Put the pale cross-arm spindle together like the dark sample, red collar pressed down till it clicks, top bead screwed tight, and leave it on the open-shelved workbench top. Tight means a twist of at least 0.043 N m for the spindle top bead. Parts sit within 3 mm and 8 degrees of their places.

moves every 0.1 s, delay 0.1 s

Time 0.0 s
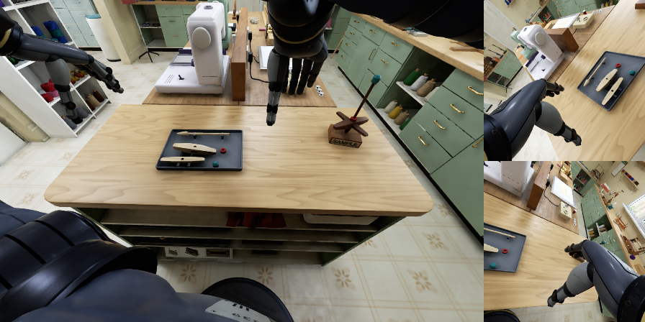C548 R520541325500600500538500593096t515488623i521606624m504606625r487607622l472604602e586508277 L419548339500600500462500408096t515512623i521394624m504394625r487393622l472396602e375561281 E523549

hold
B500500504
B500500514
B500500528
L498500499 B500500542
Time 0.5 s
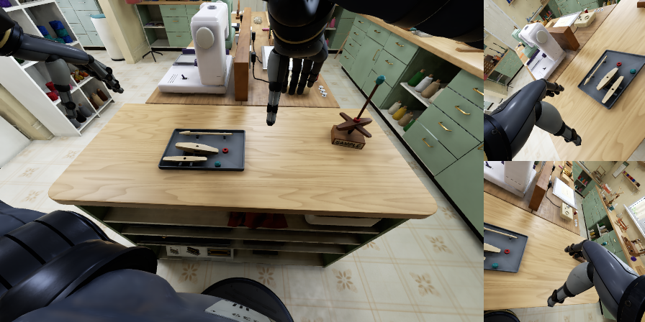C548 R520541325500600500538500593096t515488623i521606624m504606625r487607622l472604602e586508277 L419548339500600500462500408096t515512623i521394624m504394625r487393622l472396602e375561280 E523549

B500500554
R498500500 B500500564
L499500499 B500500571
B500500575
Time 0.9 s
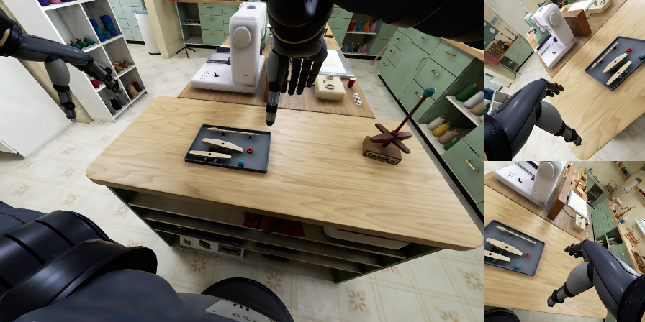C549 R520541325500600500538500593096t515488623i521606624m504606625r487607622l472604602e586508278 L419548339500600500462500408096t515512623i521394624m504394625r487393622l472396602e375561280 E523549

B500500576
B500500575
R500499499 B500500571
B500500564
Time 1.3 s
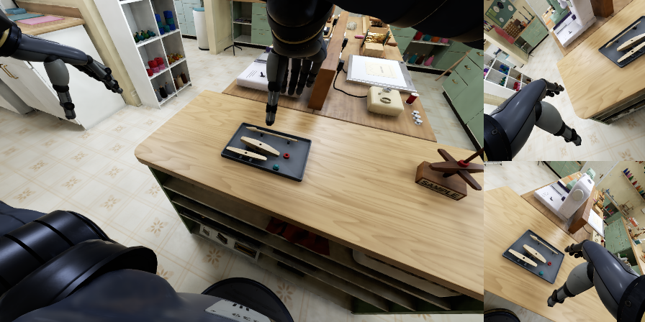C548 R520541325500600500538500593096t515488623i521606624m504606625r487607622l472604602e586508278 L419548339500600500462500408096t515512623i521394624m504394625r487393622l472396602e376562280 E523549

B500500555
B500500544
L502499500 B500500531
R502500500 B500500516
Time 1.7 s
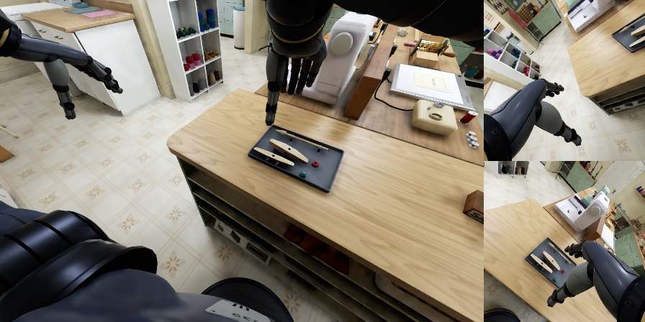C548 R520541325500600500538500593096t515488623i521606624m504606625r487607622l472604602e586508278 L419548339500600500462500408096t515512623i521394624m504394625r487393622l472396602e376562280 E523549

R503500500 L503500501
L502500501
hold
hold
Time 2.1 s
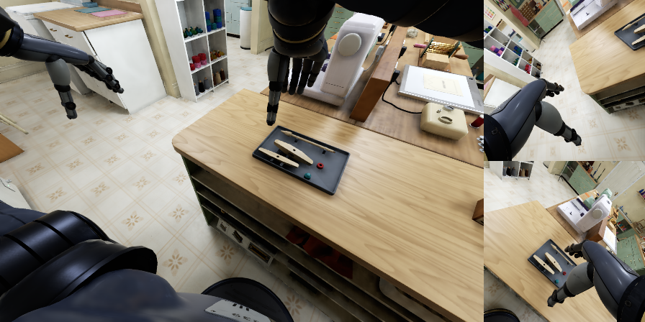C548 R520541325500600500538500593096t515488623i521606624m504606625r487607622l472604602e586508277 L419548339500600500462500408096t515512623i521394624m504394625r487393622l472396602e375561280 E523549

hold
E491500
E467500
E435500
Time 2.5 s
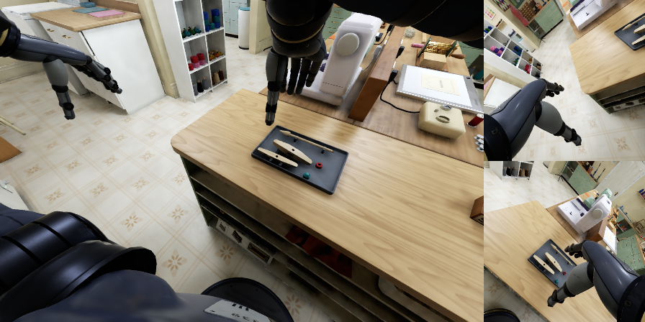C548 R516541325500600500534500594096t515488623i521606624m504606625r487607622l472604602e585508281 L415548336500600500465500406096t515512623i521394624m504394625r487393622l472396602e374561276 E521549

E408500
E397500
E409500
E439500
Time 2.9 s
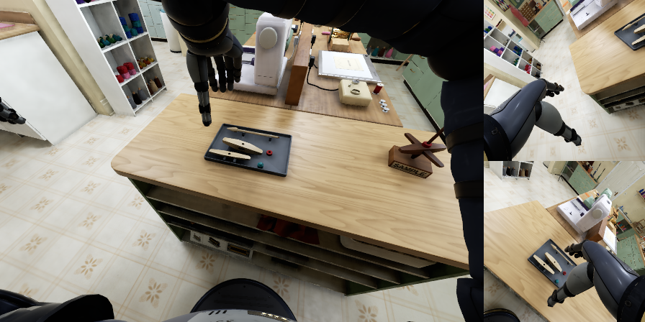C548 R478541323500600500496500600096t515488623i521606624m504606625r487607622l472604602e558508308 L380548294500600500504500400096t515512623i521394624m504394625r487393622l472396602e365561222 E498549

hold
hold
hold
hold
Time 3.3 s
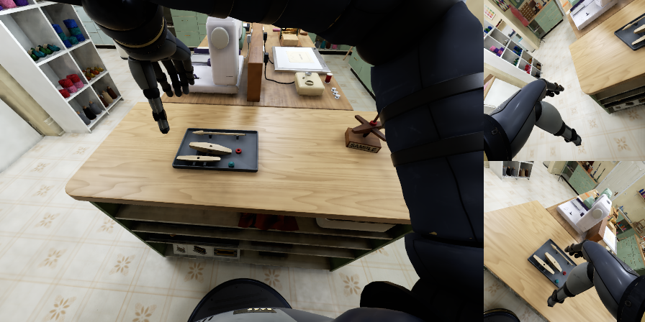C548 R468541320500600500485500599096t515488623i521606624m504606625r487607622l472604602e549508314 L374548280500600500515500401096t515512623i521394624m504394625r487393622l472396602e367561207 E492549

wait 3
Rr500499500
Ri501500500m501500500r500482501l500495503
Ri502500500r501452490l503467506
Rm502500500r502437461l507440489
Ri502500500r502454449l507441460
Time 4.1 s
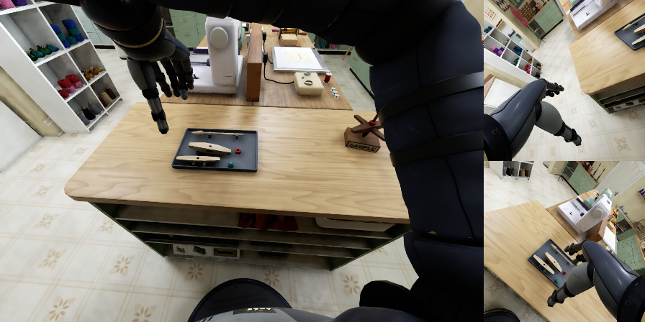C548 R468541320500600500485500599096t515488623i523605624m505606625r488559611l476571608e549508314 L374548280500600500515500401096t515512623i521394624m504394625r487393622l472396602e367561207 E492549

Rr502480458l502468454
Rr501497482l501494468
Rl501501491
Rr500501496l501501496
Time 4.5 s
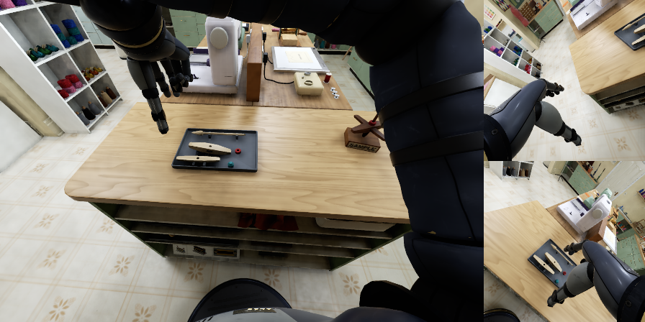C548 R468541320500600500485500599096t515488623i524605624m506606625r490539570l478539562e549508314 L374548280500600500515500401096t515512623i521394624m504394625r487393622l472396602e367561207 E492549

Rr500501496 Li499500500m500505500r500501500
Rr500500498l500500498 Li497500500m500529496r500518501l500505503
Rr500500499l500500499 Li495500500m501554477r501547490l503533506
Rr500500499 Li495500500m502554460r502563461l507560489
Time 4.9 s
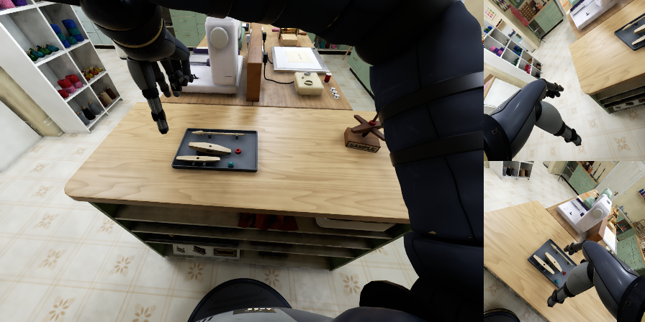C548 R468541320500600500485500599096t515488623i524605624m506606625r490540567l479539560e549508314 L374548280500600500515500401088t515512623i518394624m504423620r488413622l472405607e367561207 E492549

Lm502533455r502546449l507559460
Lm501511470r501520456l502532454
Ll501506468
Lr501500493l501499491
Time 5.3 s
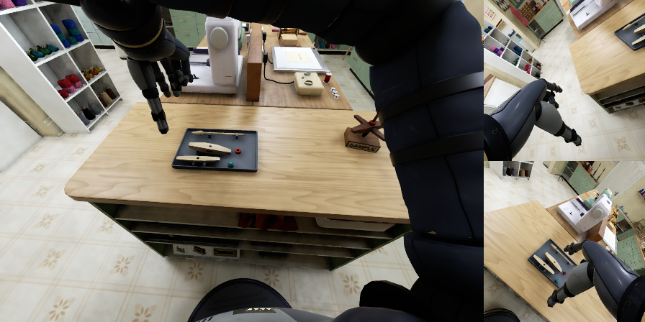C548 R468541320500600500485500599096t515488623i524605624m506606625r490540566l479539560e549508314 L374548280500600500515500401072t515512623i515395624m506456576r489460569l478462564e367561207 E492549

Ll501500498
Lm500500499r500500499l501500498
Lr500500499
hold
Ll500500499
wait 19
L502500502
L504500504500501500500
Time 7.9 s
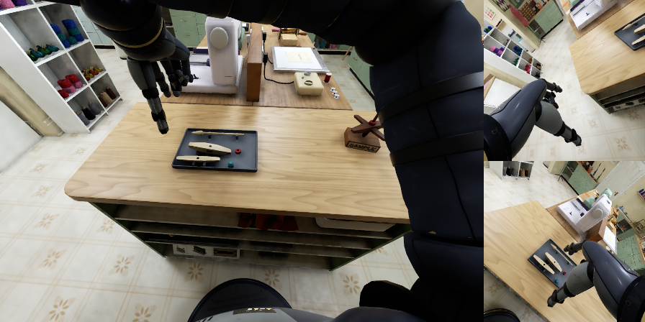C548 R468541320500600500485500599096t515488623i524605624m506606625r490540566l479539560e549508314 L374548280500600500515500401072t515512623i515395624m506456574r490460566l479461560e367561207 E492549

L506499507500502500500
L508499509501503500500e499497507
L510499511501504500500e498498509
L512499512501504500500e498496510
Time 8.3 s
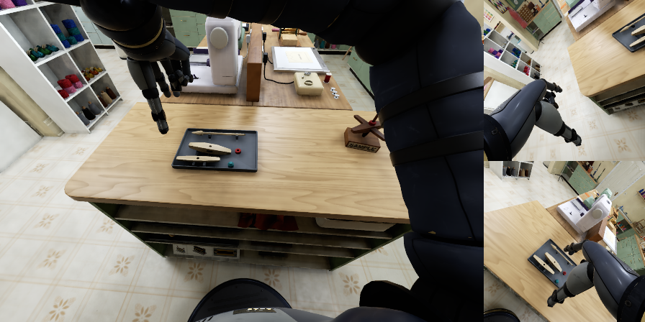C548 R468541320500600500485500599096t515488623i524605624m506606625r490540566l479539560e549508314 L377548283500600501512501401072t515512623i515395624m506456574r490460566l479461560e366560210 E492549

L514499513500504500500e497495509
L515498514501504501500e498492509
L516498514501504501500e498491509
L516498514501504501500e498490507
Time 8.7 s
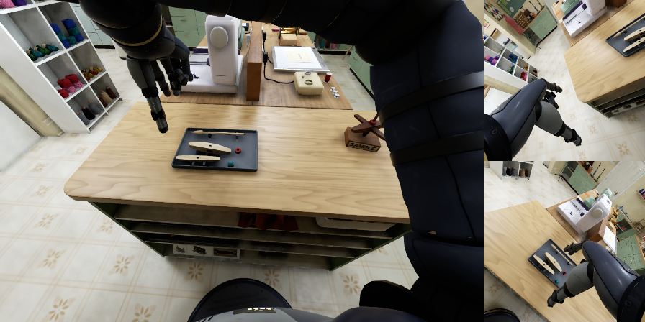C548 R468540320500600500485500599096t515488623i524605624m506606625r490540566l479539560e549508314 L382547289499600501505501400072t515512623i515395624m506456574r490460566l479461560e365556214 E492549

L516499513500504501500e498490508
L516498512500504501500e498488506
L516499511500503501500e499485505
L514500509500502501500e499486501
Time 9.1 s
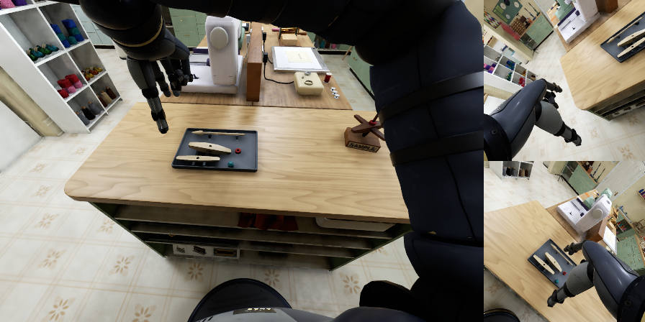C548 R468540320500600500485500599096t515488623i524605624m506606625r490540566l479539560e549508313 L389546295497600501500501400072t515512623i515395624m506456574r490460566l479461560e364550216 E492549

L512500507e500487500
L510502505500501500500
L508503504500500500500
L506503503500499500500e500492497
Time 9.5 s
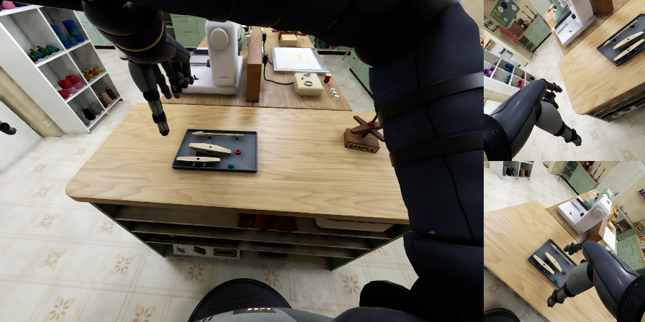C548 R468542320500600500485500599096t515488623i524605624m506606625r490540566l479539560e549509314 L394548298496600501498501400072t515512623i515395624m506456574r490460566l479461560e364546216 E492549

L504504501499498500500e500494498
L502503500499498499500e499500499
Re500497500 L501504499500497498500e503486485
L500506498500497498500e504483479
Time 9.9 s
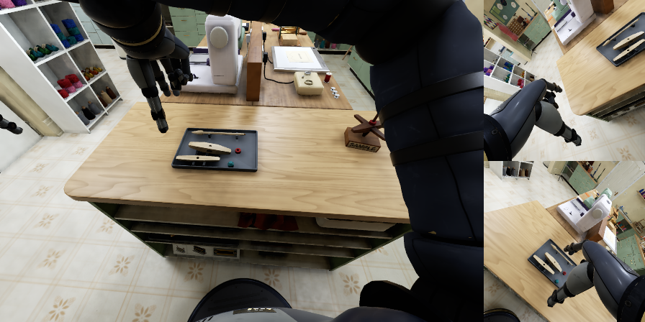C548 R468540320500600500485500599096t515488623i524605624m506606625r490540566l479539560e549508314 L395549298497600500500500400072t515512623i515395624m506456574r490460566l479461560e364543215 E492549

L497506496500495497500e504485475
L496508494500495496500e504493480
L497507495500496496500e503497485
L497506497500497497500e502499489
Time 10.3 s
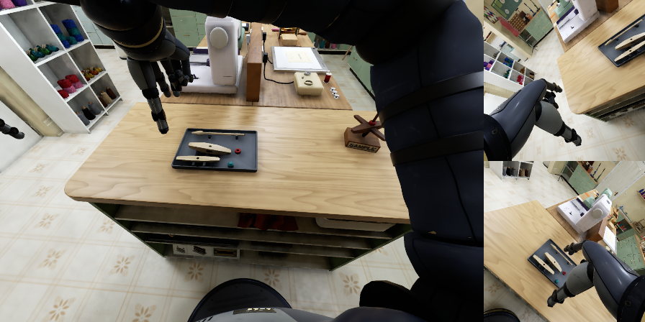C548 R468541320500600500485500599096t515488623i524605624m506606625r490540566l479539560e549508314 L395551297500600500505500400072t515512623i515395624m506456574r490460566l479461560e366539209 E492549

L497505497500497498500e502499489
L498504498500497498500e502499494
L499503498500498498500e501501495
L500502499e500502495
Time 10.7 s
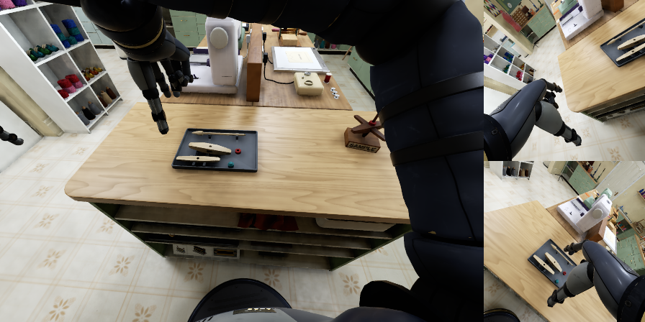C548 R468541320500600500485500599096t515488623i524605624m506606625r490540566l479539560e549508314 L394553296504600500510499400072t515512623i515395624m506456574r490460566l479461560e367539204 E492549

L500501499e500502497
L500501499500499500500
L500500500
hold
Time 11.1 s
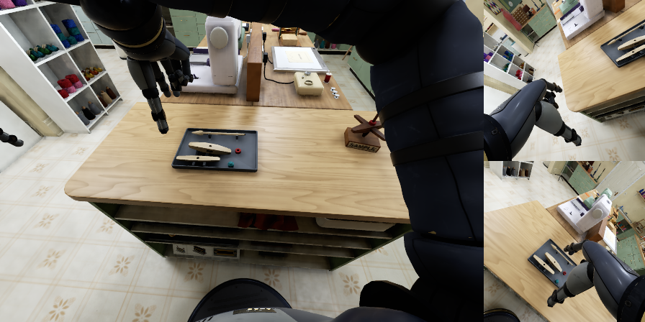C548 R468540320500600500485500599096t515488623i524605624m506606625r490540566l479539560e549508313 L394554296505600500511500401072t515512623i515395624m506456574r490460566l479461560e367539203 E492549

hold
hold
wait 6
R503507504500501502500t500503501i500494501m500497500e509500501 L508505505500501499500t500497501i500508502
R507515510500502505500t500511501i500485501m500488500e518500502 L516510512t500489502i500517500
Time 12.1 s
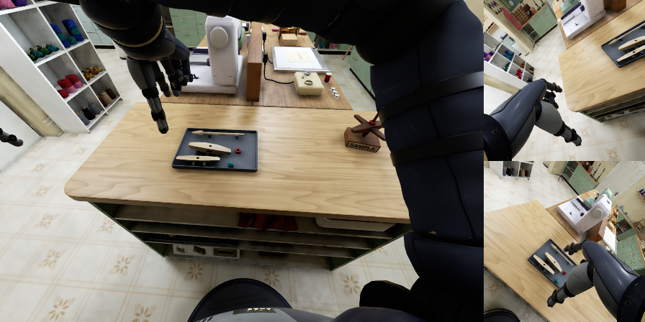C548 R468541320500600500485500599096t515488623i524605624m506606625r490540566l479539560e550508314 L394554296505600500511500401072t515512623i515395624m506456574r490460566l479461560e367540205 E492549

R512524516500504508500t500512501i500486501e525510507 L525516519500502498500t500489501i500516497
R515531520499505511500t500512500i500489500m500488500e529521511 L532520525500502497500t500488500i500512492
R516536523499505513500t500511500i500489500m500488500 L537524528500503497500t500491497i501512483
R517539525500506513500t500513500i500489500m500488500 L539525530501503497500t500490492i501511486
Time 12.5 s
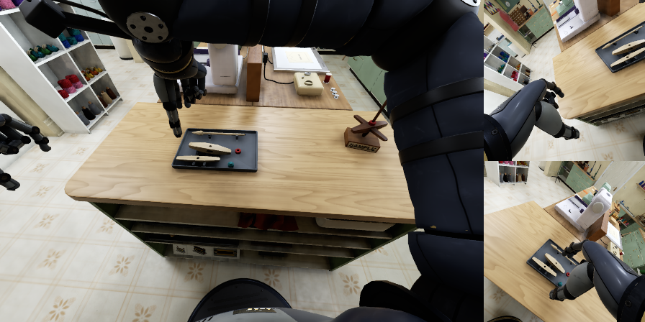C548 R472552327487599500491499600074t515501624i524589626m506593625r490540566l479539560e562515318 L406561305509600500508499400049t515499624i515415620m506456574r490460566l479461560e364548221 E492549

R518541526500506514500t500514500i500489500m500488500 L540525530501502497500t500487484i501510491
R518542525500506514500t500512500i500490500m500488500 L541526530500502497500t500490485i501510498
R519542525500506514500t500510500i500495500m500489500 L541526531500503498500t501490489i501505500
R518542525499506514500t500502500i500495500m500495500 L540526531501503498500t501490496i500505500e516523546
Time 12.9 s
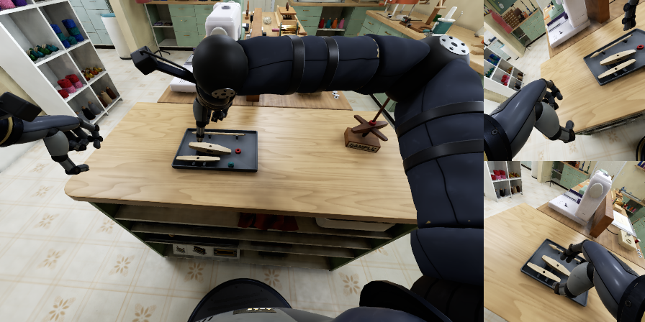C548 R479569338467594501500498600045t515517624i524575626m506577625r490540566l479539560e577531320 L423573318513599500504499400027t516485609i517429608m506456574r490460566l479461560e367562244 E492549

R517540524499506514500t500502500i500498500m500497500 L540525530501503497500t500495499i500502499
R516537522500506513500i500497500 L540525529501503497500t500494499i501510497m500500498r500500498l500500498
R513531518500505511500t500508499i499495499m500495499r500500498l500500499 L539525529501502497500t500499500i500501500m501500500r499500500l501500500
R510525515500504508500t500502500i500499500m500498500r500500499l501500500 L537524528501502497500t501497500m500500501r500500501l501500500
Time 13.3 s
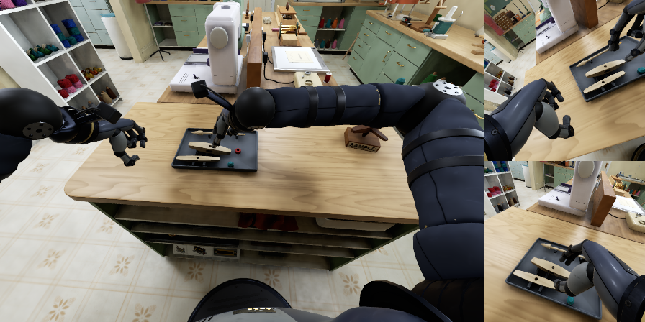C548 R485585348450586504508500600038t515519624i524572626m506573625r490540566l479539560e589546318 L440583331517599499499500400016t516476607i518435606m506456573r490460565l479461559e376571261 E492549

R507517510500502505500i500501500m501500500r500500501 L532521524501502497500t501496499i500502500m500500501r499500500
R505510506500501503500m500502500r500500501l500500501 L526517519501502498500t501498500i500498501r501500500
R502504502501501502500 L517512513i500499500
Rm500501500 L510507508500500499500
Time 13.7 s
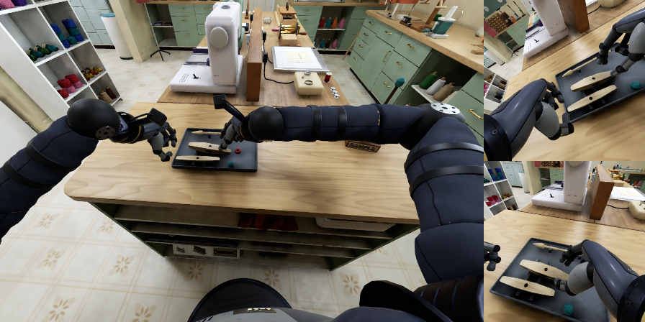C549 R487592352444582505511501599035t515521624i524572626m506572625r490540566l479539560e592551317 L453592341520598499496500400013t517473606i518434608m506456574r490460566l479461560e384577270 E492549

L504503503500500499500t500501500
Lr499500500
L500500500
hold
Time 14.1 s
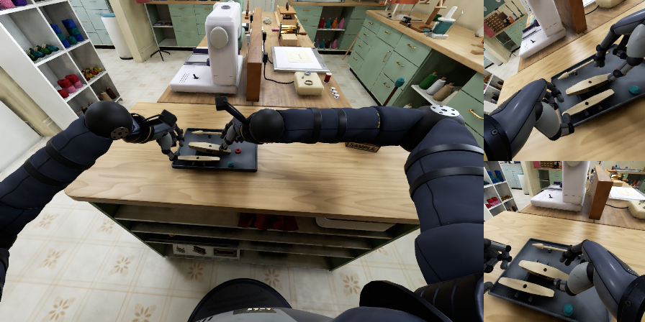C548 R487592352443582506511501599036t515521624i524572626m506572625r490540566l478539560e592551317 L455593342521598499496500400015t517474606i517432607m506456574r490460566l479461560e385577271 E492549

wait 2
R498506501
R496512501500499500500
R497515500
R499514500
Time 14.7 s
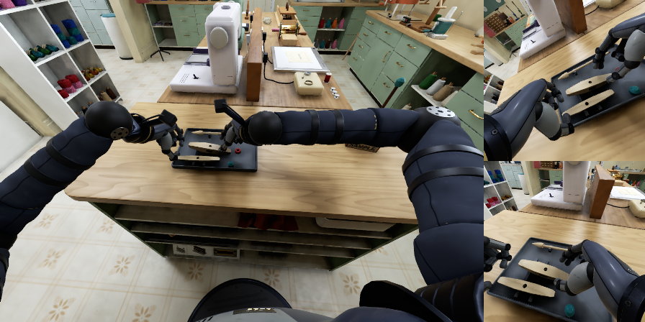C548 R486595352443582505511501599036t515521624i524572626m506572625r490540566l478539560e591553317 L455593342521598499496500400015t517474606i517432607m506456574r490460566l479461560e385577271 E492549

R500510500
R500507500
R500504500
hold
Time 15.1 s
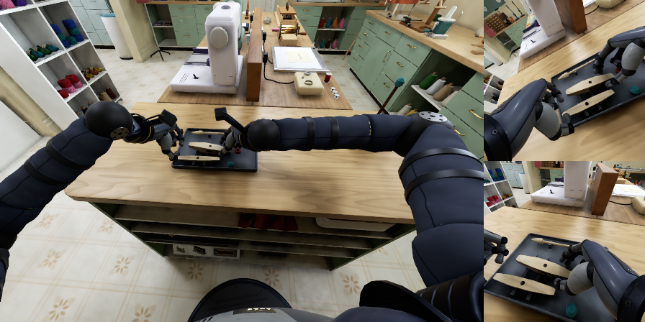C548 R486599352443582505511501599036t515521624i524572626m506572625r490540566l478539560e591555317 L455593342521598499496500400015t517474606i517432607m506456574r490460566l479461560e385577271 E492549

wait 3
Rt500505500i500494500m500495500
hold
Rt500505500i500494500m500495500
Rt500504500i500494500m500495500
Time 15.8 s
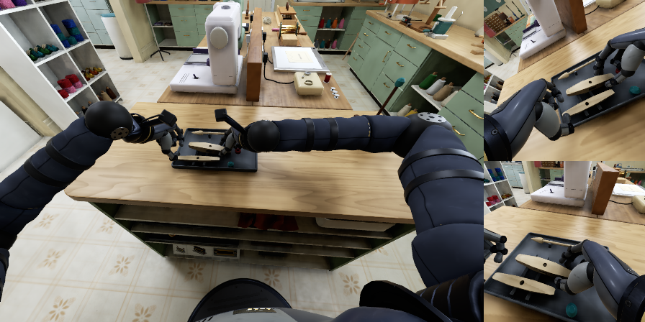C548 R486599352443582505511501599029t515525624i524568626m506569625r490540566l478539560e591555317 L455593342521598499496500400015t517474606i517432607m506456574r490460566l479461560e385577271 E492549

Rt500504500i500494500m500495500
Rt500504500i500494500m500495500
Rt499500500i500499500m500495500
Rm500495500
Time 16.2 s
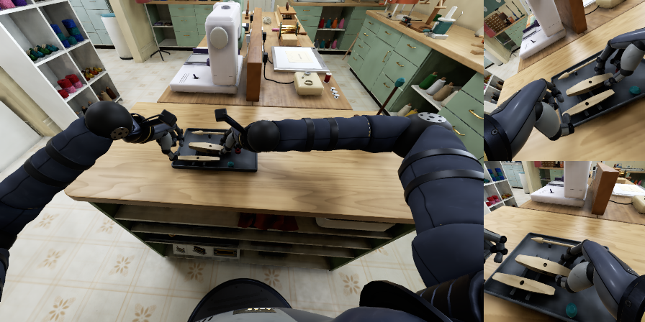C548 R486599352443582506511501599020t515528625i524562626m506563625r490540566l478539560e591555317 L455593342521598499496500400015t517474606i517432607m506456574r490460566l479461560e385577271 E492549

Rt500505499i499495499m500499500
Rt501515496i499491498m500496498r500500498l500500498
Rt502524493i498488496m499493496r500500497l501500497
Rt503525491i498487495m499491495
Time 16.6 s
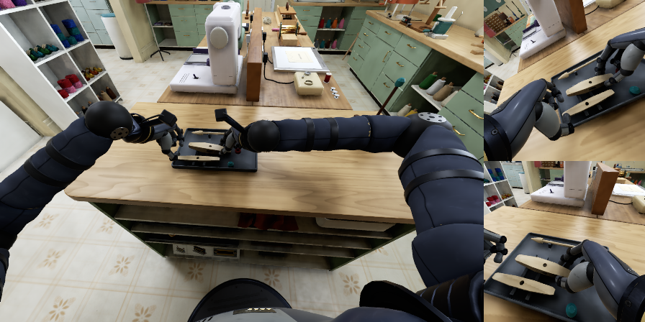C548 R486599352443582506511501599018t515528624i524561626m507561625r490540565l478539559e591555317 L455593342521598499496500400015t517474606i517432607m506456574r490460566l479461560e385577271 E492549

Ri498486495m499490495r500500497l501501497
Rt504524492r500500497
R500495500l500500498 L500494500
R500487500r500500497l500500498 L500484500
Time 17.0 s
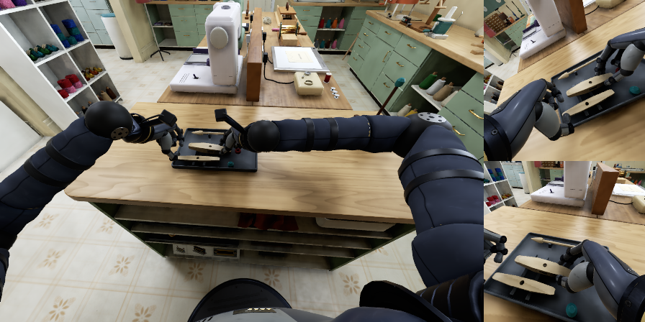C548 R486599352443582505511501599017t514529624i525561626m506561625r490540561l479540555e591555317 L455592342521598499496500400015t517474606i517432607m506456574r490460566l479461560e385577271 E492549

R504480499500498500500
R510478497500496499500r500501497l500501498 L500504500
R519478495500493498500 L500516500
R529479492501490497500i497486495r500501498l500501498e533482481 L500516500e499505495
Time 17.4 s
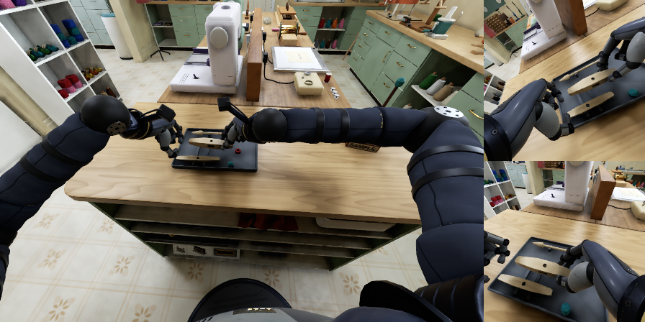C548 R490590351444583502505501600016t514529624i525561626m506561625r490541558l479541553e596550315 L455592342521598499496500400015t517474606i517432607m506456574r490460566l479461560e385577271 E492549

R538479490501487497500e541482473 L500510500e498502496
R543478488501485496500e542483468 L501504499
R544477488501484496500t504524492r499501499l500501499
R543477488501484496500 L500500500
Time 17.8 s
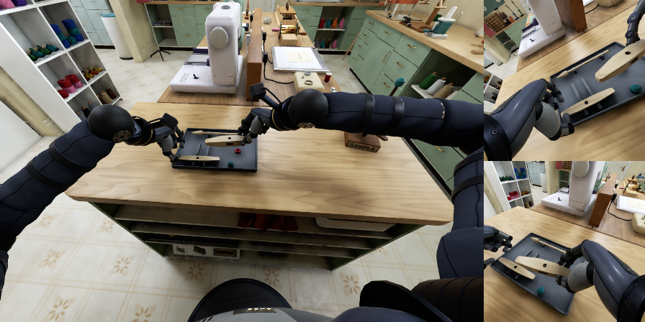C548 R508581346450586493484499599016t514529624i524561626m506561625r490541557l478541552e614543302 L455595342521598499496500400015t517474606i517432607m506456574r490460566l479461560e384578271 E492549

R543477488501484496500
R544477488501484496500r500502499
R543478489501484496500
R541479489501485496500
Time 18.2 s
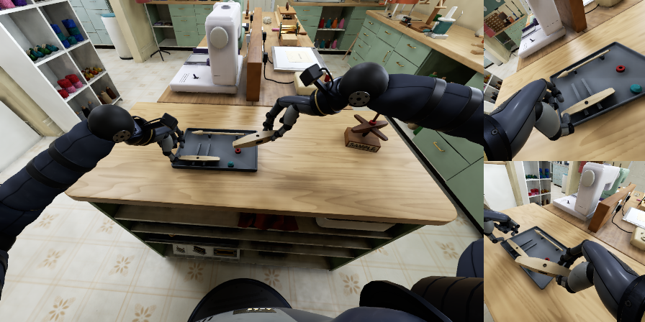C548 R526571341457589484462498593016t515529624i524561626m506561625r490543556l478542551e626541287 L455595342521598499496500400015t517474606i517432607m506456574r490460566l479461560e384578271 E492549

R536481490501486496500
R529484492501488496500
R521489494500492497500
R514493497500495498500
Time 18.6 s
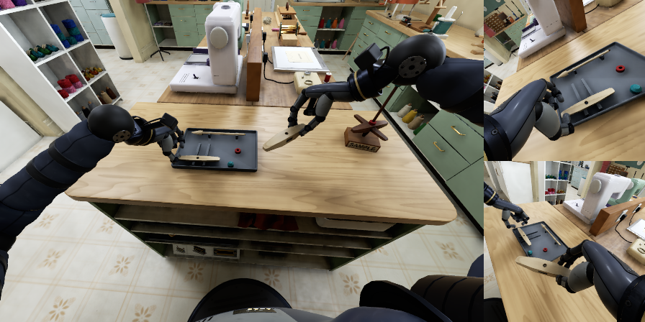C548 R539565337465591479447499585016t515529624i524561626m506561625r490543556l478542551e631542279 L455595342521598499496500400015t517474606i517432607m506456574r490460566l479461560e384578271 E492549

R508496498500497499500
hold
hold
hold
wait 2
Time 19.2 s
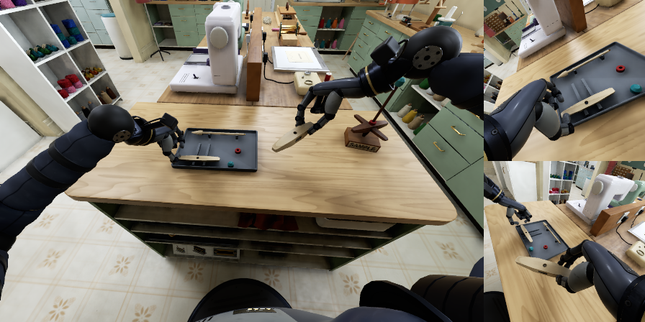C548 R542564337466592479445499584016t515529624i524561626m506561625r490543556l478542551e632542278 L455595342521598499496500400015t517474606i517432607m506456574r490460566l479461560e385578271 E492549

Rt505524492i497485495m500491497 L499507500
L499514500
L499516500
L499514500
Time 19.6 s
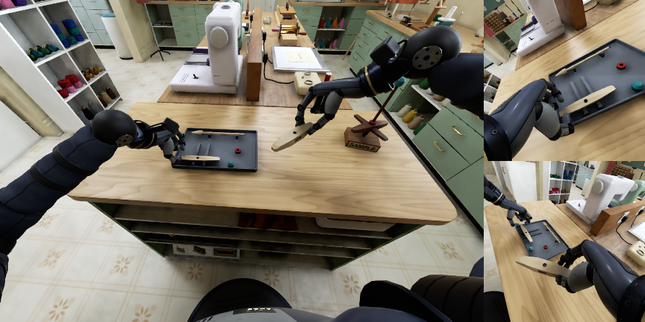C548 R542564337466592479445499584017t515529624i524561626m507561625r490543556l478542551e632542278 L454599342521598499496500400015t517474606i517432607m506456574r490460566l479461560e384580269 E492549

L499511500
L499509500
L500505500
hold
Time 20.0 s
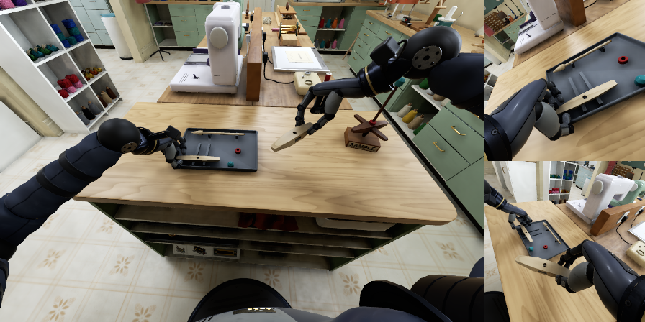C548 R542564337466592479445499584017t516529624i524561626m507561625r490543556l478542551e632542278 L454603343521598500496500400015t517474606i517432607m506456574r490460566l479461560e384581268 E492549

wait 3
Lt500495500i500505500
hold
hold
Li501505500
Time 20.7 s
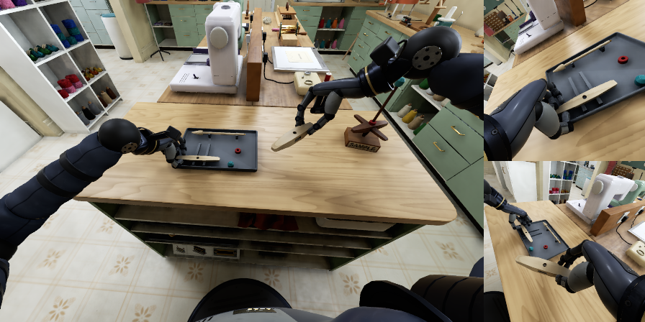C548 R542564337466592479445499584017t516529624i524561626m507561625r490543556l478542551e632542278 L454603343521598499496500400009t518470606i518436608m506456574r490460566l479461560e384581268 E492549

Li501505500
Lt500498500i501505500
Lt500497500
Lt500499500i500502499
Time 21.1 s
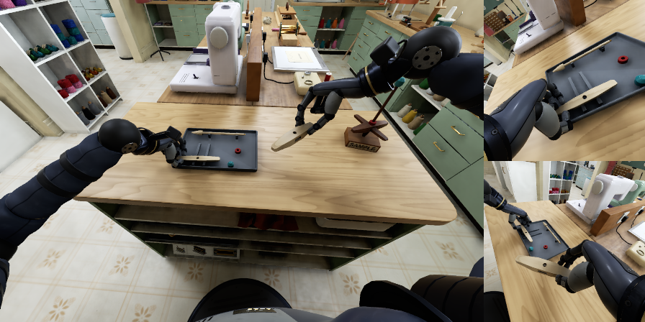C548 R542564337466592479445499584017t516529624i524561626m507561625r490543556l478542551e632542278 L454603342521598499496500400005t518469606i519440608m506456574r490460566l479461560e384581268 E492549

Lt500496498i500504497m500500497r500500497l500500498
Lt501494497i501507496l500500497
Lm500500497r500500497
Lt500496498i501506497m500500497r500500497l501500497
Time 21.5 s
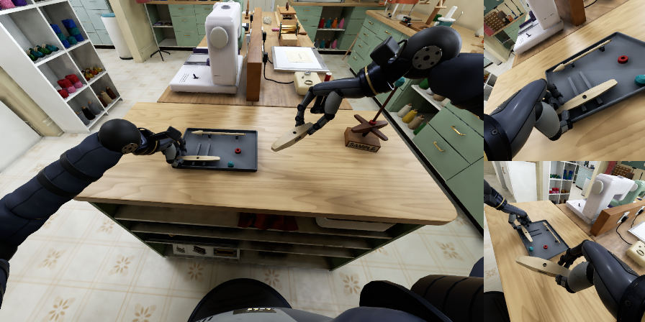C548 R542564337466592479445499584017t516529624i524561626m507561625r490543556l478542551e632542278 L454603342521598499496500400004t518467606i518441608m506456571r490460563l479461557e384581268 E492549

R500500500499501501500 L500494500t500498499i501504498m500500497r500500497
R500500501498502502500 L500486500m500500497l501499498
R501500501498502502500 L504479501500502500500m500500497r500499497l500499498
R501500501499502502500 L510478504500505500500m500500497
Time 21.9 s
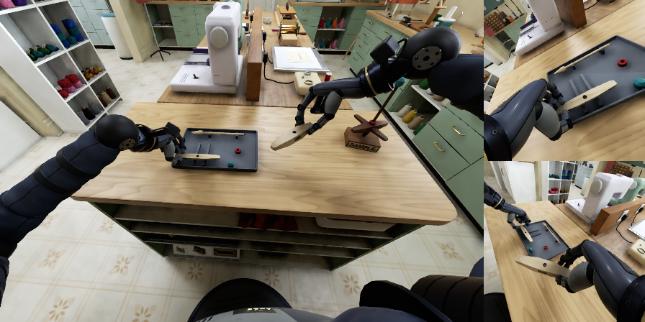C548 R542564337464590477447500585017t516529624i524561626m507561625r490543556l478542551e632542278 L455598343521598499495500400004t518467606i518440608m506456567r490460560l479460554e385579270 E492549

L519479508500509500500
L528481512500513500500m500499499r500499499l500499499
R500500500499500500500 L534481515501516500500
L537481516501518500500
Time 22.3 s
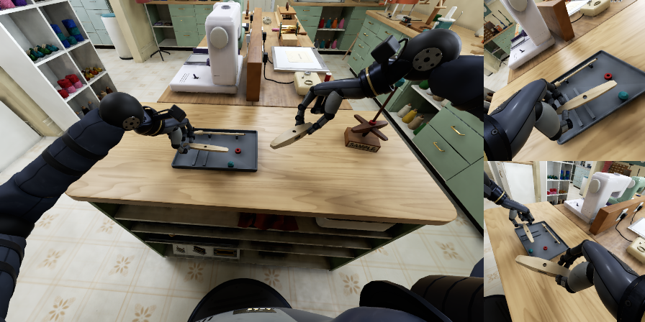C548 R542564337463590478448500585017t516529624i524561626m507561625r490543556l478542551e632543277 L464591346521598496481500402004t518467606i519440608m506456565r490459558l479459553e389577277 E492549

L538481517501519500500
L539480517501519499500
L539480516501518499500
L538480516501518499500t499497498i500505498r500499499
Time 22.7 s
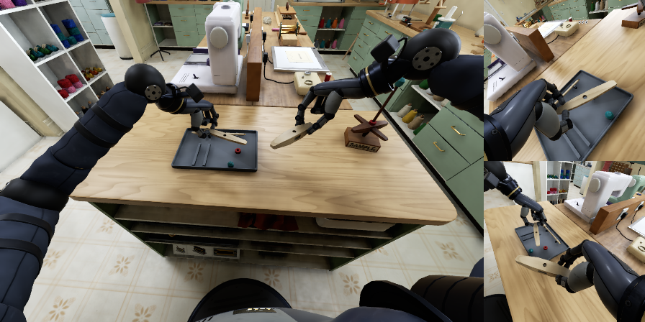C548 R542564337463590477448500585016t516529624i524561626m507561625r490543556l478542551e632542278 L482582354519598491452501412005t518467606i519441608m506455565r490459558l479459553e405571292 E492549

L538480516501518500500t500496498i501506498m500500499l500500499
L538480516501518500500i501507497m500500498r500499498
L538481516501518500500t500495497i502508496l500499499
L536481516501517499500t500494497l500499499
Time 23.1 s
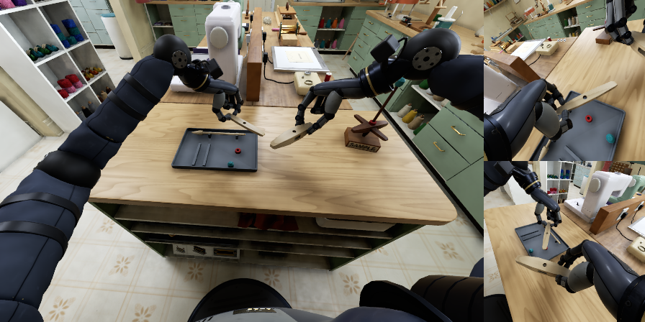C548 R542564337463590477448500585017t516529624i524561626m507561625r490543556l478542551e632542278 L498573361516598487430502429004t518467606i518441608m506455564r490458557l478459552e422563302 E492549

L533484509501514499500t500493497i502509496r499499499
L527489499501510499500
L519494492501505500500m500500499e512494503
Ri497484494m499491496 L511497490t500495497i500507496e503498501
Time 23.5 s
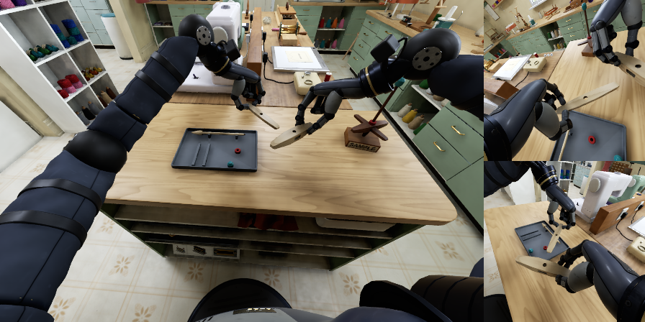C549 R541564337462590477448500585017t516529624i524561626m507561625r490543556l478542551e632542278 L510568362514598485419503441004t518467606i519441609m506455563r490457556l478458551e433557305 E492549

L505499493t500497498i500505497e499500500
L502501497t500498498i500504497m500500501r500500501e498499500
Ll501501501e500501500
Lm500500502r500501501
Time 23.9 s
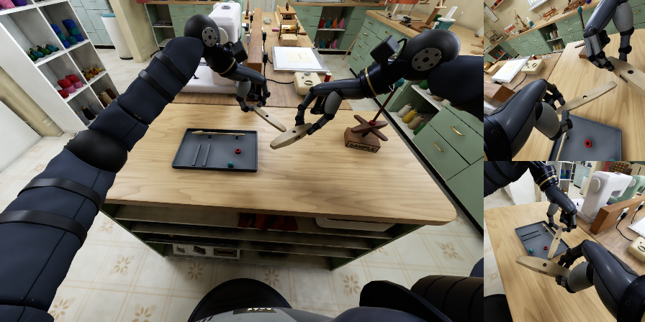C548 R542564337462590477448500585016t516529624i524561626m507560625r490543556l478542551e632543277 L512569361514598485420503441004t518467606i518440608m506455563r490457557l478458551e433558305 E492549

Lr500501501
hold
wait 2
L501500498498502499500
L503501497496504498500
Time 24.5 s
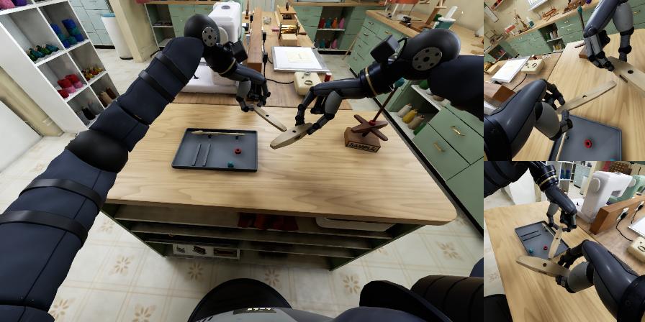C548 R542564337462590477448500585016t516529624i524561626m507560625r490543556l478542551e632542278 L512568360514598485419503441004t518467606i518440608m506455565r490458558l478459552e434558305 E492549

L505501496496503498500
L505500495497502499500
L504500494498501499500
L504500494
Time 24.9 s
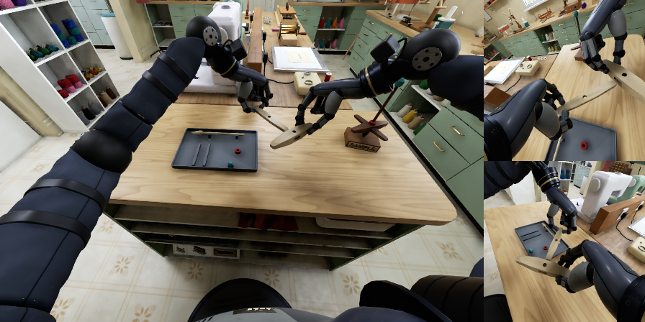C548 R542564337462590477448500585016t516529624i524561626m507560625r490543556l478542551e632542277 L514569358516597479417502444004t518467606i518440608m506455565r490458558l478459552e435558306 E492549

L503500495
L503500496
hold
hold
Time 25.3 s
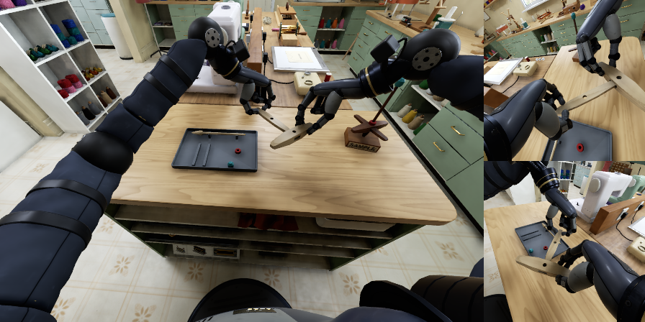C548 R542564337462590477448500585016t516529624i524561626m507560625r490543556l478542551e632542278 L515569356517596479417502444004t518467606i518440608m506455565r490458558l478459552e435559306 E492549

L500499499
hold
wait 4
L499500500
hold
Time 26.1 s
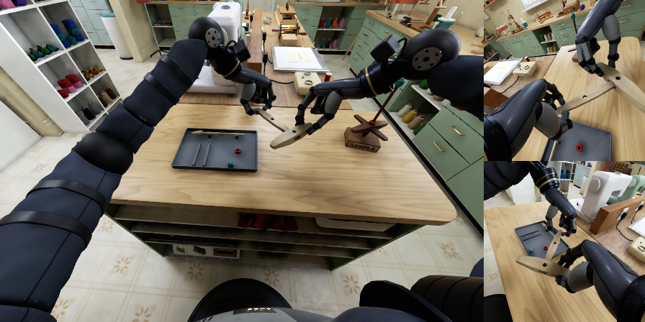C548 R542564337462590477448500585016t516529624i524561626m507560625r490543556l478542551e632543278 L515569356517596479417502444004t518467606i518440608m506455565r490458558l478459552e435559306 E492549

hold
hold
L501500497
L503500494
L506500491
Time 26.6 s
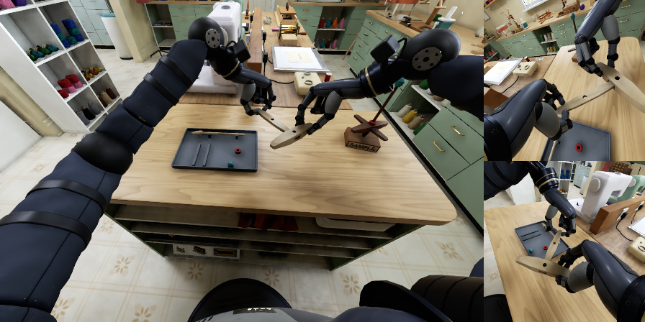C548 R542564337462590477448500585016t516529624i524561626m507560625r490543556l478542551e632543278 L515569355517596479417502444004t518467606i518440608m506455565r490458558l478459552e435559305 E492549

L508500488
L510499485
L511499484
L510500486t499499499m500500501
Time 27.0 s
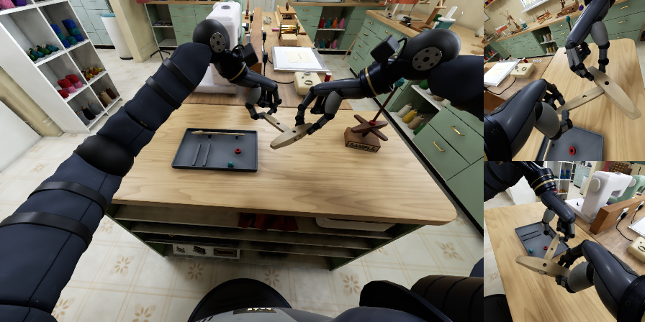C548 R542564337462590477448500585016t515529624i524561626m507560625r490543556l478542551e632542278 L520568350517596479417502444004t518467606i518440608m506455565r490458558l478459552e435561305 E492549

L508500488
L507500489
L507499489
L507499489e499498500
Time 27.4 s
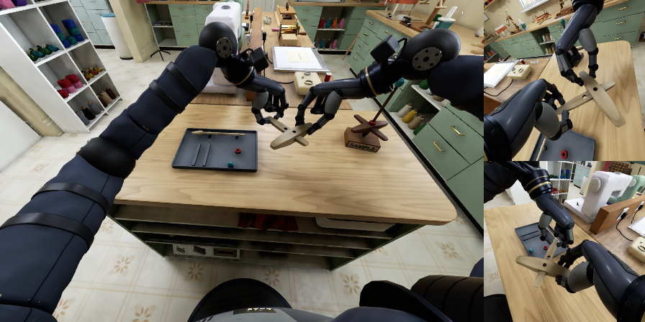C548 R542564337463590477448500585016t515529624i524561626m507560625r490543556l478542551e632543278 L523568345517596479417502444004t518467606i518440608m506455565r490458558l478459552e436562305 E492549

L507500489
L506499491
L505500493t499498499i501506498
L503500496i501505498
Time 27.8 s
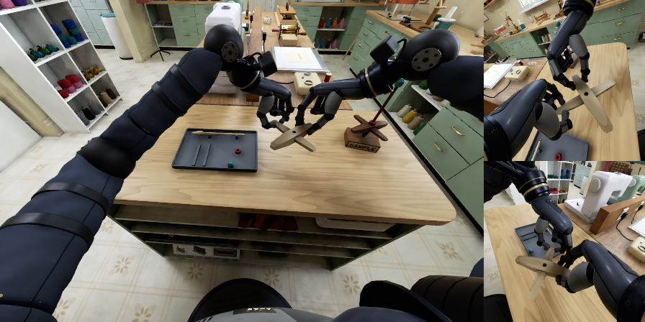C548 R542564337463590477448500585016t515529624i524561626m507560625r490543556l478542551e632543278 L526569341516596479417502444005t518467606i518440608m506455565r490458558l478459552e436562305 E492549

hold
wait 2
Rt504523492i497483493m499492496
hold
hold
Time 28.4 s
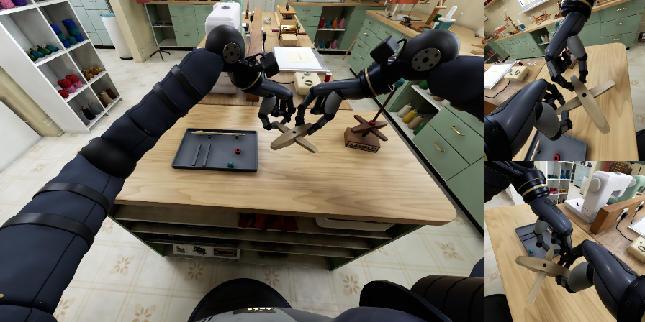C548 R542564337463590477448500585016t515529624i524560626m506560625r490543556l478542551e632543278 L526569341517596479417502444004t518467606i518441608m506455565r490458558l478459552e436562305 E492549

hold
L500499499
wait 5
L500500499
hold
hold
hold
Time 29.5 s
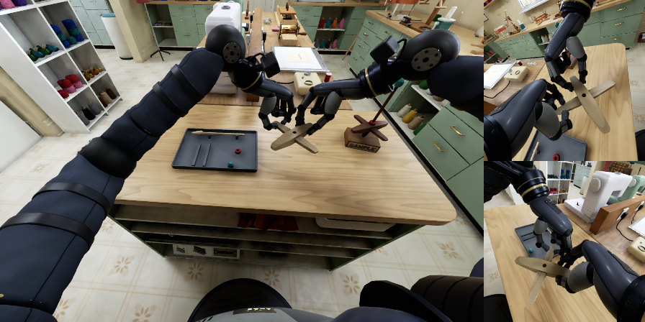C548 R542564337463590477448500585016t515529624i525560626m506560625r490543556l478542551e632543278 L526568340517596479417502444004t518467606i518441608m506455565r490458558l478459552e436562305 E492549

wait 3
Lt500499500i501503499
Lt499500500i500501500
Lt500502500i500498500
Lt500503500i499497500
Rm500493497 Lt500504499i500496499
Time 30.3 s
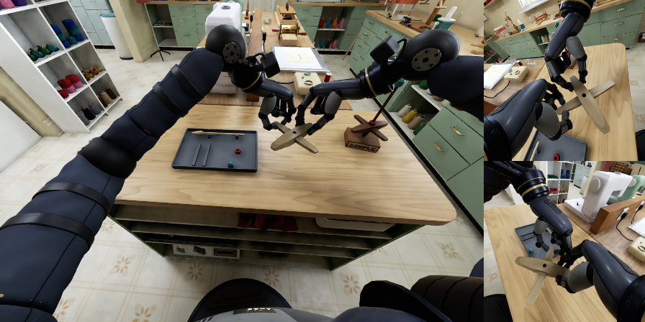C548 R542564337463590477448500585016t515529624i525560626m506560625r490543556l478542551e632543278 L526568340517596479417502444006t517468607i518439609m506455565r490458558l478459552e436562305 E492549

Lt500507500i499491499m500501502r500500502l500500502
Lt499506501i499493499m500501505r500500503
Lt499504500m500500506r500501504l500502505
Lm500500506r500500504
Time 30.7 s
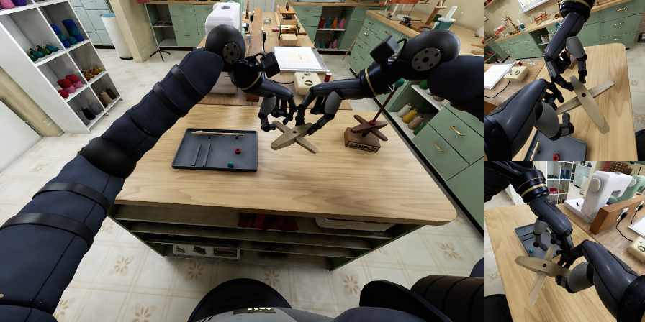C548 R542564337462590477448500585016t515529624i525560626m507560625r490543556l478542551e632543278 L526568340517596479417502444017t517476607i517431608m506456569r490458560l478459554e436562305 E492549

Ll500500503
Lr500500502l501500502
Lm500500501r500500502
L499497501m500500501
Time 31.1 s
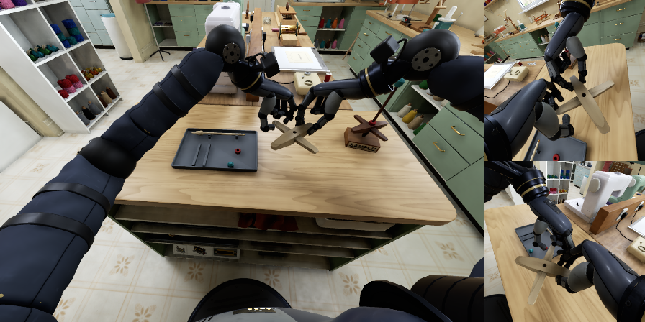C548 R542564337462590477448500585016t515529624i525560626m507560625r490543556l478542551e632543278 L526568340517596479417502444018t517476606i517431608m506456573r490459564l479461558e436562305 E492549

L496491504r500500501l500500501
L493487510r500501501
L489488515l500500501
L487491518r500501501
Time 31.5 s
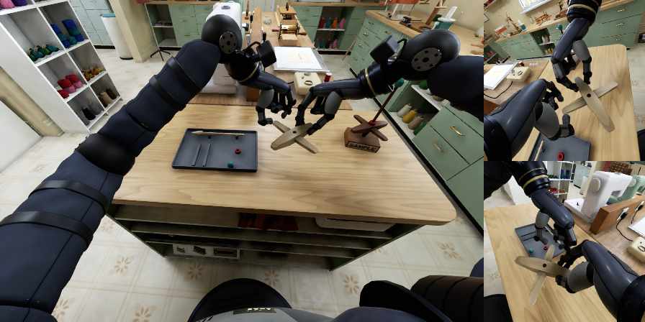C548 R542564337462590477448500585016t515529624i525560626m507560625r490543556l478542551e632543278 L524565343517596479417502444018t517476606i517431608m506456574r490459565l478461559e436560306 E492549

L487493518
L490494514
L493496509
L496498505
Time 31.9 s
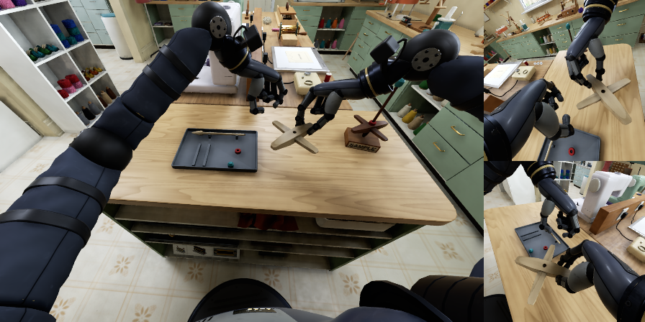C548 R542564337462590477448500585016t515529624i525560626m507560625r490543556l478542551e632543277 L519562350517596479417502444018t517476606i517431608m506456574r490460566l478461560e436556306 E492549

hold
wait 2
Lt501500501i500499502m500500501
Lt501505509i500492511m499499512
Lt502518517i501478517m498486535
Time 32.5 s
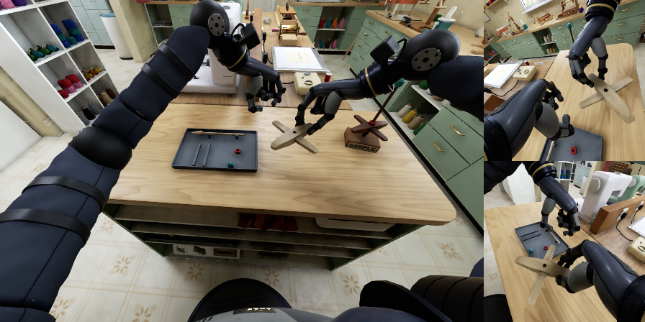C548 R542564337462590477448500585016t515529624i525560626m507560625r490543556l478542551e632543278 L518562351517596479417502444018t517476607i517430609m506456575r490460566l478461560e436556306 E492549

Lt499530516i504469514m499463547
Lt498530508i506474506m501443538
Lt499519501i506487499m502455517
Lt499508499i504496499m502473502
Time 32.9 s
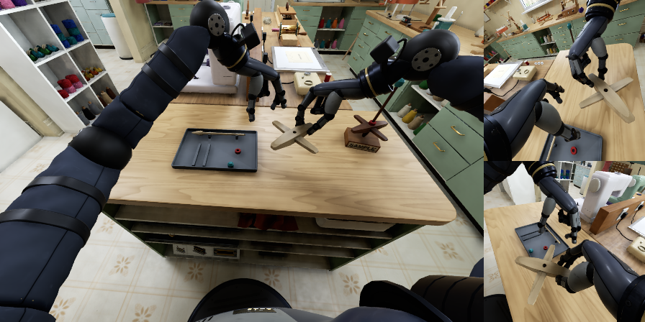C548 R542564337462590477448500585016t515529624i525560626m507560625r490543556l478542551e632543278 L518562351517596479417502444093t516509624i522397625m506406626r490460566l478461560e436556306 E492549

Ri496483493m500494498 Lt499503499m500488499
Lm500493500
hold
hold
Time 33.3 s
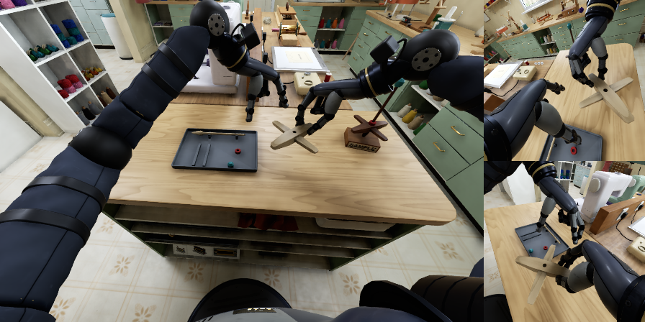C548 R542564337462590477448500585017t515529624i523560626m507560625r490543556l478542551e632543278 L518562351517596479417502444096t515512623i524395624m506394625r490460566l478461560e436556306 E492549

hold
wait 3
L495503502501497501500t500492502i500503501m500503500
L491507505501493501500t500483502i500512501m500512500
L486511508501489502500t500483501
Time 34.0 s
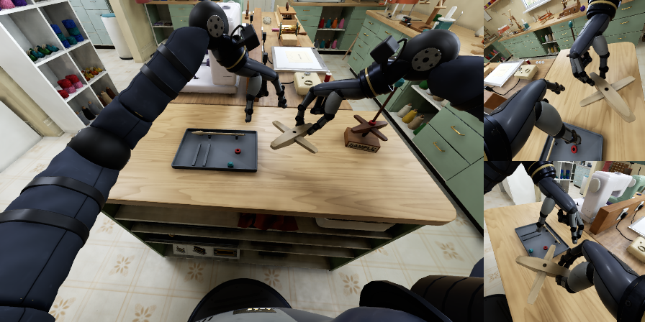C548 R542564337462590477448500585017t515529624i523560626m507560625r490543556l478542551e632543278 L517563352516597481420502440092t515505624i524399626m506398625r490460566l478461560e434557306 E492549

L482514510502486503500t500488500i500511500m500512500
L479517512502484505500t500490500i500510500m500512500
L478519513502483505500t500486500i500511500m500512500
L477519513503483505500t500485500i500511500m500512500
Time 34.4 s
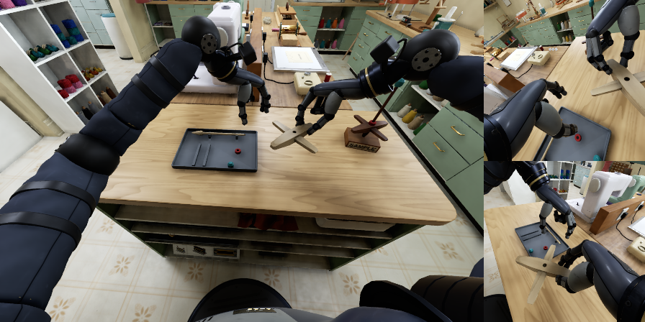C548 R542564337462590477448500585017t515529624i523560626m507560625r490543556l478542551e632543278 L508570357514598487435499424060t515489625i524414626m506414625r490460566l478461560e427559304 E492549

L477519513503483505500t500489500i500510500m500512500
L477518513502482505500t500491500i500512500m500512500
L477518513502482505500t500491500i500512500m500512500
L477519514503482505500t500501500i500503500m500502500
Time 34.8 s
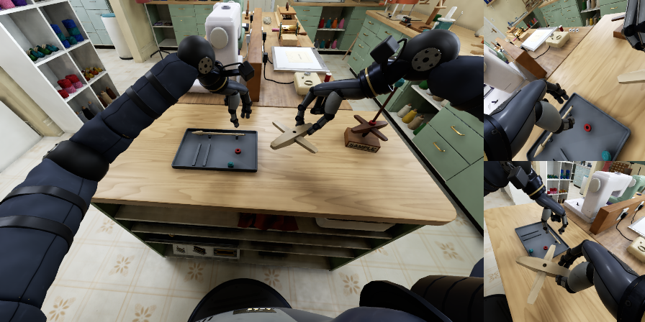C548 R542564337462590477448500585017t515529624i523560626m507560625r490543556l478542551e632543277 L498578363510599493457498410032t515475625i524428626m506428626r490460566l478461560e422562302 E492549

L478519514503482505500t500495499i500503499m500503499r500500499l500500499
L478518513502483505500t500498500i500505500m500504500r500500501l501500500
L480517512502484505500t500496499i500504499m500503499r500500501e495501498
L482515511502486504500t500492498i499505499m500504499r500500498l501500498
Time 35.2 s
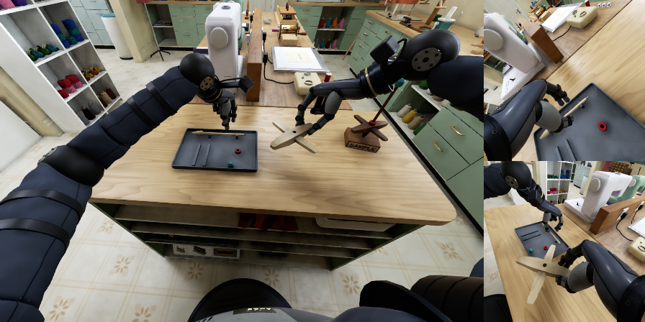C548 R542564337463590477448500585017t515529624i523560626m507560625r490543556l478542551e632543277 L489586369504600498482499402024t515472624i524433625m506433625r490460566l479461559e419563301 E492549

L486511509502489503500t500499500i500502500m500502500r500501500l500500501
L490508505501493502500t500497500i500502500m500502500r500500499l499500500
L494505503501496502500t500494498i500504499m500503499r500499498l500500499
L497502501500498501500t500502500i500499500m500499500r500500501l500500501
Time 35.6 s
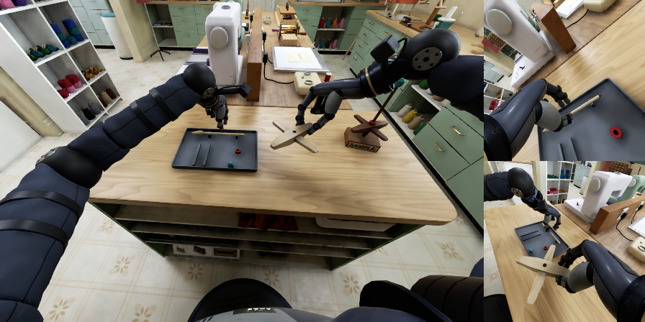C548 R542564337462590477448500585017t515529624i523560626m507560625r490543556l478542551e632542278 L484590371501600500493500400017t515468623i524436625m506435624r490460565l478461559e419564301 E492549

Lt500504501i500499501m500500501l501500501
Lr500500502
hold
L500500500
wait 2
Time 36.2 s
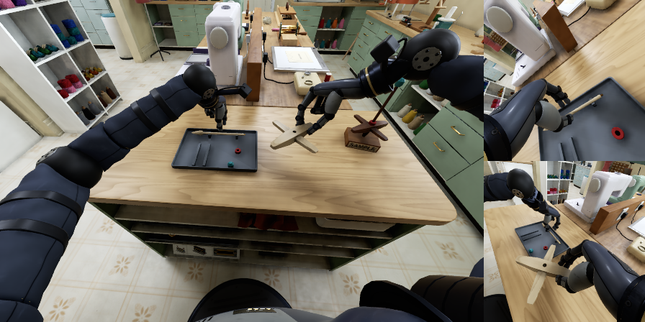C548 R542564337462590477448500585017t515529624i523560626m507560625r490543556l478542551e632542278 L484590371500600500494500400021t515471624i524435626m506435625r490460566l479461560e419564301 E492549

L500507501
L500514501
L500517501
L500515500
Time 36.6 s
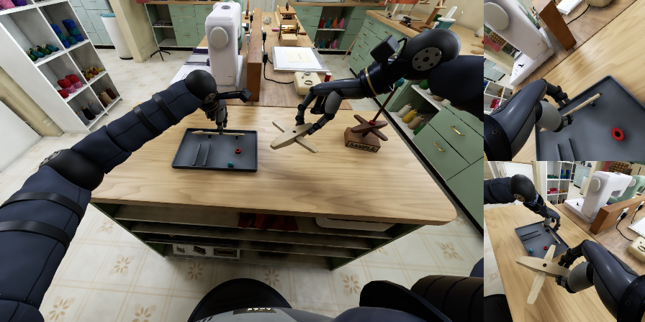C548 R542564337462590477448500585017t515529624i523560626m507560625r490543556l478542551e632542278 L484595372500600500494500400021t515471624i524435626m506435625r490460566l479461560e419566300 E492549

L500512500
L499508500
hold
L500502499
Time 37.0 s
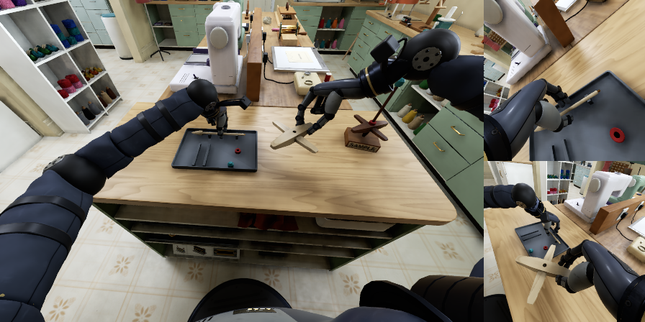C548 R542564337462590477448500585017t515529624i523560626m507560625r490543556l478542551e632542278 L484598372500600500494500400021t515471624i524435626m506435625r490460566l479461560e419569300 E492549

hold
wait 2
Lt500494500i500506500m500505500
hold
Li500507500m500505500
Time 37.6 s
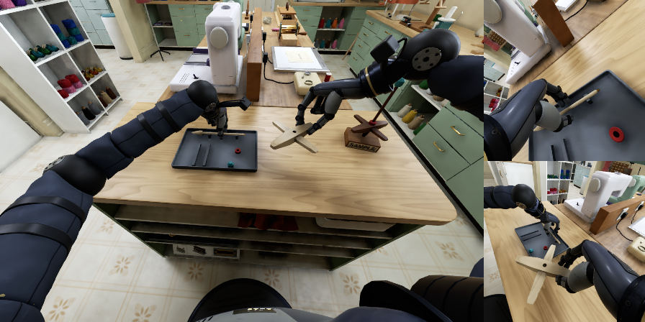C548 R542564337462590477448500585017t515529624i523560626m507560625r490543556l478542551e632542278 L484599372500600500494500400017t515469625i524438626m506437626r490460566l479461560e419569300 E492549

Lt500495500i500507500m500506500
Lt500496500i500507500m500505500
Lt500496500i500507499m500506500
Lt500500499i500502499m500506500
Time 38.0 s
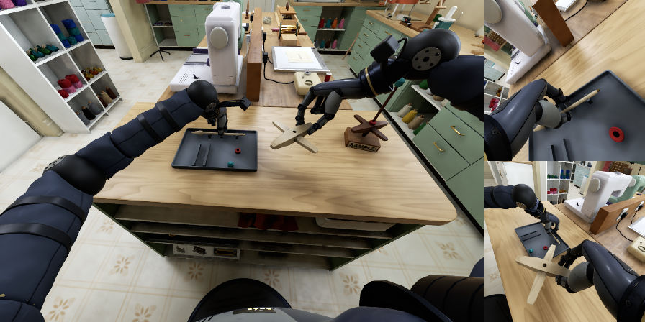C548 R542564337462590477448500585017t515529624i523560626m507560625r490543556l478542551e632543278 L484599372500600500494500400006t515465625i524444627m506444626r490460566l479461560e419569300 E492549

L500500500t500496499i499504499m500502499
Lt501490497i498506498m500502498r500500498l500500498
Lt501486496i498507498m500503497r500500497l500500497
Lt501487496l501500497
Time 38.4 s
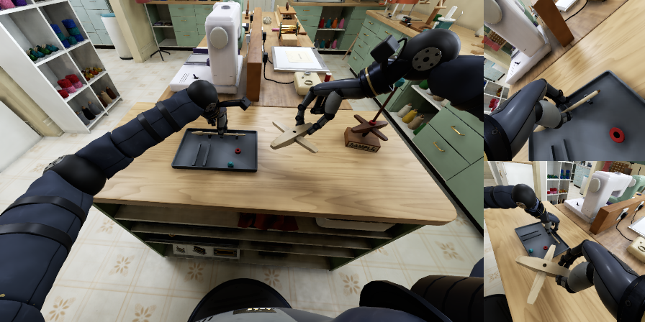C548 R542564337462590477448500585017t515529624i523560626m507560625r490543556l478542551e632542278 L484599372500600500494500400004t515464625i524446626m506445626r490460565l479461559e419569300 E492549

Li499508497m499505497r500500497l501500497
Lm499505498r500500497
Ll500500498
Lr500500497l500500498
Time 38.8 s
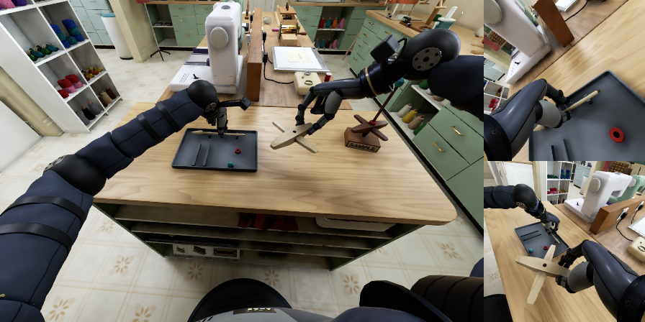C548 R542564337462590477448500585017t515529624i523560626m507560625r490543556l478542551e632542278 L484599372500600500494500400003t515464625i525446626m506445625r490460562l479461556e419569300 E492549

L500495500
L500486499r500499497l500499498
L502478497501500498500
L504476494501499495500
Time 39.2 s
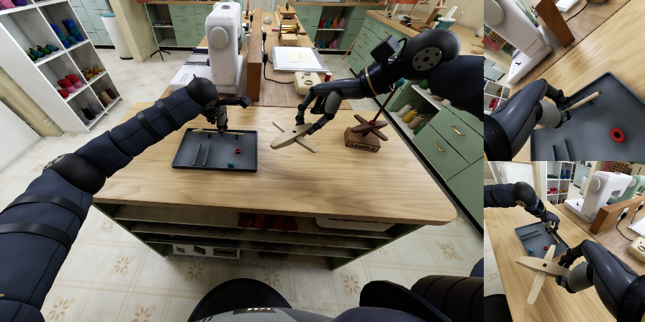C549 R542564337462590477448500585017t515529624i523560626m507560625r490543556l478542551e632542277 L484595372501600500494500400003t515464625i525447626m506445626r490459558l479460553e419567300 E492549

L508478489501499491500r499499498l500499498e493496498
L512480484501498486500
L514481481501498483500
L515481479500498482500r500498499l500499499
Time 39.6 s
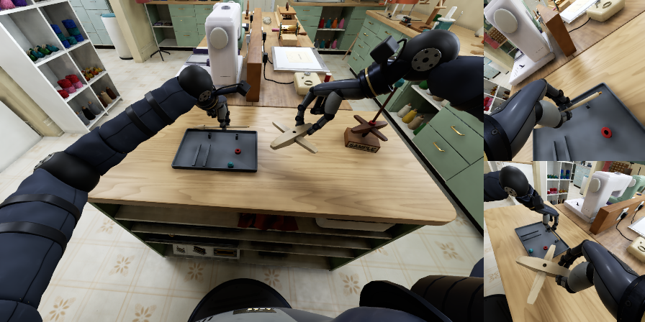C548 R542564337462590477448500585017t515529624i523560626m507560625r490543556l478542551e632543277 L489586367517599502497503400003t515464625i525447626m506445626r490458556l478459551e415568298 E492549

L517481478501498482500
L517482479501497481500
L517486479501497481500
L517490479501498482500
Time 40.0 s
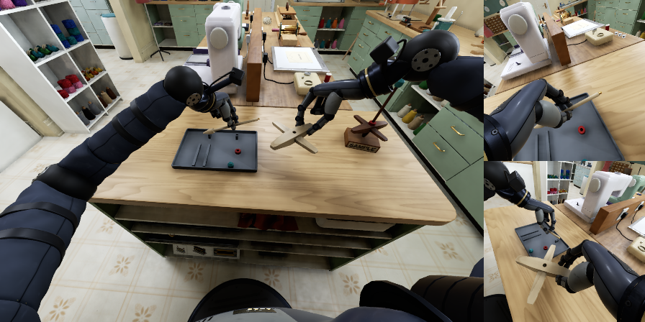C548 R542564337462590477448500585017t515529624i523560626m507560625r490543556l478542551e632543277 L497578358542590505502505400003t515464625i525447626m506445626r490457556l478458551e413574295 E492549

L517494478501498482500
L517497478501498481500
R502495501 L518499479501498481500e499526487
R506488503 L518498479501498482500
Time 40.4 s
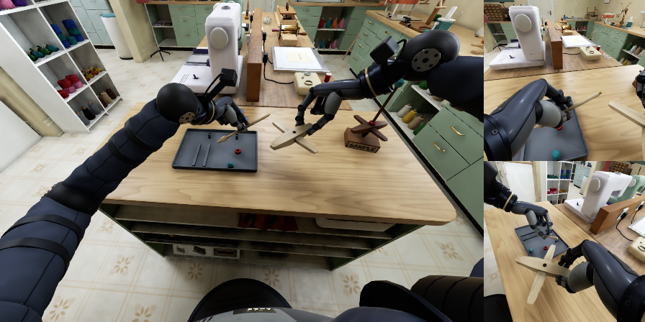C548 R542564337462590477448500585017t515529624i523560626m507560625r490543556l478542551e632543277 L504575350562578508506506400003t515464625i525447626m506445626r490457556l478458551e413582292 E492549

R510479505501501500500 L518498478501498482500
R514471507 L518499478501498481500t503488496m500505497
R515463508501501499500i498484494m499493498e497489504 L518499478501497481500
R514456508e494484508 L518499478501497481500
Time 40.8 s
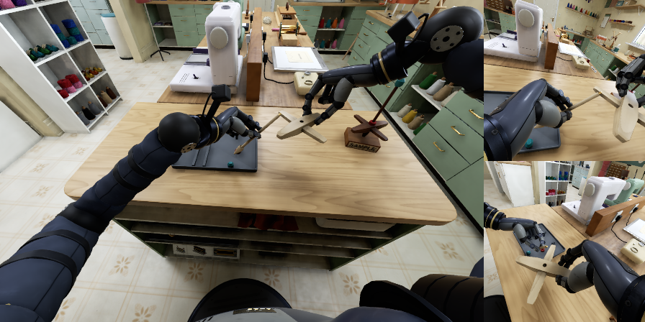C548 R546554340462590478449500586017t515529624i523560626m507560625r490543556l478542551e631540278 L513573340582555512511505401003t515464625i525447626m506445625r490457556l478458551e416597283 E492549

R501460502 L518499478502498481500
R482473491501501499500 L518499478502498482500
R468490482 L519499478501498482500
R464506478501502499500 L519499478501498481500
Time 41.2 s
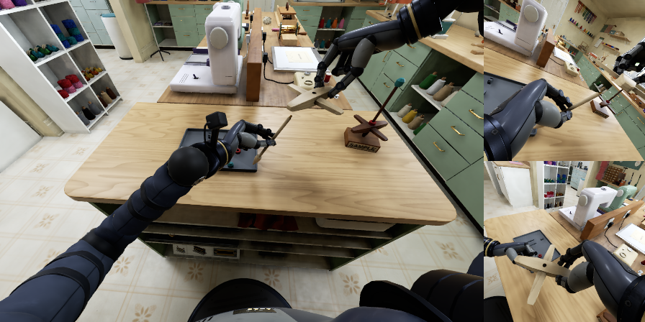C549 R544540339463591480450499586017t515529624i524560626m507560626r490543556l478542551e628535282 L522572331594531517517504401003t516464624i525447626m507445625r490457556l478458551e424612272 E492549

R471516478 L519499479501497482500e527530465
R480518479501502500500 L518499481501497483500
R489515483501502500500 L514504484501498486500
R495510488501501499500 L509513489501499491500
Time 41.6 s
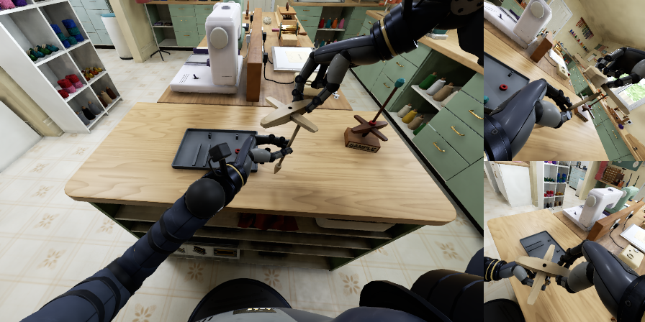C548 R533546330464591482452498588017t515529624i524560626m507560626r490543556l478542551e628535282 L530571323598506521521501402003t516464624i525447626m507445625r490457556l478458551e436623257 E492549

R498505494 L505517495501500496500
R499502498500500500500 L502515499500500498500
L500511500
L500506500
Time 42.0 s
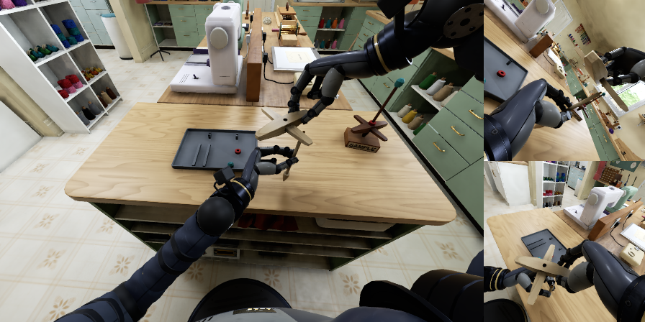C548 R532549327464592483453498588017t515529624i524560626m507560626r490543556l478542551e629536282 L532577321598499521521500402003t516464624i525447626m507445625r490457556l478458551e437626250 E492549

L500503500
hold
hold
hold
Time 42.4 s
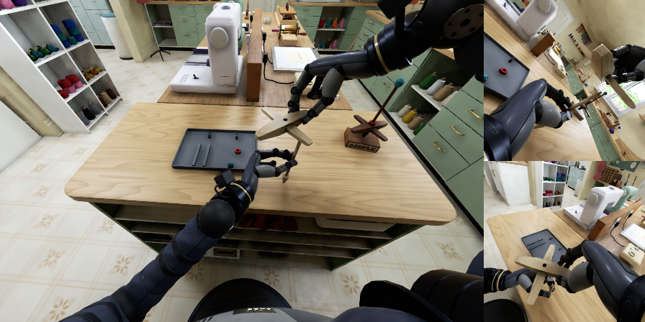C548 R532549327464592483453498588017t515529624i524560626m507560626r490543556l478542551e629536282 L532578321598500521521500402003t516464624i525447626m507445625r490457556l478458551e437626249 E492549

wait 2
R508500497502501500500
R517500494504501499500
R522500492505501499500 L500500499
R522501493505500499500
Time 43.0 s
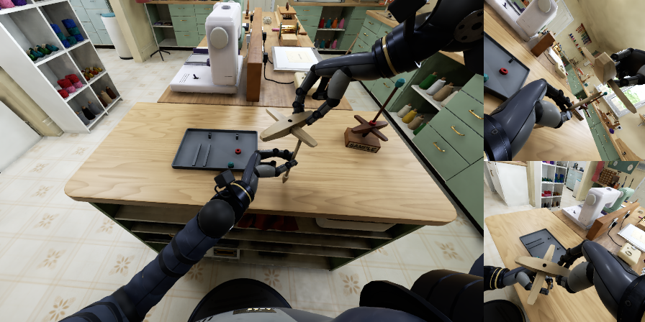C548 R537549326465593487454495588017t515529624i524560626m507560626r490543556l478542551e632538276 L531578321598500521521500402003t516464624i525447626m507445625r490457556l478458551e437626249 E492549

R515502496504500500500
R507503498
R502503499
hold
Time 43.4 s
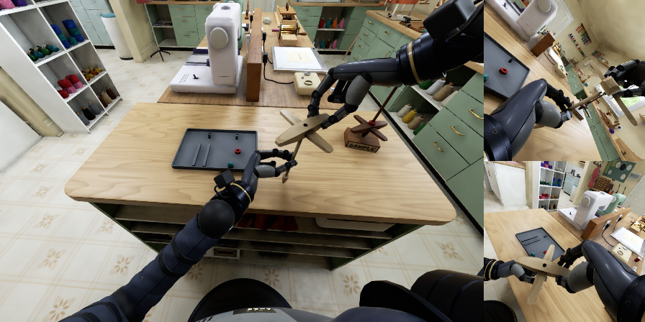C548 R542550325465593491454491588017t515529624i524560626m507560626r490543556l478542551e635541270 L531578321598500521521500402003t516464624i525447626m507445625r490457556l478458551e436626249 E492549

R500500500
Rt505524492i497484493m499492496
hold
hold
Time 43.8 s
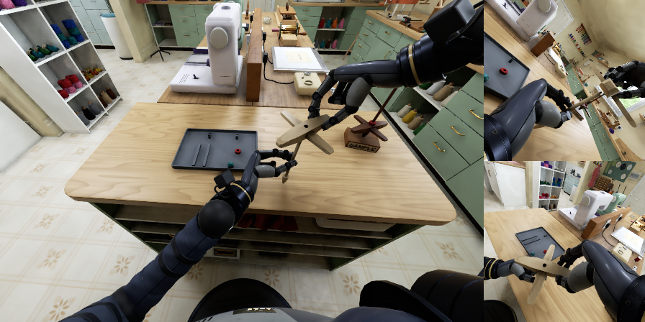C548 R543550325465593491454491588016t516528624i525560626m506560625r490543556l478542551e635541270 L531578321598500521521500402003t516464624i525447626m507445625r490457556l478458551e436626249 E492549

R499501500500500499500
R499502500
R499503500501500499500
R500504500
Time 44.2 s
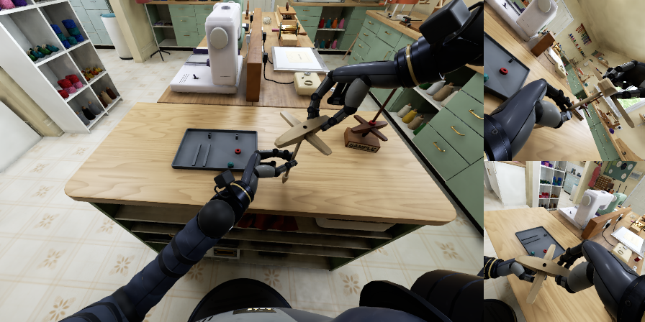C548 R542551325466594491454491588016t516528625i525560625m506560625r490543556l478542551e635541271 L531578321598500521521500402003t516464624i525447626m507445625r490457556l478458551e436626249 E492549

R500504500
R500503500
R500502500500500499500t504523492m500494497
R500502500
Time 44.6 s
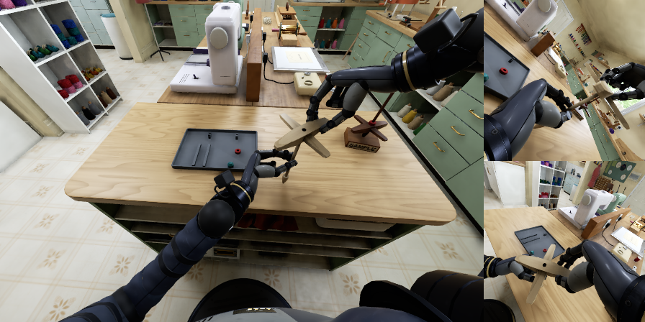C548 R542552325466594492454491588016t516528624i525560625m506560625r490543556l478542551e635541270 L531578321598500521521500402003t516464624i525447626m507445625r490457556l478458551e436626249 E492549

hold
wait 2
Lt504488496i497508497
hold
hold
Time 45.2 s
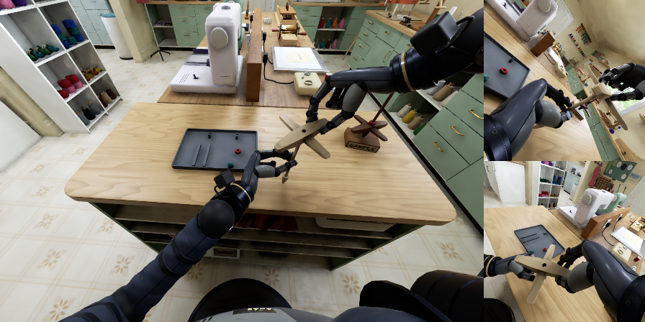C548 R542553325467594492454491588017t516528624i525560625m507560625r490543556l478542551e635541270 L531578321598500521521500402003t516464624i525447626m507445625r490457556l478458551e436626249 E492549

hold
R499502499
R499504499501500499500
R499506500
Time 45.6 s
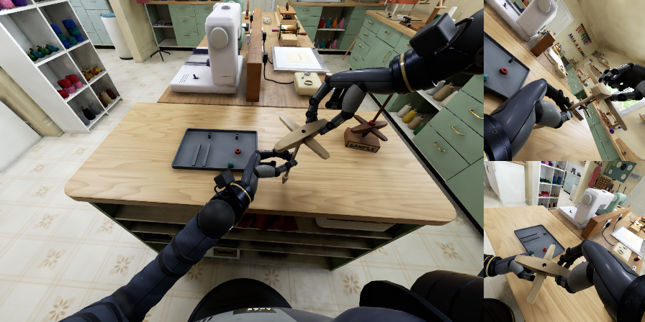C548 R542554325467594492454491588017t516528624i525560625m507560625r490543556l478542551e635541270 L531578321598500521521500402003t516464624i524447626m507445625r490457556l478458551e436626249 E492549

R499506500500500499500
R500506500500500498500
R500505500
R499505500500499499500
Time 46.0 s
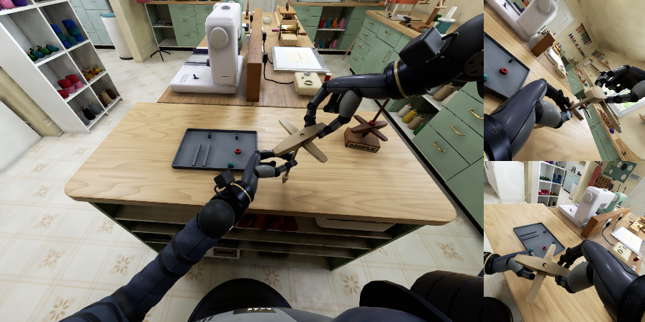C548 R542556325469595493454492588017t516528624i525560625m507560625r490543556l478542551e635541270 L531578321598500521521500402003t516464624i524447626m507445625r490457556l478458551e436626249 E492549

R499506500500499499500
R499505500
R500503500501500499500
R500502500
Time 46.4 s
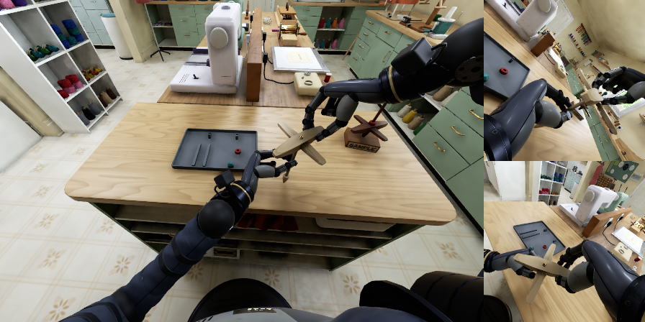C548 R542558325470595493453492588017t516528624i525560625m507560625r490543556l478542551e635542270 L531578321598500521521500402003t516464624i524447626m507445625r490457556l478458551e436626249 E492549

hold
hold
Rt503523493i495483494 Lt502487496m499504498
hold
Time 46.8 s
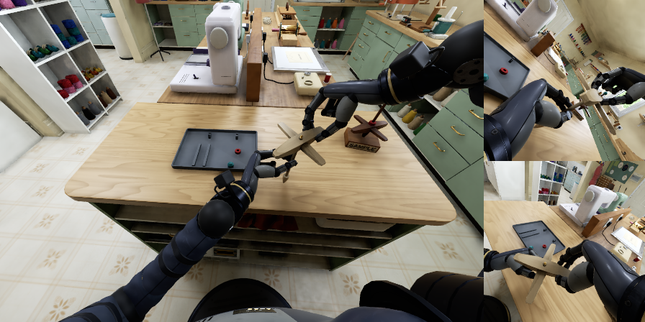C548 R542558325471595493453492588017t516528624i525560625m507560625r490543556l478542551e635542270 L531578321598500521521500402003t516464624i524447626m507445625r490457556l478458551e436626249 E492549

hold
hold
R500506500500500499500
R500512500
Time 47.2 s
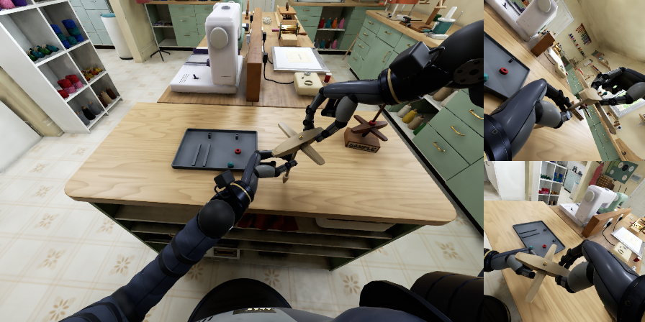C548 R542559325471595493453492588017t516528625i522560626m506560625r490543556l478542551e635542270 L531578321598500521521500402003t515464624i524447626m506445625r490457556l478458551e436626249 E492549

R499514501501500499500
R500511501
R500506500
Rt503524492i499483493m500494498
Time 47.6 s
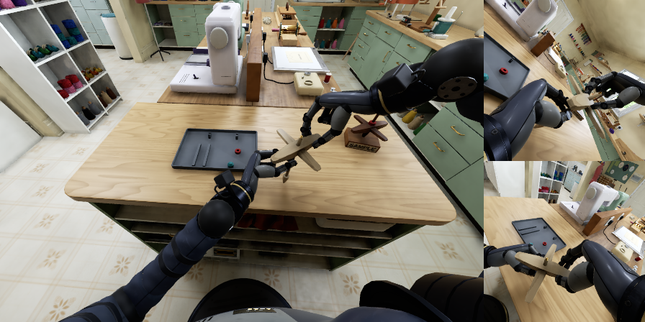C548 R542564325472596494453492588017t516528625i522560626m506560625r490543556l478542551e635543269 L531578321598500521521500402003t515464624i524447626m506445625r490457556l478458551e436626249 E492549

hold
hold
hold
hold
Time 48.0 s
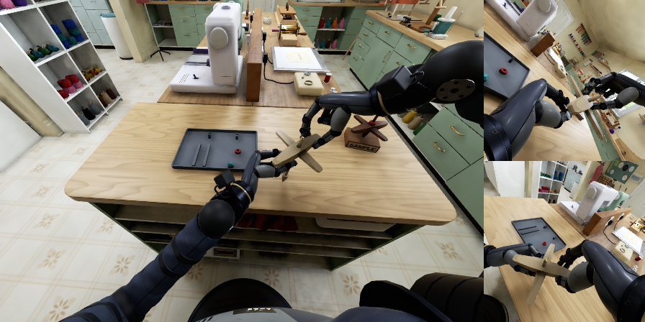C548 R542564325472596494453491588016t515528625i525559626m507560625r490543556l478542551e635543269 L531578321598500521521500402003t515464624i524447626m506444625r490457556l478458551e436626249 E492549

hold
R499501503498500502500 Lt502494498i499503499m500503499
R499503507495500504500 Lt500499500i500501500m500501500
R500504509493500504500 Lt500502500i500499500m500498500
R500503508494500504500 L499500500t500503500i500498500m500497500
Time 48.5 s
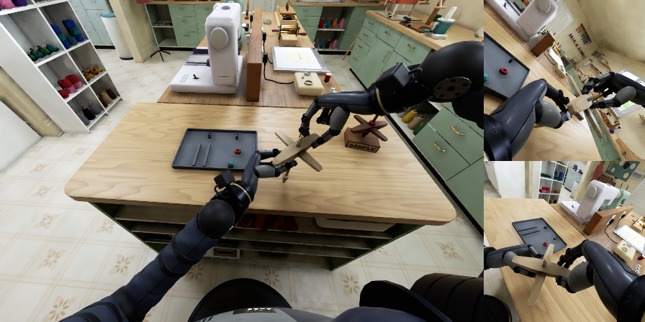C548 R542564327469595491453493588016t515528625i525559626m507560625r490543556l478542551e635543270 L531578321598500521521500402004t515464624i524446626m506444626r490457556l478458551e437626249 E492549

R499502506495500503500 L493500498t500504500i500497500m500495500
R499501504497500502500 L486501496t500507500i499491499m500492500r500501502l500501501
R499501503498500501500t506524492 L478503495t500507500i499487499m500491500r500504504l501503503
L474504495i499489499r500501505l500501504e470497493
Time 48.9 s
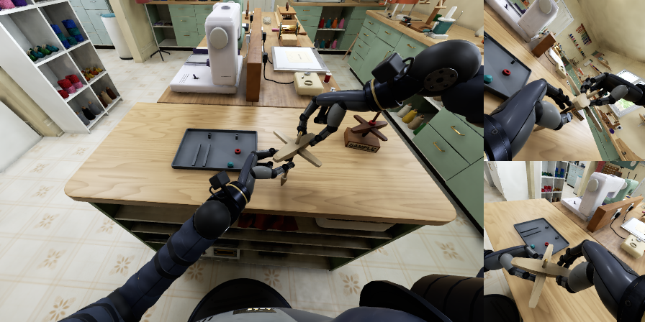C548 R541565329465592484453498588016t514528625i525559626m507561626r490543556l478542551e634543272 L528578320598500521521500402014t515469625i525441626m506439626r490457556l478458551e433626248 E492549

R500500500 L475503495i500495500r500501503l501502504
L480502496r500499505l501501506
L486502497i500502500
L491501498
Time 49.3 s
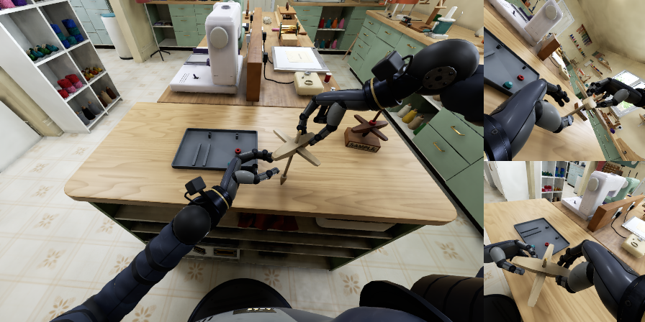C548 R541565329465592483453499588016t515528625i525559626m507561625r490543556l478542551e634543272 L518579318598500522522500402027t515474624i524432626m506433626r490459562l479461557e421624244 E492549

L496501499r500500502
hold
Lr500501501
Lr500501501
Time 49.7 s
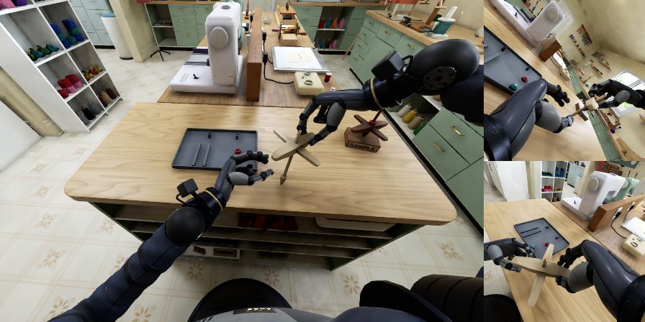C548 R541565329465592483453498588016t515528625i525559626m507561625r490543556l478542551e634543272 L516580317598500521521500402026t515474625i524433626m506433626r490459565l479461559e420624243 E492549

Rt506524492m499493497
Lt500504501i499494501m500504497
Lt500515502i498482502m499516486
Lt500528501i497469501m499522469
Lt501532498i494471498m500519459
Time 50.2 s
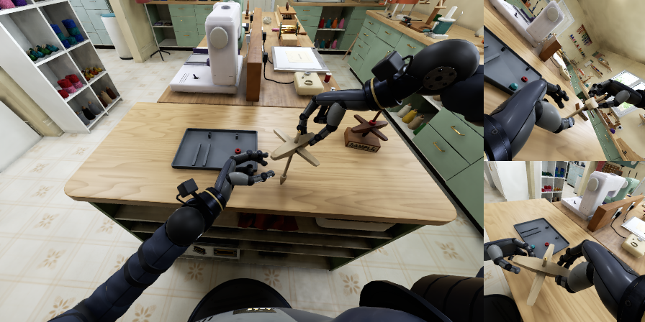C548 R541565329465592483453498588017t516528625i525559626m507560625r490543556l478542551e634543272 L516580317598500521521500402041t515487627i522415628m505448611r490460566l479461559e420624243 E492549

Lt500525497i494479496m501508465
Li495491497m501502482
Lm501501494
Lm500500496
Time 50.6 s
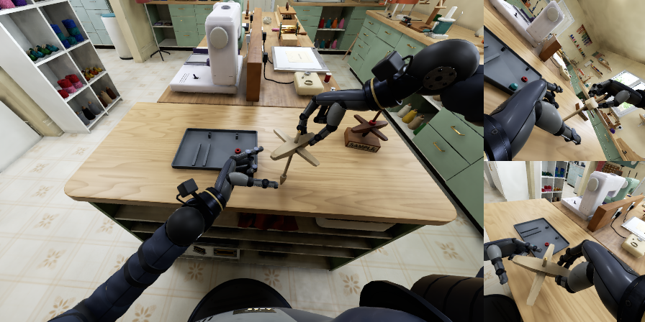C548 R541565329465592483453499588017t516528625i525559626m507560625r490543556l478542551e634543272 L516580317598500521521500402070t515511623i516395624m506457577r490460566l479461559e420624244 E492549

L500500501t500497501i499504501
R500500500500501501500 L498501504500501504500t500489501i499511501m500499498
R500501500 L495503508500502508500i499511501
R500501500499501501500 L491506513500503512500t500488500i500513496
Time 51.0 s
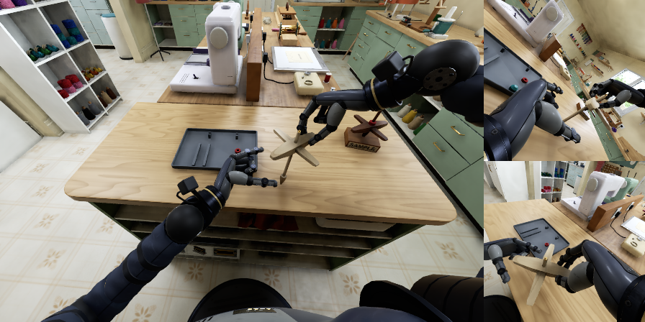C548 R541566329464592483454498589017t516528625i525559626m507560625r490543556l478542551e634543272 L515580319598505520520501402058t515503625i515405625m506456574r490460566l479461559e417622247 E492549

L489507517499504514500t500491496i500513489
L488507520499504517500t500489490i501514483
L487507521500504519500t501488483i501511486e470462537
L487508522500505520500t501491486i502510493e473459534
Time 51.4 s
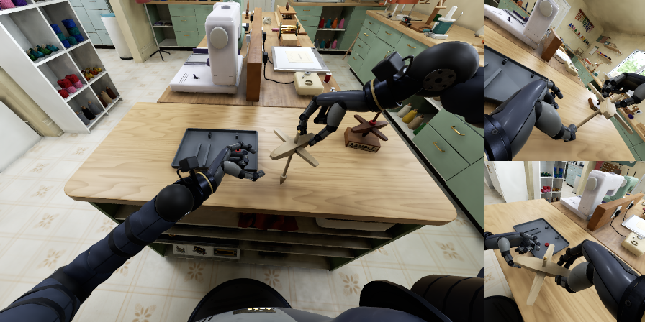C548 R541566329463591483454499589017t516528625i525559626m507560625r490543556l478542551e634543272 L510585327595528514514504401035t515489616i516422609m506456574r490460566l479461559e405609262 E492549

L487508522499505519500t501489491i501509498e479460530
L487508521499504519500t501489497i501505500e484462527
L487508521500504520500t500496500i500501500e488465525
L487508522500505520500t500499499i501503499m500500498r500500499l500500499
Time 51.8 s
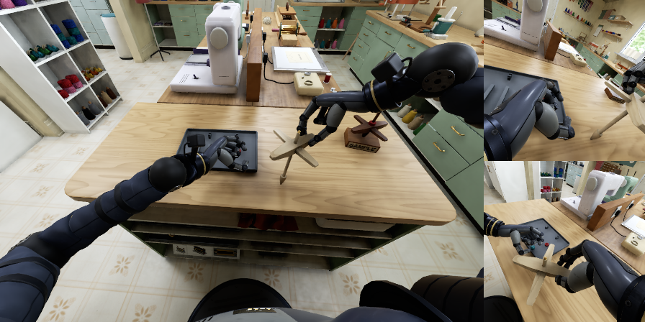C548 R541566329463591483454499589017t516528625i525559626m507560625r490543556l478542551e634544272 L504589336584554508506506400020t516477607i517430608m506456574r490460566l479461559e397593273 E492549

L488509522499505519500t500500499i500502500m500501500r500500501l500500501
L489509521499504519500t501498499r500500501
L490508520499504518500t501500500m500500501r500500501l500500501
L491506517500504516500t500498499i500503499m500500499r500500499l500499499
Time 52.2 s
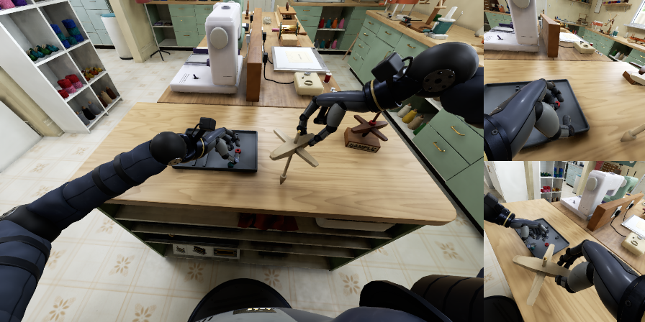C548 R541566329463591483454499589017t516528625i525559626m507560625r490543556l478542551e634544272 L499594345567575502497505400018t517477606i517432608m506457574r490460567l479461560e397582282 E492549

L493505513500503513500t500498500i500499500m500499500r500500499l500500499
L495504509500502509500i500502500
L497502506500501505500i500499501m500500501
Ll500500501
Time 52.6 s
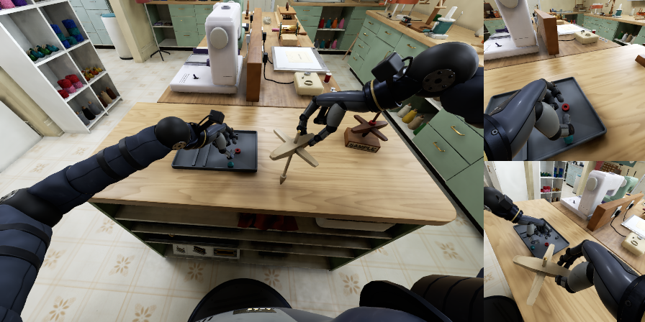C548 R541566329463591483454499589017t516528625i525559626m507560625r490543556l478542551e634544272 L496596349555583499493504400016t517475606i517433608m506456574r490460566l479461559e399577286 E492549

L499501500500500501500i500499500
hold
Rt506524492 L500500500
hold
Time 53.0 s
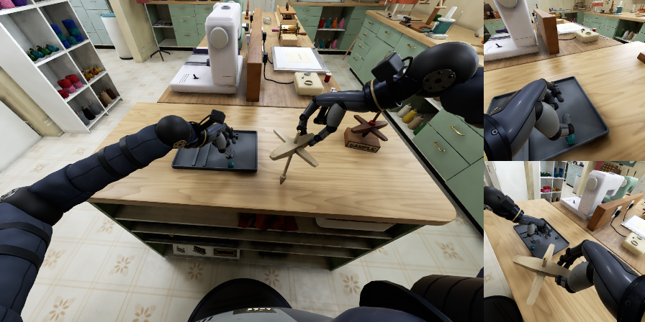C548 R541566329463591483454499589017t516528625i525559626m507560625r490543556l478542551e634544272 L496596349555584499493504400016t517475606i517432608m506457575r490460566l478461560e399577286 E492549

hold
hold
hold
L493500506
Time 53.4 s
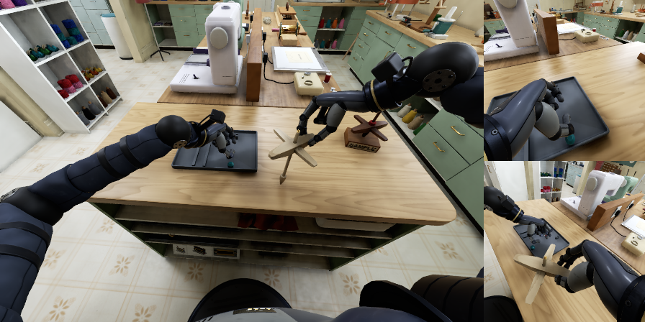C548 R541566329463591483454499589017t517528625i525559626m507560625r490543556l478542551e634544272 L496596349555584499493504400016t517475606i517432608m506457575r490460566l478461560e399577286 E492549

L485500513
L479499518
L478499519e492492497
L483499515
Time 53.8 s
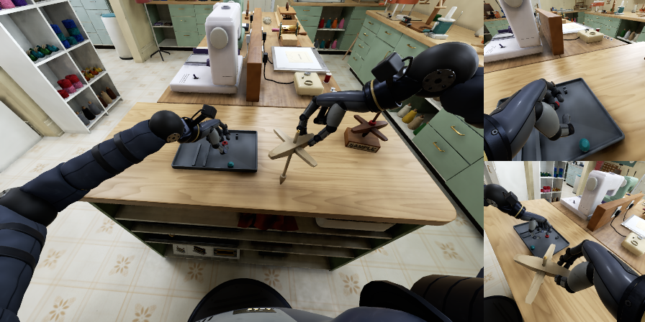C548 R541566329463591483454499589017t517528625i525559626m507560625r490543556l478542551e635544272 L489596356555584499493504400016t517475606i517432608m506457575r490460566l478461560e396575284 E492549

L489500509
hold
L498500501
hold
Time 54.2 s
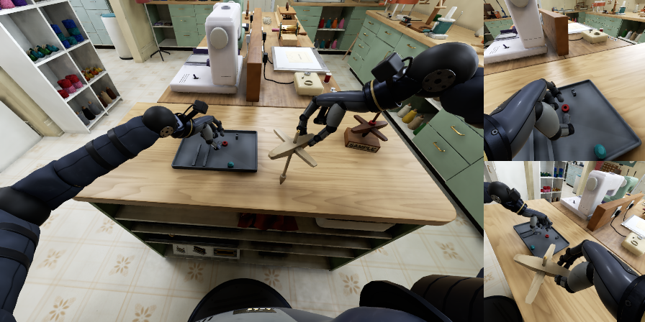C548 R541566329463591483454499589017t517528625i525559626m507560625r490543556l478542551e634544272 L486596358555584499493504400016t517475606i517432608m506457575r490460566l478461560e395574284 E492549

hold
L500500500
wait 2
L503505504500499500500
Rt503524492i495483493m500495498 L505510509500497500500
L506512509500497500500
L504511507500498500500
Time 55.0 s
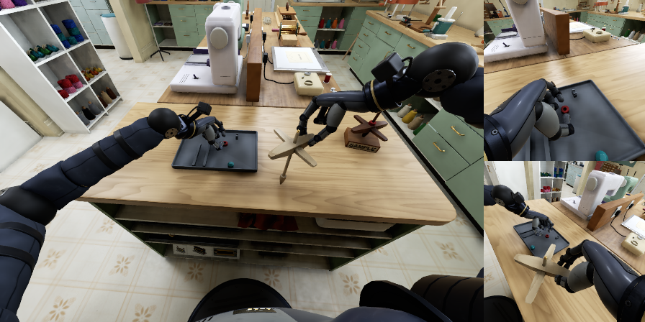C548 R541566329463591483454499589017t516528625i523560626m507560625r490543556l478542551e634544272 L487600361555584501496504400016t517475606i517432608m506457575r490460566l478461560e398576285 E492549

L502510503
Rt504525491i498484493 L501509501
L500508500
L500507500
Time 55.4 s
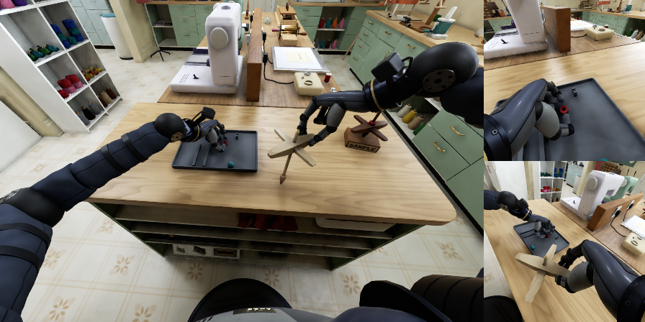C548 R541566329463591483454499589016t516529625i523560626m507560625r490543556l478542551e634544272 L488604362555584501496504400016t517475606i517432608m506457575r490460566l478461560e399578285 E492549

Rt503524492m499495498
L500501500
hold
hold
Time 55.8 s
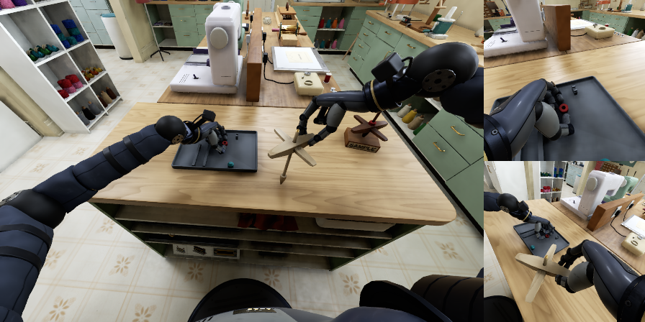C548 R541566329463591483454499589016t516529625i523560626m507560625r490543556l478542551e634544272 L488605362555584501497504400016t517475606i517432608m506457575r490460566l478461560e399578285 E492549

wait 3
Lt500495500i500505500
hold
Li501505500
Li501505500
Lt501499500i501505500
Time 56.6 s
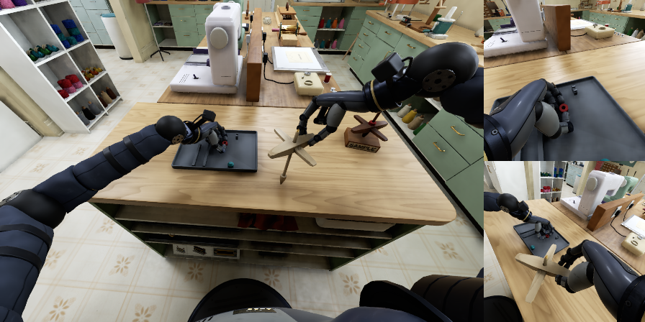C548 R541566329463591483454499589016t516529625i523560626m507560625r490543556l478542551e634544272 L488605362555584501497504400009t517470606i518437608m506457575r490460566l478461560e399578285 E492549

Lt500498500i500505500
Lt500500499i500501499m500500499l501500499
Lt500498498i500503497m500500497r500500498l501500498
Lt501497498i501503497r500500497l501500497
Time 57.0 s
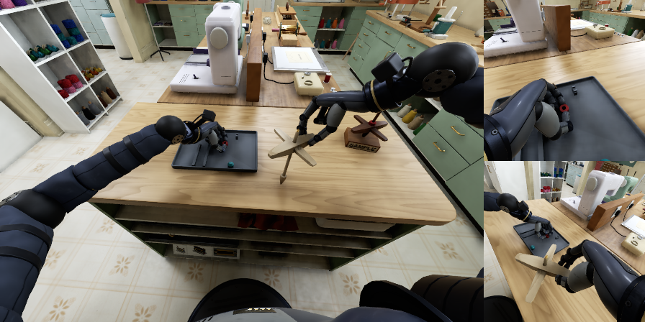C548 R541566329463591483454499589016t516529625i523560626m507560625r490543556l478542551e634544272 L488605362555584501497504400007t517470607i518439609m506457574r490460566l478461560e399578285 E492549

Rt502523492 Lt501495499i501505498m500500497
Lt500496499m500500497r500500497l501500497
Lm500500497r500500497
Lm500500497l501500498
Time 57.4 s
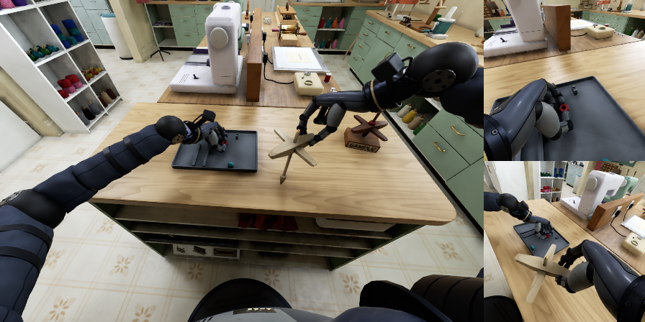C548 R541566329463591483454499589016t515529624i523560625m507560625r490543556l478542551e634544272 L488605362555584501497504400006t518469606i518439608m506457570r490460562l479461556e399578285 E492549

Lm500500497r500500497l500500498
L500495500
L500488500m500500497r500499497l500500498
L502481497
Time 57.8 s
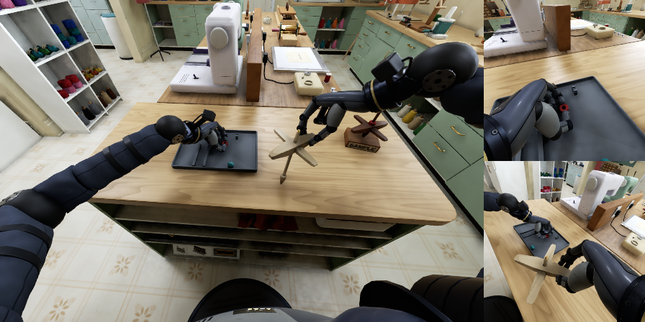C548 R541566329463591483454499589016t515529624i523560625m507561625r490543556l478542551e634544272 L488603362555584501497504400006t518469607i518439608m506457567r491460559l479461554e399577285 E492549

L506479493m500500497l500499498
L512476488500499500500
L518473482500499501500m500499498r499499499e503487508
L523470476
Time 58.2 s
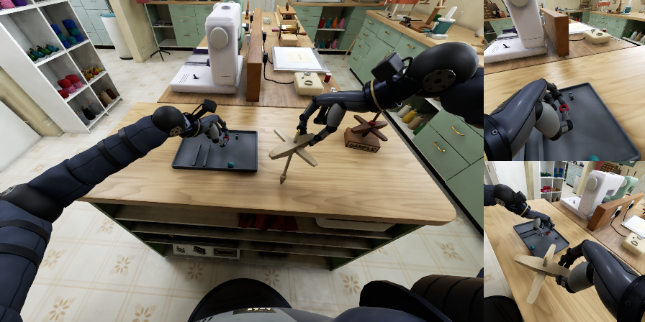C548 R541566329463591483454499589016t515529624i523560625m507561625r490543556l478542551e635544272 L491594358555584502497504400006t518469607i518439608m506456564r491459557l479460552e400573288 E492549

L527466473500500501500r499499499l500499499
L528464472500500501500
L528464471499499501500
L528465471m500499500r500498499l500499500
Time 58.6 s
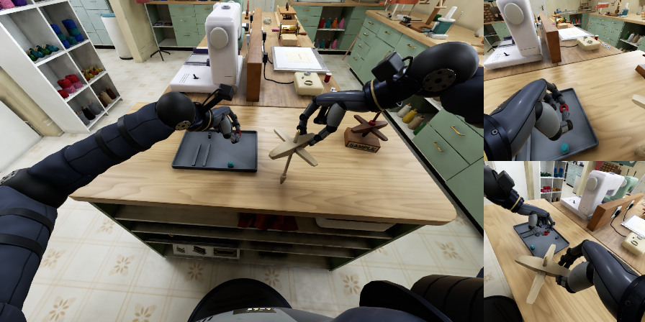C548 R541566329463591483454499589016t515529624i523560625m507561625r490543556l478542551e634544272 L502579347553585502498504400007t518469607i518439608m506456563r490458556l478459551e406567294 E492549

L528464471499500501500e523474517
L528464472500500502500
L528464472
L527466472499500501500
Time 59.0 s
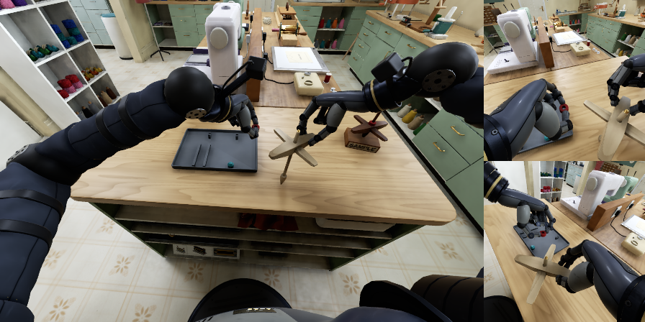C548 R541566329463591483454499589016t515529624i523560625m507561625r490543556l478542551e634544272 L515564335552586502499504400007t518469607i518439608m506455563r490457556l478458551e417556301 E492549

L525468474499499501500
L522476479
L518488484
L513499491
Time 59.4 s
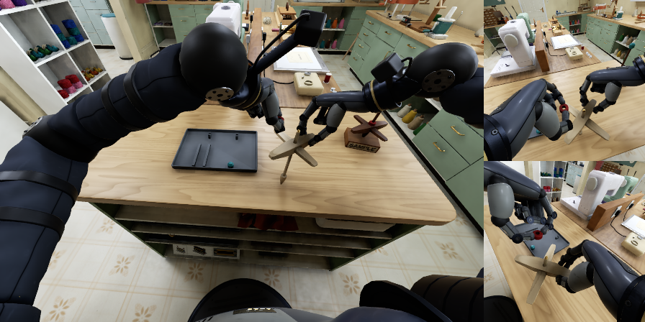C548 R541566329463591483454499589016t515529624i523560625m507561625r490543556l478542551e634544272 L525553325551586502500503400007t518469607i518439608m506455563r490457556l478458551e428547305 E492549

L508505496
L503506499
hold
L500501500
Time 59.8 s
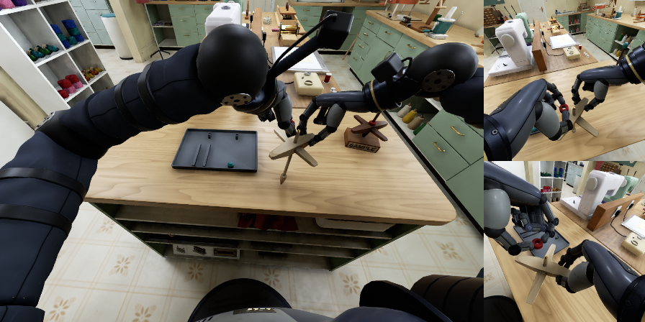C548 R541566329463591483454499589016t515529624i523560625m507561625r490543556l478542551e634544272 L528554323551586502500502400007t518469607i518439608m506455563r490457556l478458551e430548305 E492549

hold
hold
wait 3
L505501500
L510502501499500500500
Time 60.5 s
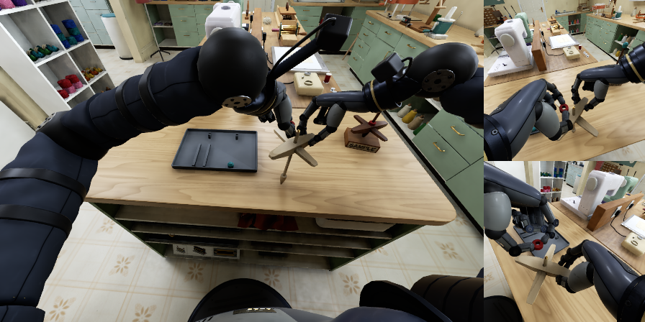C548 R541566329463591483454499589016t515529624i523560625m507561625r490543556l478542551e635544272 L529555323551586502500502400007t518469607i518439608m506455563r490457556l478458551e431548306 E492549

L513503501
L512503501499500500500
L508503500e507498501
L504503500e503497500
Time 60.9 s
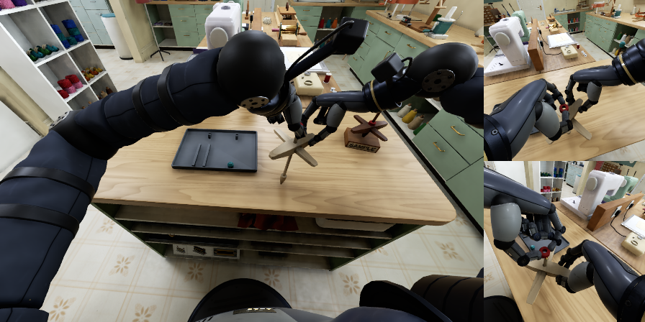C549 R541566329463591483454499589016t515529624i523560625m507561625r490543556l478542551e634544272 L533556324551586500499501400007t518469607i518439608m506455563r490457556l478458551e435548306 E492549

hold
hold
hold
hold
L500500500
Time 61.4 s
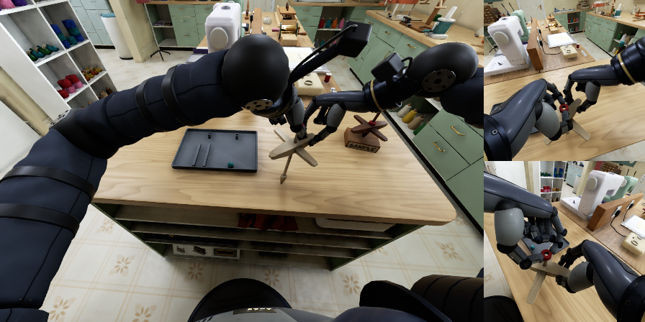C548 R541566329463591483454499589016t515529624i523560625m507561625r490543556l478542551e634544272 L534556324551586501500501400007t518469607i518439608m506455563r490457556l478458551e435547306 E492549

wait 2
L500501500
Ri498484494m499493497 L500503500t499497498
L500504500
L500504500
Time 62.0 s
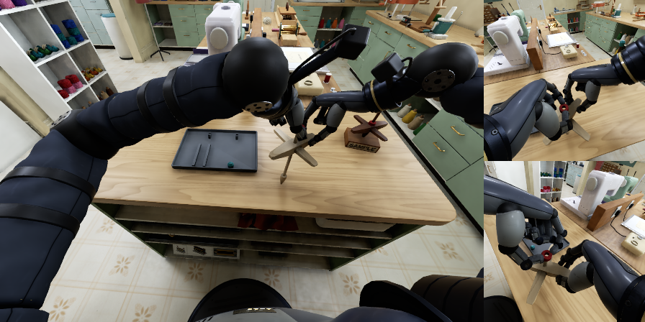C548 R541566329463591483454499589016t515529624i524560625m506560625r490543556l478542551e634544272 L534557324551586501500501400007t517469606i518439608m506455563r490457556l478458551e435548306 E492549

L499503500
L499503500
hold
hold
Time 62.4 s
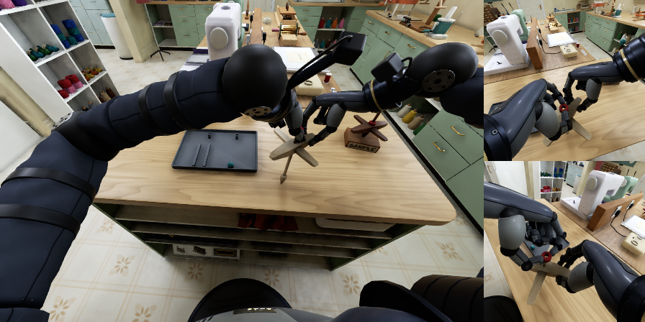C548 R541566329463591483454499589016t515529624i525560626m506561625r490543556l478542551e634544272 L534559324551586501500501400007t517469606i518439608m506455563r490457556l478458551e434549306 E492549

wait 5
L500502499
L500505499
L500506500
Rt504524493i496484494 L499505500
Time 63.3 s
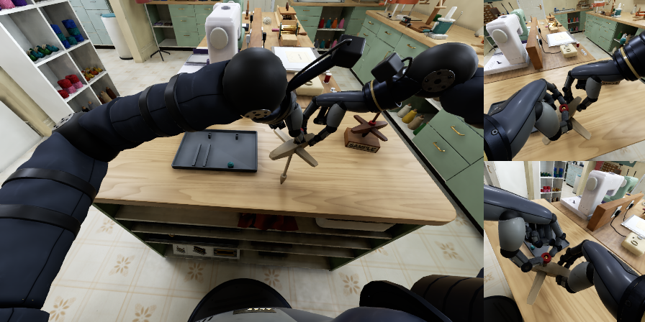C548 R541566329463591483454499589016t515529624i525560626m506561625r490543556l478542551e634544272 L534560324551586501500501400007t517469606i518439608m506455563r490457556l478458551e434550306 E492549

L499505499
L500505499
L500504500
L500503500
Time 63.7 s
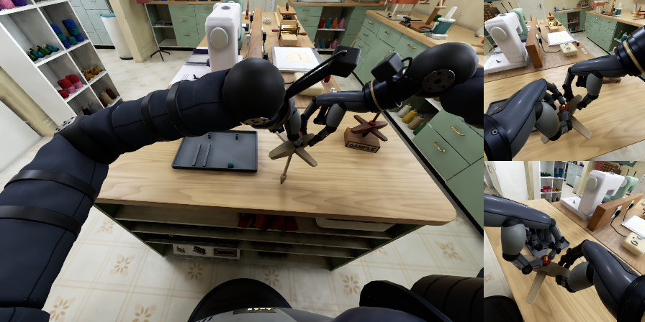C548 R541566329463591483454499589017t515529625i523560626m506560625r490543556l478542551e634544272 L534562324551586501500501400007t517469606i518439608m506455563r490457556l478458551e434551306 E492549

hold
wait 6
Rt503518494i498487495m500496499
Rt503514496i499489496m501498499
Rt502511497i499491497
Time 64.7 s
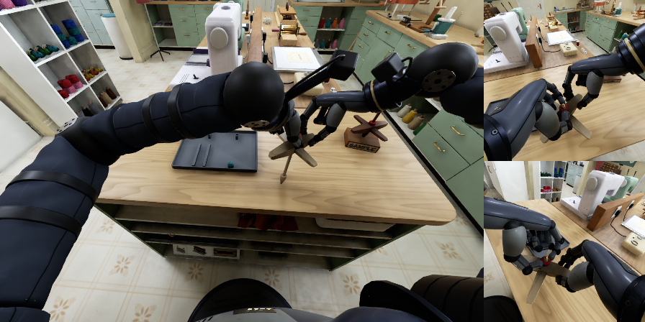C548 R541566329463591483454499589017t515529625i523561626m506561625r490543556l478542551e634544272 L534563324551586501500501400007t517469606i518439608m506455563r490457556l478458551e434551306 E492549

Rt502509498i499493498m500499500
R499503500500499499500t501507498i499494498r500500501
R499507500500498498500r500499502l501499501
R499513500t501506499i499495499r500499503l501499502
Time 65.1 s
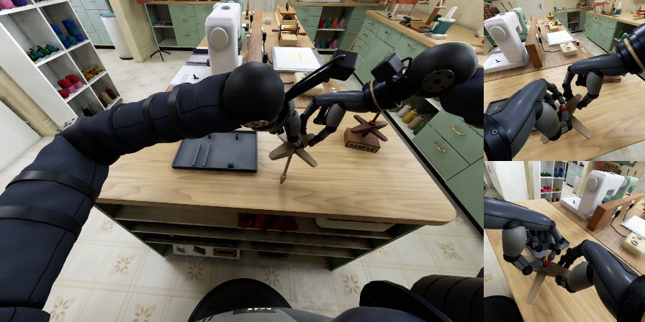C548 R541567329464592482453499588018t515528625i524561626m506561626r490543556l478542551e634544272 L534563324551586501500501400007t517469606i518439608m506455563r490457556l478458551e434551306 E492549

R499517500t501506499m500499499r500499503l501498503
R499521499t501505499i499496499r500499503
R499523498l500499502
R499525498r500499502l500500502
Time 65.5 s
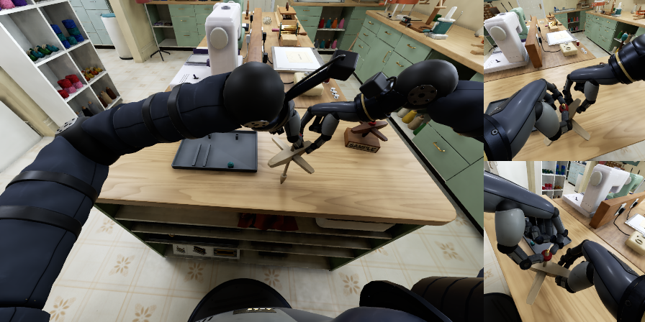C548 R541573329465592482453499588019t515527625i524561626m506561625r490542559l479540554e635545272 L534563324551586501500501400007t517469606i518439608m506455563r490457556l478458551e434551306 E492549

R499525499
R499524499r500500502
R499523499l501500501
R499519499t501505499r500500501
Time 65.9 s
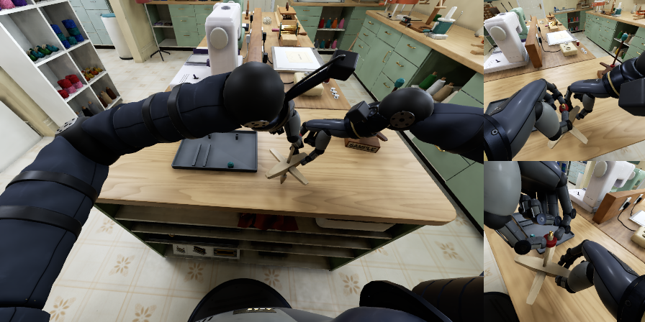C548 R540585329465592482453500588019t515527625i524561626m506561625r490541562l478540556e635547270 L534563324551586501500501400007t517469606i518439608m506455563r490457556l478458551e434551306 E492549

R499513499
R499509500
R500508500
R500505500
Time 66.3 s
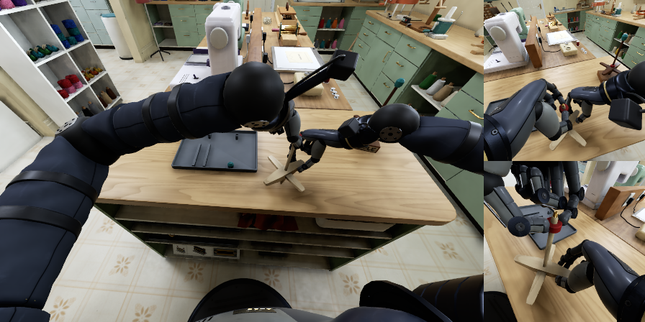C548 R540591329465592482453500588019t515527625i524561626m506561625r490541563l479540556e635548270 L534563324551586501500501400007t517469606i518439608m506455563r490457556l478458551e434551306 E492549

hold
hold
Rt500502500i500498500m500499500 L499510499
Rt499500500i500499500m500500501 L498519499500500499500
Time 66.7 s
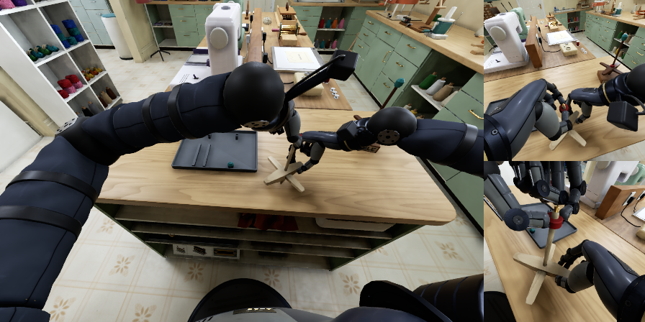C548 R540592329465592482453499588019t515527625i524561626m506561625r490541563l479540556e635548270 L534563324551586501500501400007t517469606i518439608m506455563r490457556l478458551e434552306 E492549

Rt500498500i500501500m500502500 L498527499
Rt500497500i500503500m500503500 L497531498501500499500
Rt500496500i500504500m500505500 L497533498502500499500e490520496
Rt500494500i500511500m500508500r500500501l500500501e500496500 L497532498502500498500e490519495
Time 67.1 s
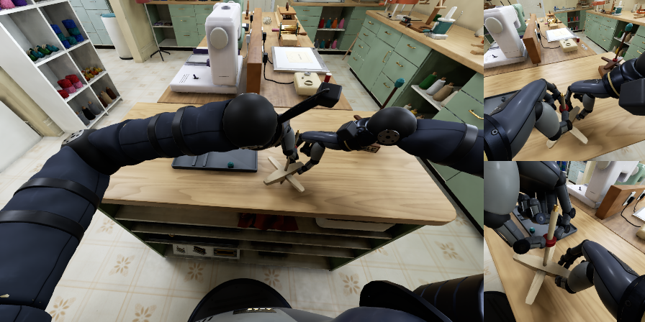C548 R540592329465592482453500588023t515525625i524563626m506563625r490541563l479540556e635548270 L533575323552585502500502400007t517469606i518439608m506455563r490457556l478458551e430561305 E492549

Rt500497499i500508499r500500502l500500502 L498530498
Rt500499499 L498528498500500499500
Rm500502500r500500502 L499521498500500499500
Rt500501500l500499501 L499512499
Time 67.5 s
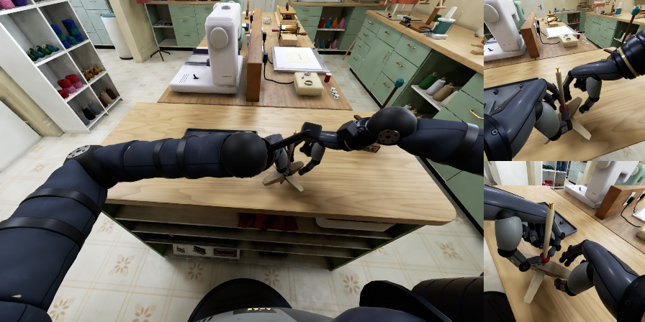C548 R540592329465592482453499588035t515521624i524571625m506571625r490541564l479540558e635547270 L532587322554584503500503400007t517469606i518439608m506455563r490457556l478458551e428568302 E492549

Rr500499501 L499505500
Rr500499501
hold
hold
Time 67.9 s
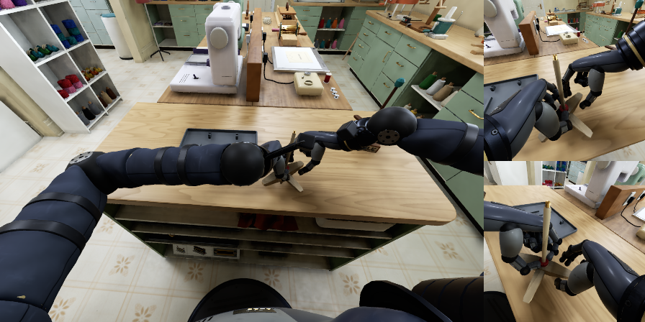C548 R540592329465592482453499588034t515522624i524572625m506571625r490540566l479539559e635547270 L532589322554584503500503400007t517469606i518439608m506455563r490457556l478458551e427569302 E492549

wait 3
L500501499t500495497i502509495r500500501
L500503498t500493496i502511494
L500504498
L500503499t500491496i501512494r500500499
L500504500i502512494
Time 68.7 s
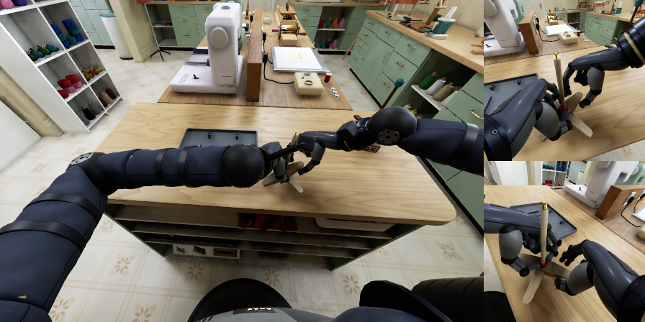C548 R540592329465592482453499588034t515522624i524572625m506571625r490540566l479539559e635547270 L532590322554584503500503400007t517468606i518439608m506455563r490457557l478458551e427570302 E492549

L500505500
hold
L500505501500500500500
L500505501
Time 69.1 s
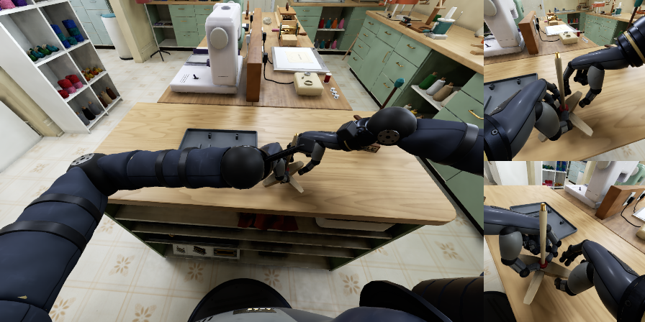C548 R540592329465592482453499588034t515522624i524572625m506571625r490540566l479539559e635547270 L532591322554584503500504400007t517469606i519439608m506455563r490457556l478458551e427570302 E492549

hold
hold
hold
L500502500
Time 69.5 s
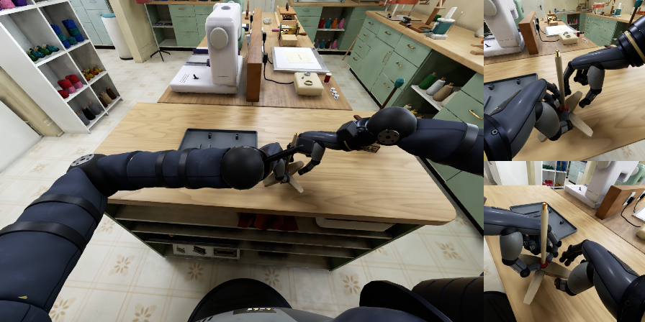C548 R540592329465592482453499588034t515522624i524572625m506571625r490540566l479539559e635547270 L532591322555584503500504400007t517468606i519439608m506455563r490457556l478458551e427571302 E492549

L500501500
L500499500
L500498500
L500497500
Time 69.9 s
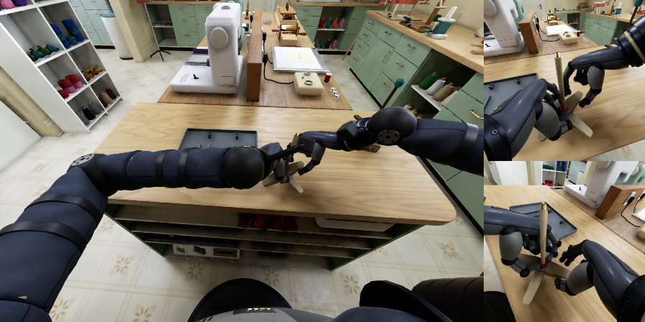C548 R540592329465592482453499588034t515522624i524572625m506571625r490540566l479539559e635547270 L532590322554584503500504400006t517468607i519440608m506455563r490457556l478458551e427570302 E492549

L500496500
L500496500
L500497500
hold
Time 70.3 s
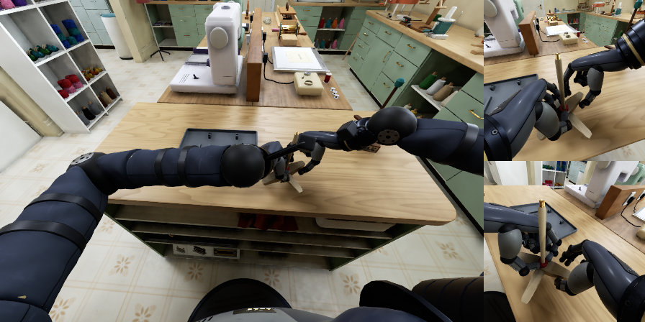C548 R540592329465592482453499588034t515522624i524572625m506571625r490540566l479539559e635547270 L532589322554584503500504400007t516468607i519439608m506455563r490457556l478458551e427570302 E492549

hold
hold
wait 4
R502500495t500498500i500502500m500502500 L499501501499500500500
R505500490 L499502501498500500500
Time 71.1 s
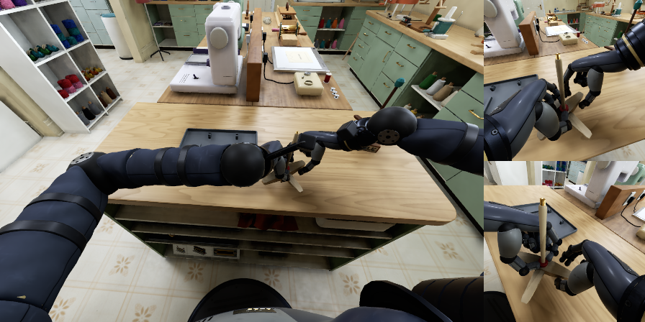C548 R540592328465592482453499588034t515522624i524572625m506571625r490540566l479539559e635547269 L532589322554584503500504400007t516468607i519439609m506455563r490457556l478458551e427570302 E492549

R506500487 L499502501
R506499487 L500502500499500499500t502491495e498498500
R507496490 L500503500
R508492494
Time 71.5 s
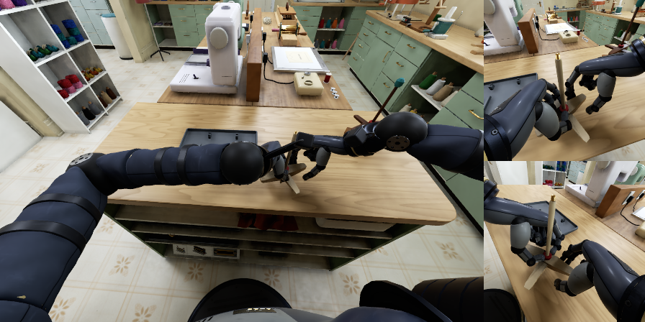C548 R543591323465592482453499588038t515520624i524574625m507573625r490540566l479539559e637548263 L532590322555584501500501400007t516469607i519439609m506455563r490457556l478458551e426569302 E492549

R512485500500502500500 L500501500
R516480507500505500500 L500501500
R518477515499510499500
R515478521499515498500
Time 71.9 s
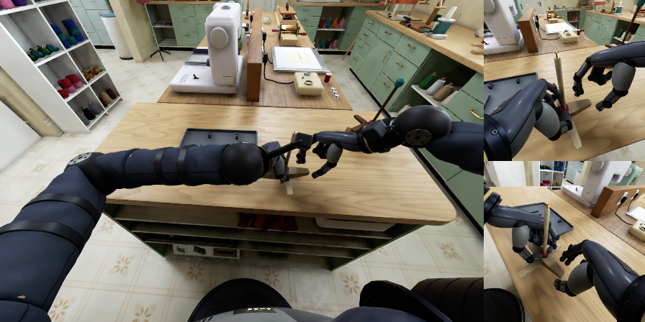C548 R548586324465592484456499590038t515520624i524574625m507573625r490540566l479539559e638548260 L532590322555583501500502400007t517469607i519439609m506455563r490457556l478458551e426569302 E492549

R504485525498517497500
R493492527498518496500
R483495528498518495500
R477494527498519495500
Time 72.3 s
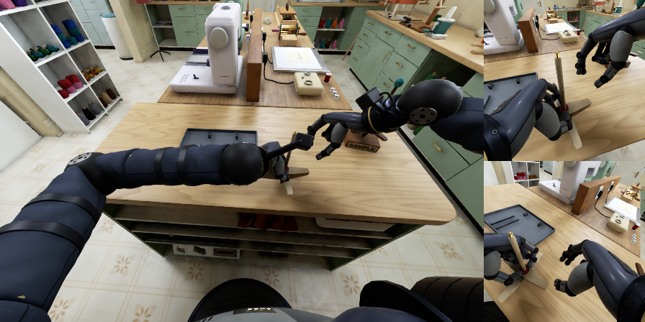C548 R549579336466593490482504598038t515520624i524574625m507573625r490540566l479539559e634545272 L532590322555584501500502400007t517469607i519439608m506455563r490457556l478458551e426569302 E492549

R469493525498519495500e473483554
R463493523498519495500
R457493520498519495500
R452494517498519496500
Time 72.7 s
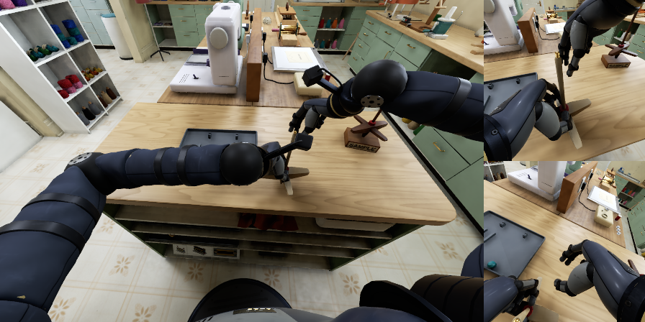C548 R536576346470595496510507599038t515520624i524574625m507573625r490540566l479539559e620538295 L532590322555584501500502400007t517469607i519439608m506455563r490457556l478458551e426570302 E492549

R450495512498518496500
R450497508498518495500e437480543
R452500504498519495500e436480535
R455502500498519495500e436485528
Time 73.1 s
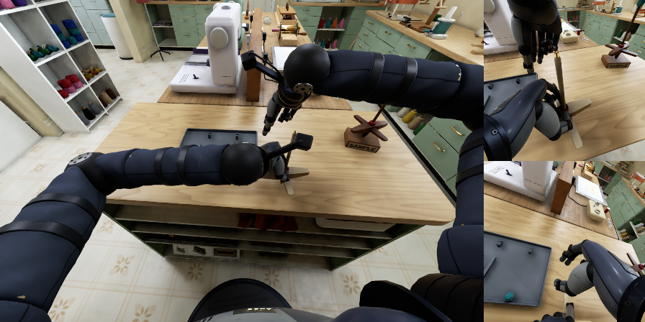C548 R515574351476597500536509593038t515520624i524574625m507573625r490540566l479539559e593529314 L532590322555584501500502400007t517469607i519439608m506455563r490457556l478458551e426569302 E492549

R460503496498519496500 L500501500
R465506493498518496500e444488513
R471508490498518496500e448480505
R476509488498518495500e452478500
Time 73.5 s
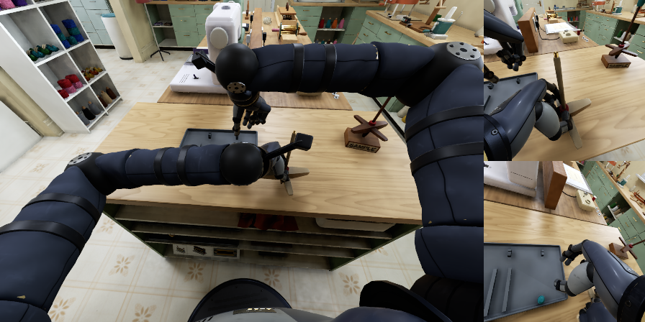C548 R499577349483599503561508579038t515520624i524574625m507573625r490540566l479539559e569523320 L532590322555584501500501400007t517469607i519439608m506455563r490457556l478458551e426569302 E492549

R480511486497518496500e456478496
R484513485497519496500e460486496
R490513484498519496500e465490495
R494515483498518495500e470494495
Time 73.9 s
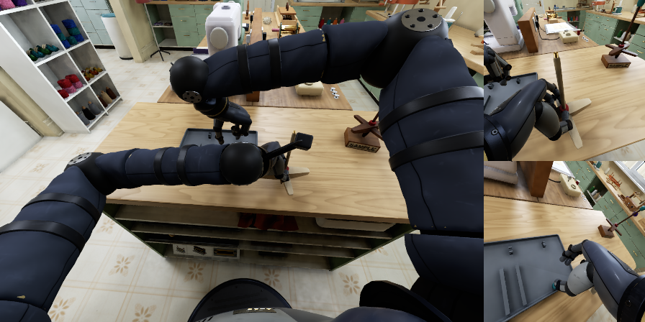C548 R492581344489599503579507561038t515520624i524574625m507573625r490540566l479539559e555518319 L532590322555584501500502400007t517469607i519439608m506455563r490457556l478458551e427569302 E492549

R498516482498518495500e474496495
R500516482497517496500e478498496
R501513485498514497500e484501498
R501511488498512497500e489505500
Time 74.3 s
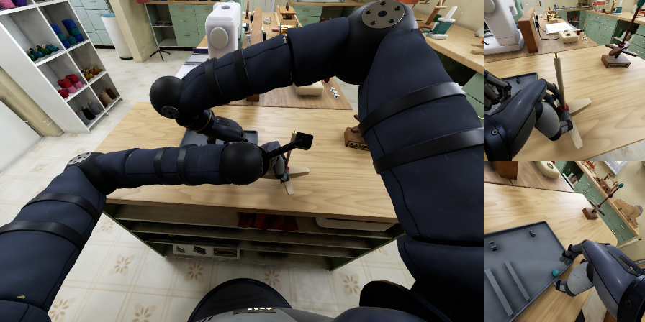C548 R491588335498600501593502536038t515520624i524574625m507573625r490540566l479539559e542516316 L532590322555584501500502400007t517469607i519439608m506455563r490457556l478458551e427569302 E492549

R501508492498508498500
R500505495499505499500
hold
hold
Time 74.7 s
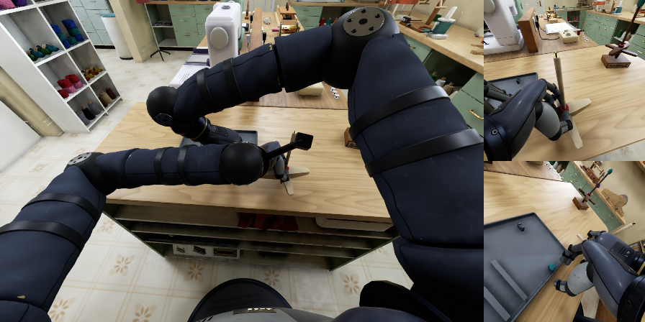C548 R491591332500600500597500525038t515520624i524574625m507573625r490540566l479539559e540517316 L532590322555584501500501400007t517469607i519439608m506455563r490457556l478458551e427569302 E492549

hold
hold
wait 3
R503504506500503500500t500506500i500495500m500495500
R505509512500505500500
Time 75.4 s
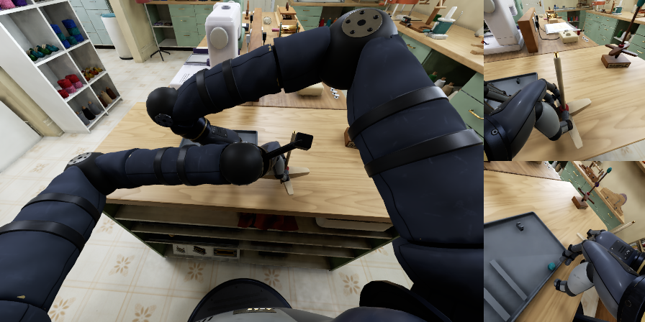C548 R491591332500600500597500525038t515520624i524573625m507573625r490540566l479539559e540518317 L532590322555584501500502400007t517469607i519439608m506455563r490457556l478458551e426569302 E492549

R505511511500504500500i500495500m500495500
R503511507500502500500t500501500i500499500m500499500
R502510502500501500500t500505499i499497500m500497499r500500499
R500509500t500502500i500498500m500498500r499500500
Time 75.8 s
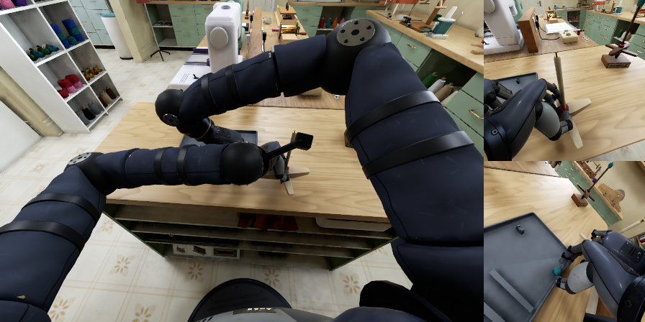C548 R493596336500600500598500520028t515526624i524568625m506568625r490540566l479539559e540521318 L532590322555584501500501400007t518469607i519439608m506455563r490457556l478458551e426569302 E492549

R500508500t500503499m500498499
R500508500t500498500m500501500r500500501
Rt500499500m500500501
Rt500499501m500500501
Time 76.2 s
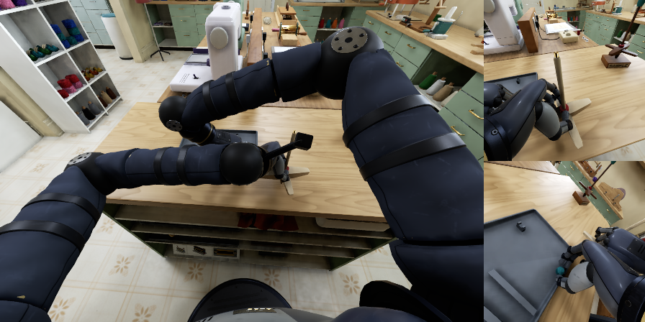C548 R493599336500600500598500520023t516528624i524566625m506566625r490540566l479539559e540523318 L532590322555584501500502400007t518469607i519439608m506455563r490457556l478458551e426569302 E492549

R500500500t499499501
hold
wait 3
Rt499505500i500495500m500494500
hold
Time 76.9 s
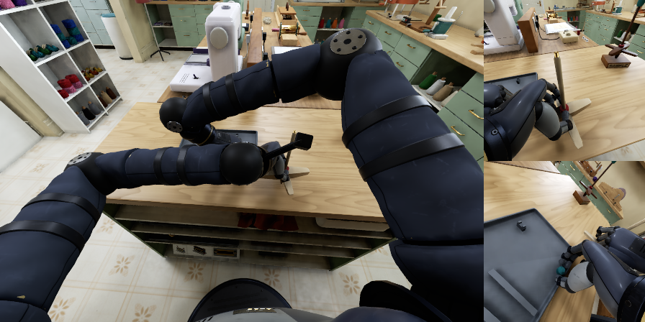C548 R493599336500600500598500520022t516528625i524566625m506565626r490540566l479539559e540523318 L532590322555584501500501400007t518469607i519439608m506455563r490457556l478458551e426569302 E492549

Rt499505500i500495500m500494500
Rt500505500i500495500m500494500
Rt500501500i500495500m500493499
Ri500494500m500499499
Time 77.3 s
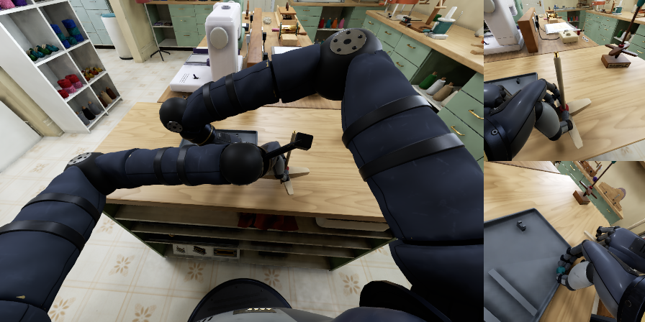C548 R493599336500600500598500520012t515532625i524560626m507559627r490540566l479539559e540523318 L532590322555584501500502400007t518469607i519439608m506455563r490457556l478458551e426569302 E492549

Rt500506498i499499499m499497498r500500499
Rt501512497i499498499m499496498r500500498l500500499
Rt501511497i499499499r500500497l501500497
Rt501509498i499497499r500500497
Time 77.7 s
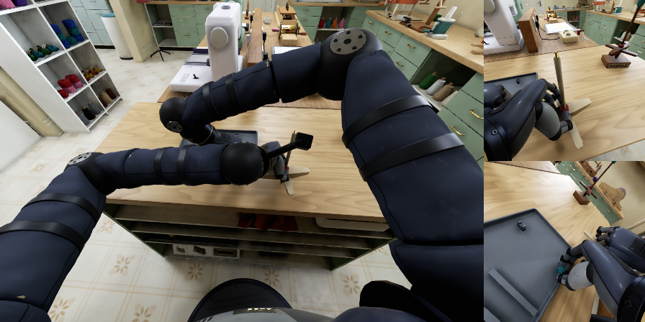C548 R493599336500600500598500520011t515534625i524560626m506559626r490540565l479539559e540523318 L532590322555583501500501400007t518469607i519439608m506455563r490457556l478458551e426569302 E492549

Rm500495498r500500497
Ri499496499r500500497l500500498
hold
Rr500500497l500501498
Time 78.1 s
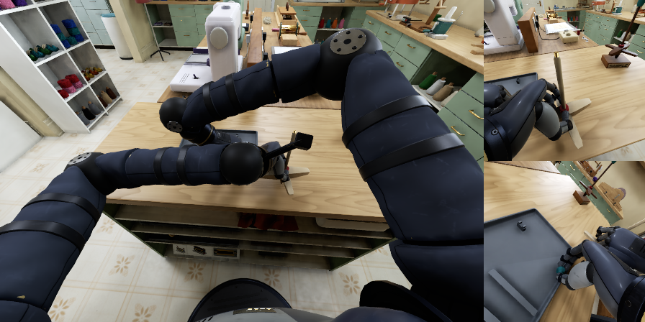C548 R493599336500600500598500520011t515534625i524560626m506559626r490540561l479539555e540523318 L532590322555584501500501400007t518469607i519439608m506455563r490457556l478458551e426569302 E492549

Rt500508497i499495498l501501498
R500495500t500509497r500501497l501501498
R500486502l500501498 L500501499501500501500
R501478502500499500500m500495498
R503475502500495500500r499501498 L501501499501500500500
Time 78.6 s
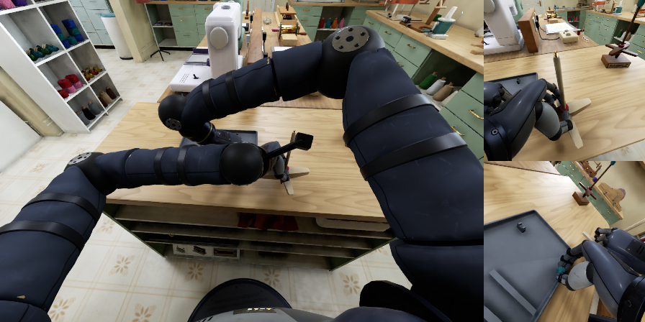C548 R493595337500600500598500520011t515534624i523559625m506559626r491540558l479541552e541520318 L532590322554584502500502400007t518469607i519439608m506455563r490457556l478458551e427569302 E492549

R505474502500490500500l500501499 L501501499501500500500
R508473502500486500500t500510497
R509471501500484500500m500494498r500502499l500501499
R510470501500482500500t500511497
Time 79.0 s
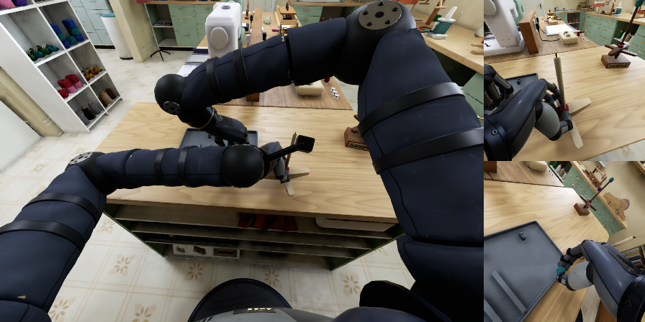C548 R495585337500600500595500533011t515534624i523559625m506559626r490541557l478542551e545514316 L532590322554584503500503400007t518469607i519439608m506455563r490457556l478458551e427569302 E492549

R510470501500481500500
R511470501500481500500
R511470500500482500500e524481489
R511472500500482500500e523475484
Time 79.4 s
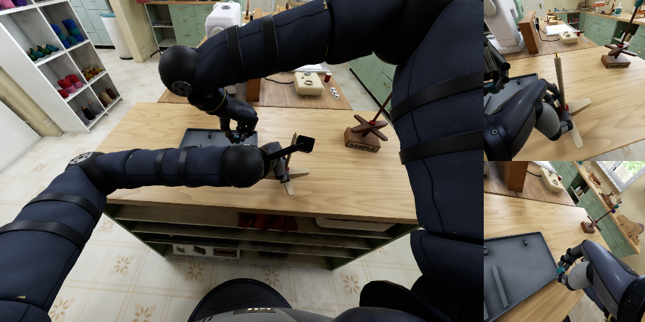C548 R500571338500600500580500560010t515534624i523560625m507559626r490543556l478542551e558504312 L532590322554584503500503400007t518469607i519439608m506455563r490457556l478458551e427569302 E492549

R512474498500481500500e524475482
R514478495500481499500e528483485
R515483493500482500500
R516487491500482500500
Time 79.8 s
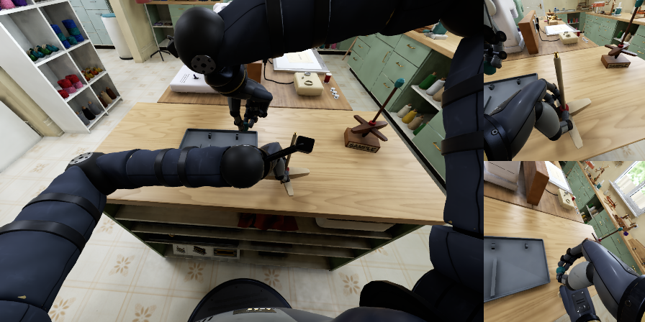C548 R505561336500600500561500579010t515534624i523560625m507559626r490543556l478542551e570497306 L532590322554584503500503400007t518469607i519439608m506455563r490457556l478458551e427569302 E492549

R518488490500481500500
R518488489500481500500
R518489489500482500500
R517489489500482500500
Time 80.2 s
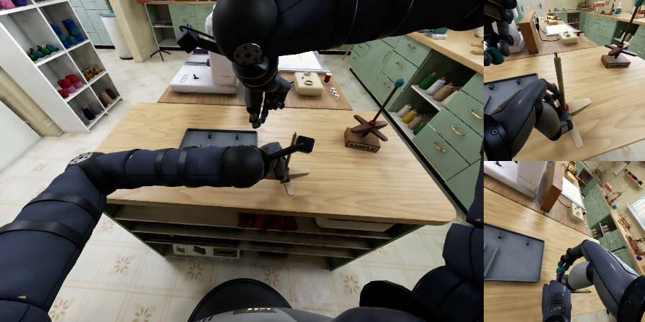C548 R513556332500600500537500593010t515534624i523560625m507559626r490543556l478542551e585498301 L532590322554584503500503400007t518469607i519439608m506455563r490457556l478458551e427569302 E492549

R517489490499481500500 Li502511495
R518489490499481500500
R518489489500481500500
R518489489500482500500
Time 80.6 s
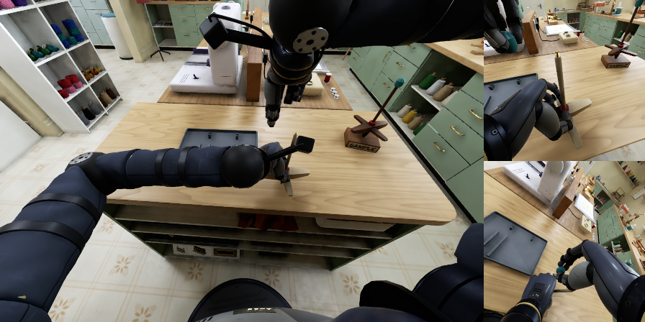C548 R520551328500600500510500600010t515534624i523560625m507559626r490543556l478542551e601503296 L532591322554584503500503400007t518469607i520439609m506455563r490457556l478458551e427569302 E492549

R517488489500482500500
R517489490500482500500
R515491491499484500500
R513493492499486500500
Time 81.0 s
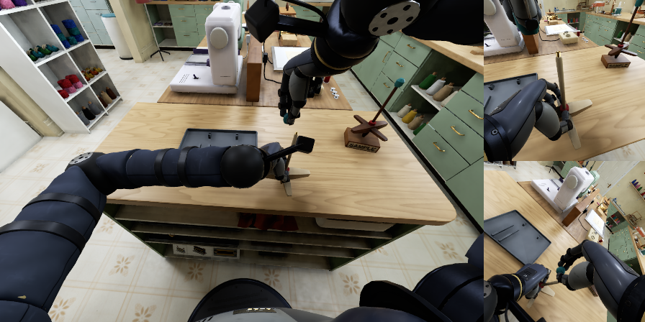C548 R528546323500600501483499599010t515534624i523560625m507559626r490543556l478542551e613510289 L532591322554584503500503400007t518468607i520439609m506455563r490457556l478458551e427569302 E492549

R508498495500490500500
R505507497500495500500
R502512498499498500500
R500512499
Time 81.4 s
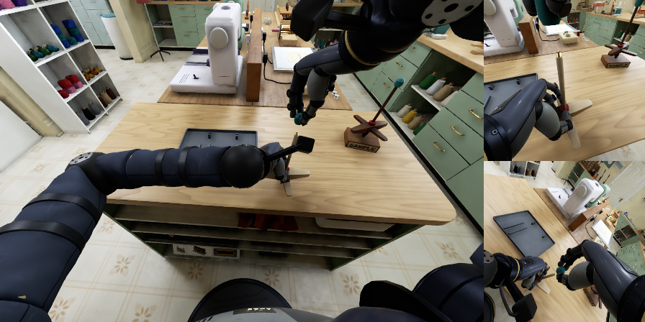C548 R531547321500600500471500596010t515534624i523560625m507559626r490543556l478542551e618514287 L532591322554584503500503400007t518468607i520439609m506455563r490457556l478458551e427569302 E492549

R500509500500500500500
hold
hold
hold
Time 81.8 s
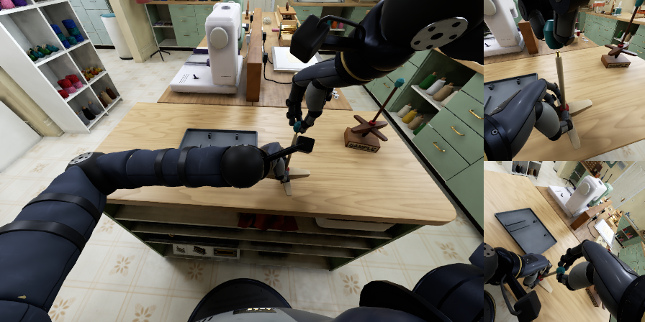C548 R531550321500600500471500596010t515534624i523560625m507559626r490543556l478542551e618515288 L532591322554584503500503400007t518468607i520439609m506455563r490457556l478458551e427569302 E492549

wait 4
R500501501
R501503502
R501504502 Lt502491495i500511494
R501503502
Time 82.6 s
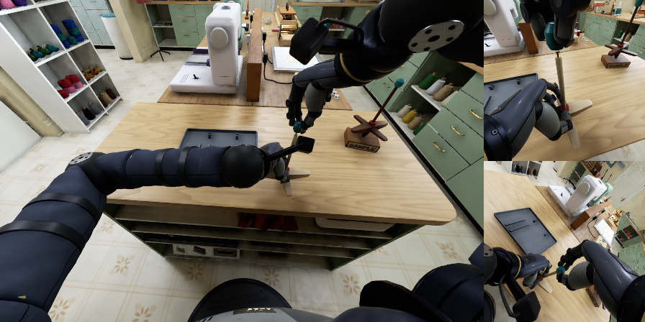C548 R531551321500600500471500596010t515534624i523560625m507559626r490543556l478542551e618516288 L532591322554584503500503400007t518468607i520439609m506455563r490457556l478458551e427569302 E492549

R501502501
R500502500
R500502500
R500502500
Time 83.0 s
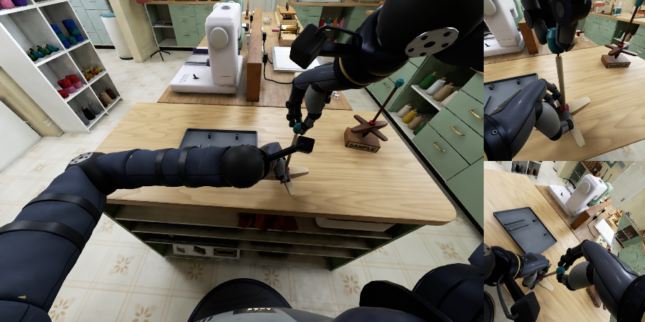C548 R531552322500600500471500596010t515534624i523560625m507559626r490543556l478542551e618516288 L532591322554584503500503400007t519469607i518439608m506455563r490457556l478458551e427569302 E492549

hold
hold
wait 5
R500501498500514500500
R500501497500531500500e479475508
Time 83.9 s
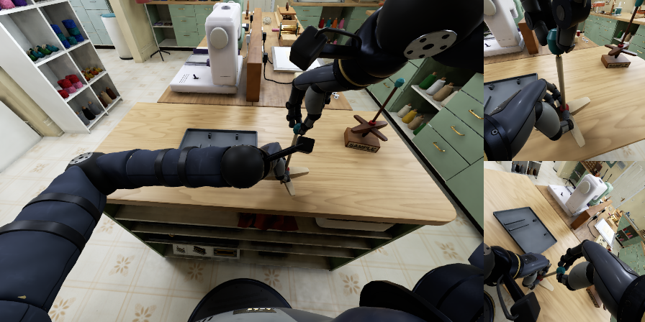C548 R532552321500600500478500598010t515534624i523559625m507559626r490543556l478542551e617515288 L532591322554584503500503400007t519469607i518439608m506455563r490457556l478458551e427569302 E492549

R498500496500545500500t500510497i500496499m499493497
R496501497500555499500e449455515 Lt499491495
R495501500500559499500e439445504
R496501501500560499500e438447495
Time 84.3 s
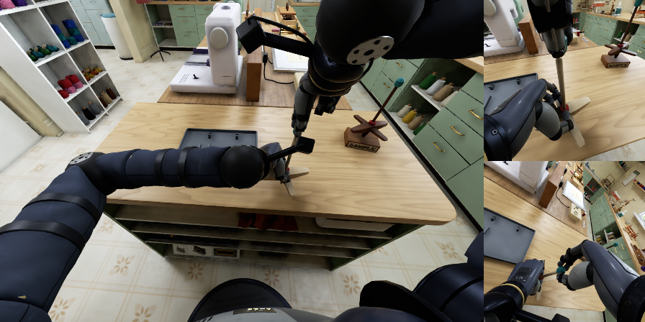C548 R531552320500600500540500592010t514534624i524559625m506559626r490543556l478542551e605503292 L532591322554584503500503400007t519469607i518440608m506455563r490457556l478458551e427569302 E492549

R497500502500561499500e439456491
R498500504500561500500e445472496
R498500505500560500500e456487503
R500500505500559500500e467497508
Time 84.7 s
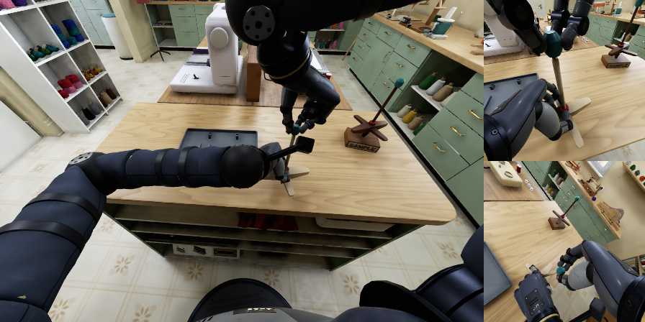C548 R530552322500600500599500516010t514534624i524559625m506559626r490543556l478542551e576484290 L532590322554584503500503400007t518469607i518439608m506455563r490457556l478458551e427569302 E492549

R501501504500559500500e477501509
R501501504500560500500e489507512
R501500504500560500500e498508511
R503501504500559500500e510510509
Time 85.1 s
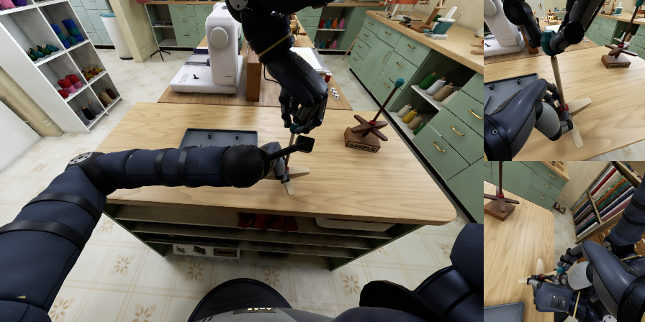C548 R530552323500600500575500434010t514534624i524559625m506559626r490543556l478542551e570486295 L532590322554584503500503400007t518468606i518439609m506455563r490457556l478458551e427569302 E492549

R504501503500559501500e528517511
R504500502500559501500e545526512
R505501501500560501500e556532508
R506501500500560500500e560532498
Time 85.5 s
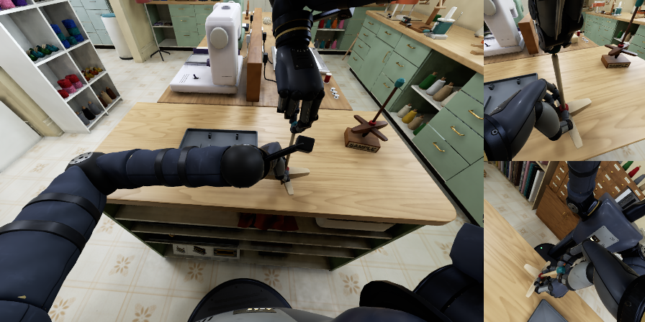C549 R531552324500600500497500400010t514534624i524559625m506559626r490543556l478542551e585495299 L532591322554584502500503400007t518468606i518439609m506455563r490457556l478458551e427569302 E492549

R505500499501560500500e560530488
R504500498501560500500e558527478
R503500497501560501500e553521469 L498500500
R503500497501560501500e548518464 L498500500
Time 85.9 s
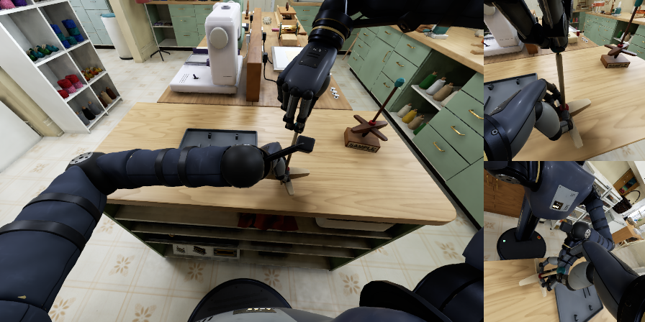C548 R532552324501600499421500439010t514534624i524559625m506559626r490543556l478542551e608505291 L532590322554584502499503400007t518468606i518439609m506455563r490457556l478458551e427569302 E492549

R501500496502560500500
R499500496502558500500
R496499496502549501500e520502468
R496497497502538501500e513505482
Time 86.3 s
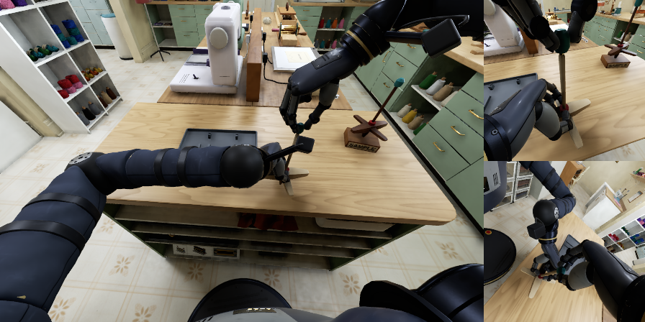C548 R532552322501600499401501516010t514534624i524559625m506559626r490543556l478542551e621507277 L532590322554584502500503400007t518468606i518439609m506455563r490457556l478458551e427569302 E492549

R497497500501522501500e507504492
hold
R499498499501501500500
R499498499t502511497i499496498m500494497
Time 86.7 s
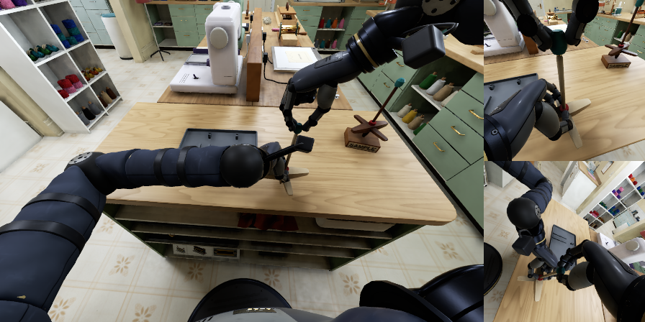C549 R532552322500600500406500535010t514534624i524559625m506559626r490543556l478542551e622508274 L532590322554584503500503400007t518468606i518439609m506455563r490457556l478458551e427569302 E492549

hold
R500499500500500500500
hold
hold
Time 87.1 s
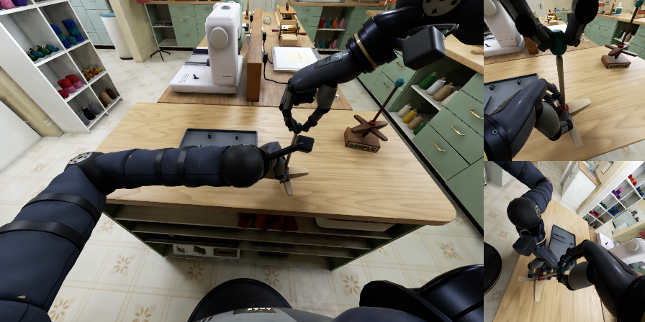C548 R532552322500600500406500535011t515533625i524559625m506559626r490543556l478542551e622508274 L532590322554584503500503400007t518468606i518439609m506455563r490457556l478458551e427569302 E492549

Rt500505499i499498500m500497499
Rt499500500i500499500m500499500
Rt500499500i500501500m500502500 Lt499492496i502512494
Rt500498500i500503500m500503500
Rt500497500i500504500m500504500
Rt500493500i500508500m500509500r500499502l500499501
Rt500492499i500507500m500508499r500497503l500500503
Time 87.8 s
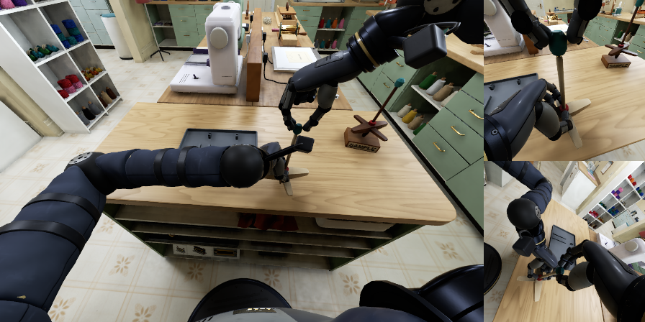C548 R531551322500600500406500535017t515530625i524563625m506563626r490543556l478542551e622508274 L532590322554584503500503400007t517469607i518439609m506455563r490457556l478458551e427569302 E492549

Rr500498506l500499504
Ri500503500r500499504l501498506
R500500500t500499500r500500503
Rr500500502l500499502
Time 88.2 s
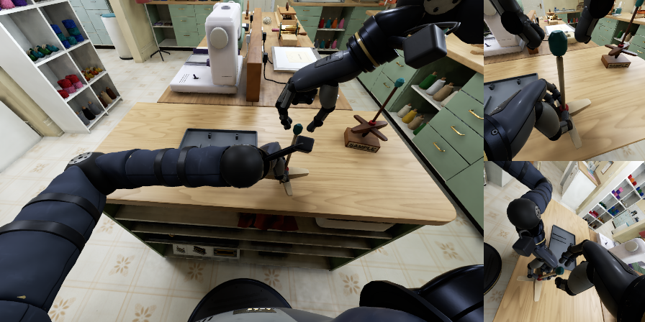C548 R532551322500600500406500535031t515523624i524569625m506570625r490540562l478540556e622508274 L532590322554584503500503400007t517469607i518439609m506455563r490457556l478458551e427569302 E492549

Rr500500502l500500502
R501495500500492500500r500500502e501507507
R503487500500479500500r500500502e499512515
R504486502500464500500r500500502
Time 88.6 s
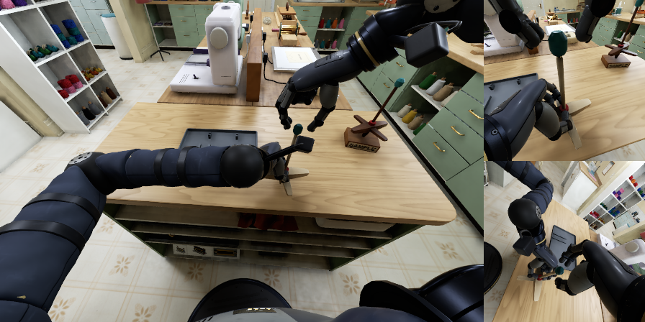C548 R532550322500600500404500527032t515523624i524570625m506570625r490540564l478540559e622511277 L532591322554584503500503400007t517469607i518439609m506455563r490457556l478458551e427570302 E492549

R503493503500451499500r500500502l501499501
R501499504499443499500 L500501500
R498501504499441500500
R497501503499441500500e460495539
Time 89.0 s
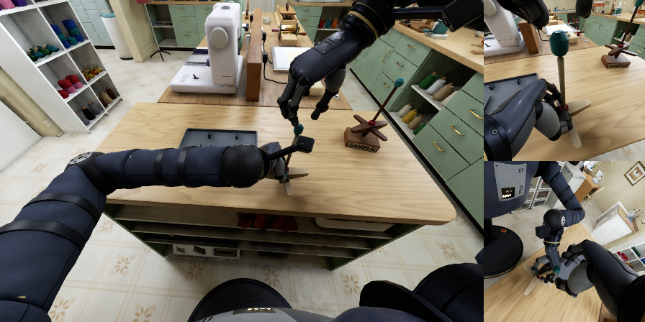C548 R533547323501600500410501457032t515523624i524570625m506570625r490540566l479539560e612512292 L532590322554584503500503400007t517469607i518439609m506455563r490457556l478458551e427569302 E492549

R496501502500441500500e456492535
R496501501500441500500e454493532
R496501501500441499500e455496528
R496501500500444499500e456483515
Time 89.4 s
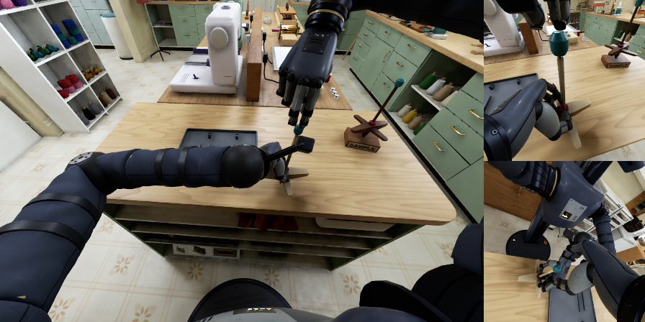C548 R532547324499600500475500403032t515523624i524570625m506570625r490540566l479539560e594510305 L532590322554584503500503400007t517469607i518439609m506455563r490457556l478458551e427569302 E492549

R496501499500451499500e456458493
R497499499500456499500e455445478
R498499498501453499500e457451474
R498500498501447499500e467466478
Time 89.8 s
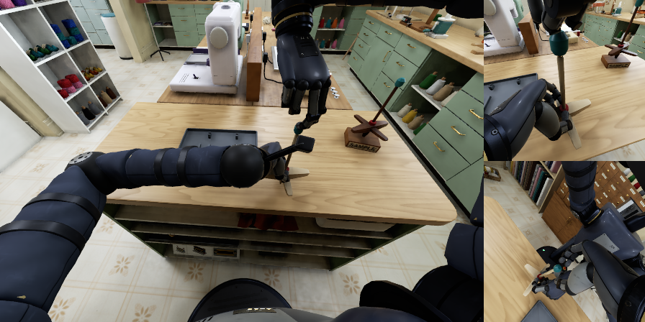C548 R530547324499600500545500411032t515523624i524570625m506570625r490540566l479539560e577492299 L532590322554584503500503400007t517469607i518439609m506455563r490457556l478458551e427569302 E492549

R499501498500442499500e483481485
R499500497500441500500e497488488
R499500496500441500500e505486482
R500500496500441500500e514488480
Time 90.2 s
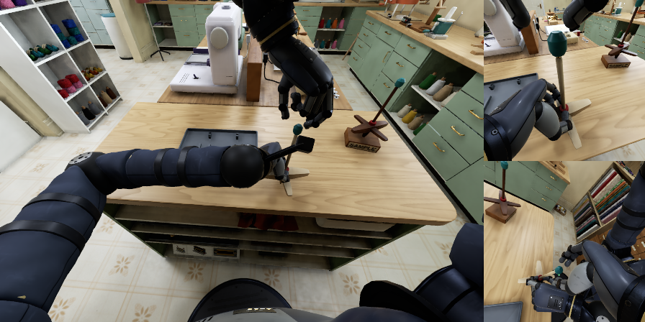C548 R530548322500600500596500474032t515523624i524570625m506570625r490540566l479539560e574485292 L532590322554584503500503400007t517469607i518439609m506455563r490457556l478458551e427569302 E492549

R501500496500441500500e526497485
R501500497500442500500e538506490
R503501498500442500500
R503501498500442500500e552522492
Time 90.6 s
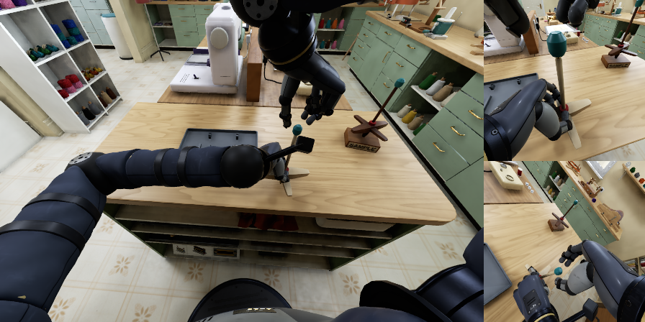C548 R530548321500600500582500557032t515523624i524570625m506570625r490540566l479539560e588487288 L532590322554584503500503400007t517469607i518439609m506455563r490457556l478458551e427569302 E492549

R503501498500441500500
R503500499500441500500
R504501501500443500500
R504501502500444500500
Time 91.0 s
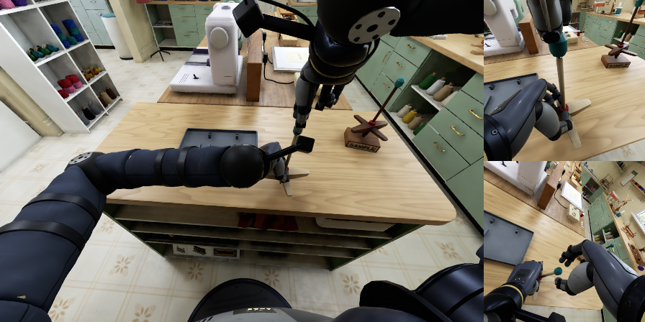C548 R531548321500600500510500599032t515523624i524570625m506570625r490540566l479539560e612503285 L532590322554584503500503400007t517469607i518439609m506455563r490457556l478458551e427569302 E492549

R502503503500449500500
R499507504500458501500
R498510504499472501500e513521497
R499511502
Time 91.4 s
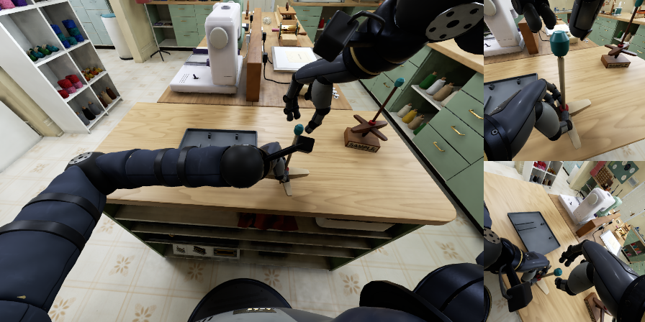C548 R531550322500600501445500584032t514523624i524570625m506570625r490540566l479539560e623518283 L532590322554584503500503400007t517469607i518439609m506455563r490457556l478458551e427569302 E492549

R500508500500497500500
hold
R500501500
Lt499492496i503512493
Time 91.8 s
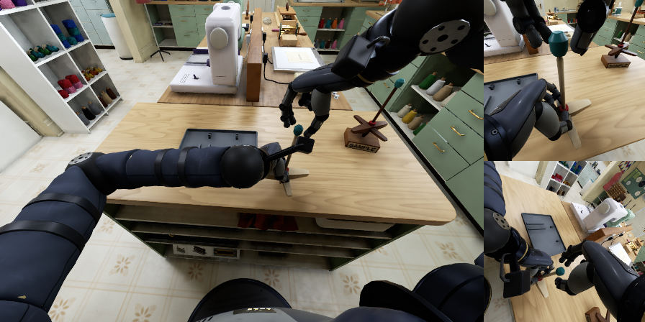C548 R531553322500600500440500580032t515523624i524570625m506570625r490540566l479539560e623519283 L532591322554584503500503400007t517469607i518439609m506455563r490457556l478458551e427570302 E492549

hold
hold
hold
hold
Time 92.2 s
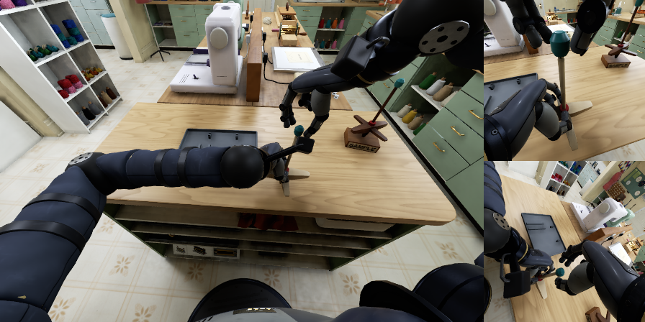C548 R531553322500600500440500580032t515523624i524570625m506570625r490540566l479539560e623519283 L532591322554584503500503400007t516468606i520439609m506455563r490457556l478458551e427570302 E492549

R500501499t500505500i499495500m500495500
R501501498
Rm500495500
R501500499t500504500i500495500m500495500
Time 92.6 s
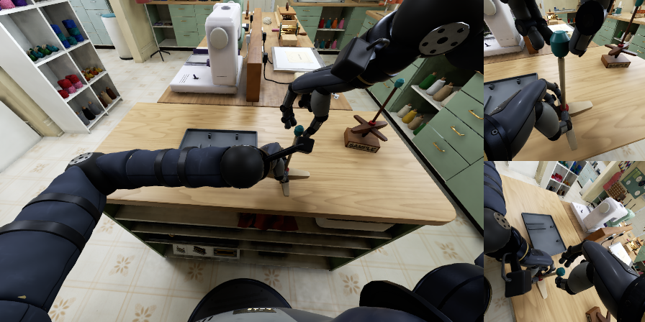C548 R532553321500600500440500580023t515527624i523566625m506566625r490540566l479539560e624520282 L532591322554584502500503400007t516468606i520439609m506455563r490457556l478458551e427570302 E492549

Rt500504500m500495500
Ri500495500m500495500
Rt500504500i500495500m500495500
R500500500500503500500t500504500i500495500m500495500
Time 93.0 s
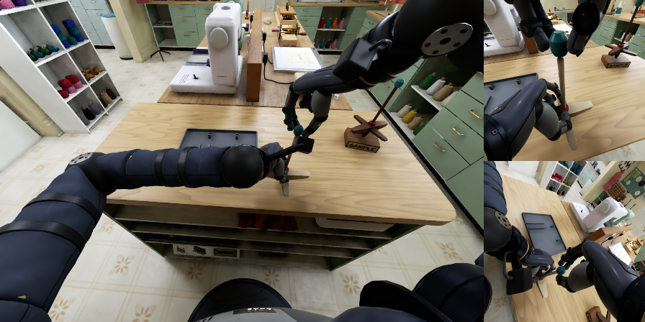C548 R532553321500600500440500580015t515531624i523561625m506560625r490540566l479539560e624520282 L532591322554584503500503400006t516468606i520439609m506455563r490457556l478458551e427570302 E492549

R501500498500515500500t500499500i500499500m500495500 Lt501492497i500512493
R501500496499529500500t501504499i500498499m500499499
R499501496499541500500t502509497i499497498m500498498r500500498l500501498e476467508
R497501497500550500500t502515496i499494498m500496497r500500497l500500497e463455511
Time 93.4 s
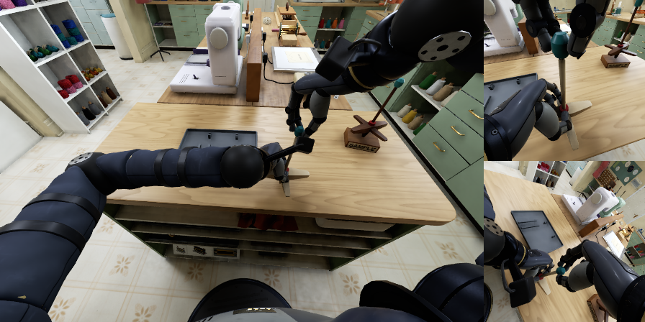C548 R532553320500600499466500594013t514530625i524559625m506558626r490540566l479539560e619512284 L532591322554584503500503400007t516469607i518439608m506455563r490457556l478458551e426570302 E492549

R496500499500556499500m500495497l501500497
R496499500500558499500i499493498m500494498r500500497l501500497e442453516
R496500502500560499500t502511497r500500497e439459513
R496500502500560499500l500500497e439465508
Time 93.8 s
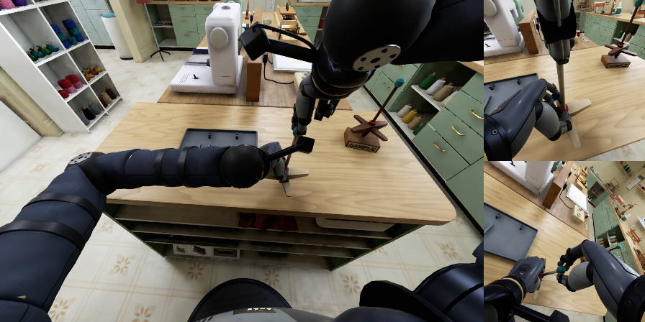C548 R531553320499600500545500589010t514533624i524560625m507558625r490540562l479539556e597493290 L532590322554584503500503400007t516469607i518439608m506455563r490457556l478458551e427569302 E492549

R497500502500560499500m499494497r500500497l500500498e442469501
R498500503500560500500e450478501
R498500504500560500500r500501497l500501498
R499500504499560500500e469498509
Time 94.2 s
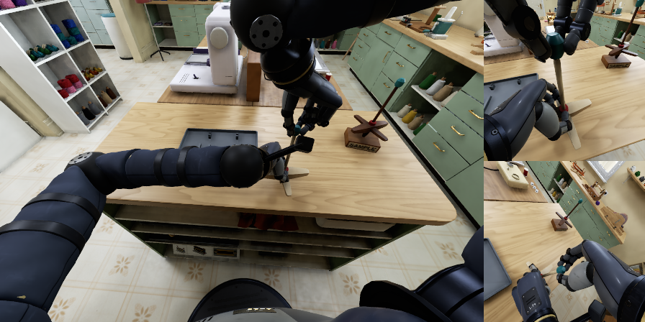C548 R530553321500600501598500522010t514533624i524559625m506557625r490540559l479539554e576484291 L532590322554584503500503400007t517469607i518439608m506455563r490457556l478458551e427569302 E492549

R500500504499560500500e478501508
R501500504500559500500t503511496m500496498r499501498l500501499e491506510
R502500504500559500500e501507509
R503500503500559500500e514511509
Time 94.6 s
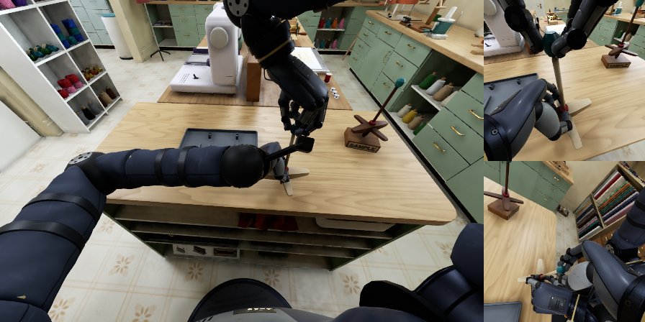C548 R530553322500600500579500439010t514533624i524559625m506557625r490541557l479541552e571486295 L532590322554584503500503400007t517469607i518439608m506455563r490457556l478458551e427569302 E492549

R503500503500559500500t503511497i498492497r500502499l500501499e531519511
R504500502500559501500e547527510
R505500501501560501500e557532505
R505500500501560500500e560532496
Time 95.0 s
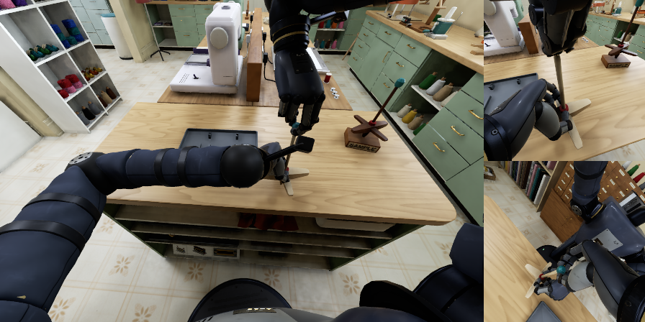C549 R531553323500600500504500400010t514533624i524559625m506557625r490543556l478542551e587496298 L532590322554584502500503400007t517469607i518439608m506455563r490457556l478458551e427569302 E492549

R504500499500560501500e559530486
R504500498500560501500e557527477
R503500497501560501500e552521468
R500500496501559501500e545518465
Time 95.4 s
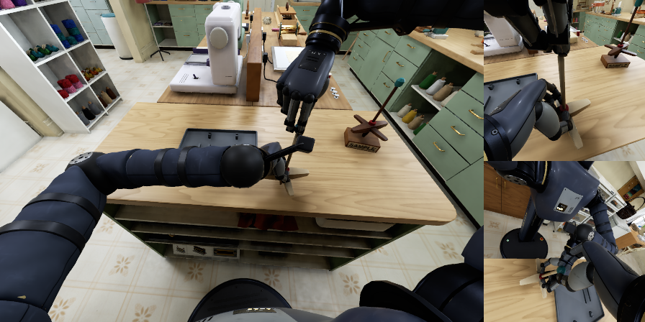C548 R532553323501600499433500426010t515533624i524559625m506557624r490543556l478542551e605505294 L532590322554584502500503400007t517469607i518440608m506455563r490457556l478458551e427569302 E492549

R497499496501551501500e535517470
R495499497501541501500e523510476
R497500499501525501500e513504484
R499500499501510500500
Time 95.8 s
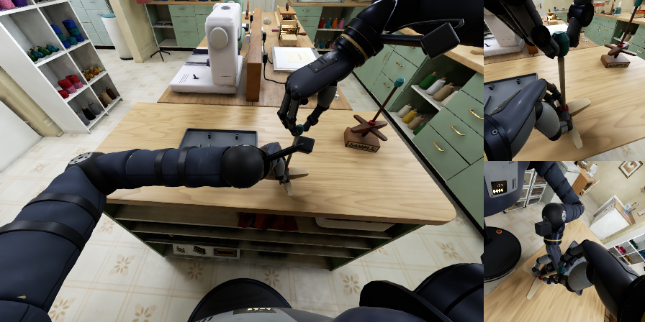C548 R531553322500600499400500496010t515533624i524559625m506557624r490543556l478542551e620510281 L532590322554584502500503400007t517469607i518440608m506455563r490457556l478458551e427569302 E492549

R500500500501502500500t503508498i499494499m500498500
hold
Rt502507498i499495498
Rt501503499i499498499m500499499
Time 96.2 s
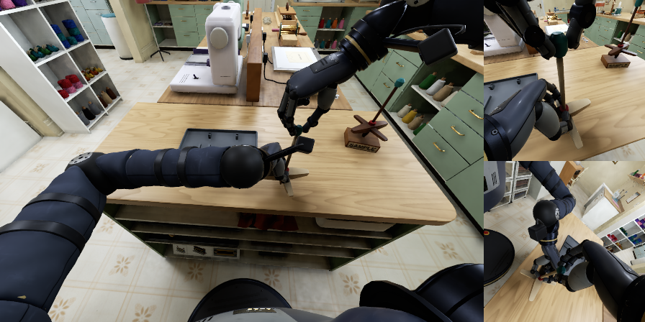C548 R531553322500600500400500500011t515533624i524559626m506557625r490543556l478542551e620511280 L532591322554584503500503400007t517469607i518440608m506455563r490457556l478458551e427569302 E492549

R500500500t499500500i500500499m500500499
Rt500498500i500502500m500502500
Rt500497500i500503500m500503500
Rt500496500i500504500m500504500
Rt500493500i500508500m500511500r500498504l500499503
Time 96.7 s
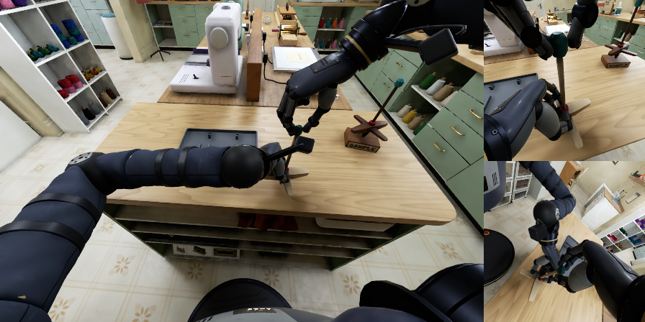C548 R531553322500600500400500500017t514529624i524563625m506560625r490543556l478542551e620511280 L532590322554584503500503400007t517469607i518440608m506455563r490457556l478458551e427569302 E492549

Rr500499504
Rt501496500r500498507l501498506 Lt500491495i502511495
Ri499502500l500499503
R500499500500499500500r500500504l500500503
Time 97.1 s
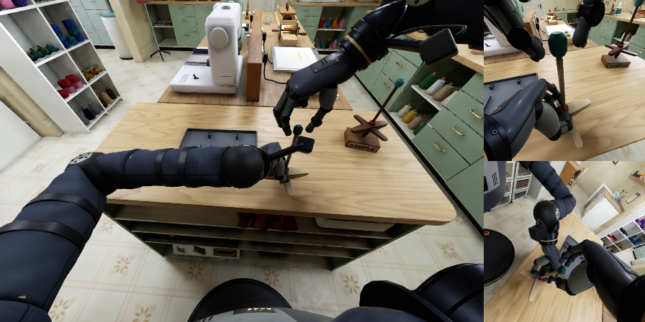C548 R531553322500600500400500500031t515524624i524569625m506570625r490541562l478540556e620511280 L532590322554584503500503400007t517469607i518440608m506455563r490457556l478458551e427569302 E492549

R501493500500488500500r500500502l500500502
R503485501500474500500r500500502
R503487504500459499500
R501495505500447499500r500500502l501500501
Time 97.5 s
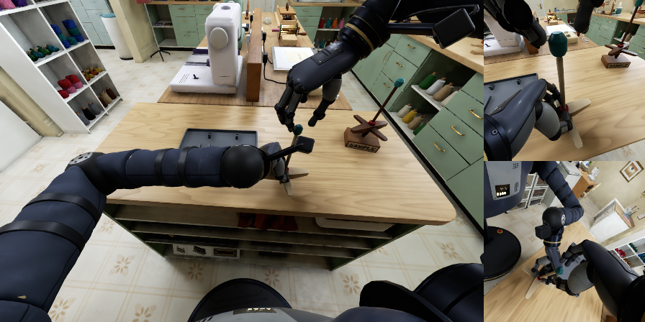C548 R533549322500600501406500466031t515524624i523570625m506570625r490541565l478540558e616510287 L532591322554584503500503400007t517469607i518440608m506455563r490457556l478458551e427569302 E492549

R498500504499441500500
R497501503499440500500e457497538
R496501501500440499500r500499500l500499501
R496500500500441499500
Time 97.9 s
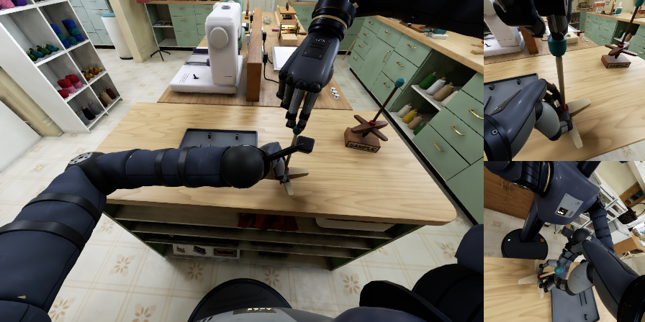C548 R532549323499600501465500406031t515523624i523570625m506570625r490541566l479540559e599509302 L532590322554584503500503400007t517469607i518440608m506455563r490457556l478458551e427569302 E492549

R496500500500446499500e460493519
R497501500500452499500e461469500
R497501499500455499500e458450483
R497499497500451499500e457449475
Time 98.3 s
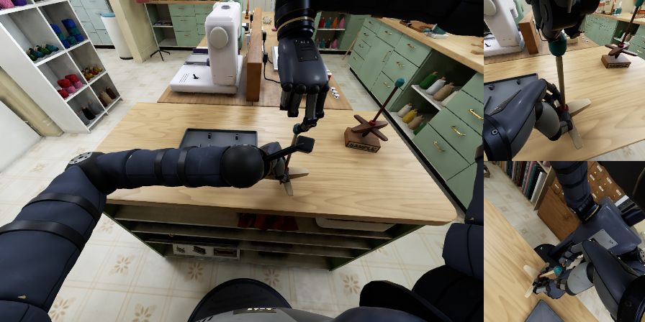C549 R530549323499600500538500407031t515523624i523570625m506570625r490540566l478539560e582499303 L532591322554584503500503400007t517469607i518440608m506455563r490457556l478458551e427569302 E492549

R497499496500444499500e466462476
R498499497500441500500e481477482
R500500497500440500500e494482482
R500500497500440500500e503482478
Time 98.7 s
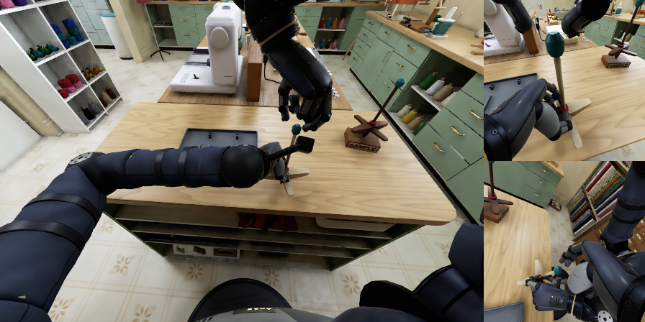C549 R530549322500600500594500466031t515523624i523570625m506570625r490540566l478539560e573486294 L532590322554584503500503400007t517469607i518440608m506455563r490457556l478458551e427569302 E492549

R500500496500440500500e514487479
R501500496500441500500e528498485
R502500497500441500500e540507490
R503500497500441500500
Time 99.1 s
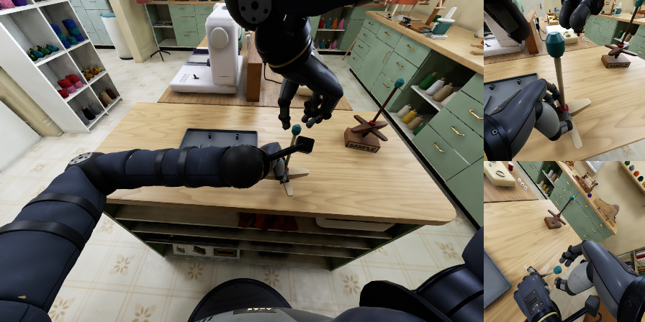C548 R530549321500600500586500551031t515523624i523570625m506570625r490540566l478539560e584485288 L532590322554584503500503400007t517469607i518440608m506455563r490457556l478458551e427569302 E492549

R503500497500440500500
R503500498500440500500
R504500499500441500500
R504500501500442500500
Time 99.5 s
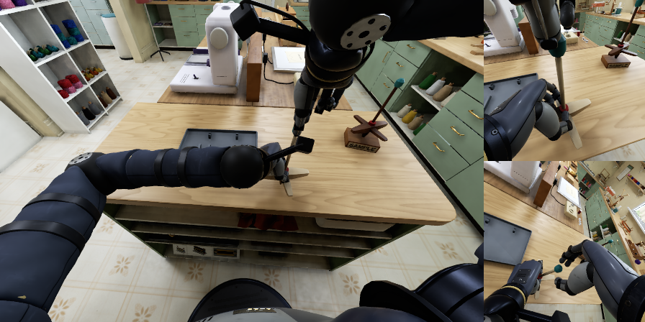C548 R531549320500600500515500599031t515523624i523570625m506570625r490540566l478539560e608499286 L532591322554584503500503400007t517469607i518439608m506455563r490457556l478458551e427570302 E492549

R503501503500444500500e546549488
R501504504500451500500
R499508505500461501500
R498511504499477501500
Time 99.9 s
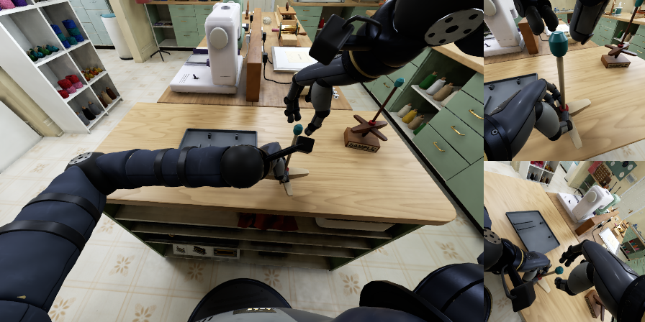C548 R532550321501600501452500588031t515523624i523570625m506570625r490540566l478539560e620514283 L532590322554584503500503400007t517469607i518439608m506455563r490457556l478458551e426569302 E492549

R499510501
R500506500
R500503500500500500500
R500501500
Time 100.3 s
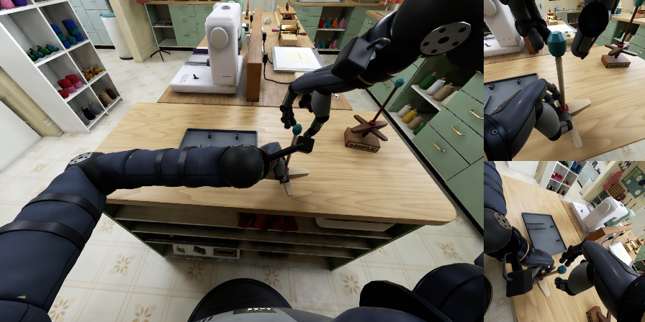C548 R531553321500600500440500580031t515523624i523570625m506570625r490540566l478539560e624520283 L532590322554584503500503400007t517469607i518439608m506455563r490457556l478458551e427569302 E492549

hold
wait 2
R499499500t500504500i500495500m500496500
hold
Rt500504500i500495500m500496500
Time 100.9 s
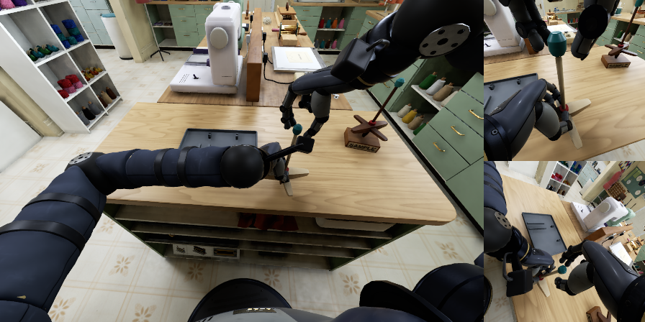C548 R531553321500600500440500580028t515525624i523567625m506568625r490540566l478539560e623520283 L532590322554584503500503400007t517469607i518439608m506455563r490457556l478458551e427569302 E492549

R500499500t500504500i500495500m500496500
Ri500495500m500496500
Rt500503500i500495500m500496500
Rt500503500i500495500m500496500
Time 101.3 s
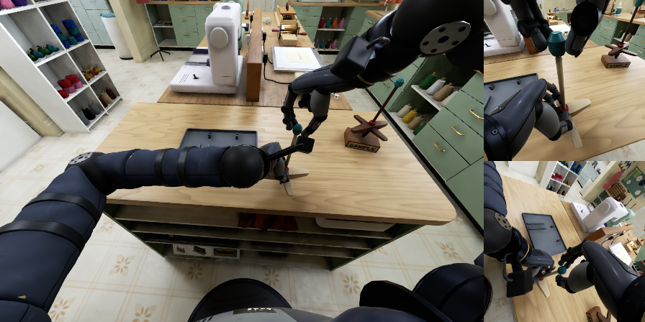C548 R531553321500600500440500580018t515530624i523561626m506563625r490540566l478539560e623519283 L532590322554584503500503400007t517469607i518440608m506455563r490457556l478458551e427569302 E492549

R500500500500502500500t500504500i500495500m500495500
R501500499500515500500i500494500e495489499
R501501497500529500500t499500500i500499500m501500500
R499501495500542500500t501505499i500498499m500498499l500500499
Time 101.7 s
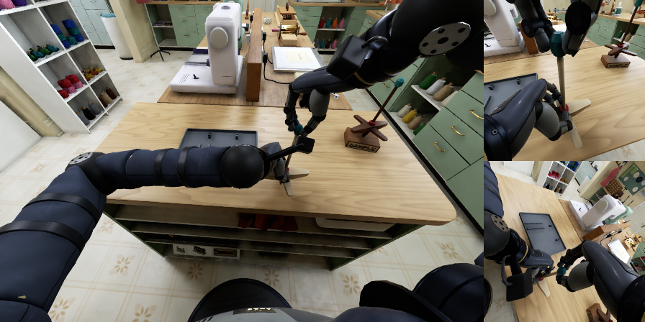C548 R531553321500600500453500588012t515531625i524557626m506560626r490540566l478539560e621515283 L532590322554584503500503400007t517469607i518440608m506455563r490457556l478458551e427569302 E492549

R498501496500550500500t502511497i499496498m500496498r500500497l501500497e463456512
R497501499500555499500t503513496i499494498m499493497e451450514
R496500500499558499500r500500497
R495500501499560500500t502512497i499493498m500492497r500500497l501501497e439460514
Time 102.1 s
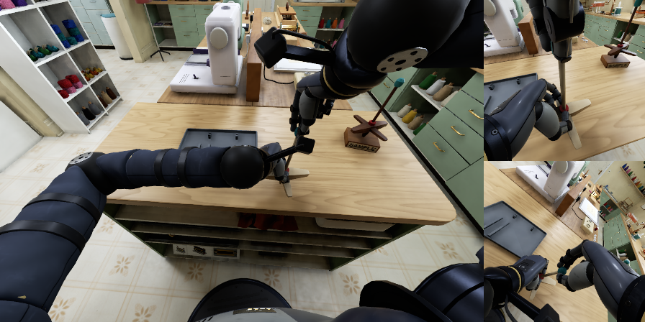C548 R531553320500600500524500597010t515533624i524557626m506561625r490540563l479539557e602497289 L532591322554584503500504400007t517469607i518440608m506455563r490457556l478458551e427569302 E492549

R496500502500560500500r500500497e440467510
R497500503500560499500r500500497e442469501
R498500503500560499500t501512496r500500497l500500498e448478499
R498500503500560500500
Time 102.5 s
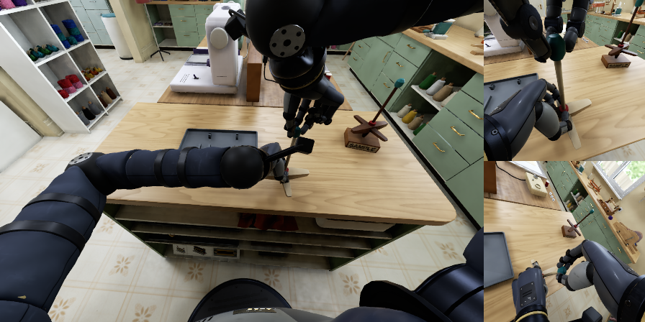C548 R530553321500600500590500543010t515533624i524556626m506560625r490540560l479540554e579485290 L532591322554584503500504400007t516469607i518440608m506455563r490457556l478458551e427570302 E492549

R500500504500560500500r500501497l500500498e470498508
R501501505499559500500
R501500504500559500500
R502500503500559500500t502512496r499501499l500501499
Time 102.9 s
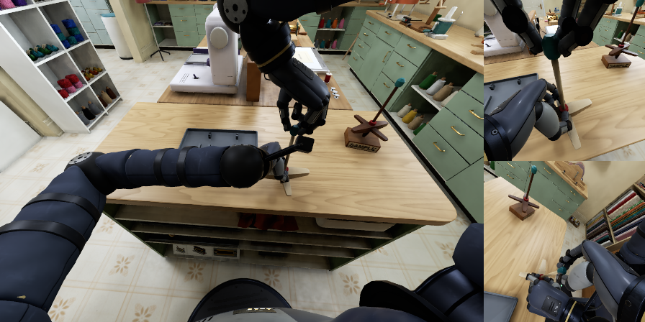C548 R529553322500600500591500458010t515533624i524556626m507560625r491540557l479540552e569485294 L532590322554584503500504400007t516469607i518439609m506455563r490457556l478458551e427569302 E492549

R503501503500559501500e514511509
R504500503500559501500e534521513
R505500502500559500500r500502499l500501499e549530513
R505501501500560500500e556532506
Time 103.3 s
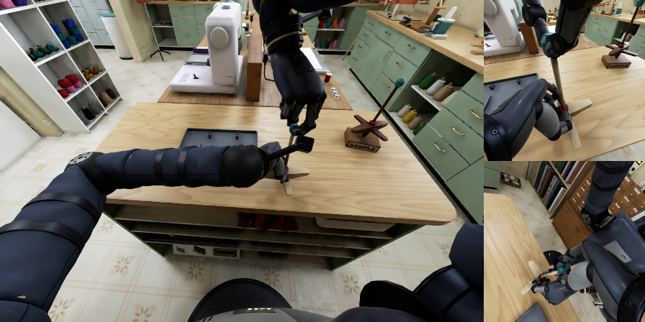C548 R530553323500600500525500403010t515533624i524556626m507560625r490541557l478541551e581493299 L532590322554584503500503400007t517469607i518439609m506455563r490457556l478458551e427569302 E492549

R504500500501560501500e559530495
R504500498501560501500e559529486
R504500497501559501500e557528478
R502500497501559501500e552523470
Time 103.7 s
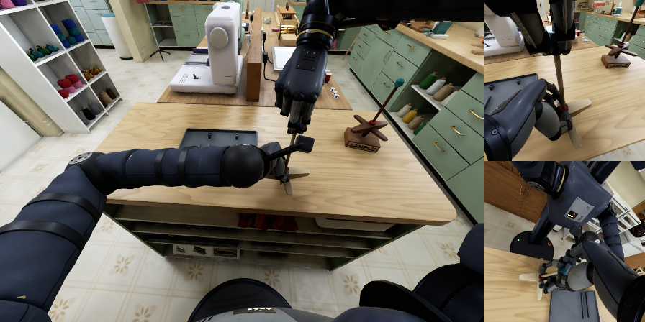C548 R532553323501600500442500419010t516533624i524556626m506560625r490543556l478542551e605505294 L532590322554584503500503400007t517469607i518439609m506455563r490457556l478458551e427569302 E492549

R500500496501559500500e544517465
R498500496501552501500e534514469
R496500497501541501500e524512477
R497500499501525501500e513507486
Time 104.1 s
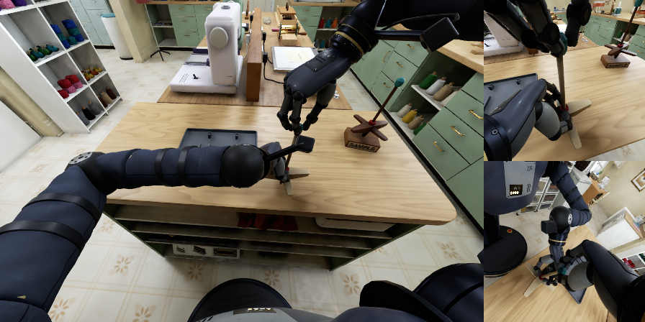C548 R532553322500600499401500485010t516533624i524556626m506560625r490543556l478542551e619510282 L532590322554584503500503400007t517469607i518439609m506455563r490457556l478458551e427569302 E492549

R498500499501510501500
R500500500501502500500
hold
R500500500t502511497i498495498m499493497
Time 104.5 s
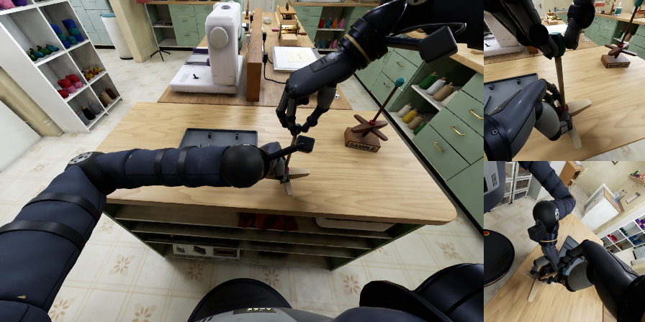C548 R531553322500600500400500500010t516533624i524556626m506560625r490543556l478542551e620511280 L532590322554584503500503400007t517469607i518439609m506455563r490457556l478458551e427569302 E492549

Rt501504499i499498499m500497499
Rt500499500i500501500m500501500
Rt500498500i500502500m500502500
Rt500497500i500503500m500503500
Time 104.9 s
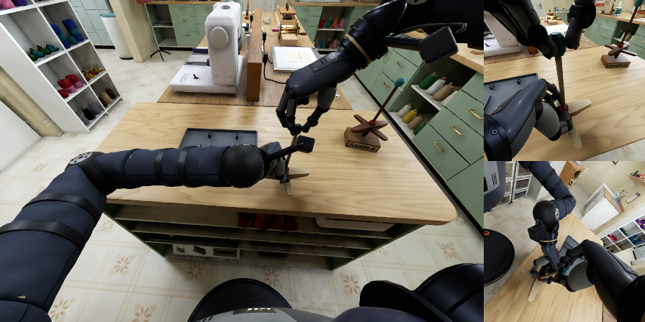C548 R531553322500600500400500500013t516531624i524557626m506561626r490543556l478542551e620511280 L532590322554584503500503400007t517469607i518439609m506455563r490457556l478458551e427569302 E492549

Rt500496500i500504500m500504500
Rt500492500i500513500m500510500r500500503l500499503
Rt500495500i500511500m500507500r500499504
Rr500498507l501498506
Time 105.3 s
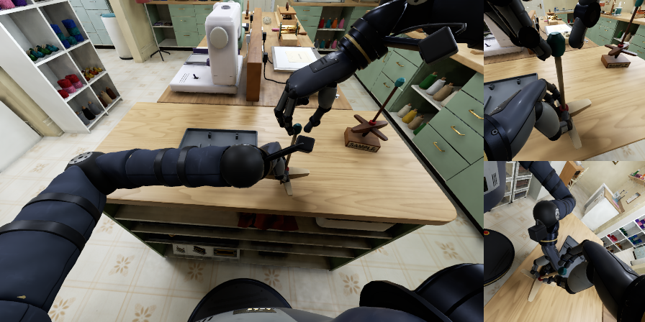C548 R531553322500600500400500500026t515526624i524565626m506568626r490543557l478541552e620511280 L532590322554584503500503400007t517469607i518439609m506455563r490457556l478458551e427569302 E492549

Rt500499500l500499503
Rr500501504
Rr500500502l500500502
R500499500500499500500r500500502
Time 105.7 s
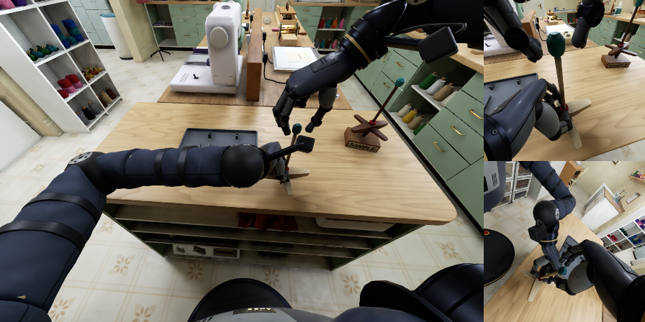C548 R531553322500600500400500500031t515524624i524570626m506570626r490542564l478540556e620511280 L532590322554584503500503400007t517469607i518439609m506455563r490457556l478458551e427569302 E492549

R502493501500488500500r500499502
R503486502500474500500l500500502
R503487503500459499500r500499501
R501494504500447499500l501500501
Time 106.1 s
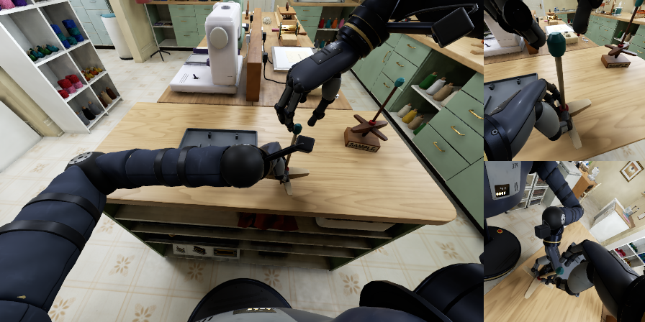C548 R532549322500600501406501466031t515524624i524570626m506570626r490541566l478539559e616511287 L532590322554584503500503400007t517469607i518439609m506455563r490457556l478458551e427569302 E492549

R498500504499441500500l501500501
R497501503499440500500e457497539
R496501502500440500500
R496500500500441499500
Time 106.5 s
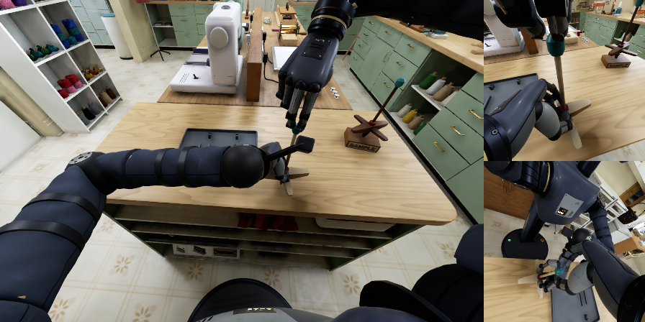C548 R532549323499600500465500406031t515524624i524570626m506570626r490540566l479539560e599510302 L532591322554584503500503400007t517469607i518439609m506455563r490457556l478458551e427569302 E492549

R496500500500446499500e459491518
R496500500500452499500e460466498
R497500498500455499500e458449482
R497499497501451499500e457448474
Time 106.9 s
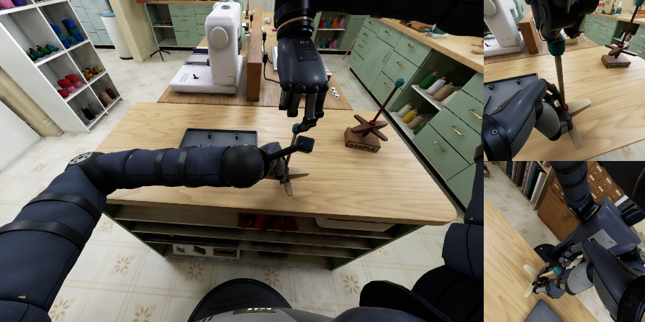C549 R530549323499600500538500407031t515524624i524570626m506570626r490540566l479539560e582499303 L532591322554584503500503400007t517469607i518439609m506455563r490457556l478458551e427569302 E492549

R498499497501444499500e466462476
R498500497500441500500e481477482
R499501497499440500500e493482483
R500500497500440500500e502482478
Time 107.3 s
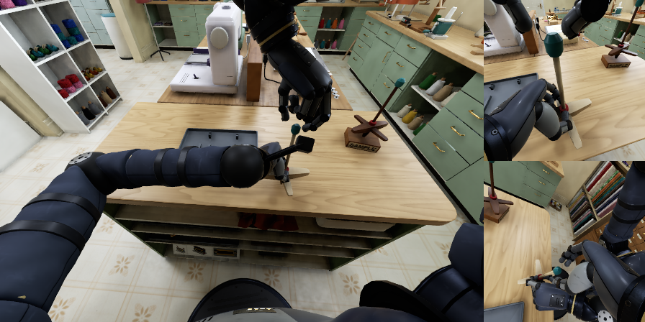C549 R529549322500600500594500466031t515524624i524570626m506570626r490540566l479539560e573486294 L532590322554584503500503400007t517469607i518439609m506455563r490457556l478458551e427569302 E492549

R500499496501440500500e514487479
R501499496500441500500e528498485
R502500497500441500500e539507490
R503501498500441500500
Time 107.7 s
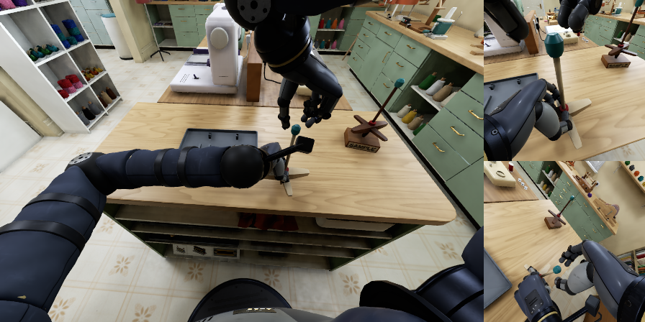C548 R530549321500600500586500551031t515524624i524570626m506570626r490540566l479539560e584485288 L532590322554584503500503400007t517469607i518439609m506455563r490457556l478458551e427569302 E492549

R503500497500440500500
R503500498500440500500
R504500499500441500500
R504500501500442500500
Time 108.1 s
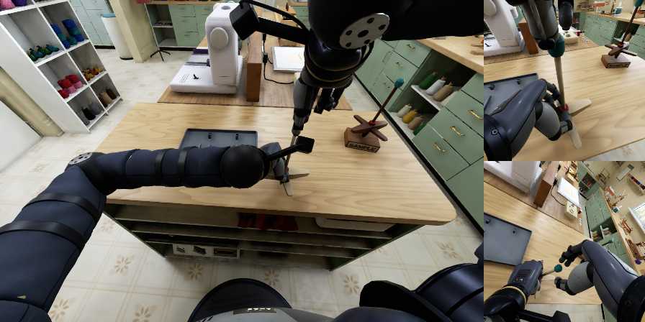C548 R531549320500600500515500599031t515524624i524570626m506570626r490540566l479539560e608499286 L532591322554584503500503400007t517469607i518439609m506455563r490457556l478458551e427569302 E492549

R503501503500444500500e546549488
R501505504500451500500
R499508504500461501500
R498510503500477501500
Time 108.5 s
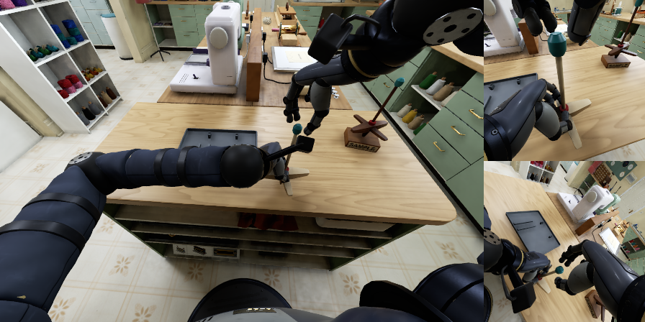C548 R531550321500600500447500585031t515524624i524570626m506570626r490540566l479539560e622517283 L532590322554584503500503400007t517469607i518439609m506455563r490457556l478458551e427569302 E492549

R499510502
R500507500499499500500
R500503500499500500500
R500500500
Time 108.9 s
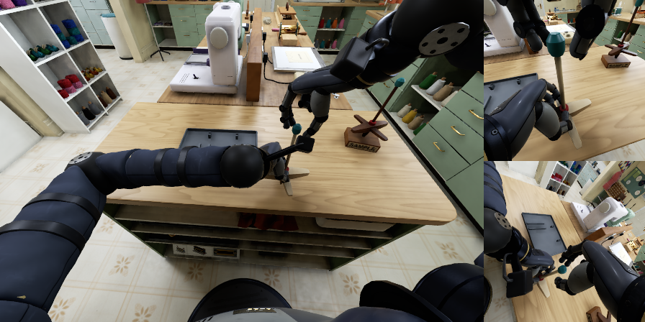C548 R531553321500600500440500580031t515524624i524570626m506570626r490540566l479539560e623520283 L532590322554584503500503400007t517469607i518439609m506455563r490457556l478458551e427569302 E492549

hold
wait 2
R499500501t500504500i500494500m500494500
R499500502
Rt500504500i500494500m500494500
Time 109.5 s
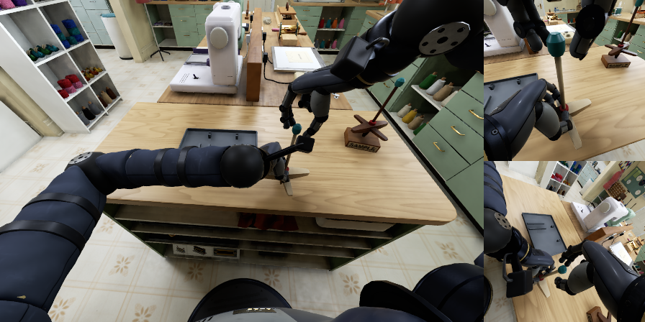C548 R531553322500600500440500580027t515525624i524567626m506567626r490540566l479539560e623519283 L532590322554584503500503400007t517469607i518439609m506455563r490457556l478458551e427569302 E492549

R500500501t500504500i499494500m500494500
Rt500504500i500494500m500494500
Ri500494499m500494499
Rt499504500i500493499m500494499
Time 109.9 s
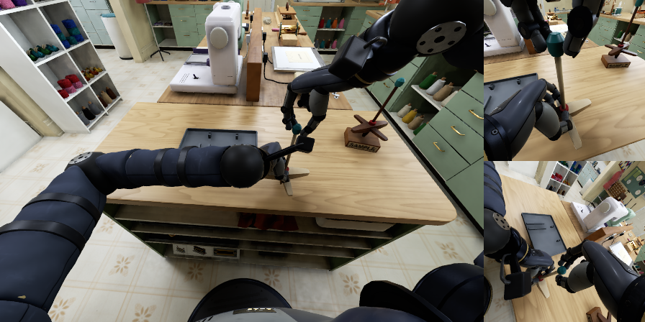C548 R531553322500600500440500580016t516530624i524561626m506561626r490540566l479539560e623519283 L532590322554584503500503400007t517469607i518439609m506455563r490457556l478458551e427569302 E492549

R500500500500502500500t499499500i500494500m500499500
R501500498500514500500t500503499i499499500m500498499e495488499
R501500496500529500500t501509497i499498498m500497498r500500498l500500498
R499500496500542500500t502515496i498497498m500494497r500500497
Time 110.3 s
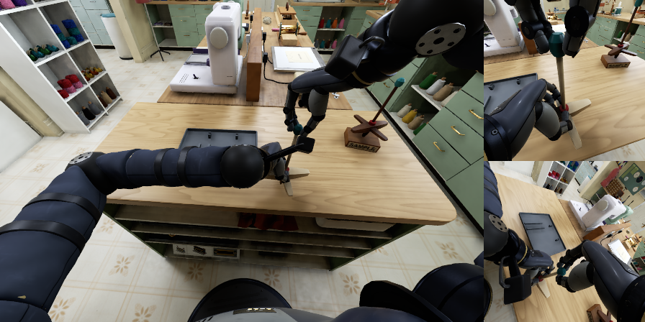C548 R531553321500600500452500588013t515530624i524557626m506559626r490540566l479539560e621515283 L532591322554584503500503400007t517469607i518440609m506455563r490457556l478458551e427569302 E492549

R498500497500550499500t502513497i499496498l501500497e463457513
R497500499500556499500i499495498m499493497r500500497
R496500500500559500500t501510497i499494498m499492497r500500497l501500498e442453514
R495500501500560500500l500500498e439460512
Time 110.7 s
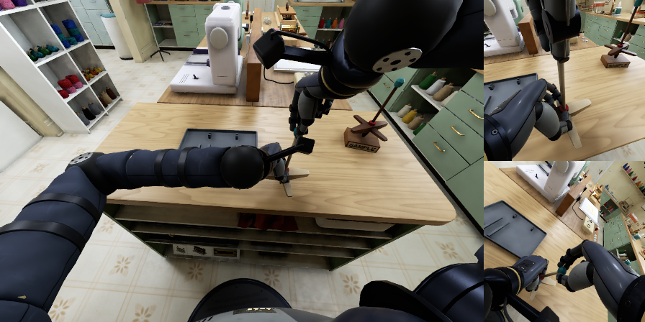C548 R531554320499600500525500597011t515533624i524557625m506559626r490540563l479539557e602497289 L532591322554584503500504400007t517469607i518440608m506455563r490457556l478458551e427570302 E492549

R496500501499560499500r500500497l500500498e440468510
R497500502499560499500e442470502
R498500503500560499500t501511497r500500497l500501498e448477500
R498500503500560500500
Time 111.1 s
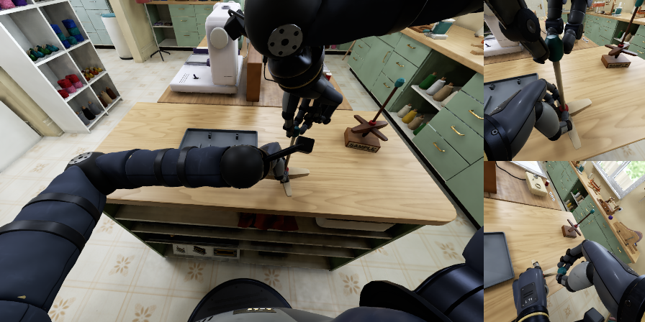C548 R530553321500600500590500543011t515532624i524557625m506559626r490540560l479540554e579485290 L532590322554584503500504400007t517469607i518440609m506455563r490457556l478458551e427569302 E492549

R499500504500559500500e470499509
R501500505500559500500i499496499r500501498l500501498
R501500504500559500500
R502500503500559501500
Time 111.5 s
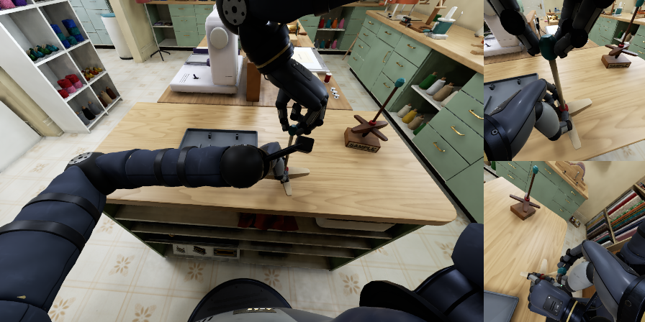C548 R529553323500600500591500457011t515532624i524557625m506559626r491540557l479541552e569485294 L532590322554584503500503400007t517469607i518439609m506455563r490457556l478458551e427569302 E492549

R503500503500559501500r499502499l500501499e514511509
R504500502500560500500e531519512
R504500502500560500500e548529513
R505500501500559501500e557532506
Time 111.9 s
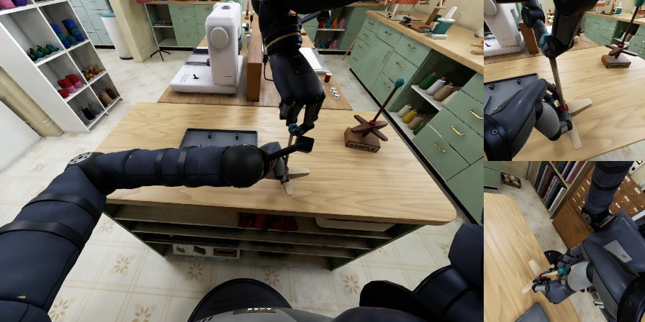C548 R530554324501600500525500403011t515532624i524557625m506559626r490542556l478542551e581493299 L532591322554584503500503400007t517468607i518439609m506455563r490457556l478458551e427569302 E492549

R505500500500559501500e559530495
R504500498501560501500e558528485
R504500498501560500500e557526476
R502500497501559500500e552521469
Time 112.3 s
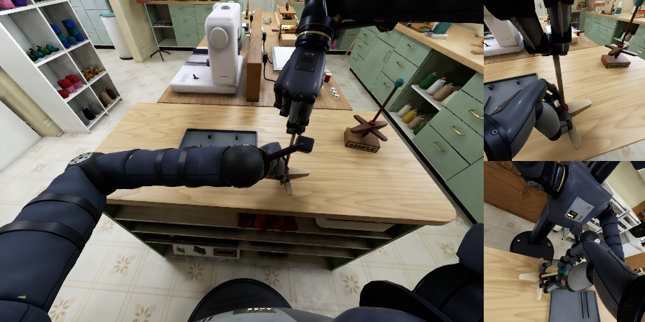C548 R532554324501600500442500419011t515532624i524557625m506559626r490542556l478542551e604504294 L532590322554584502500503400007t517468606i518439609m506455563r490457556l478458551e427569302 E492549

R500500496501559501500e546518465
R498500496501552501500e536516469
R496500496501541501500e524510475
R496500498501525501500
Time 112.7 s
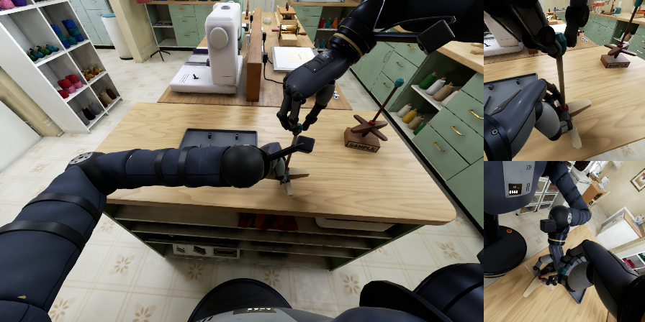C548 R531554322500600499401500485011t515532624i524557625m506559626r490542556l478542551e618510282 L532590322554584502500503400007t517469607i518439609m506455563r490457556l478458551e427569302 E492549

R498500499501510500500
R500500500501502500500t501509497i499497498m500494497r500501500
Rt501507498i500498499
Rt501506498m500495498 Lt499491495i503512493
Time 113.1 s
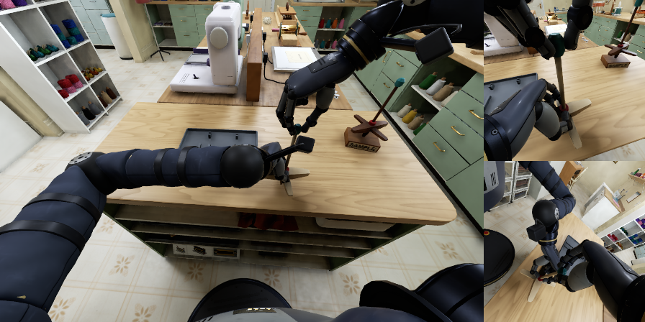C548 R531553322500600500400500501011t515532624i523557625m506559626r490542556l478542551e620510280 L532590322554584502500503400007t517469607i518439609m506455563r490457556l478458551e427569302 E492549

Rt500503499i500499500m500498499
Rt499500500i499500500m500501500r500499500
Rt499498500i499501500m500502500
Rt499497500i500503500m500503500
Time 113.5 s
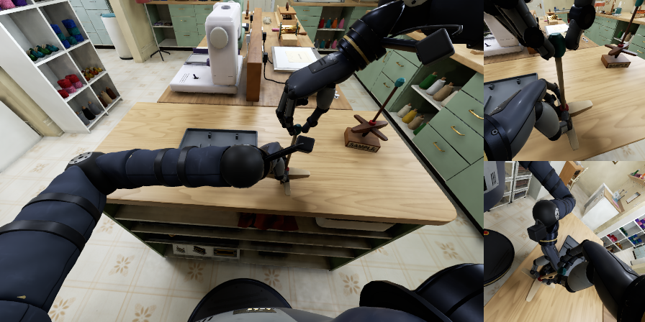C548 R531553322500600500400500500013t516531624i524558625m506560626r490542556l478542551e620510280 L532590322554584502500503400007t517468606i520439609m506455563r490457556l478458551e427569302 E492549

Rt500496500i500504500m500504500
Rt500492500i500511500m500510500r500499504l500498503
Rt500495500m500508500l500499503
Rr500499507l501498506
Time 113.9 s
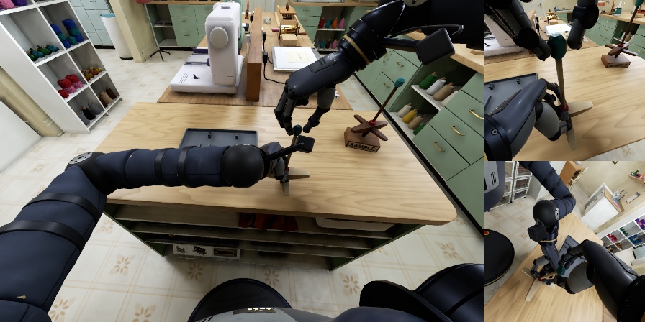C548 R531553322500600500400500500026t515525624i523565625m506567626r490541558l478541552e620510280 L532590322554584502500503400006t516468606i520439609m506455563r490457556l478458551e427569302 E492549

Rr500499505l500500504
Rr500500504
Rr500500502l500500502
R500499501500499500500r500500502 Lt501492496
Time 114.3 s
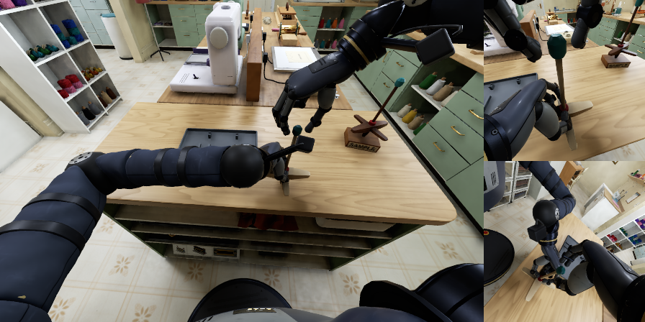C548 R531553322500600500400500500032t515523624i523570625m506570626r490540564l478540557e620510280 L532590322554584503500503400006t516468606i520439609m506455563r490457556l478458551e427569302 E492549

R502493501500489500500
R503485502500475500500l501500501
R502487503500460499500r500500501
R501495504500449499500l500499501
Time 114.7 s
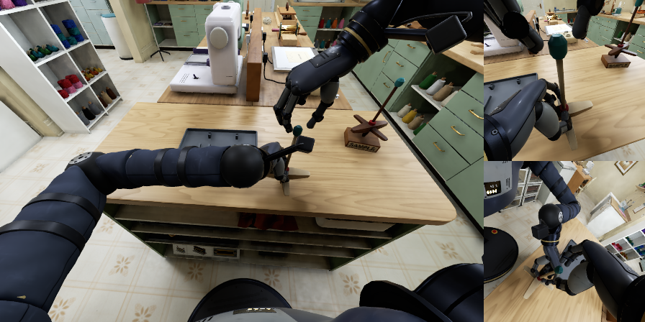C548 R532549322500600500403500476032t515523624i523570625m506570626r490540565l479540558e615510287 L532590322554584503500503400006t516468607i520439609m506455563r490457556l478458551e427569302 E492549

R499500504499443500500l500499501
R497501503499442500500e458496537
R496500501500442500500
R496500500500442499500
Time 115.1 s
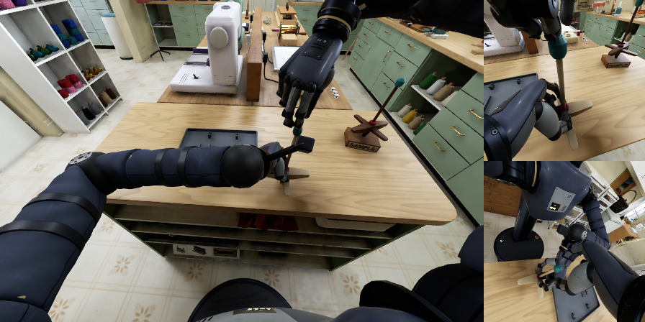C549 R531549323500600500452500412032t515523624i523570625m506570626r490540566l479539560e599509301 L532590322554584503500503400006t517468607i520439609m506455563r490457556l478458551e427569302 E492549

R496501500500447499500
R497501500500453499500e463479506
R498500499500455499500e460454486 Lt502492496i500511493
R497498498500452499500e456446475
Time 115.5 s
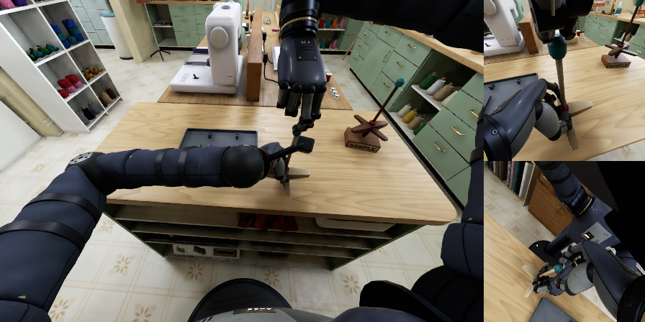C549 R530549323499600500525500403032t515523624i523570625m506570626r490540566l479539560e583501304 L532590322554584502500503400006t517468607i520439609m506455563r490457556l478458551e427569301 E492549

R497499497500448499500e462457476
R498500497500445500500e477473482
R499500497500443500500e490482483
R500500497500442500500e500485482
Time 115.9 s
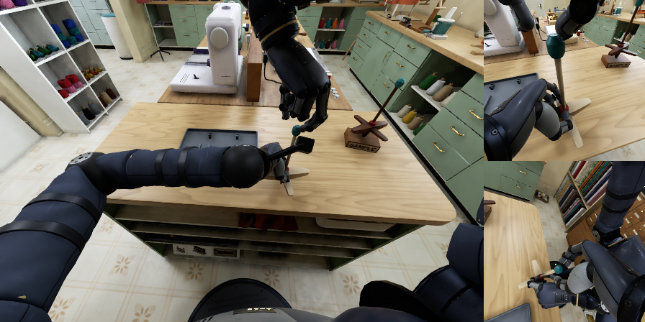C548 R529549323500600500585500448032t515523624i523570625m506570626r490540566l479539560e573487296 L532591322554584503500503400007t518469607i519439608m506455563r490457556l478458551e427570302 E492549

R500500496500442500500e508484478
R500500496500443500500e520490481
R501499497500443500500e532501487
R503500498500443500500
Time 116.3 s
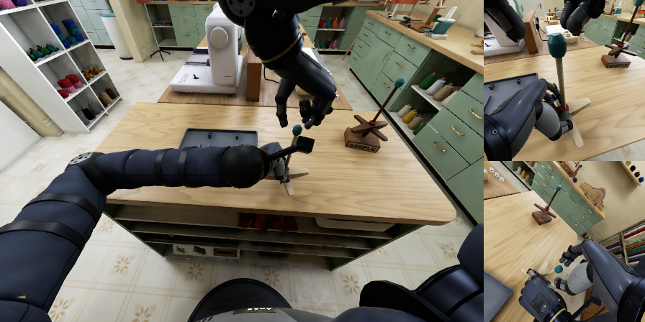C548 R529549321500600500595500530032t515523624i523570625m506570626r490540566l479539560e581484289 L532591322554584503500503400007t518469607i519439608m506455563r490457556l478458551e427570302 E492549

R503500498500443500500e549518492
R503500498500443500500
R503500498500442500500
R503500500500442500500
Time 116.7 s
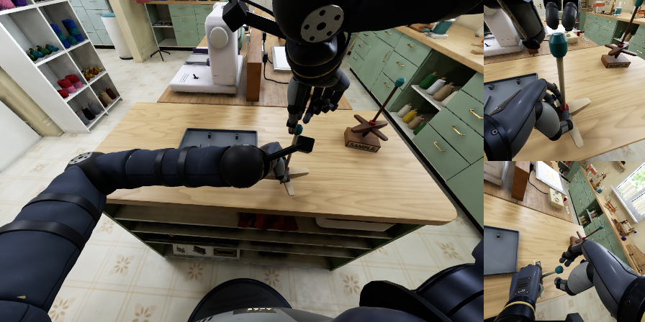C548 R530549320500600500541500591032t515523624i523570625m506570626r490540566l479539560e603495286 L532590322554584503500503400007t518469607i519439608m506455563r490457556l478458551e427569302 E492549

R503501502500444500500
R502505503500453500500
R500509504500463501500e526533494
R499510503500479501500
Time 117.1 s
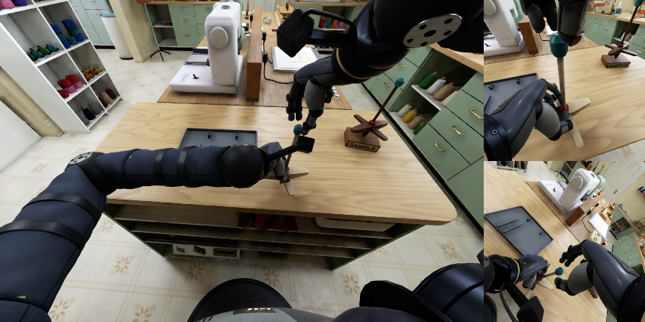C548 R531550321501600500468500595032t515523624i523570625m506570626r490540566l479539560e619513284 L532590322554584503500503400007t518469607i519439608m506455563r490457556l478458551e426569302 E492549

R499509501
R499507499500499500500
hold
hold
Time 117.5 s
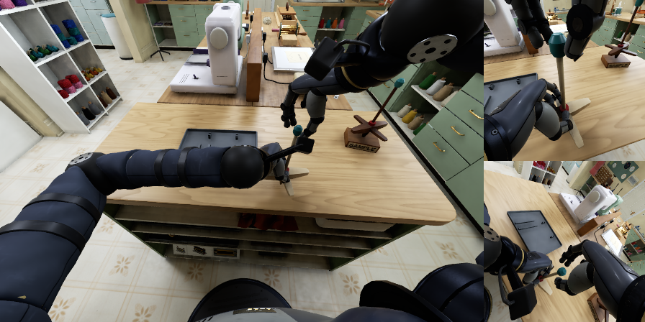C548 R531554322500600501456499590032t515523624i523570625m506570626r490540566l479539560e621515284 L532591322554584503500503400007t518469607i519439608m506455563r490457556l478458551e427570302 E492549

hold
R502500500t500504500i500495500m500494500
R503499499
Rt500504500i500495500m500494500
Rt500504500i500495500m500494500
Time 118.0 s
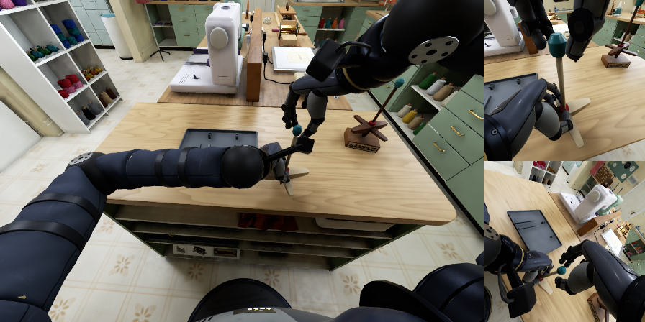C548 R532554322500600500456500590025t515526624i523566625m506566626r490540566l479539560e622516283 L532591322554584503500503400007t518469607i519439608m506455563r490457556l478458551e427570302 E492549

Ri500495500m500494500
Rt500503500i500495500m500494500
Rt500504500i500495500m500494499
R500500500500502500500i500495500m500494499
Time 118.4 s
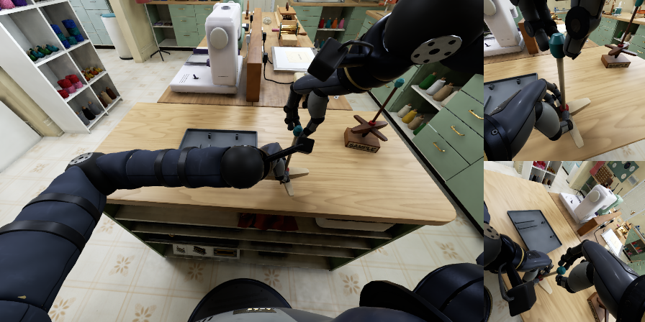C548 R532554321500600500456500590016t515530624i523561625m506559626r490540566l479539560e622516283 L532591322554584503500503400007t518469607i519440608m506455563r490457556l478458551e427570302 E492549

R500500498500513500500t500499500i500494500m500499499
R501501497499527500500t500503499i500498499m500498499
R499501496499540500500t501510497i499497498m500496497r500500498l500500498e471465509
R498501497500550499500t502516495i499496497m499493497r500500497l501500497e457455512 Lt500490495i501510495
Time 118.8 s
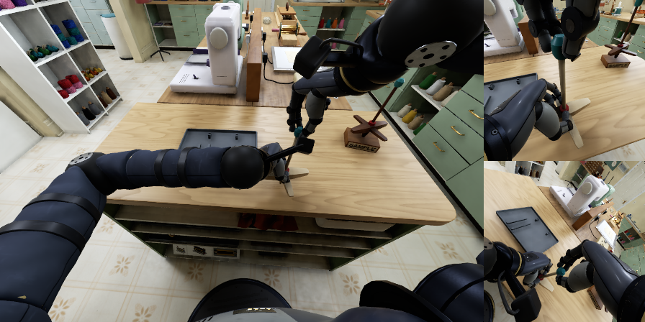C548 R532554321499600500474500597013t515529624i524557626m506557625r490540566l479539560e618512284 L532591322554584503500503400007t518469607i519440608m506455563r490457556l478458551e427570302 E492549

R496500499500554499500t502515496i499495498
R496500501500555499500i499494498r500500497l501501497e444461514
R497500502500555499500m500493497r500500497e445468511
R498500501500554499500i498493498l500500498e447470504
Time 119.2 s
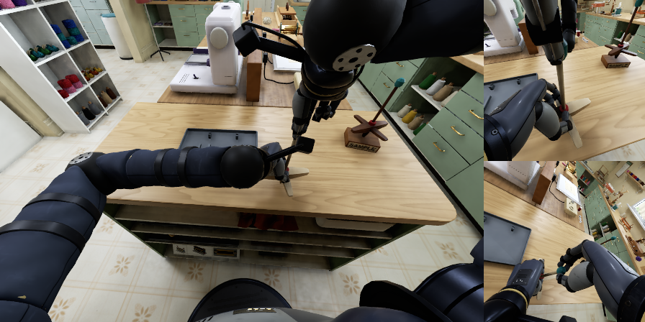C548 R531554320500600500557500582010t515533624i524558625m506557625r490540563l479540556e593491290 L532590322554584503500504400007t517469607i518440608m506455563r490457556l478458551e427569302 E492549

R498500502500554500500r500500497l500500498e450475499
R498500503500554500500
R499500503500554500500r500501497l500501498e466494506
R500501504500554500500
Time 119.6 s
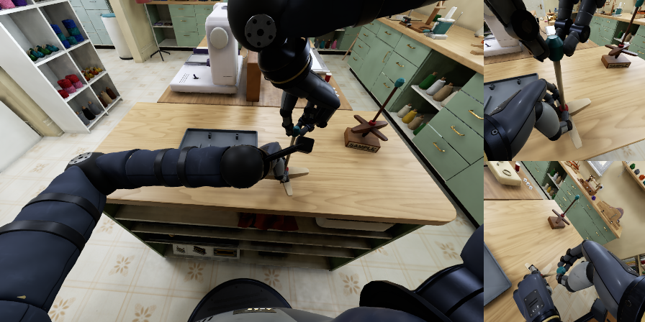C548 R530554321500600500599500517010t515532624i523558625m506557625r490540559l479540554e575484291 L532590322554584503500504400007t517469607i518439608m506455563r490457556l478458551e427569302 E492549

R500501503500554500500
R501501503500554500500r500501498l500501498
R502501502500554500500
R504501501500552500500
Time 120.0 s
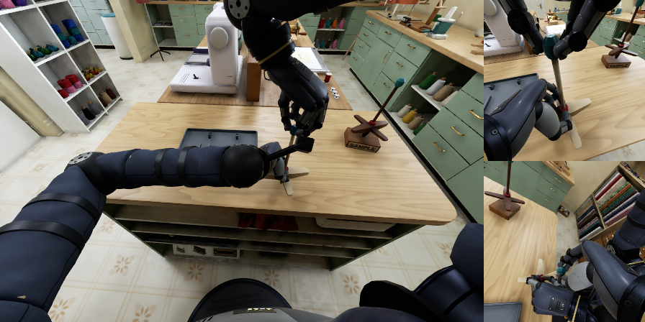C548 R530554322500600500581500441010t515532624i523558625m506557625r490541557l478541552e571486295 L532590322554584503500503400007t517468607i518439608m506455563r490457556l478458551e427569302 E492549

R504501500500545501500r499501499e519510506
R503501500500537501500e528517510
R502501500500533500500e529518509
R501501500500533500500e530518506
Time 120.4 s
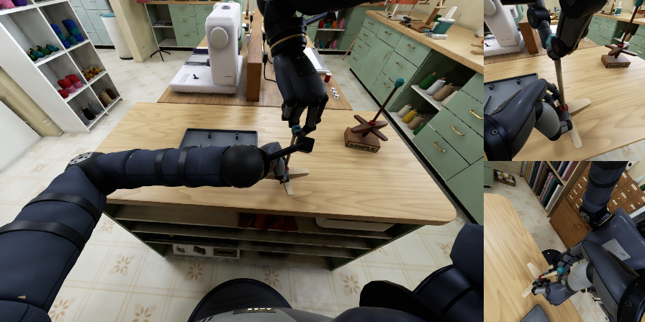C548 R531554322500600500530500405010t515532624i523558625m506557625r490542556l478541551e580492298 L532591322554584503500503400007t517469607i518439608m506455563r490457556l478458551e427569302 E492549

R501501500500533500500e532519503
R502501500500532500500e532519500
R501501500500532501500e531516496
R501501499501532501500e532516494
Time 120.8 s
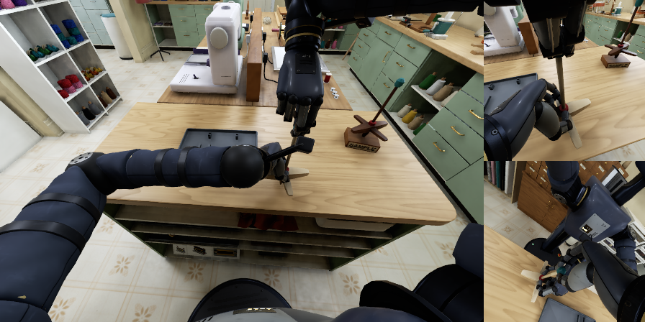C548 R531554322501600500488500401010t515532624i523558625m506557625r490542556l478542551e589497299 L532591322554584503500503400007t517469607i518439608m506455563r490457556l478458551e427569302 E492549

R501501499501532500500e532517492
R501501500500532500500e530515489
R500501500500533500500e528514487
R500501499500531500500
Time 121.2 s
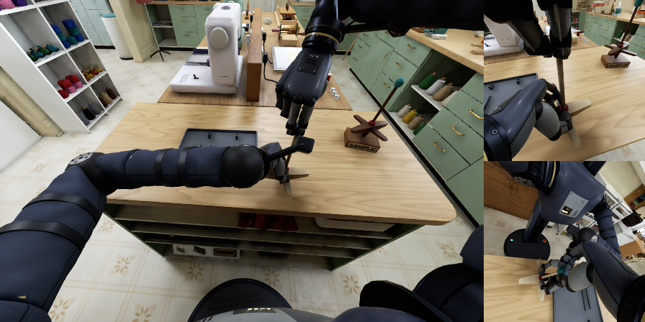C548 R532554322500600500439500420010t513532624i523557625m506557625r490542556l478542551e605505294 L532591322554584502500503400007t517468607i518439609m506455563r490457556l478458551e427569302 E492549

R500501498500519500500e517508490
R500501499500507500500t505513496r500501500
R499501501
hold
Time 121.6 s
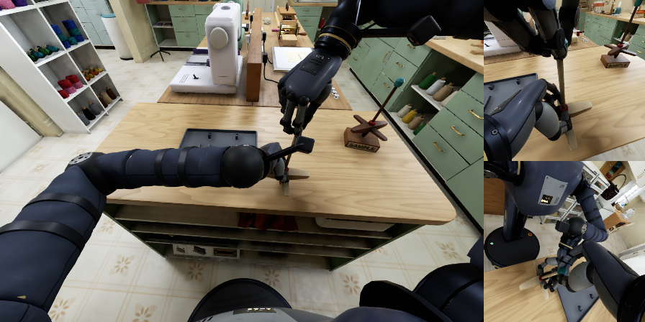C548 R532554322500600500423500437010t513532624i523557625m506557625r490542556l478542551e609507292 L532591322554584502499503400007t516468607i518439609m506455563r490457556l478458551e427569302 E492549

hold
Rt506513496
R500501500500501500500
R500501500500506500500
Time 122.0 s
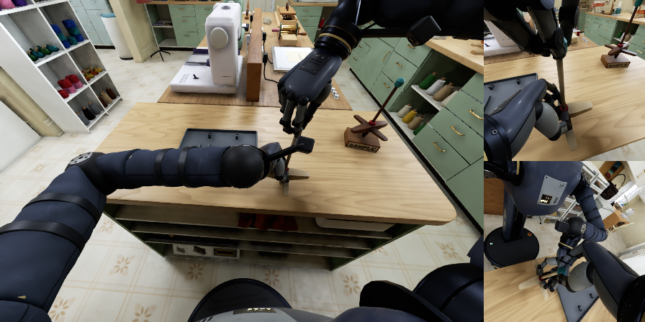C548 R531554322500600500422500437010t513532624i523557625m506557625r490543556l478542551e609507292 L532591322554584502500503400007t516468607i518439609m506455563r490457556l478458551e427569302 E492549

R501501500501511500500
R501501500501517500500
R501501500500521500500e515507488
R500501500500520500500
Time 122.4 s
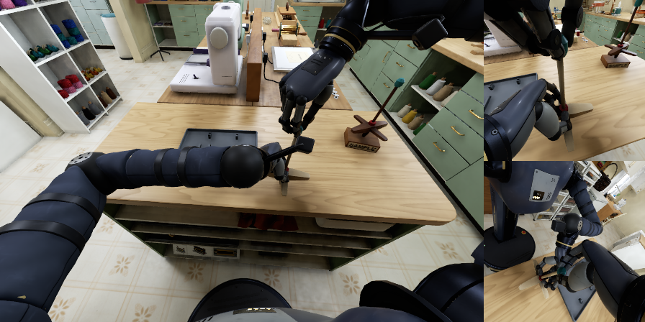C548 R532554322500600500412500453010t513532624i523557625m506557625r490543556l478542551e614508288 L532590322554584502499503400007t516468606i518439609m506455563r490457556l478458551e427569302 E492549

R500501501500515500500t507514496 Lt503491496i502512494
R500501500500508500500
R500501500500503500500
Rt509514496
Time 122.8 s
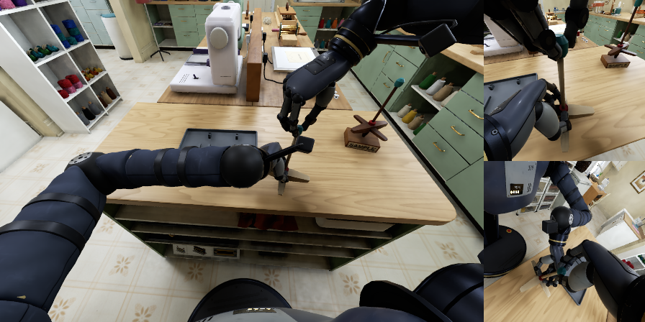C548 R532554322500600500405500470010t512532624i523557625m506557625r490543556l478542551e616509285 L532590322554584502499503400007t516468606i518439609m506455563r490457556l478458551e427569302 E492549

hold
hold
hold
hold
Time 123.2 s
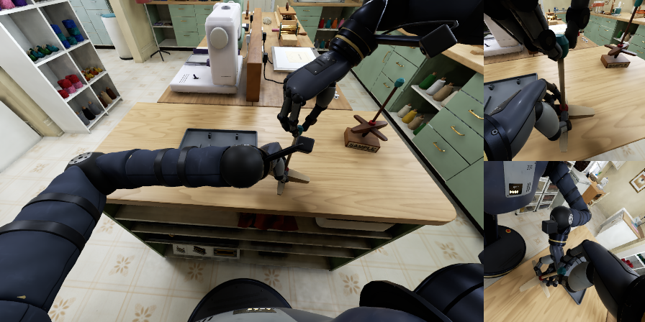C548 R532554322500600500405500470010t513532624i523557625m506557625r490543556l478542551e616509285 L532590322554584502499503400007t516468606i518439609m506455563r490457556l478458551e427569302 E492549

hold
Rt505507499i499497499m500496499
Rt499500500i500499500m500500501
Rt500499500i500502500m500502500
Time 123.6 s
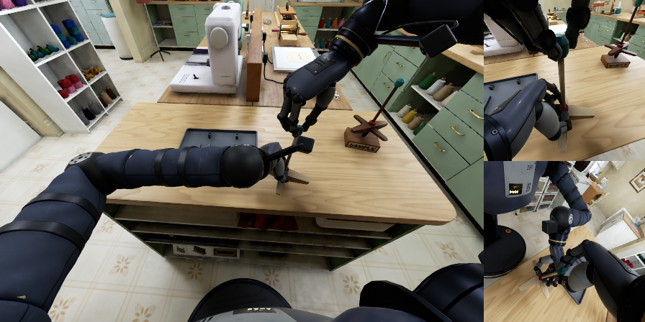C548 R532554322500600500405500470011t513531624i523557625m506557626r490543556l478542551e616509285 L532590322554584503499503400007t516468606i518439609m506455563r490457556l478458551e427569302 E492549

Rt500498500i500503500m500503500
Rt501497500i500504500m500504500
Rt501492500i500510500m500510500r500499502l500499501
Rt502488500i500514500m500514500r500498504l501497503
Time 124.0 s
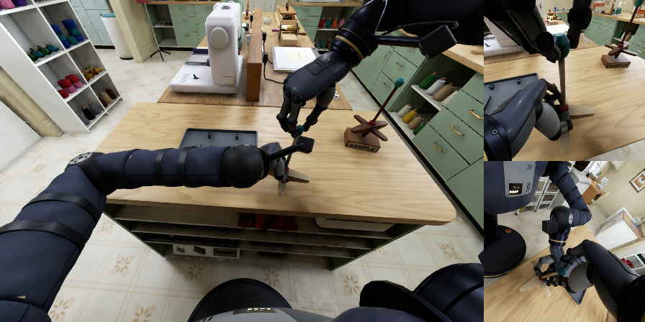C548 R532554322500600500405500470018t513528624i523561625m506561626r490543556l478541551e616509285 L532591322554584503500503400007t517469607i518439609m506455563r490457556l478458551e427569302 E492549

Rt502492500r500499503l501498505
Rr500499506
hold
Rr500499505l500501503
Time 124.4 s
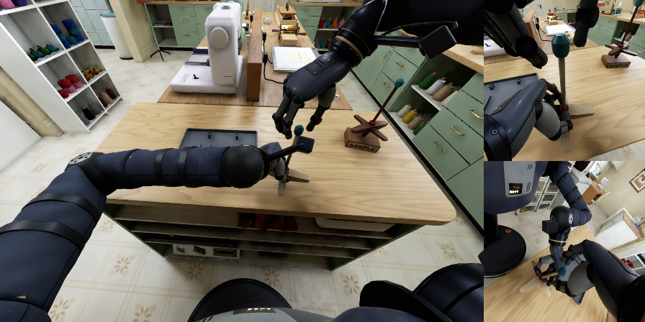C548 R532554322500600500405500470040t515519624i523574625m507574626r490541562l479539556e616509285 L532591322554584503500503400007t518469607i518439609m506455563r490457556l478458551e427569302 E492549

Rl500500504
Rr500500502l500500503
Rr500500501
R500494500
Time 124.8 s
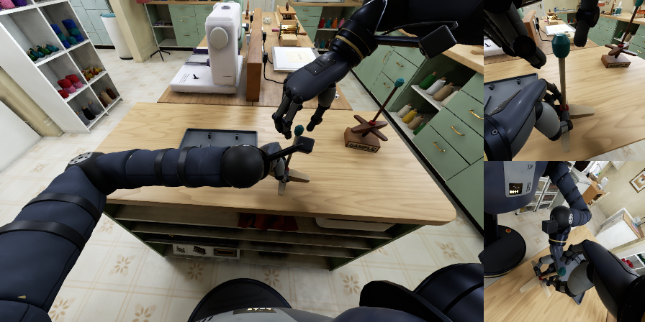C548 R532554322500600500405500470040t515519624i523574625m507574626r490540565l478539559e616509285 L532591322554584503500503400007t518469607i518439609m506455563r490457556l478458551e427569302 E492549

R500485500
R504477499
R513473499
R525473499e511507491 L500498500
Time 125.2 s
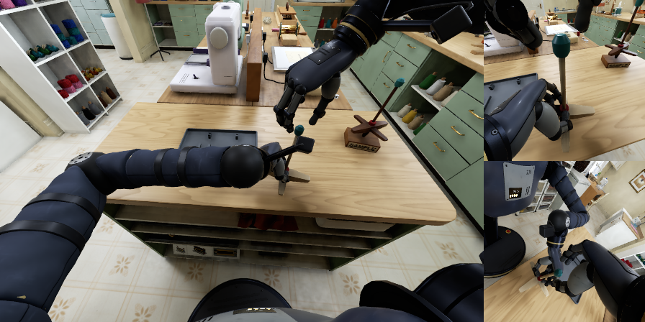C548 R533547321500600500405500470040t515519624i523574625m507574626r490540566l478539559e617507283 L532591322554584503500503400007t518469607i518439609m506455563r490457556l478458551e427569302 E492549

R537475499e516515489 L501494500501501501500
R541480499 L502492501503502502500
R536483499 L502495502505504504500
R526486499 L501499504507507506500
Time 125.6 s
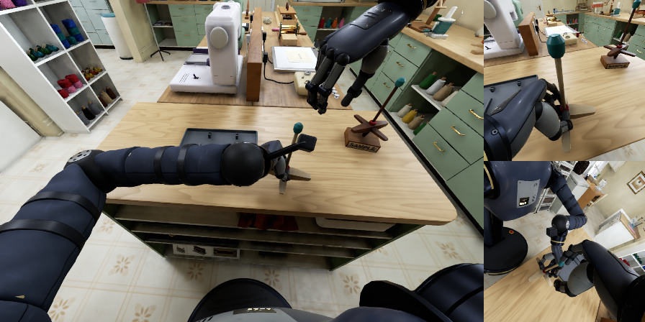C548 R548537321499600500405499470040t515519624i523574625m507574626r490540566l478539559e623513278 L532588322552585504497506400007t518469607i518439609m506455563r490457556l478458551e427567303 E492549

R516491499 L501501504509509508500
R509496500 L501500505510510509500
R504498500 L502500505511511510500
L502500505511512510500
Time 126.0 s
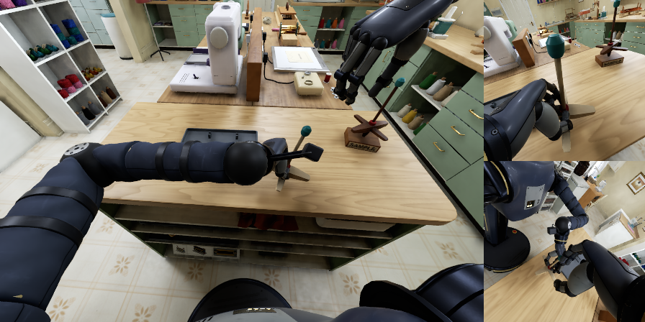C548 R554534321500600500405500470040t515519624i523574625m507574626r490540566l478539559e624514277 L532589324543590509483518403007t518469607i518439609m506455563r490457556l478458551e428562304 E492549

L502500505511512510500
L502499505511511510500e502484502
L503499505511511510500e503484502
R500501500 L503499505512512510500e501484502
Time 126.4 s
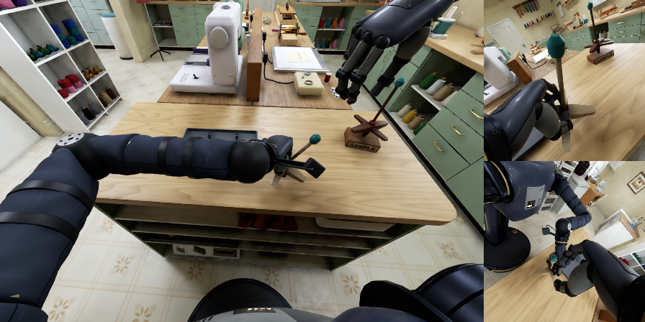C549 R554534321500600500405500470040t515519624i523574625m507574626r490540566l478539559e624514277 L533590327531594518463529412007t518469607i518439609m506455563r490457556l478458551e428557305 E492549

L502500505512512510500
L501499505511511510500
L501499505511511510500
L502499505511512510500
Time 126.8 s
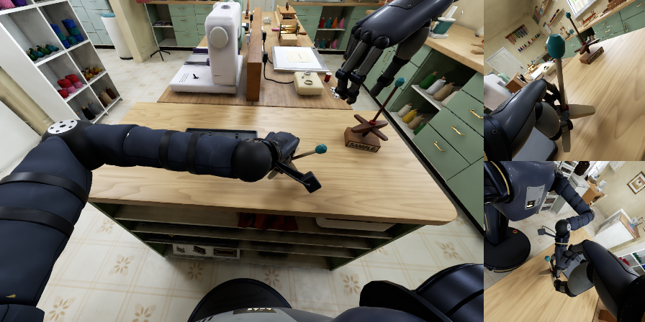C549 R554534321500600500405500470040t515519624i523574625m507574626r490540566l478539559e624514277 L534589330520593529444536425007t518469607i518439609m506455563r490457556l478458551e429550305 E492549

L502499505511512510500
L501498505511511510500
L500498505511511510500e501483500
L500497506511512510500e501482499
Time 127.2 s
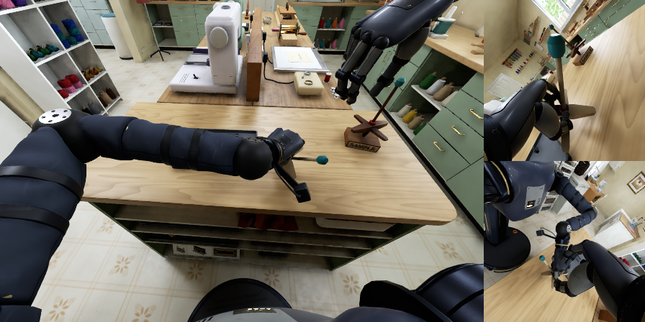C549 R554534321500600500405500470040t515519624i523574625m507574626r490540566l478539559e624513277 L534588332512590542427537442007t518469607i518439609m506455563r490457556l478458551e429544305 E492549

L501497506511512510500e500485499
L501498506511511510500e501487499
L500497506512511509500e502483498
L500500505511512510500e501484498
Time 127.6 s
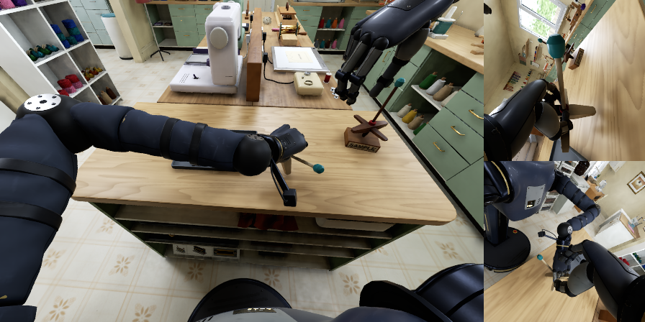C549 R554534321500600500405500470040t515519624i523574625m507574626r490540566l478539559e624514277 L534587336507583555413532462007t518469607i518439609m506455563r490457556l478458551e430538305 E492549

L500499505511512510500
L500499506511511510500
L499501506511511510500
L500501507511511510500
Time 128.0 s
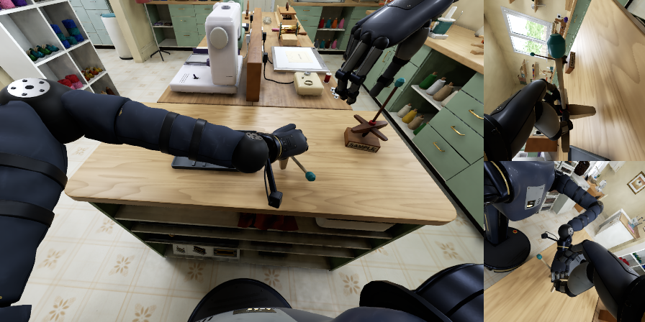C548 R554534321500600500405500470040t515519624i523574625m507574626r490540566l478539559e624514277 L534587339506574567404523483007t518469607i518439609m506455563r490457556l478458551e431532304 E492549

L500501507511512510500
L499502506511512510500
L499502507511511510500
L499503507511511510500
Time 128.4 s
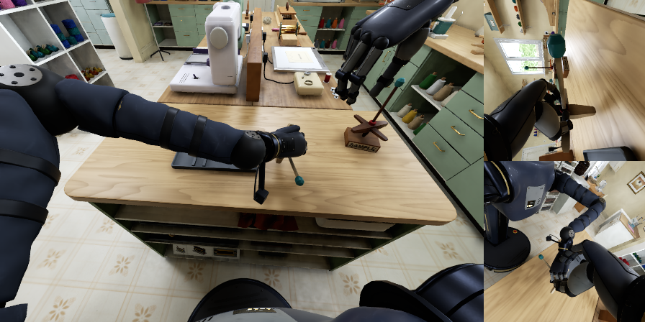C548 R554534321500600500405500470040t515519624i523574625m507574626r490540566l478539559e624514277 L534587341508565576401511500007t518469607i518439609m506455563r490457556l478458551e431529303 E492549

L499503507512512510500e505489498
L499504507511512510500e505487497
L499504508511511510500
L499504508511511510500
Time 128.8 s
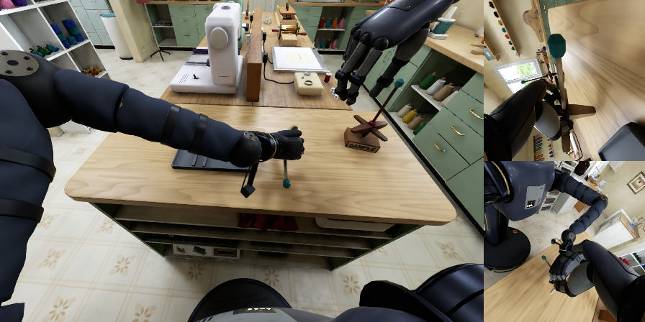C548 R554534321500600500405500470040t515519624i523574625m507574626r490540566l478539559e624514277 L534588345513551585402493520007t518469607i518440609m506455563r490457556l478458551e434523302 E492549

L498505508511512510500
L498506508511512510500
L499506508511511510500
L499506508511510510500
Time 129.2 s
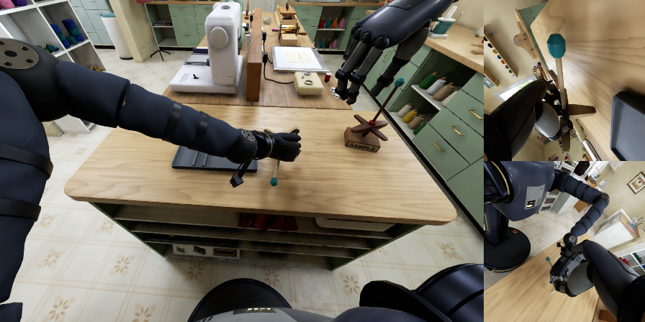C548 R554534321500600500405500470040t515519624i523574625m507574626r490540566l478539559e624514277 L534590349522539590409474533007t518469607i518440609m506455563r490457556l478458551e436521302 E492549

L499506507510510509500
L499506506508509507500
L498505505506506506500
L499504503504504504500
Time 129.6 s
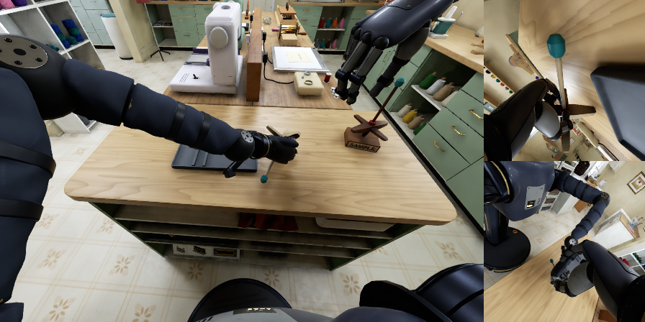C548 R554534321500600500405500470040t515519624i523574625m507574626r490540566l478539559e624514277 L534593352530530591419458540007t518469607i518440609m506455563r490457556l478458551e437521302 E492549

L500503501502502502500
L500504500501501501500
L500503500
L499503500
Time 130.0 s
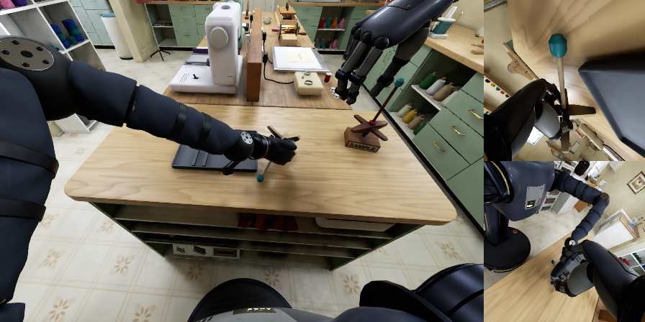C548 R554534321500600500405500470040t515519624i523574625m507574626r490540566l478539559e624514277 L534594353532528591421454541007t518469607i518440609m506455563r490457556l478458551e438522302 E492549

hold
hold
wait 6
R499500501
hold
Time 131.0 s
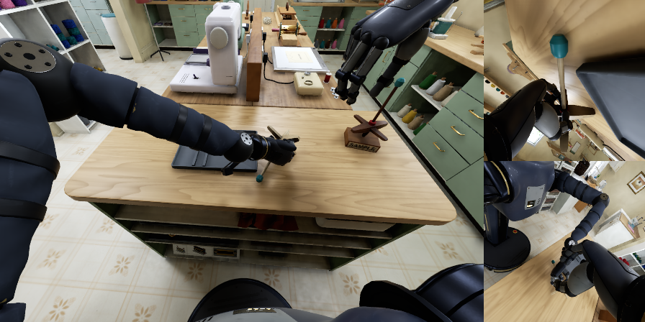C548 R554534321500600500405500470040t515519624i523574625m507574626r490540566l478539559e624514277 L534594353532527591421454541007t518469607i518439609m506455563r490457556l478458551e438522302 E492549

hold
hold
L500502500
L500503500
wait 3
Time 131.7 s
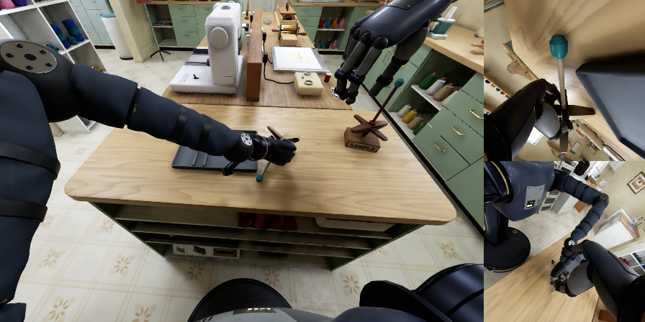C548 R554534321500600500405500470040t515519624i523574625m507574626r490540566l478539559e624514277 L534594353531527591421454541007t517469607i518439609m506455563r490457556l478458551e438522303 E492549

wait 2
L500501500t500495498i501506497
L500500500t501500500i500501500
Lt500502500i500499500
Lt500503500i500497500
Lt500505501i500496500
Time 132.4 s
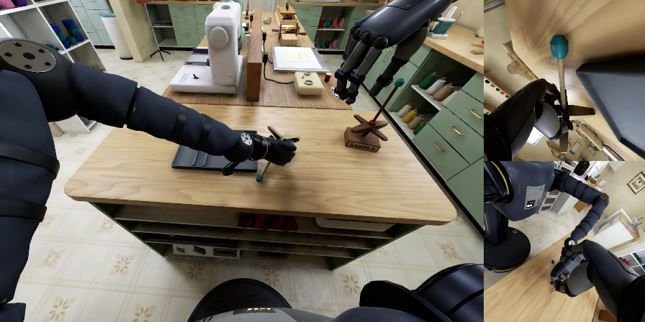C548 R554534321500600500405500470040t515519624i523574625m507574626r490540566l478539559e624514277 L533594353531528591421454541009t517471607i518438609m506455563r490457556l478458551e438522302 E492549

L500499500t499505500i499493499m500501503r500501502l500501501
L500496497t500503499i499496499m500501506r500503503l500500503
L500491492r500501505l500501504
L500488489t500498499m500500506r500501503
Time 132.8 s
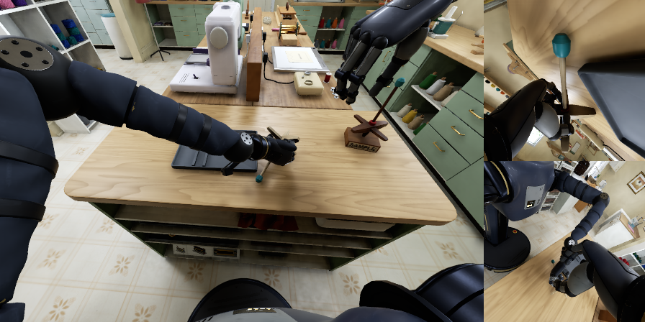C549 R554534321500600500405500470040t515519624i523574625m507574626r490540566l478539559e624514277 L534593351532528591421454541016t517475607i517433608m506456568r490459559l478459554e438520302 E492549

L500484487m500500505r500499505l501502505
L500476486m500501505r500501505
L500467487r500501505
L500457491l500500502
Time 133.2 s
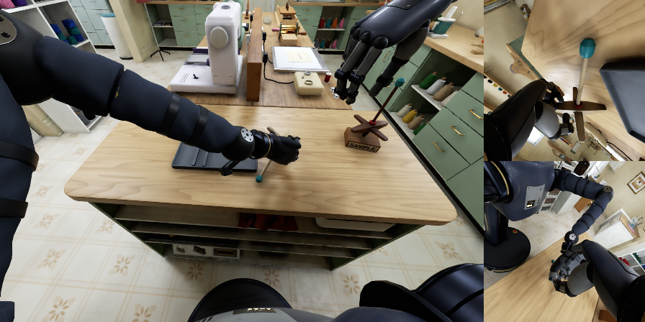C549 R554534321500600500405500470040t515519624i523574625m507574626r490540566l478539559e624514277 L534583346532528591421454541014t517473606i517433608m506457574r490460565l478461558e438510297 E492549

L500451496
L500455499
L501464500l501500500
L500476501
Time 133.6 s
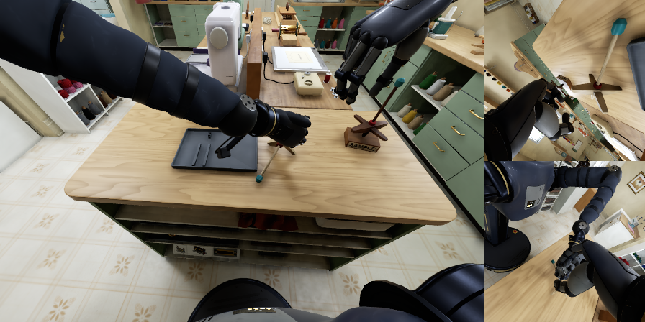C548 R554534321500600500405500470040t515519624i523574625m507574626r490540566l478539559e624514277 L534565345532528591421454541013t517473606i517433608m506457574r490460566l478461559e439494287 E492549

L500485501
L500493500
hold
hold
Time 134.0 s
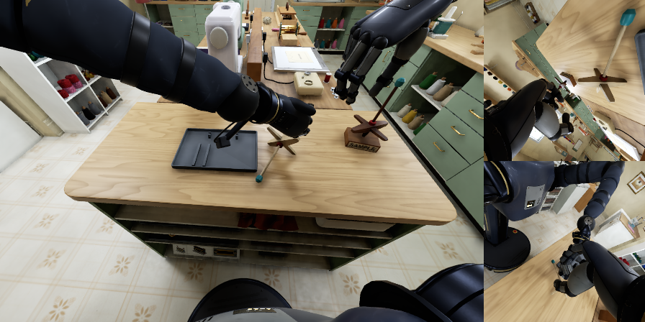C548 R554534321500600500405500470040t515519624i523574625m507574626r490540566l478539559e624514277 L534560345532528591421454541013t517473606i517433608m506457574r490460566l479461559e440491284 E492549

hold
hold
hold
hold
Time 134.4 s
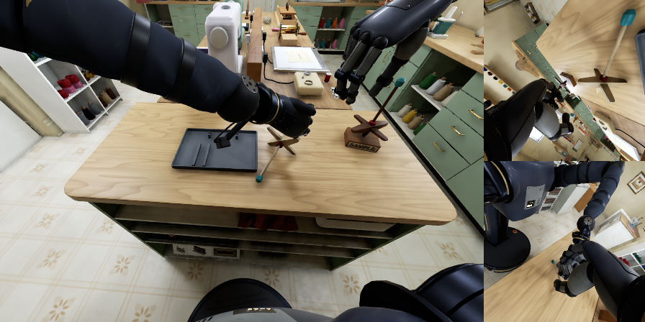C548 R554534321500600500405500470040t515519624i523574625m507574626r490540566l478539559e624514277 L534561345532528591421454541013t517473606i517433608m506457574r490460566l479461559e440491284 E492549

hold
hold
hold
hold
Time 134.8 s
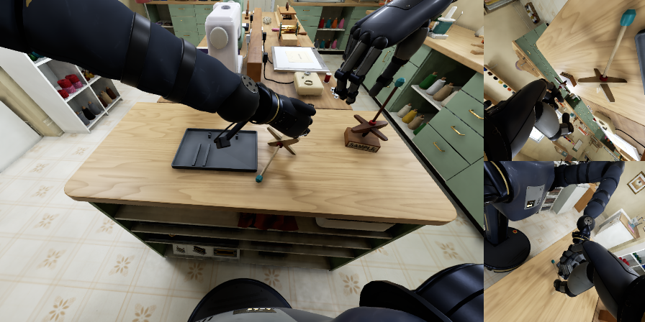C548 R554534321500600500405500470040t515519624i523574625m507574626r490540566l478539559e624514277 L534561345532528591421454541013t517473606i517433608m506457574r490460566l479461559e440491284 E492549

done
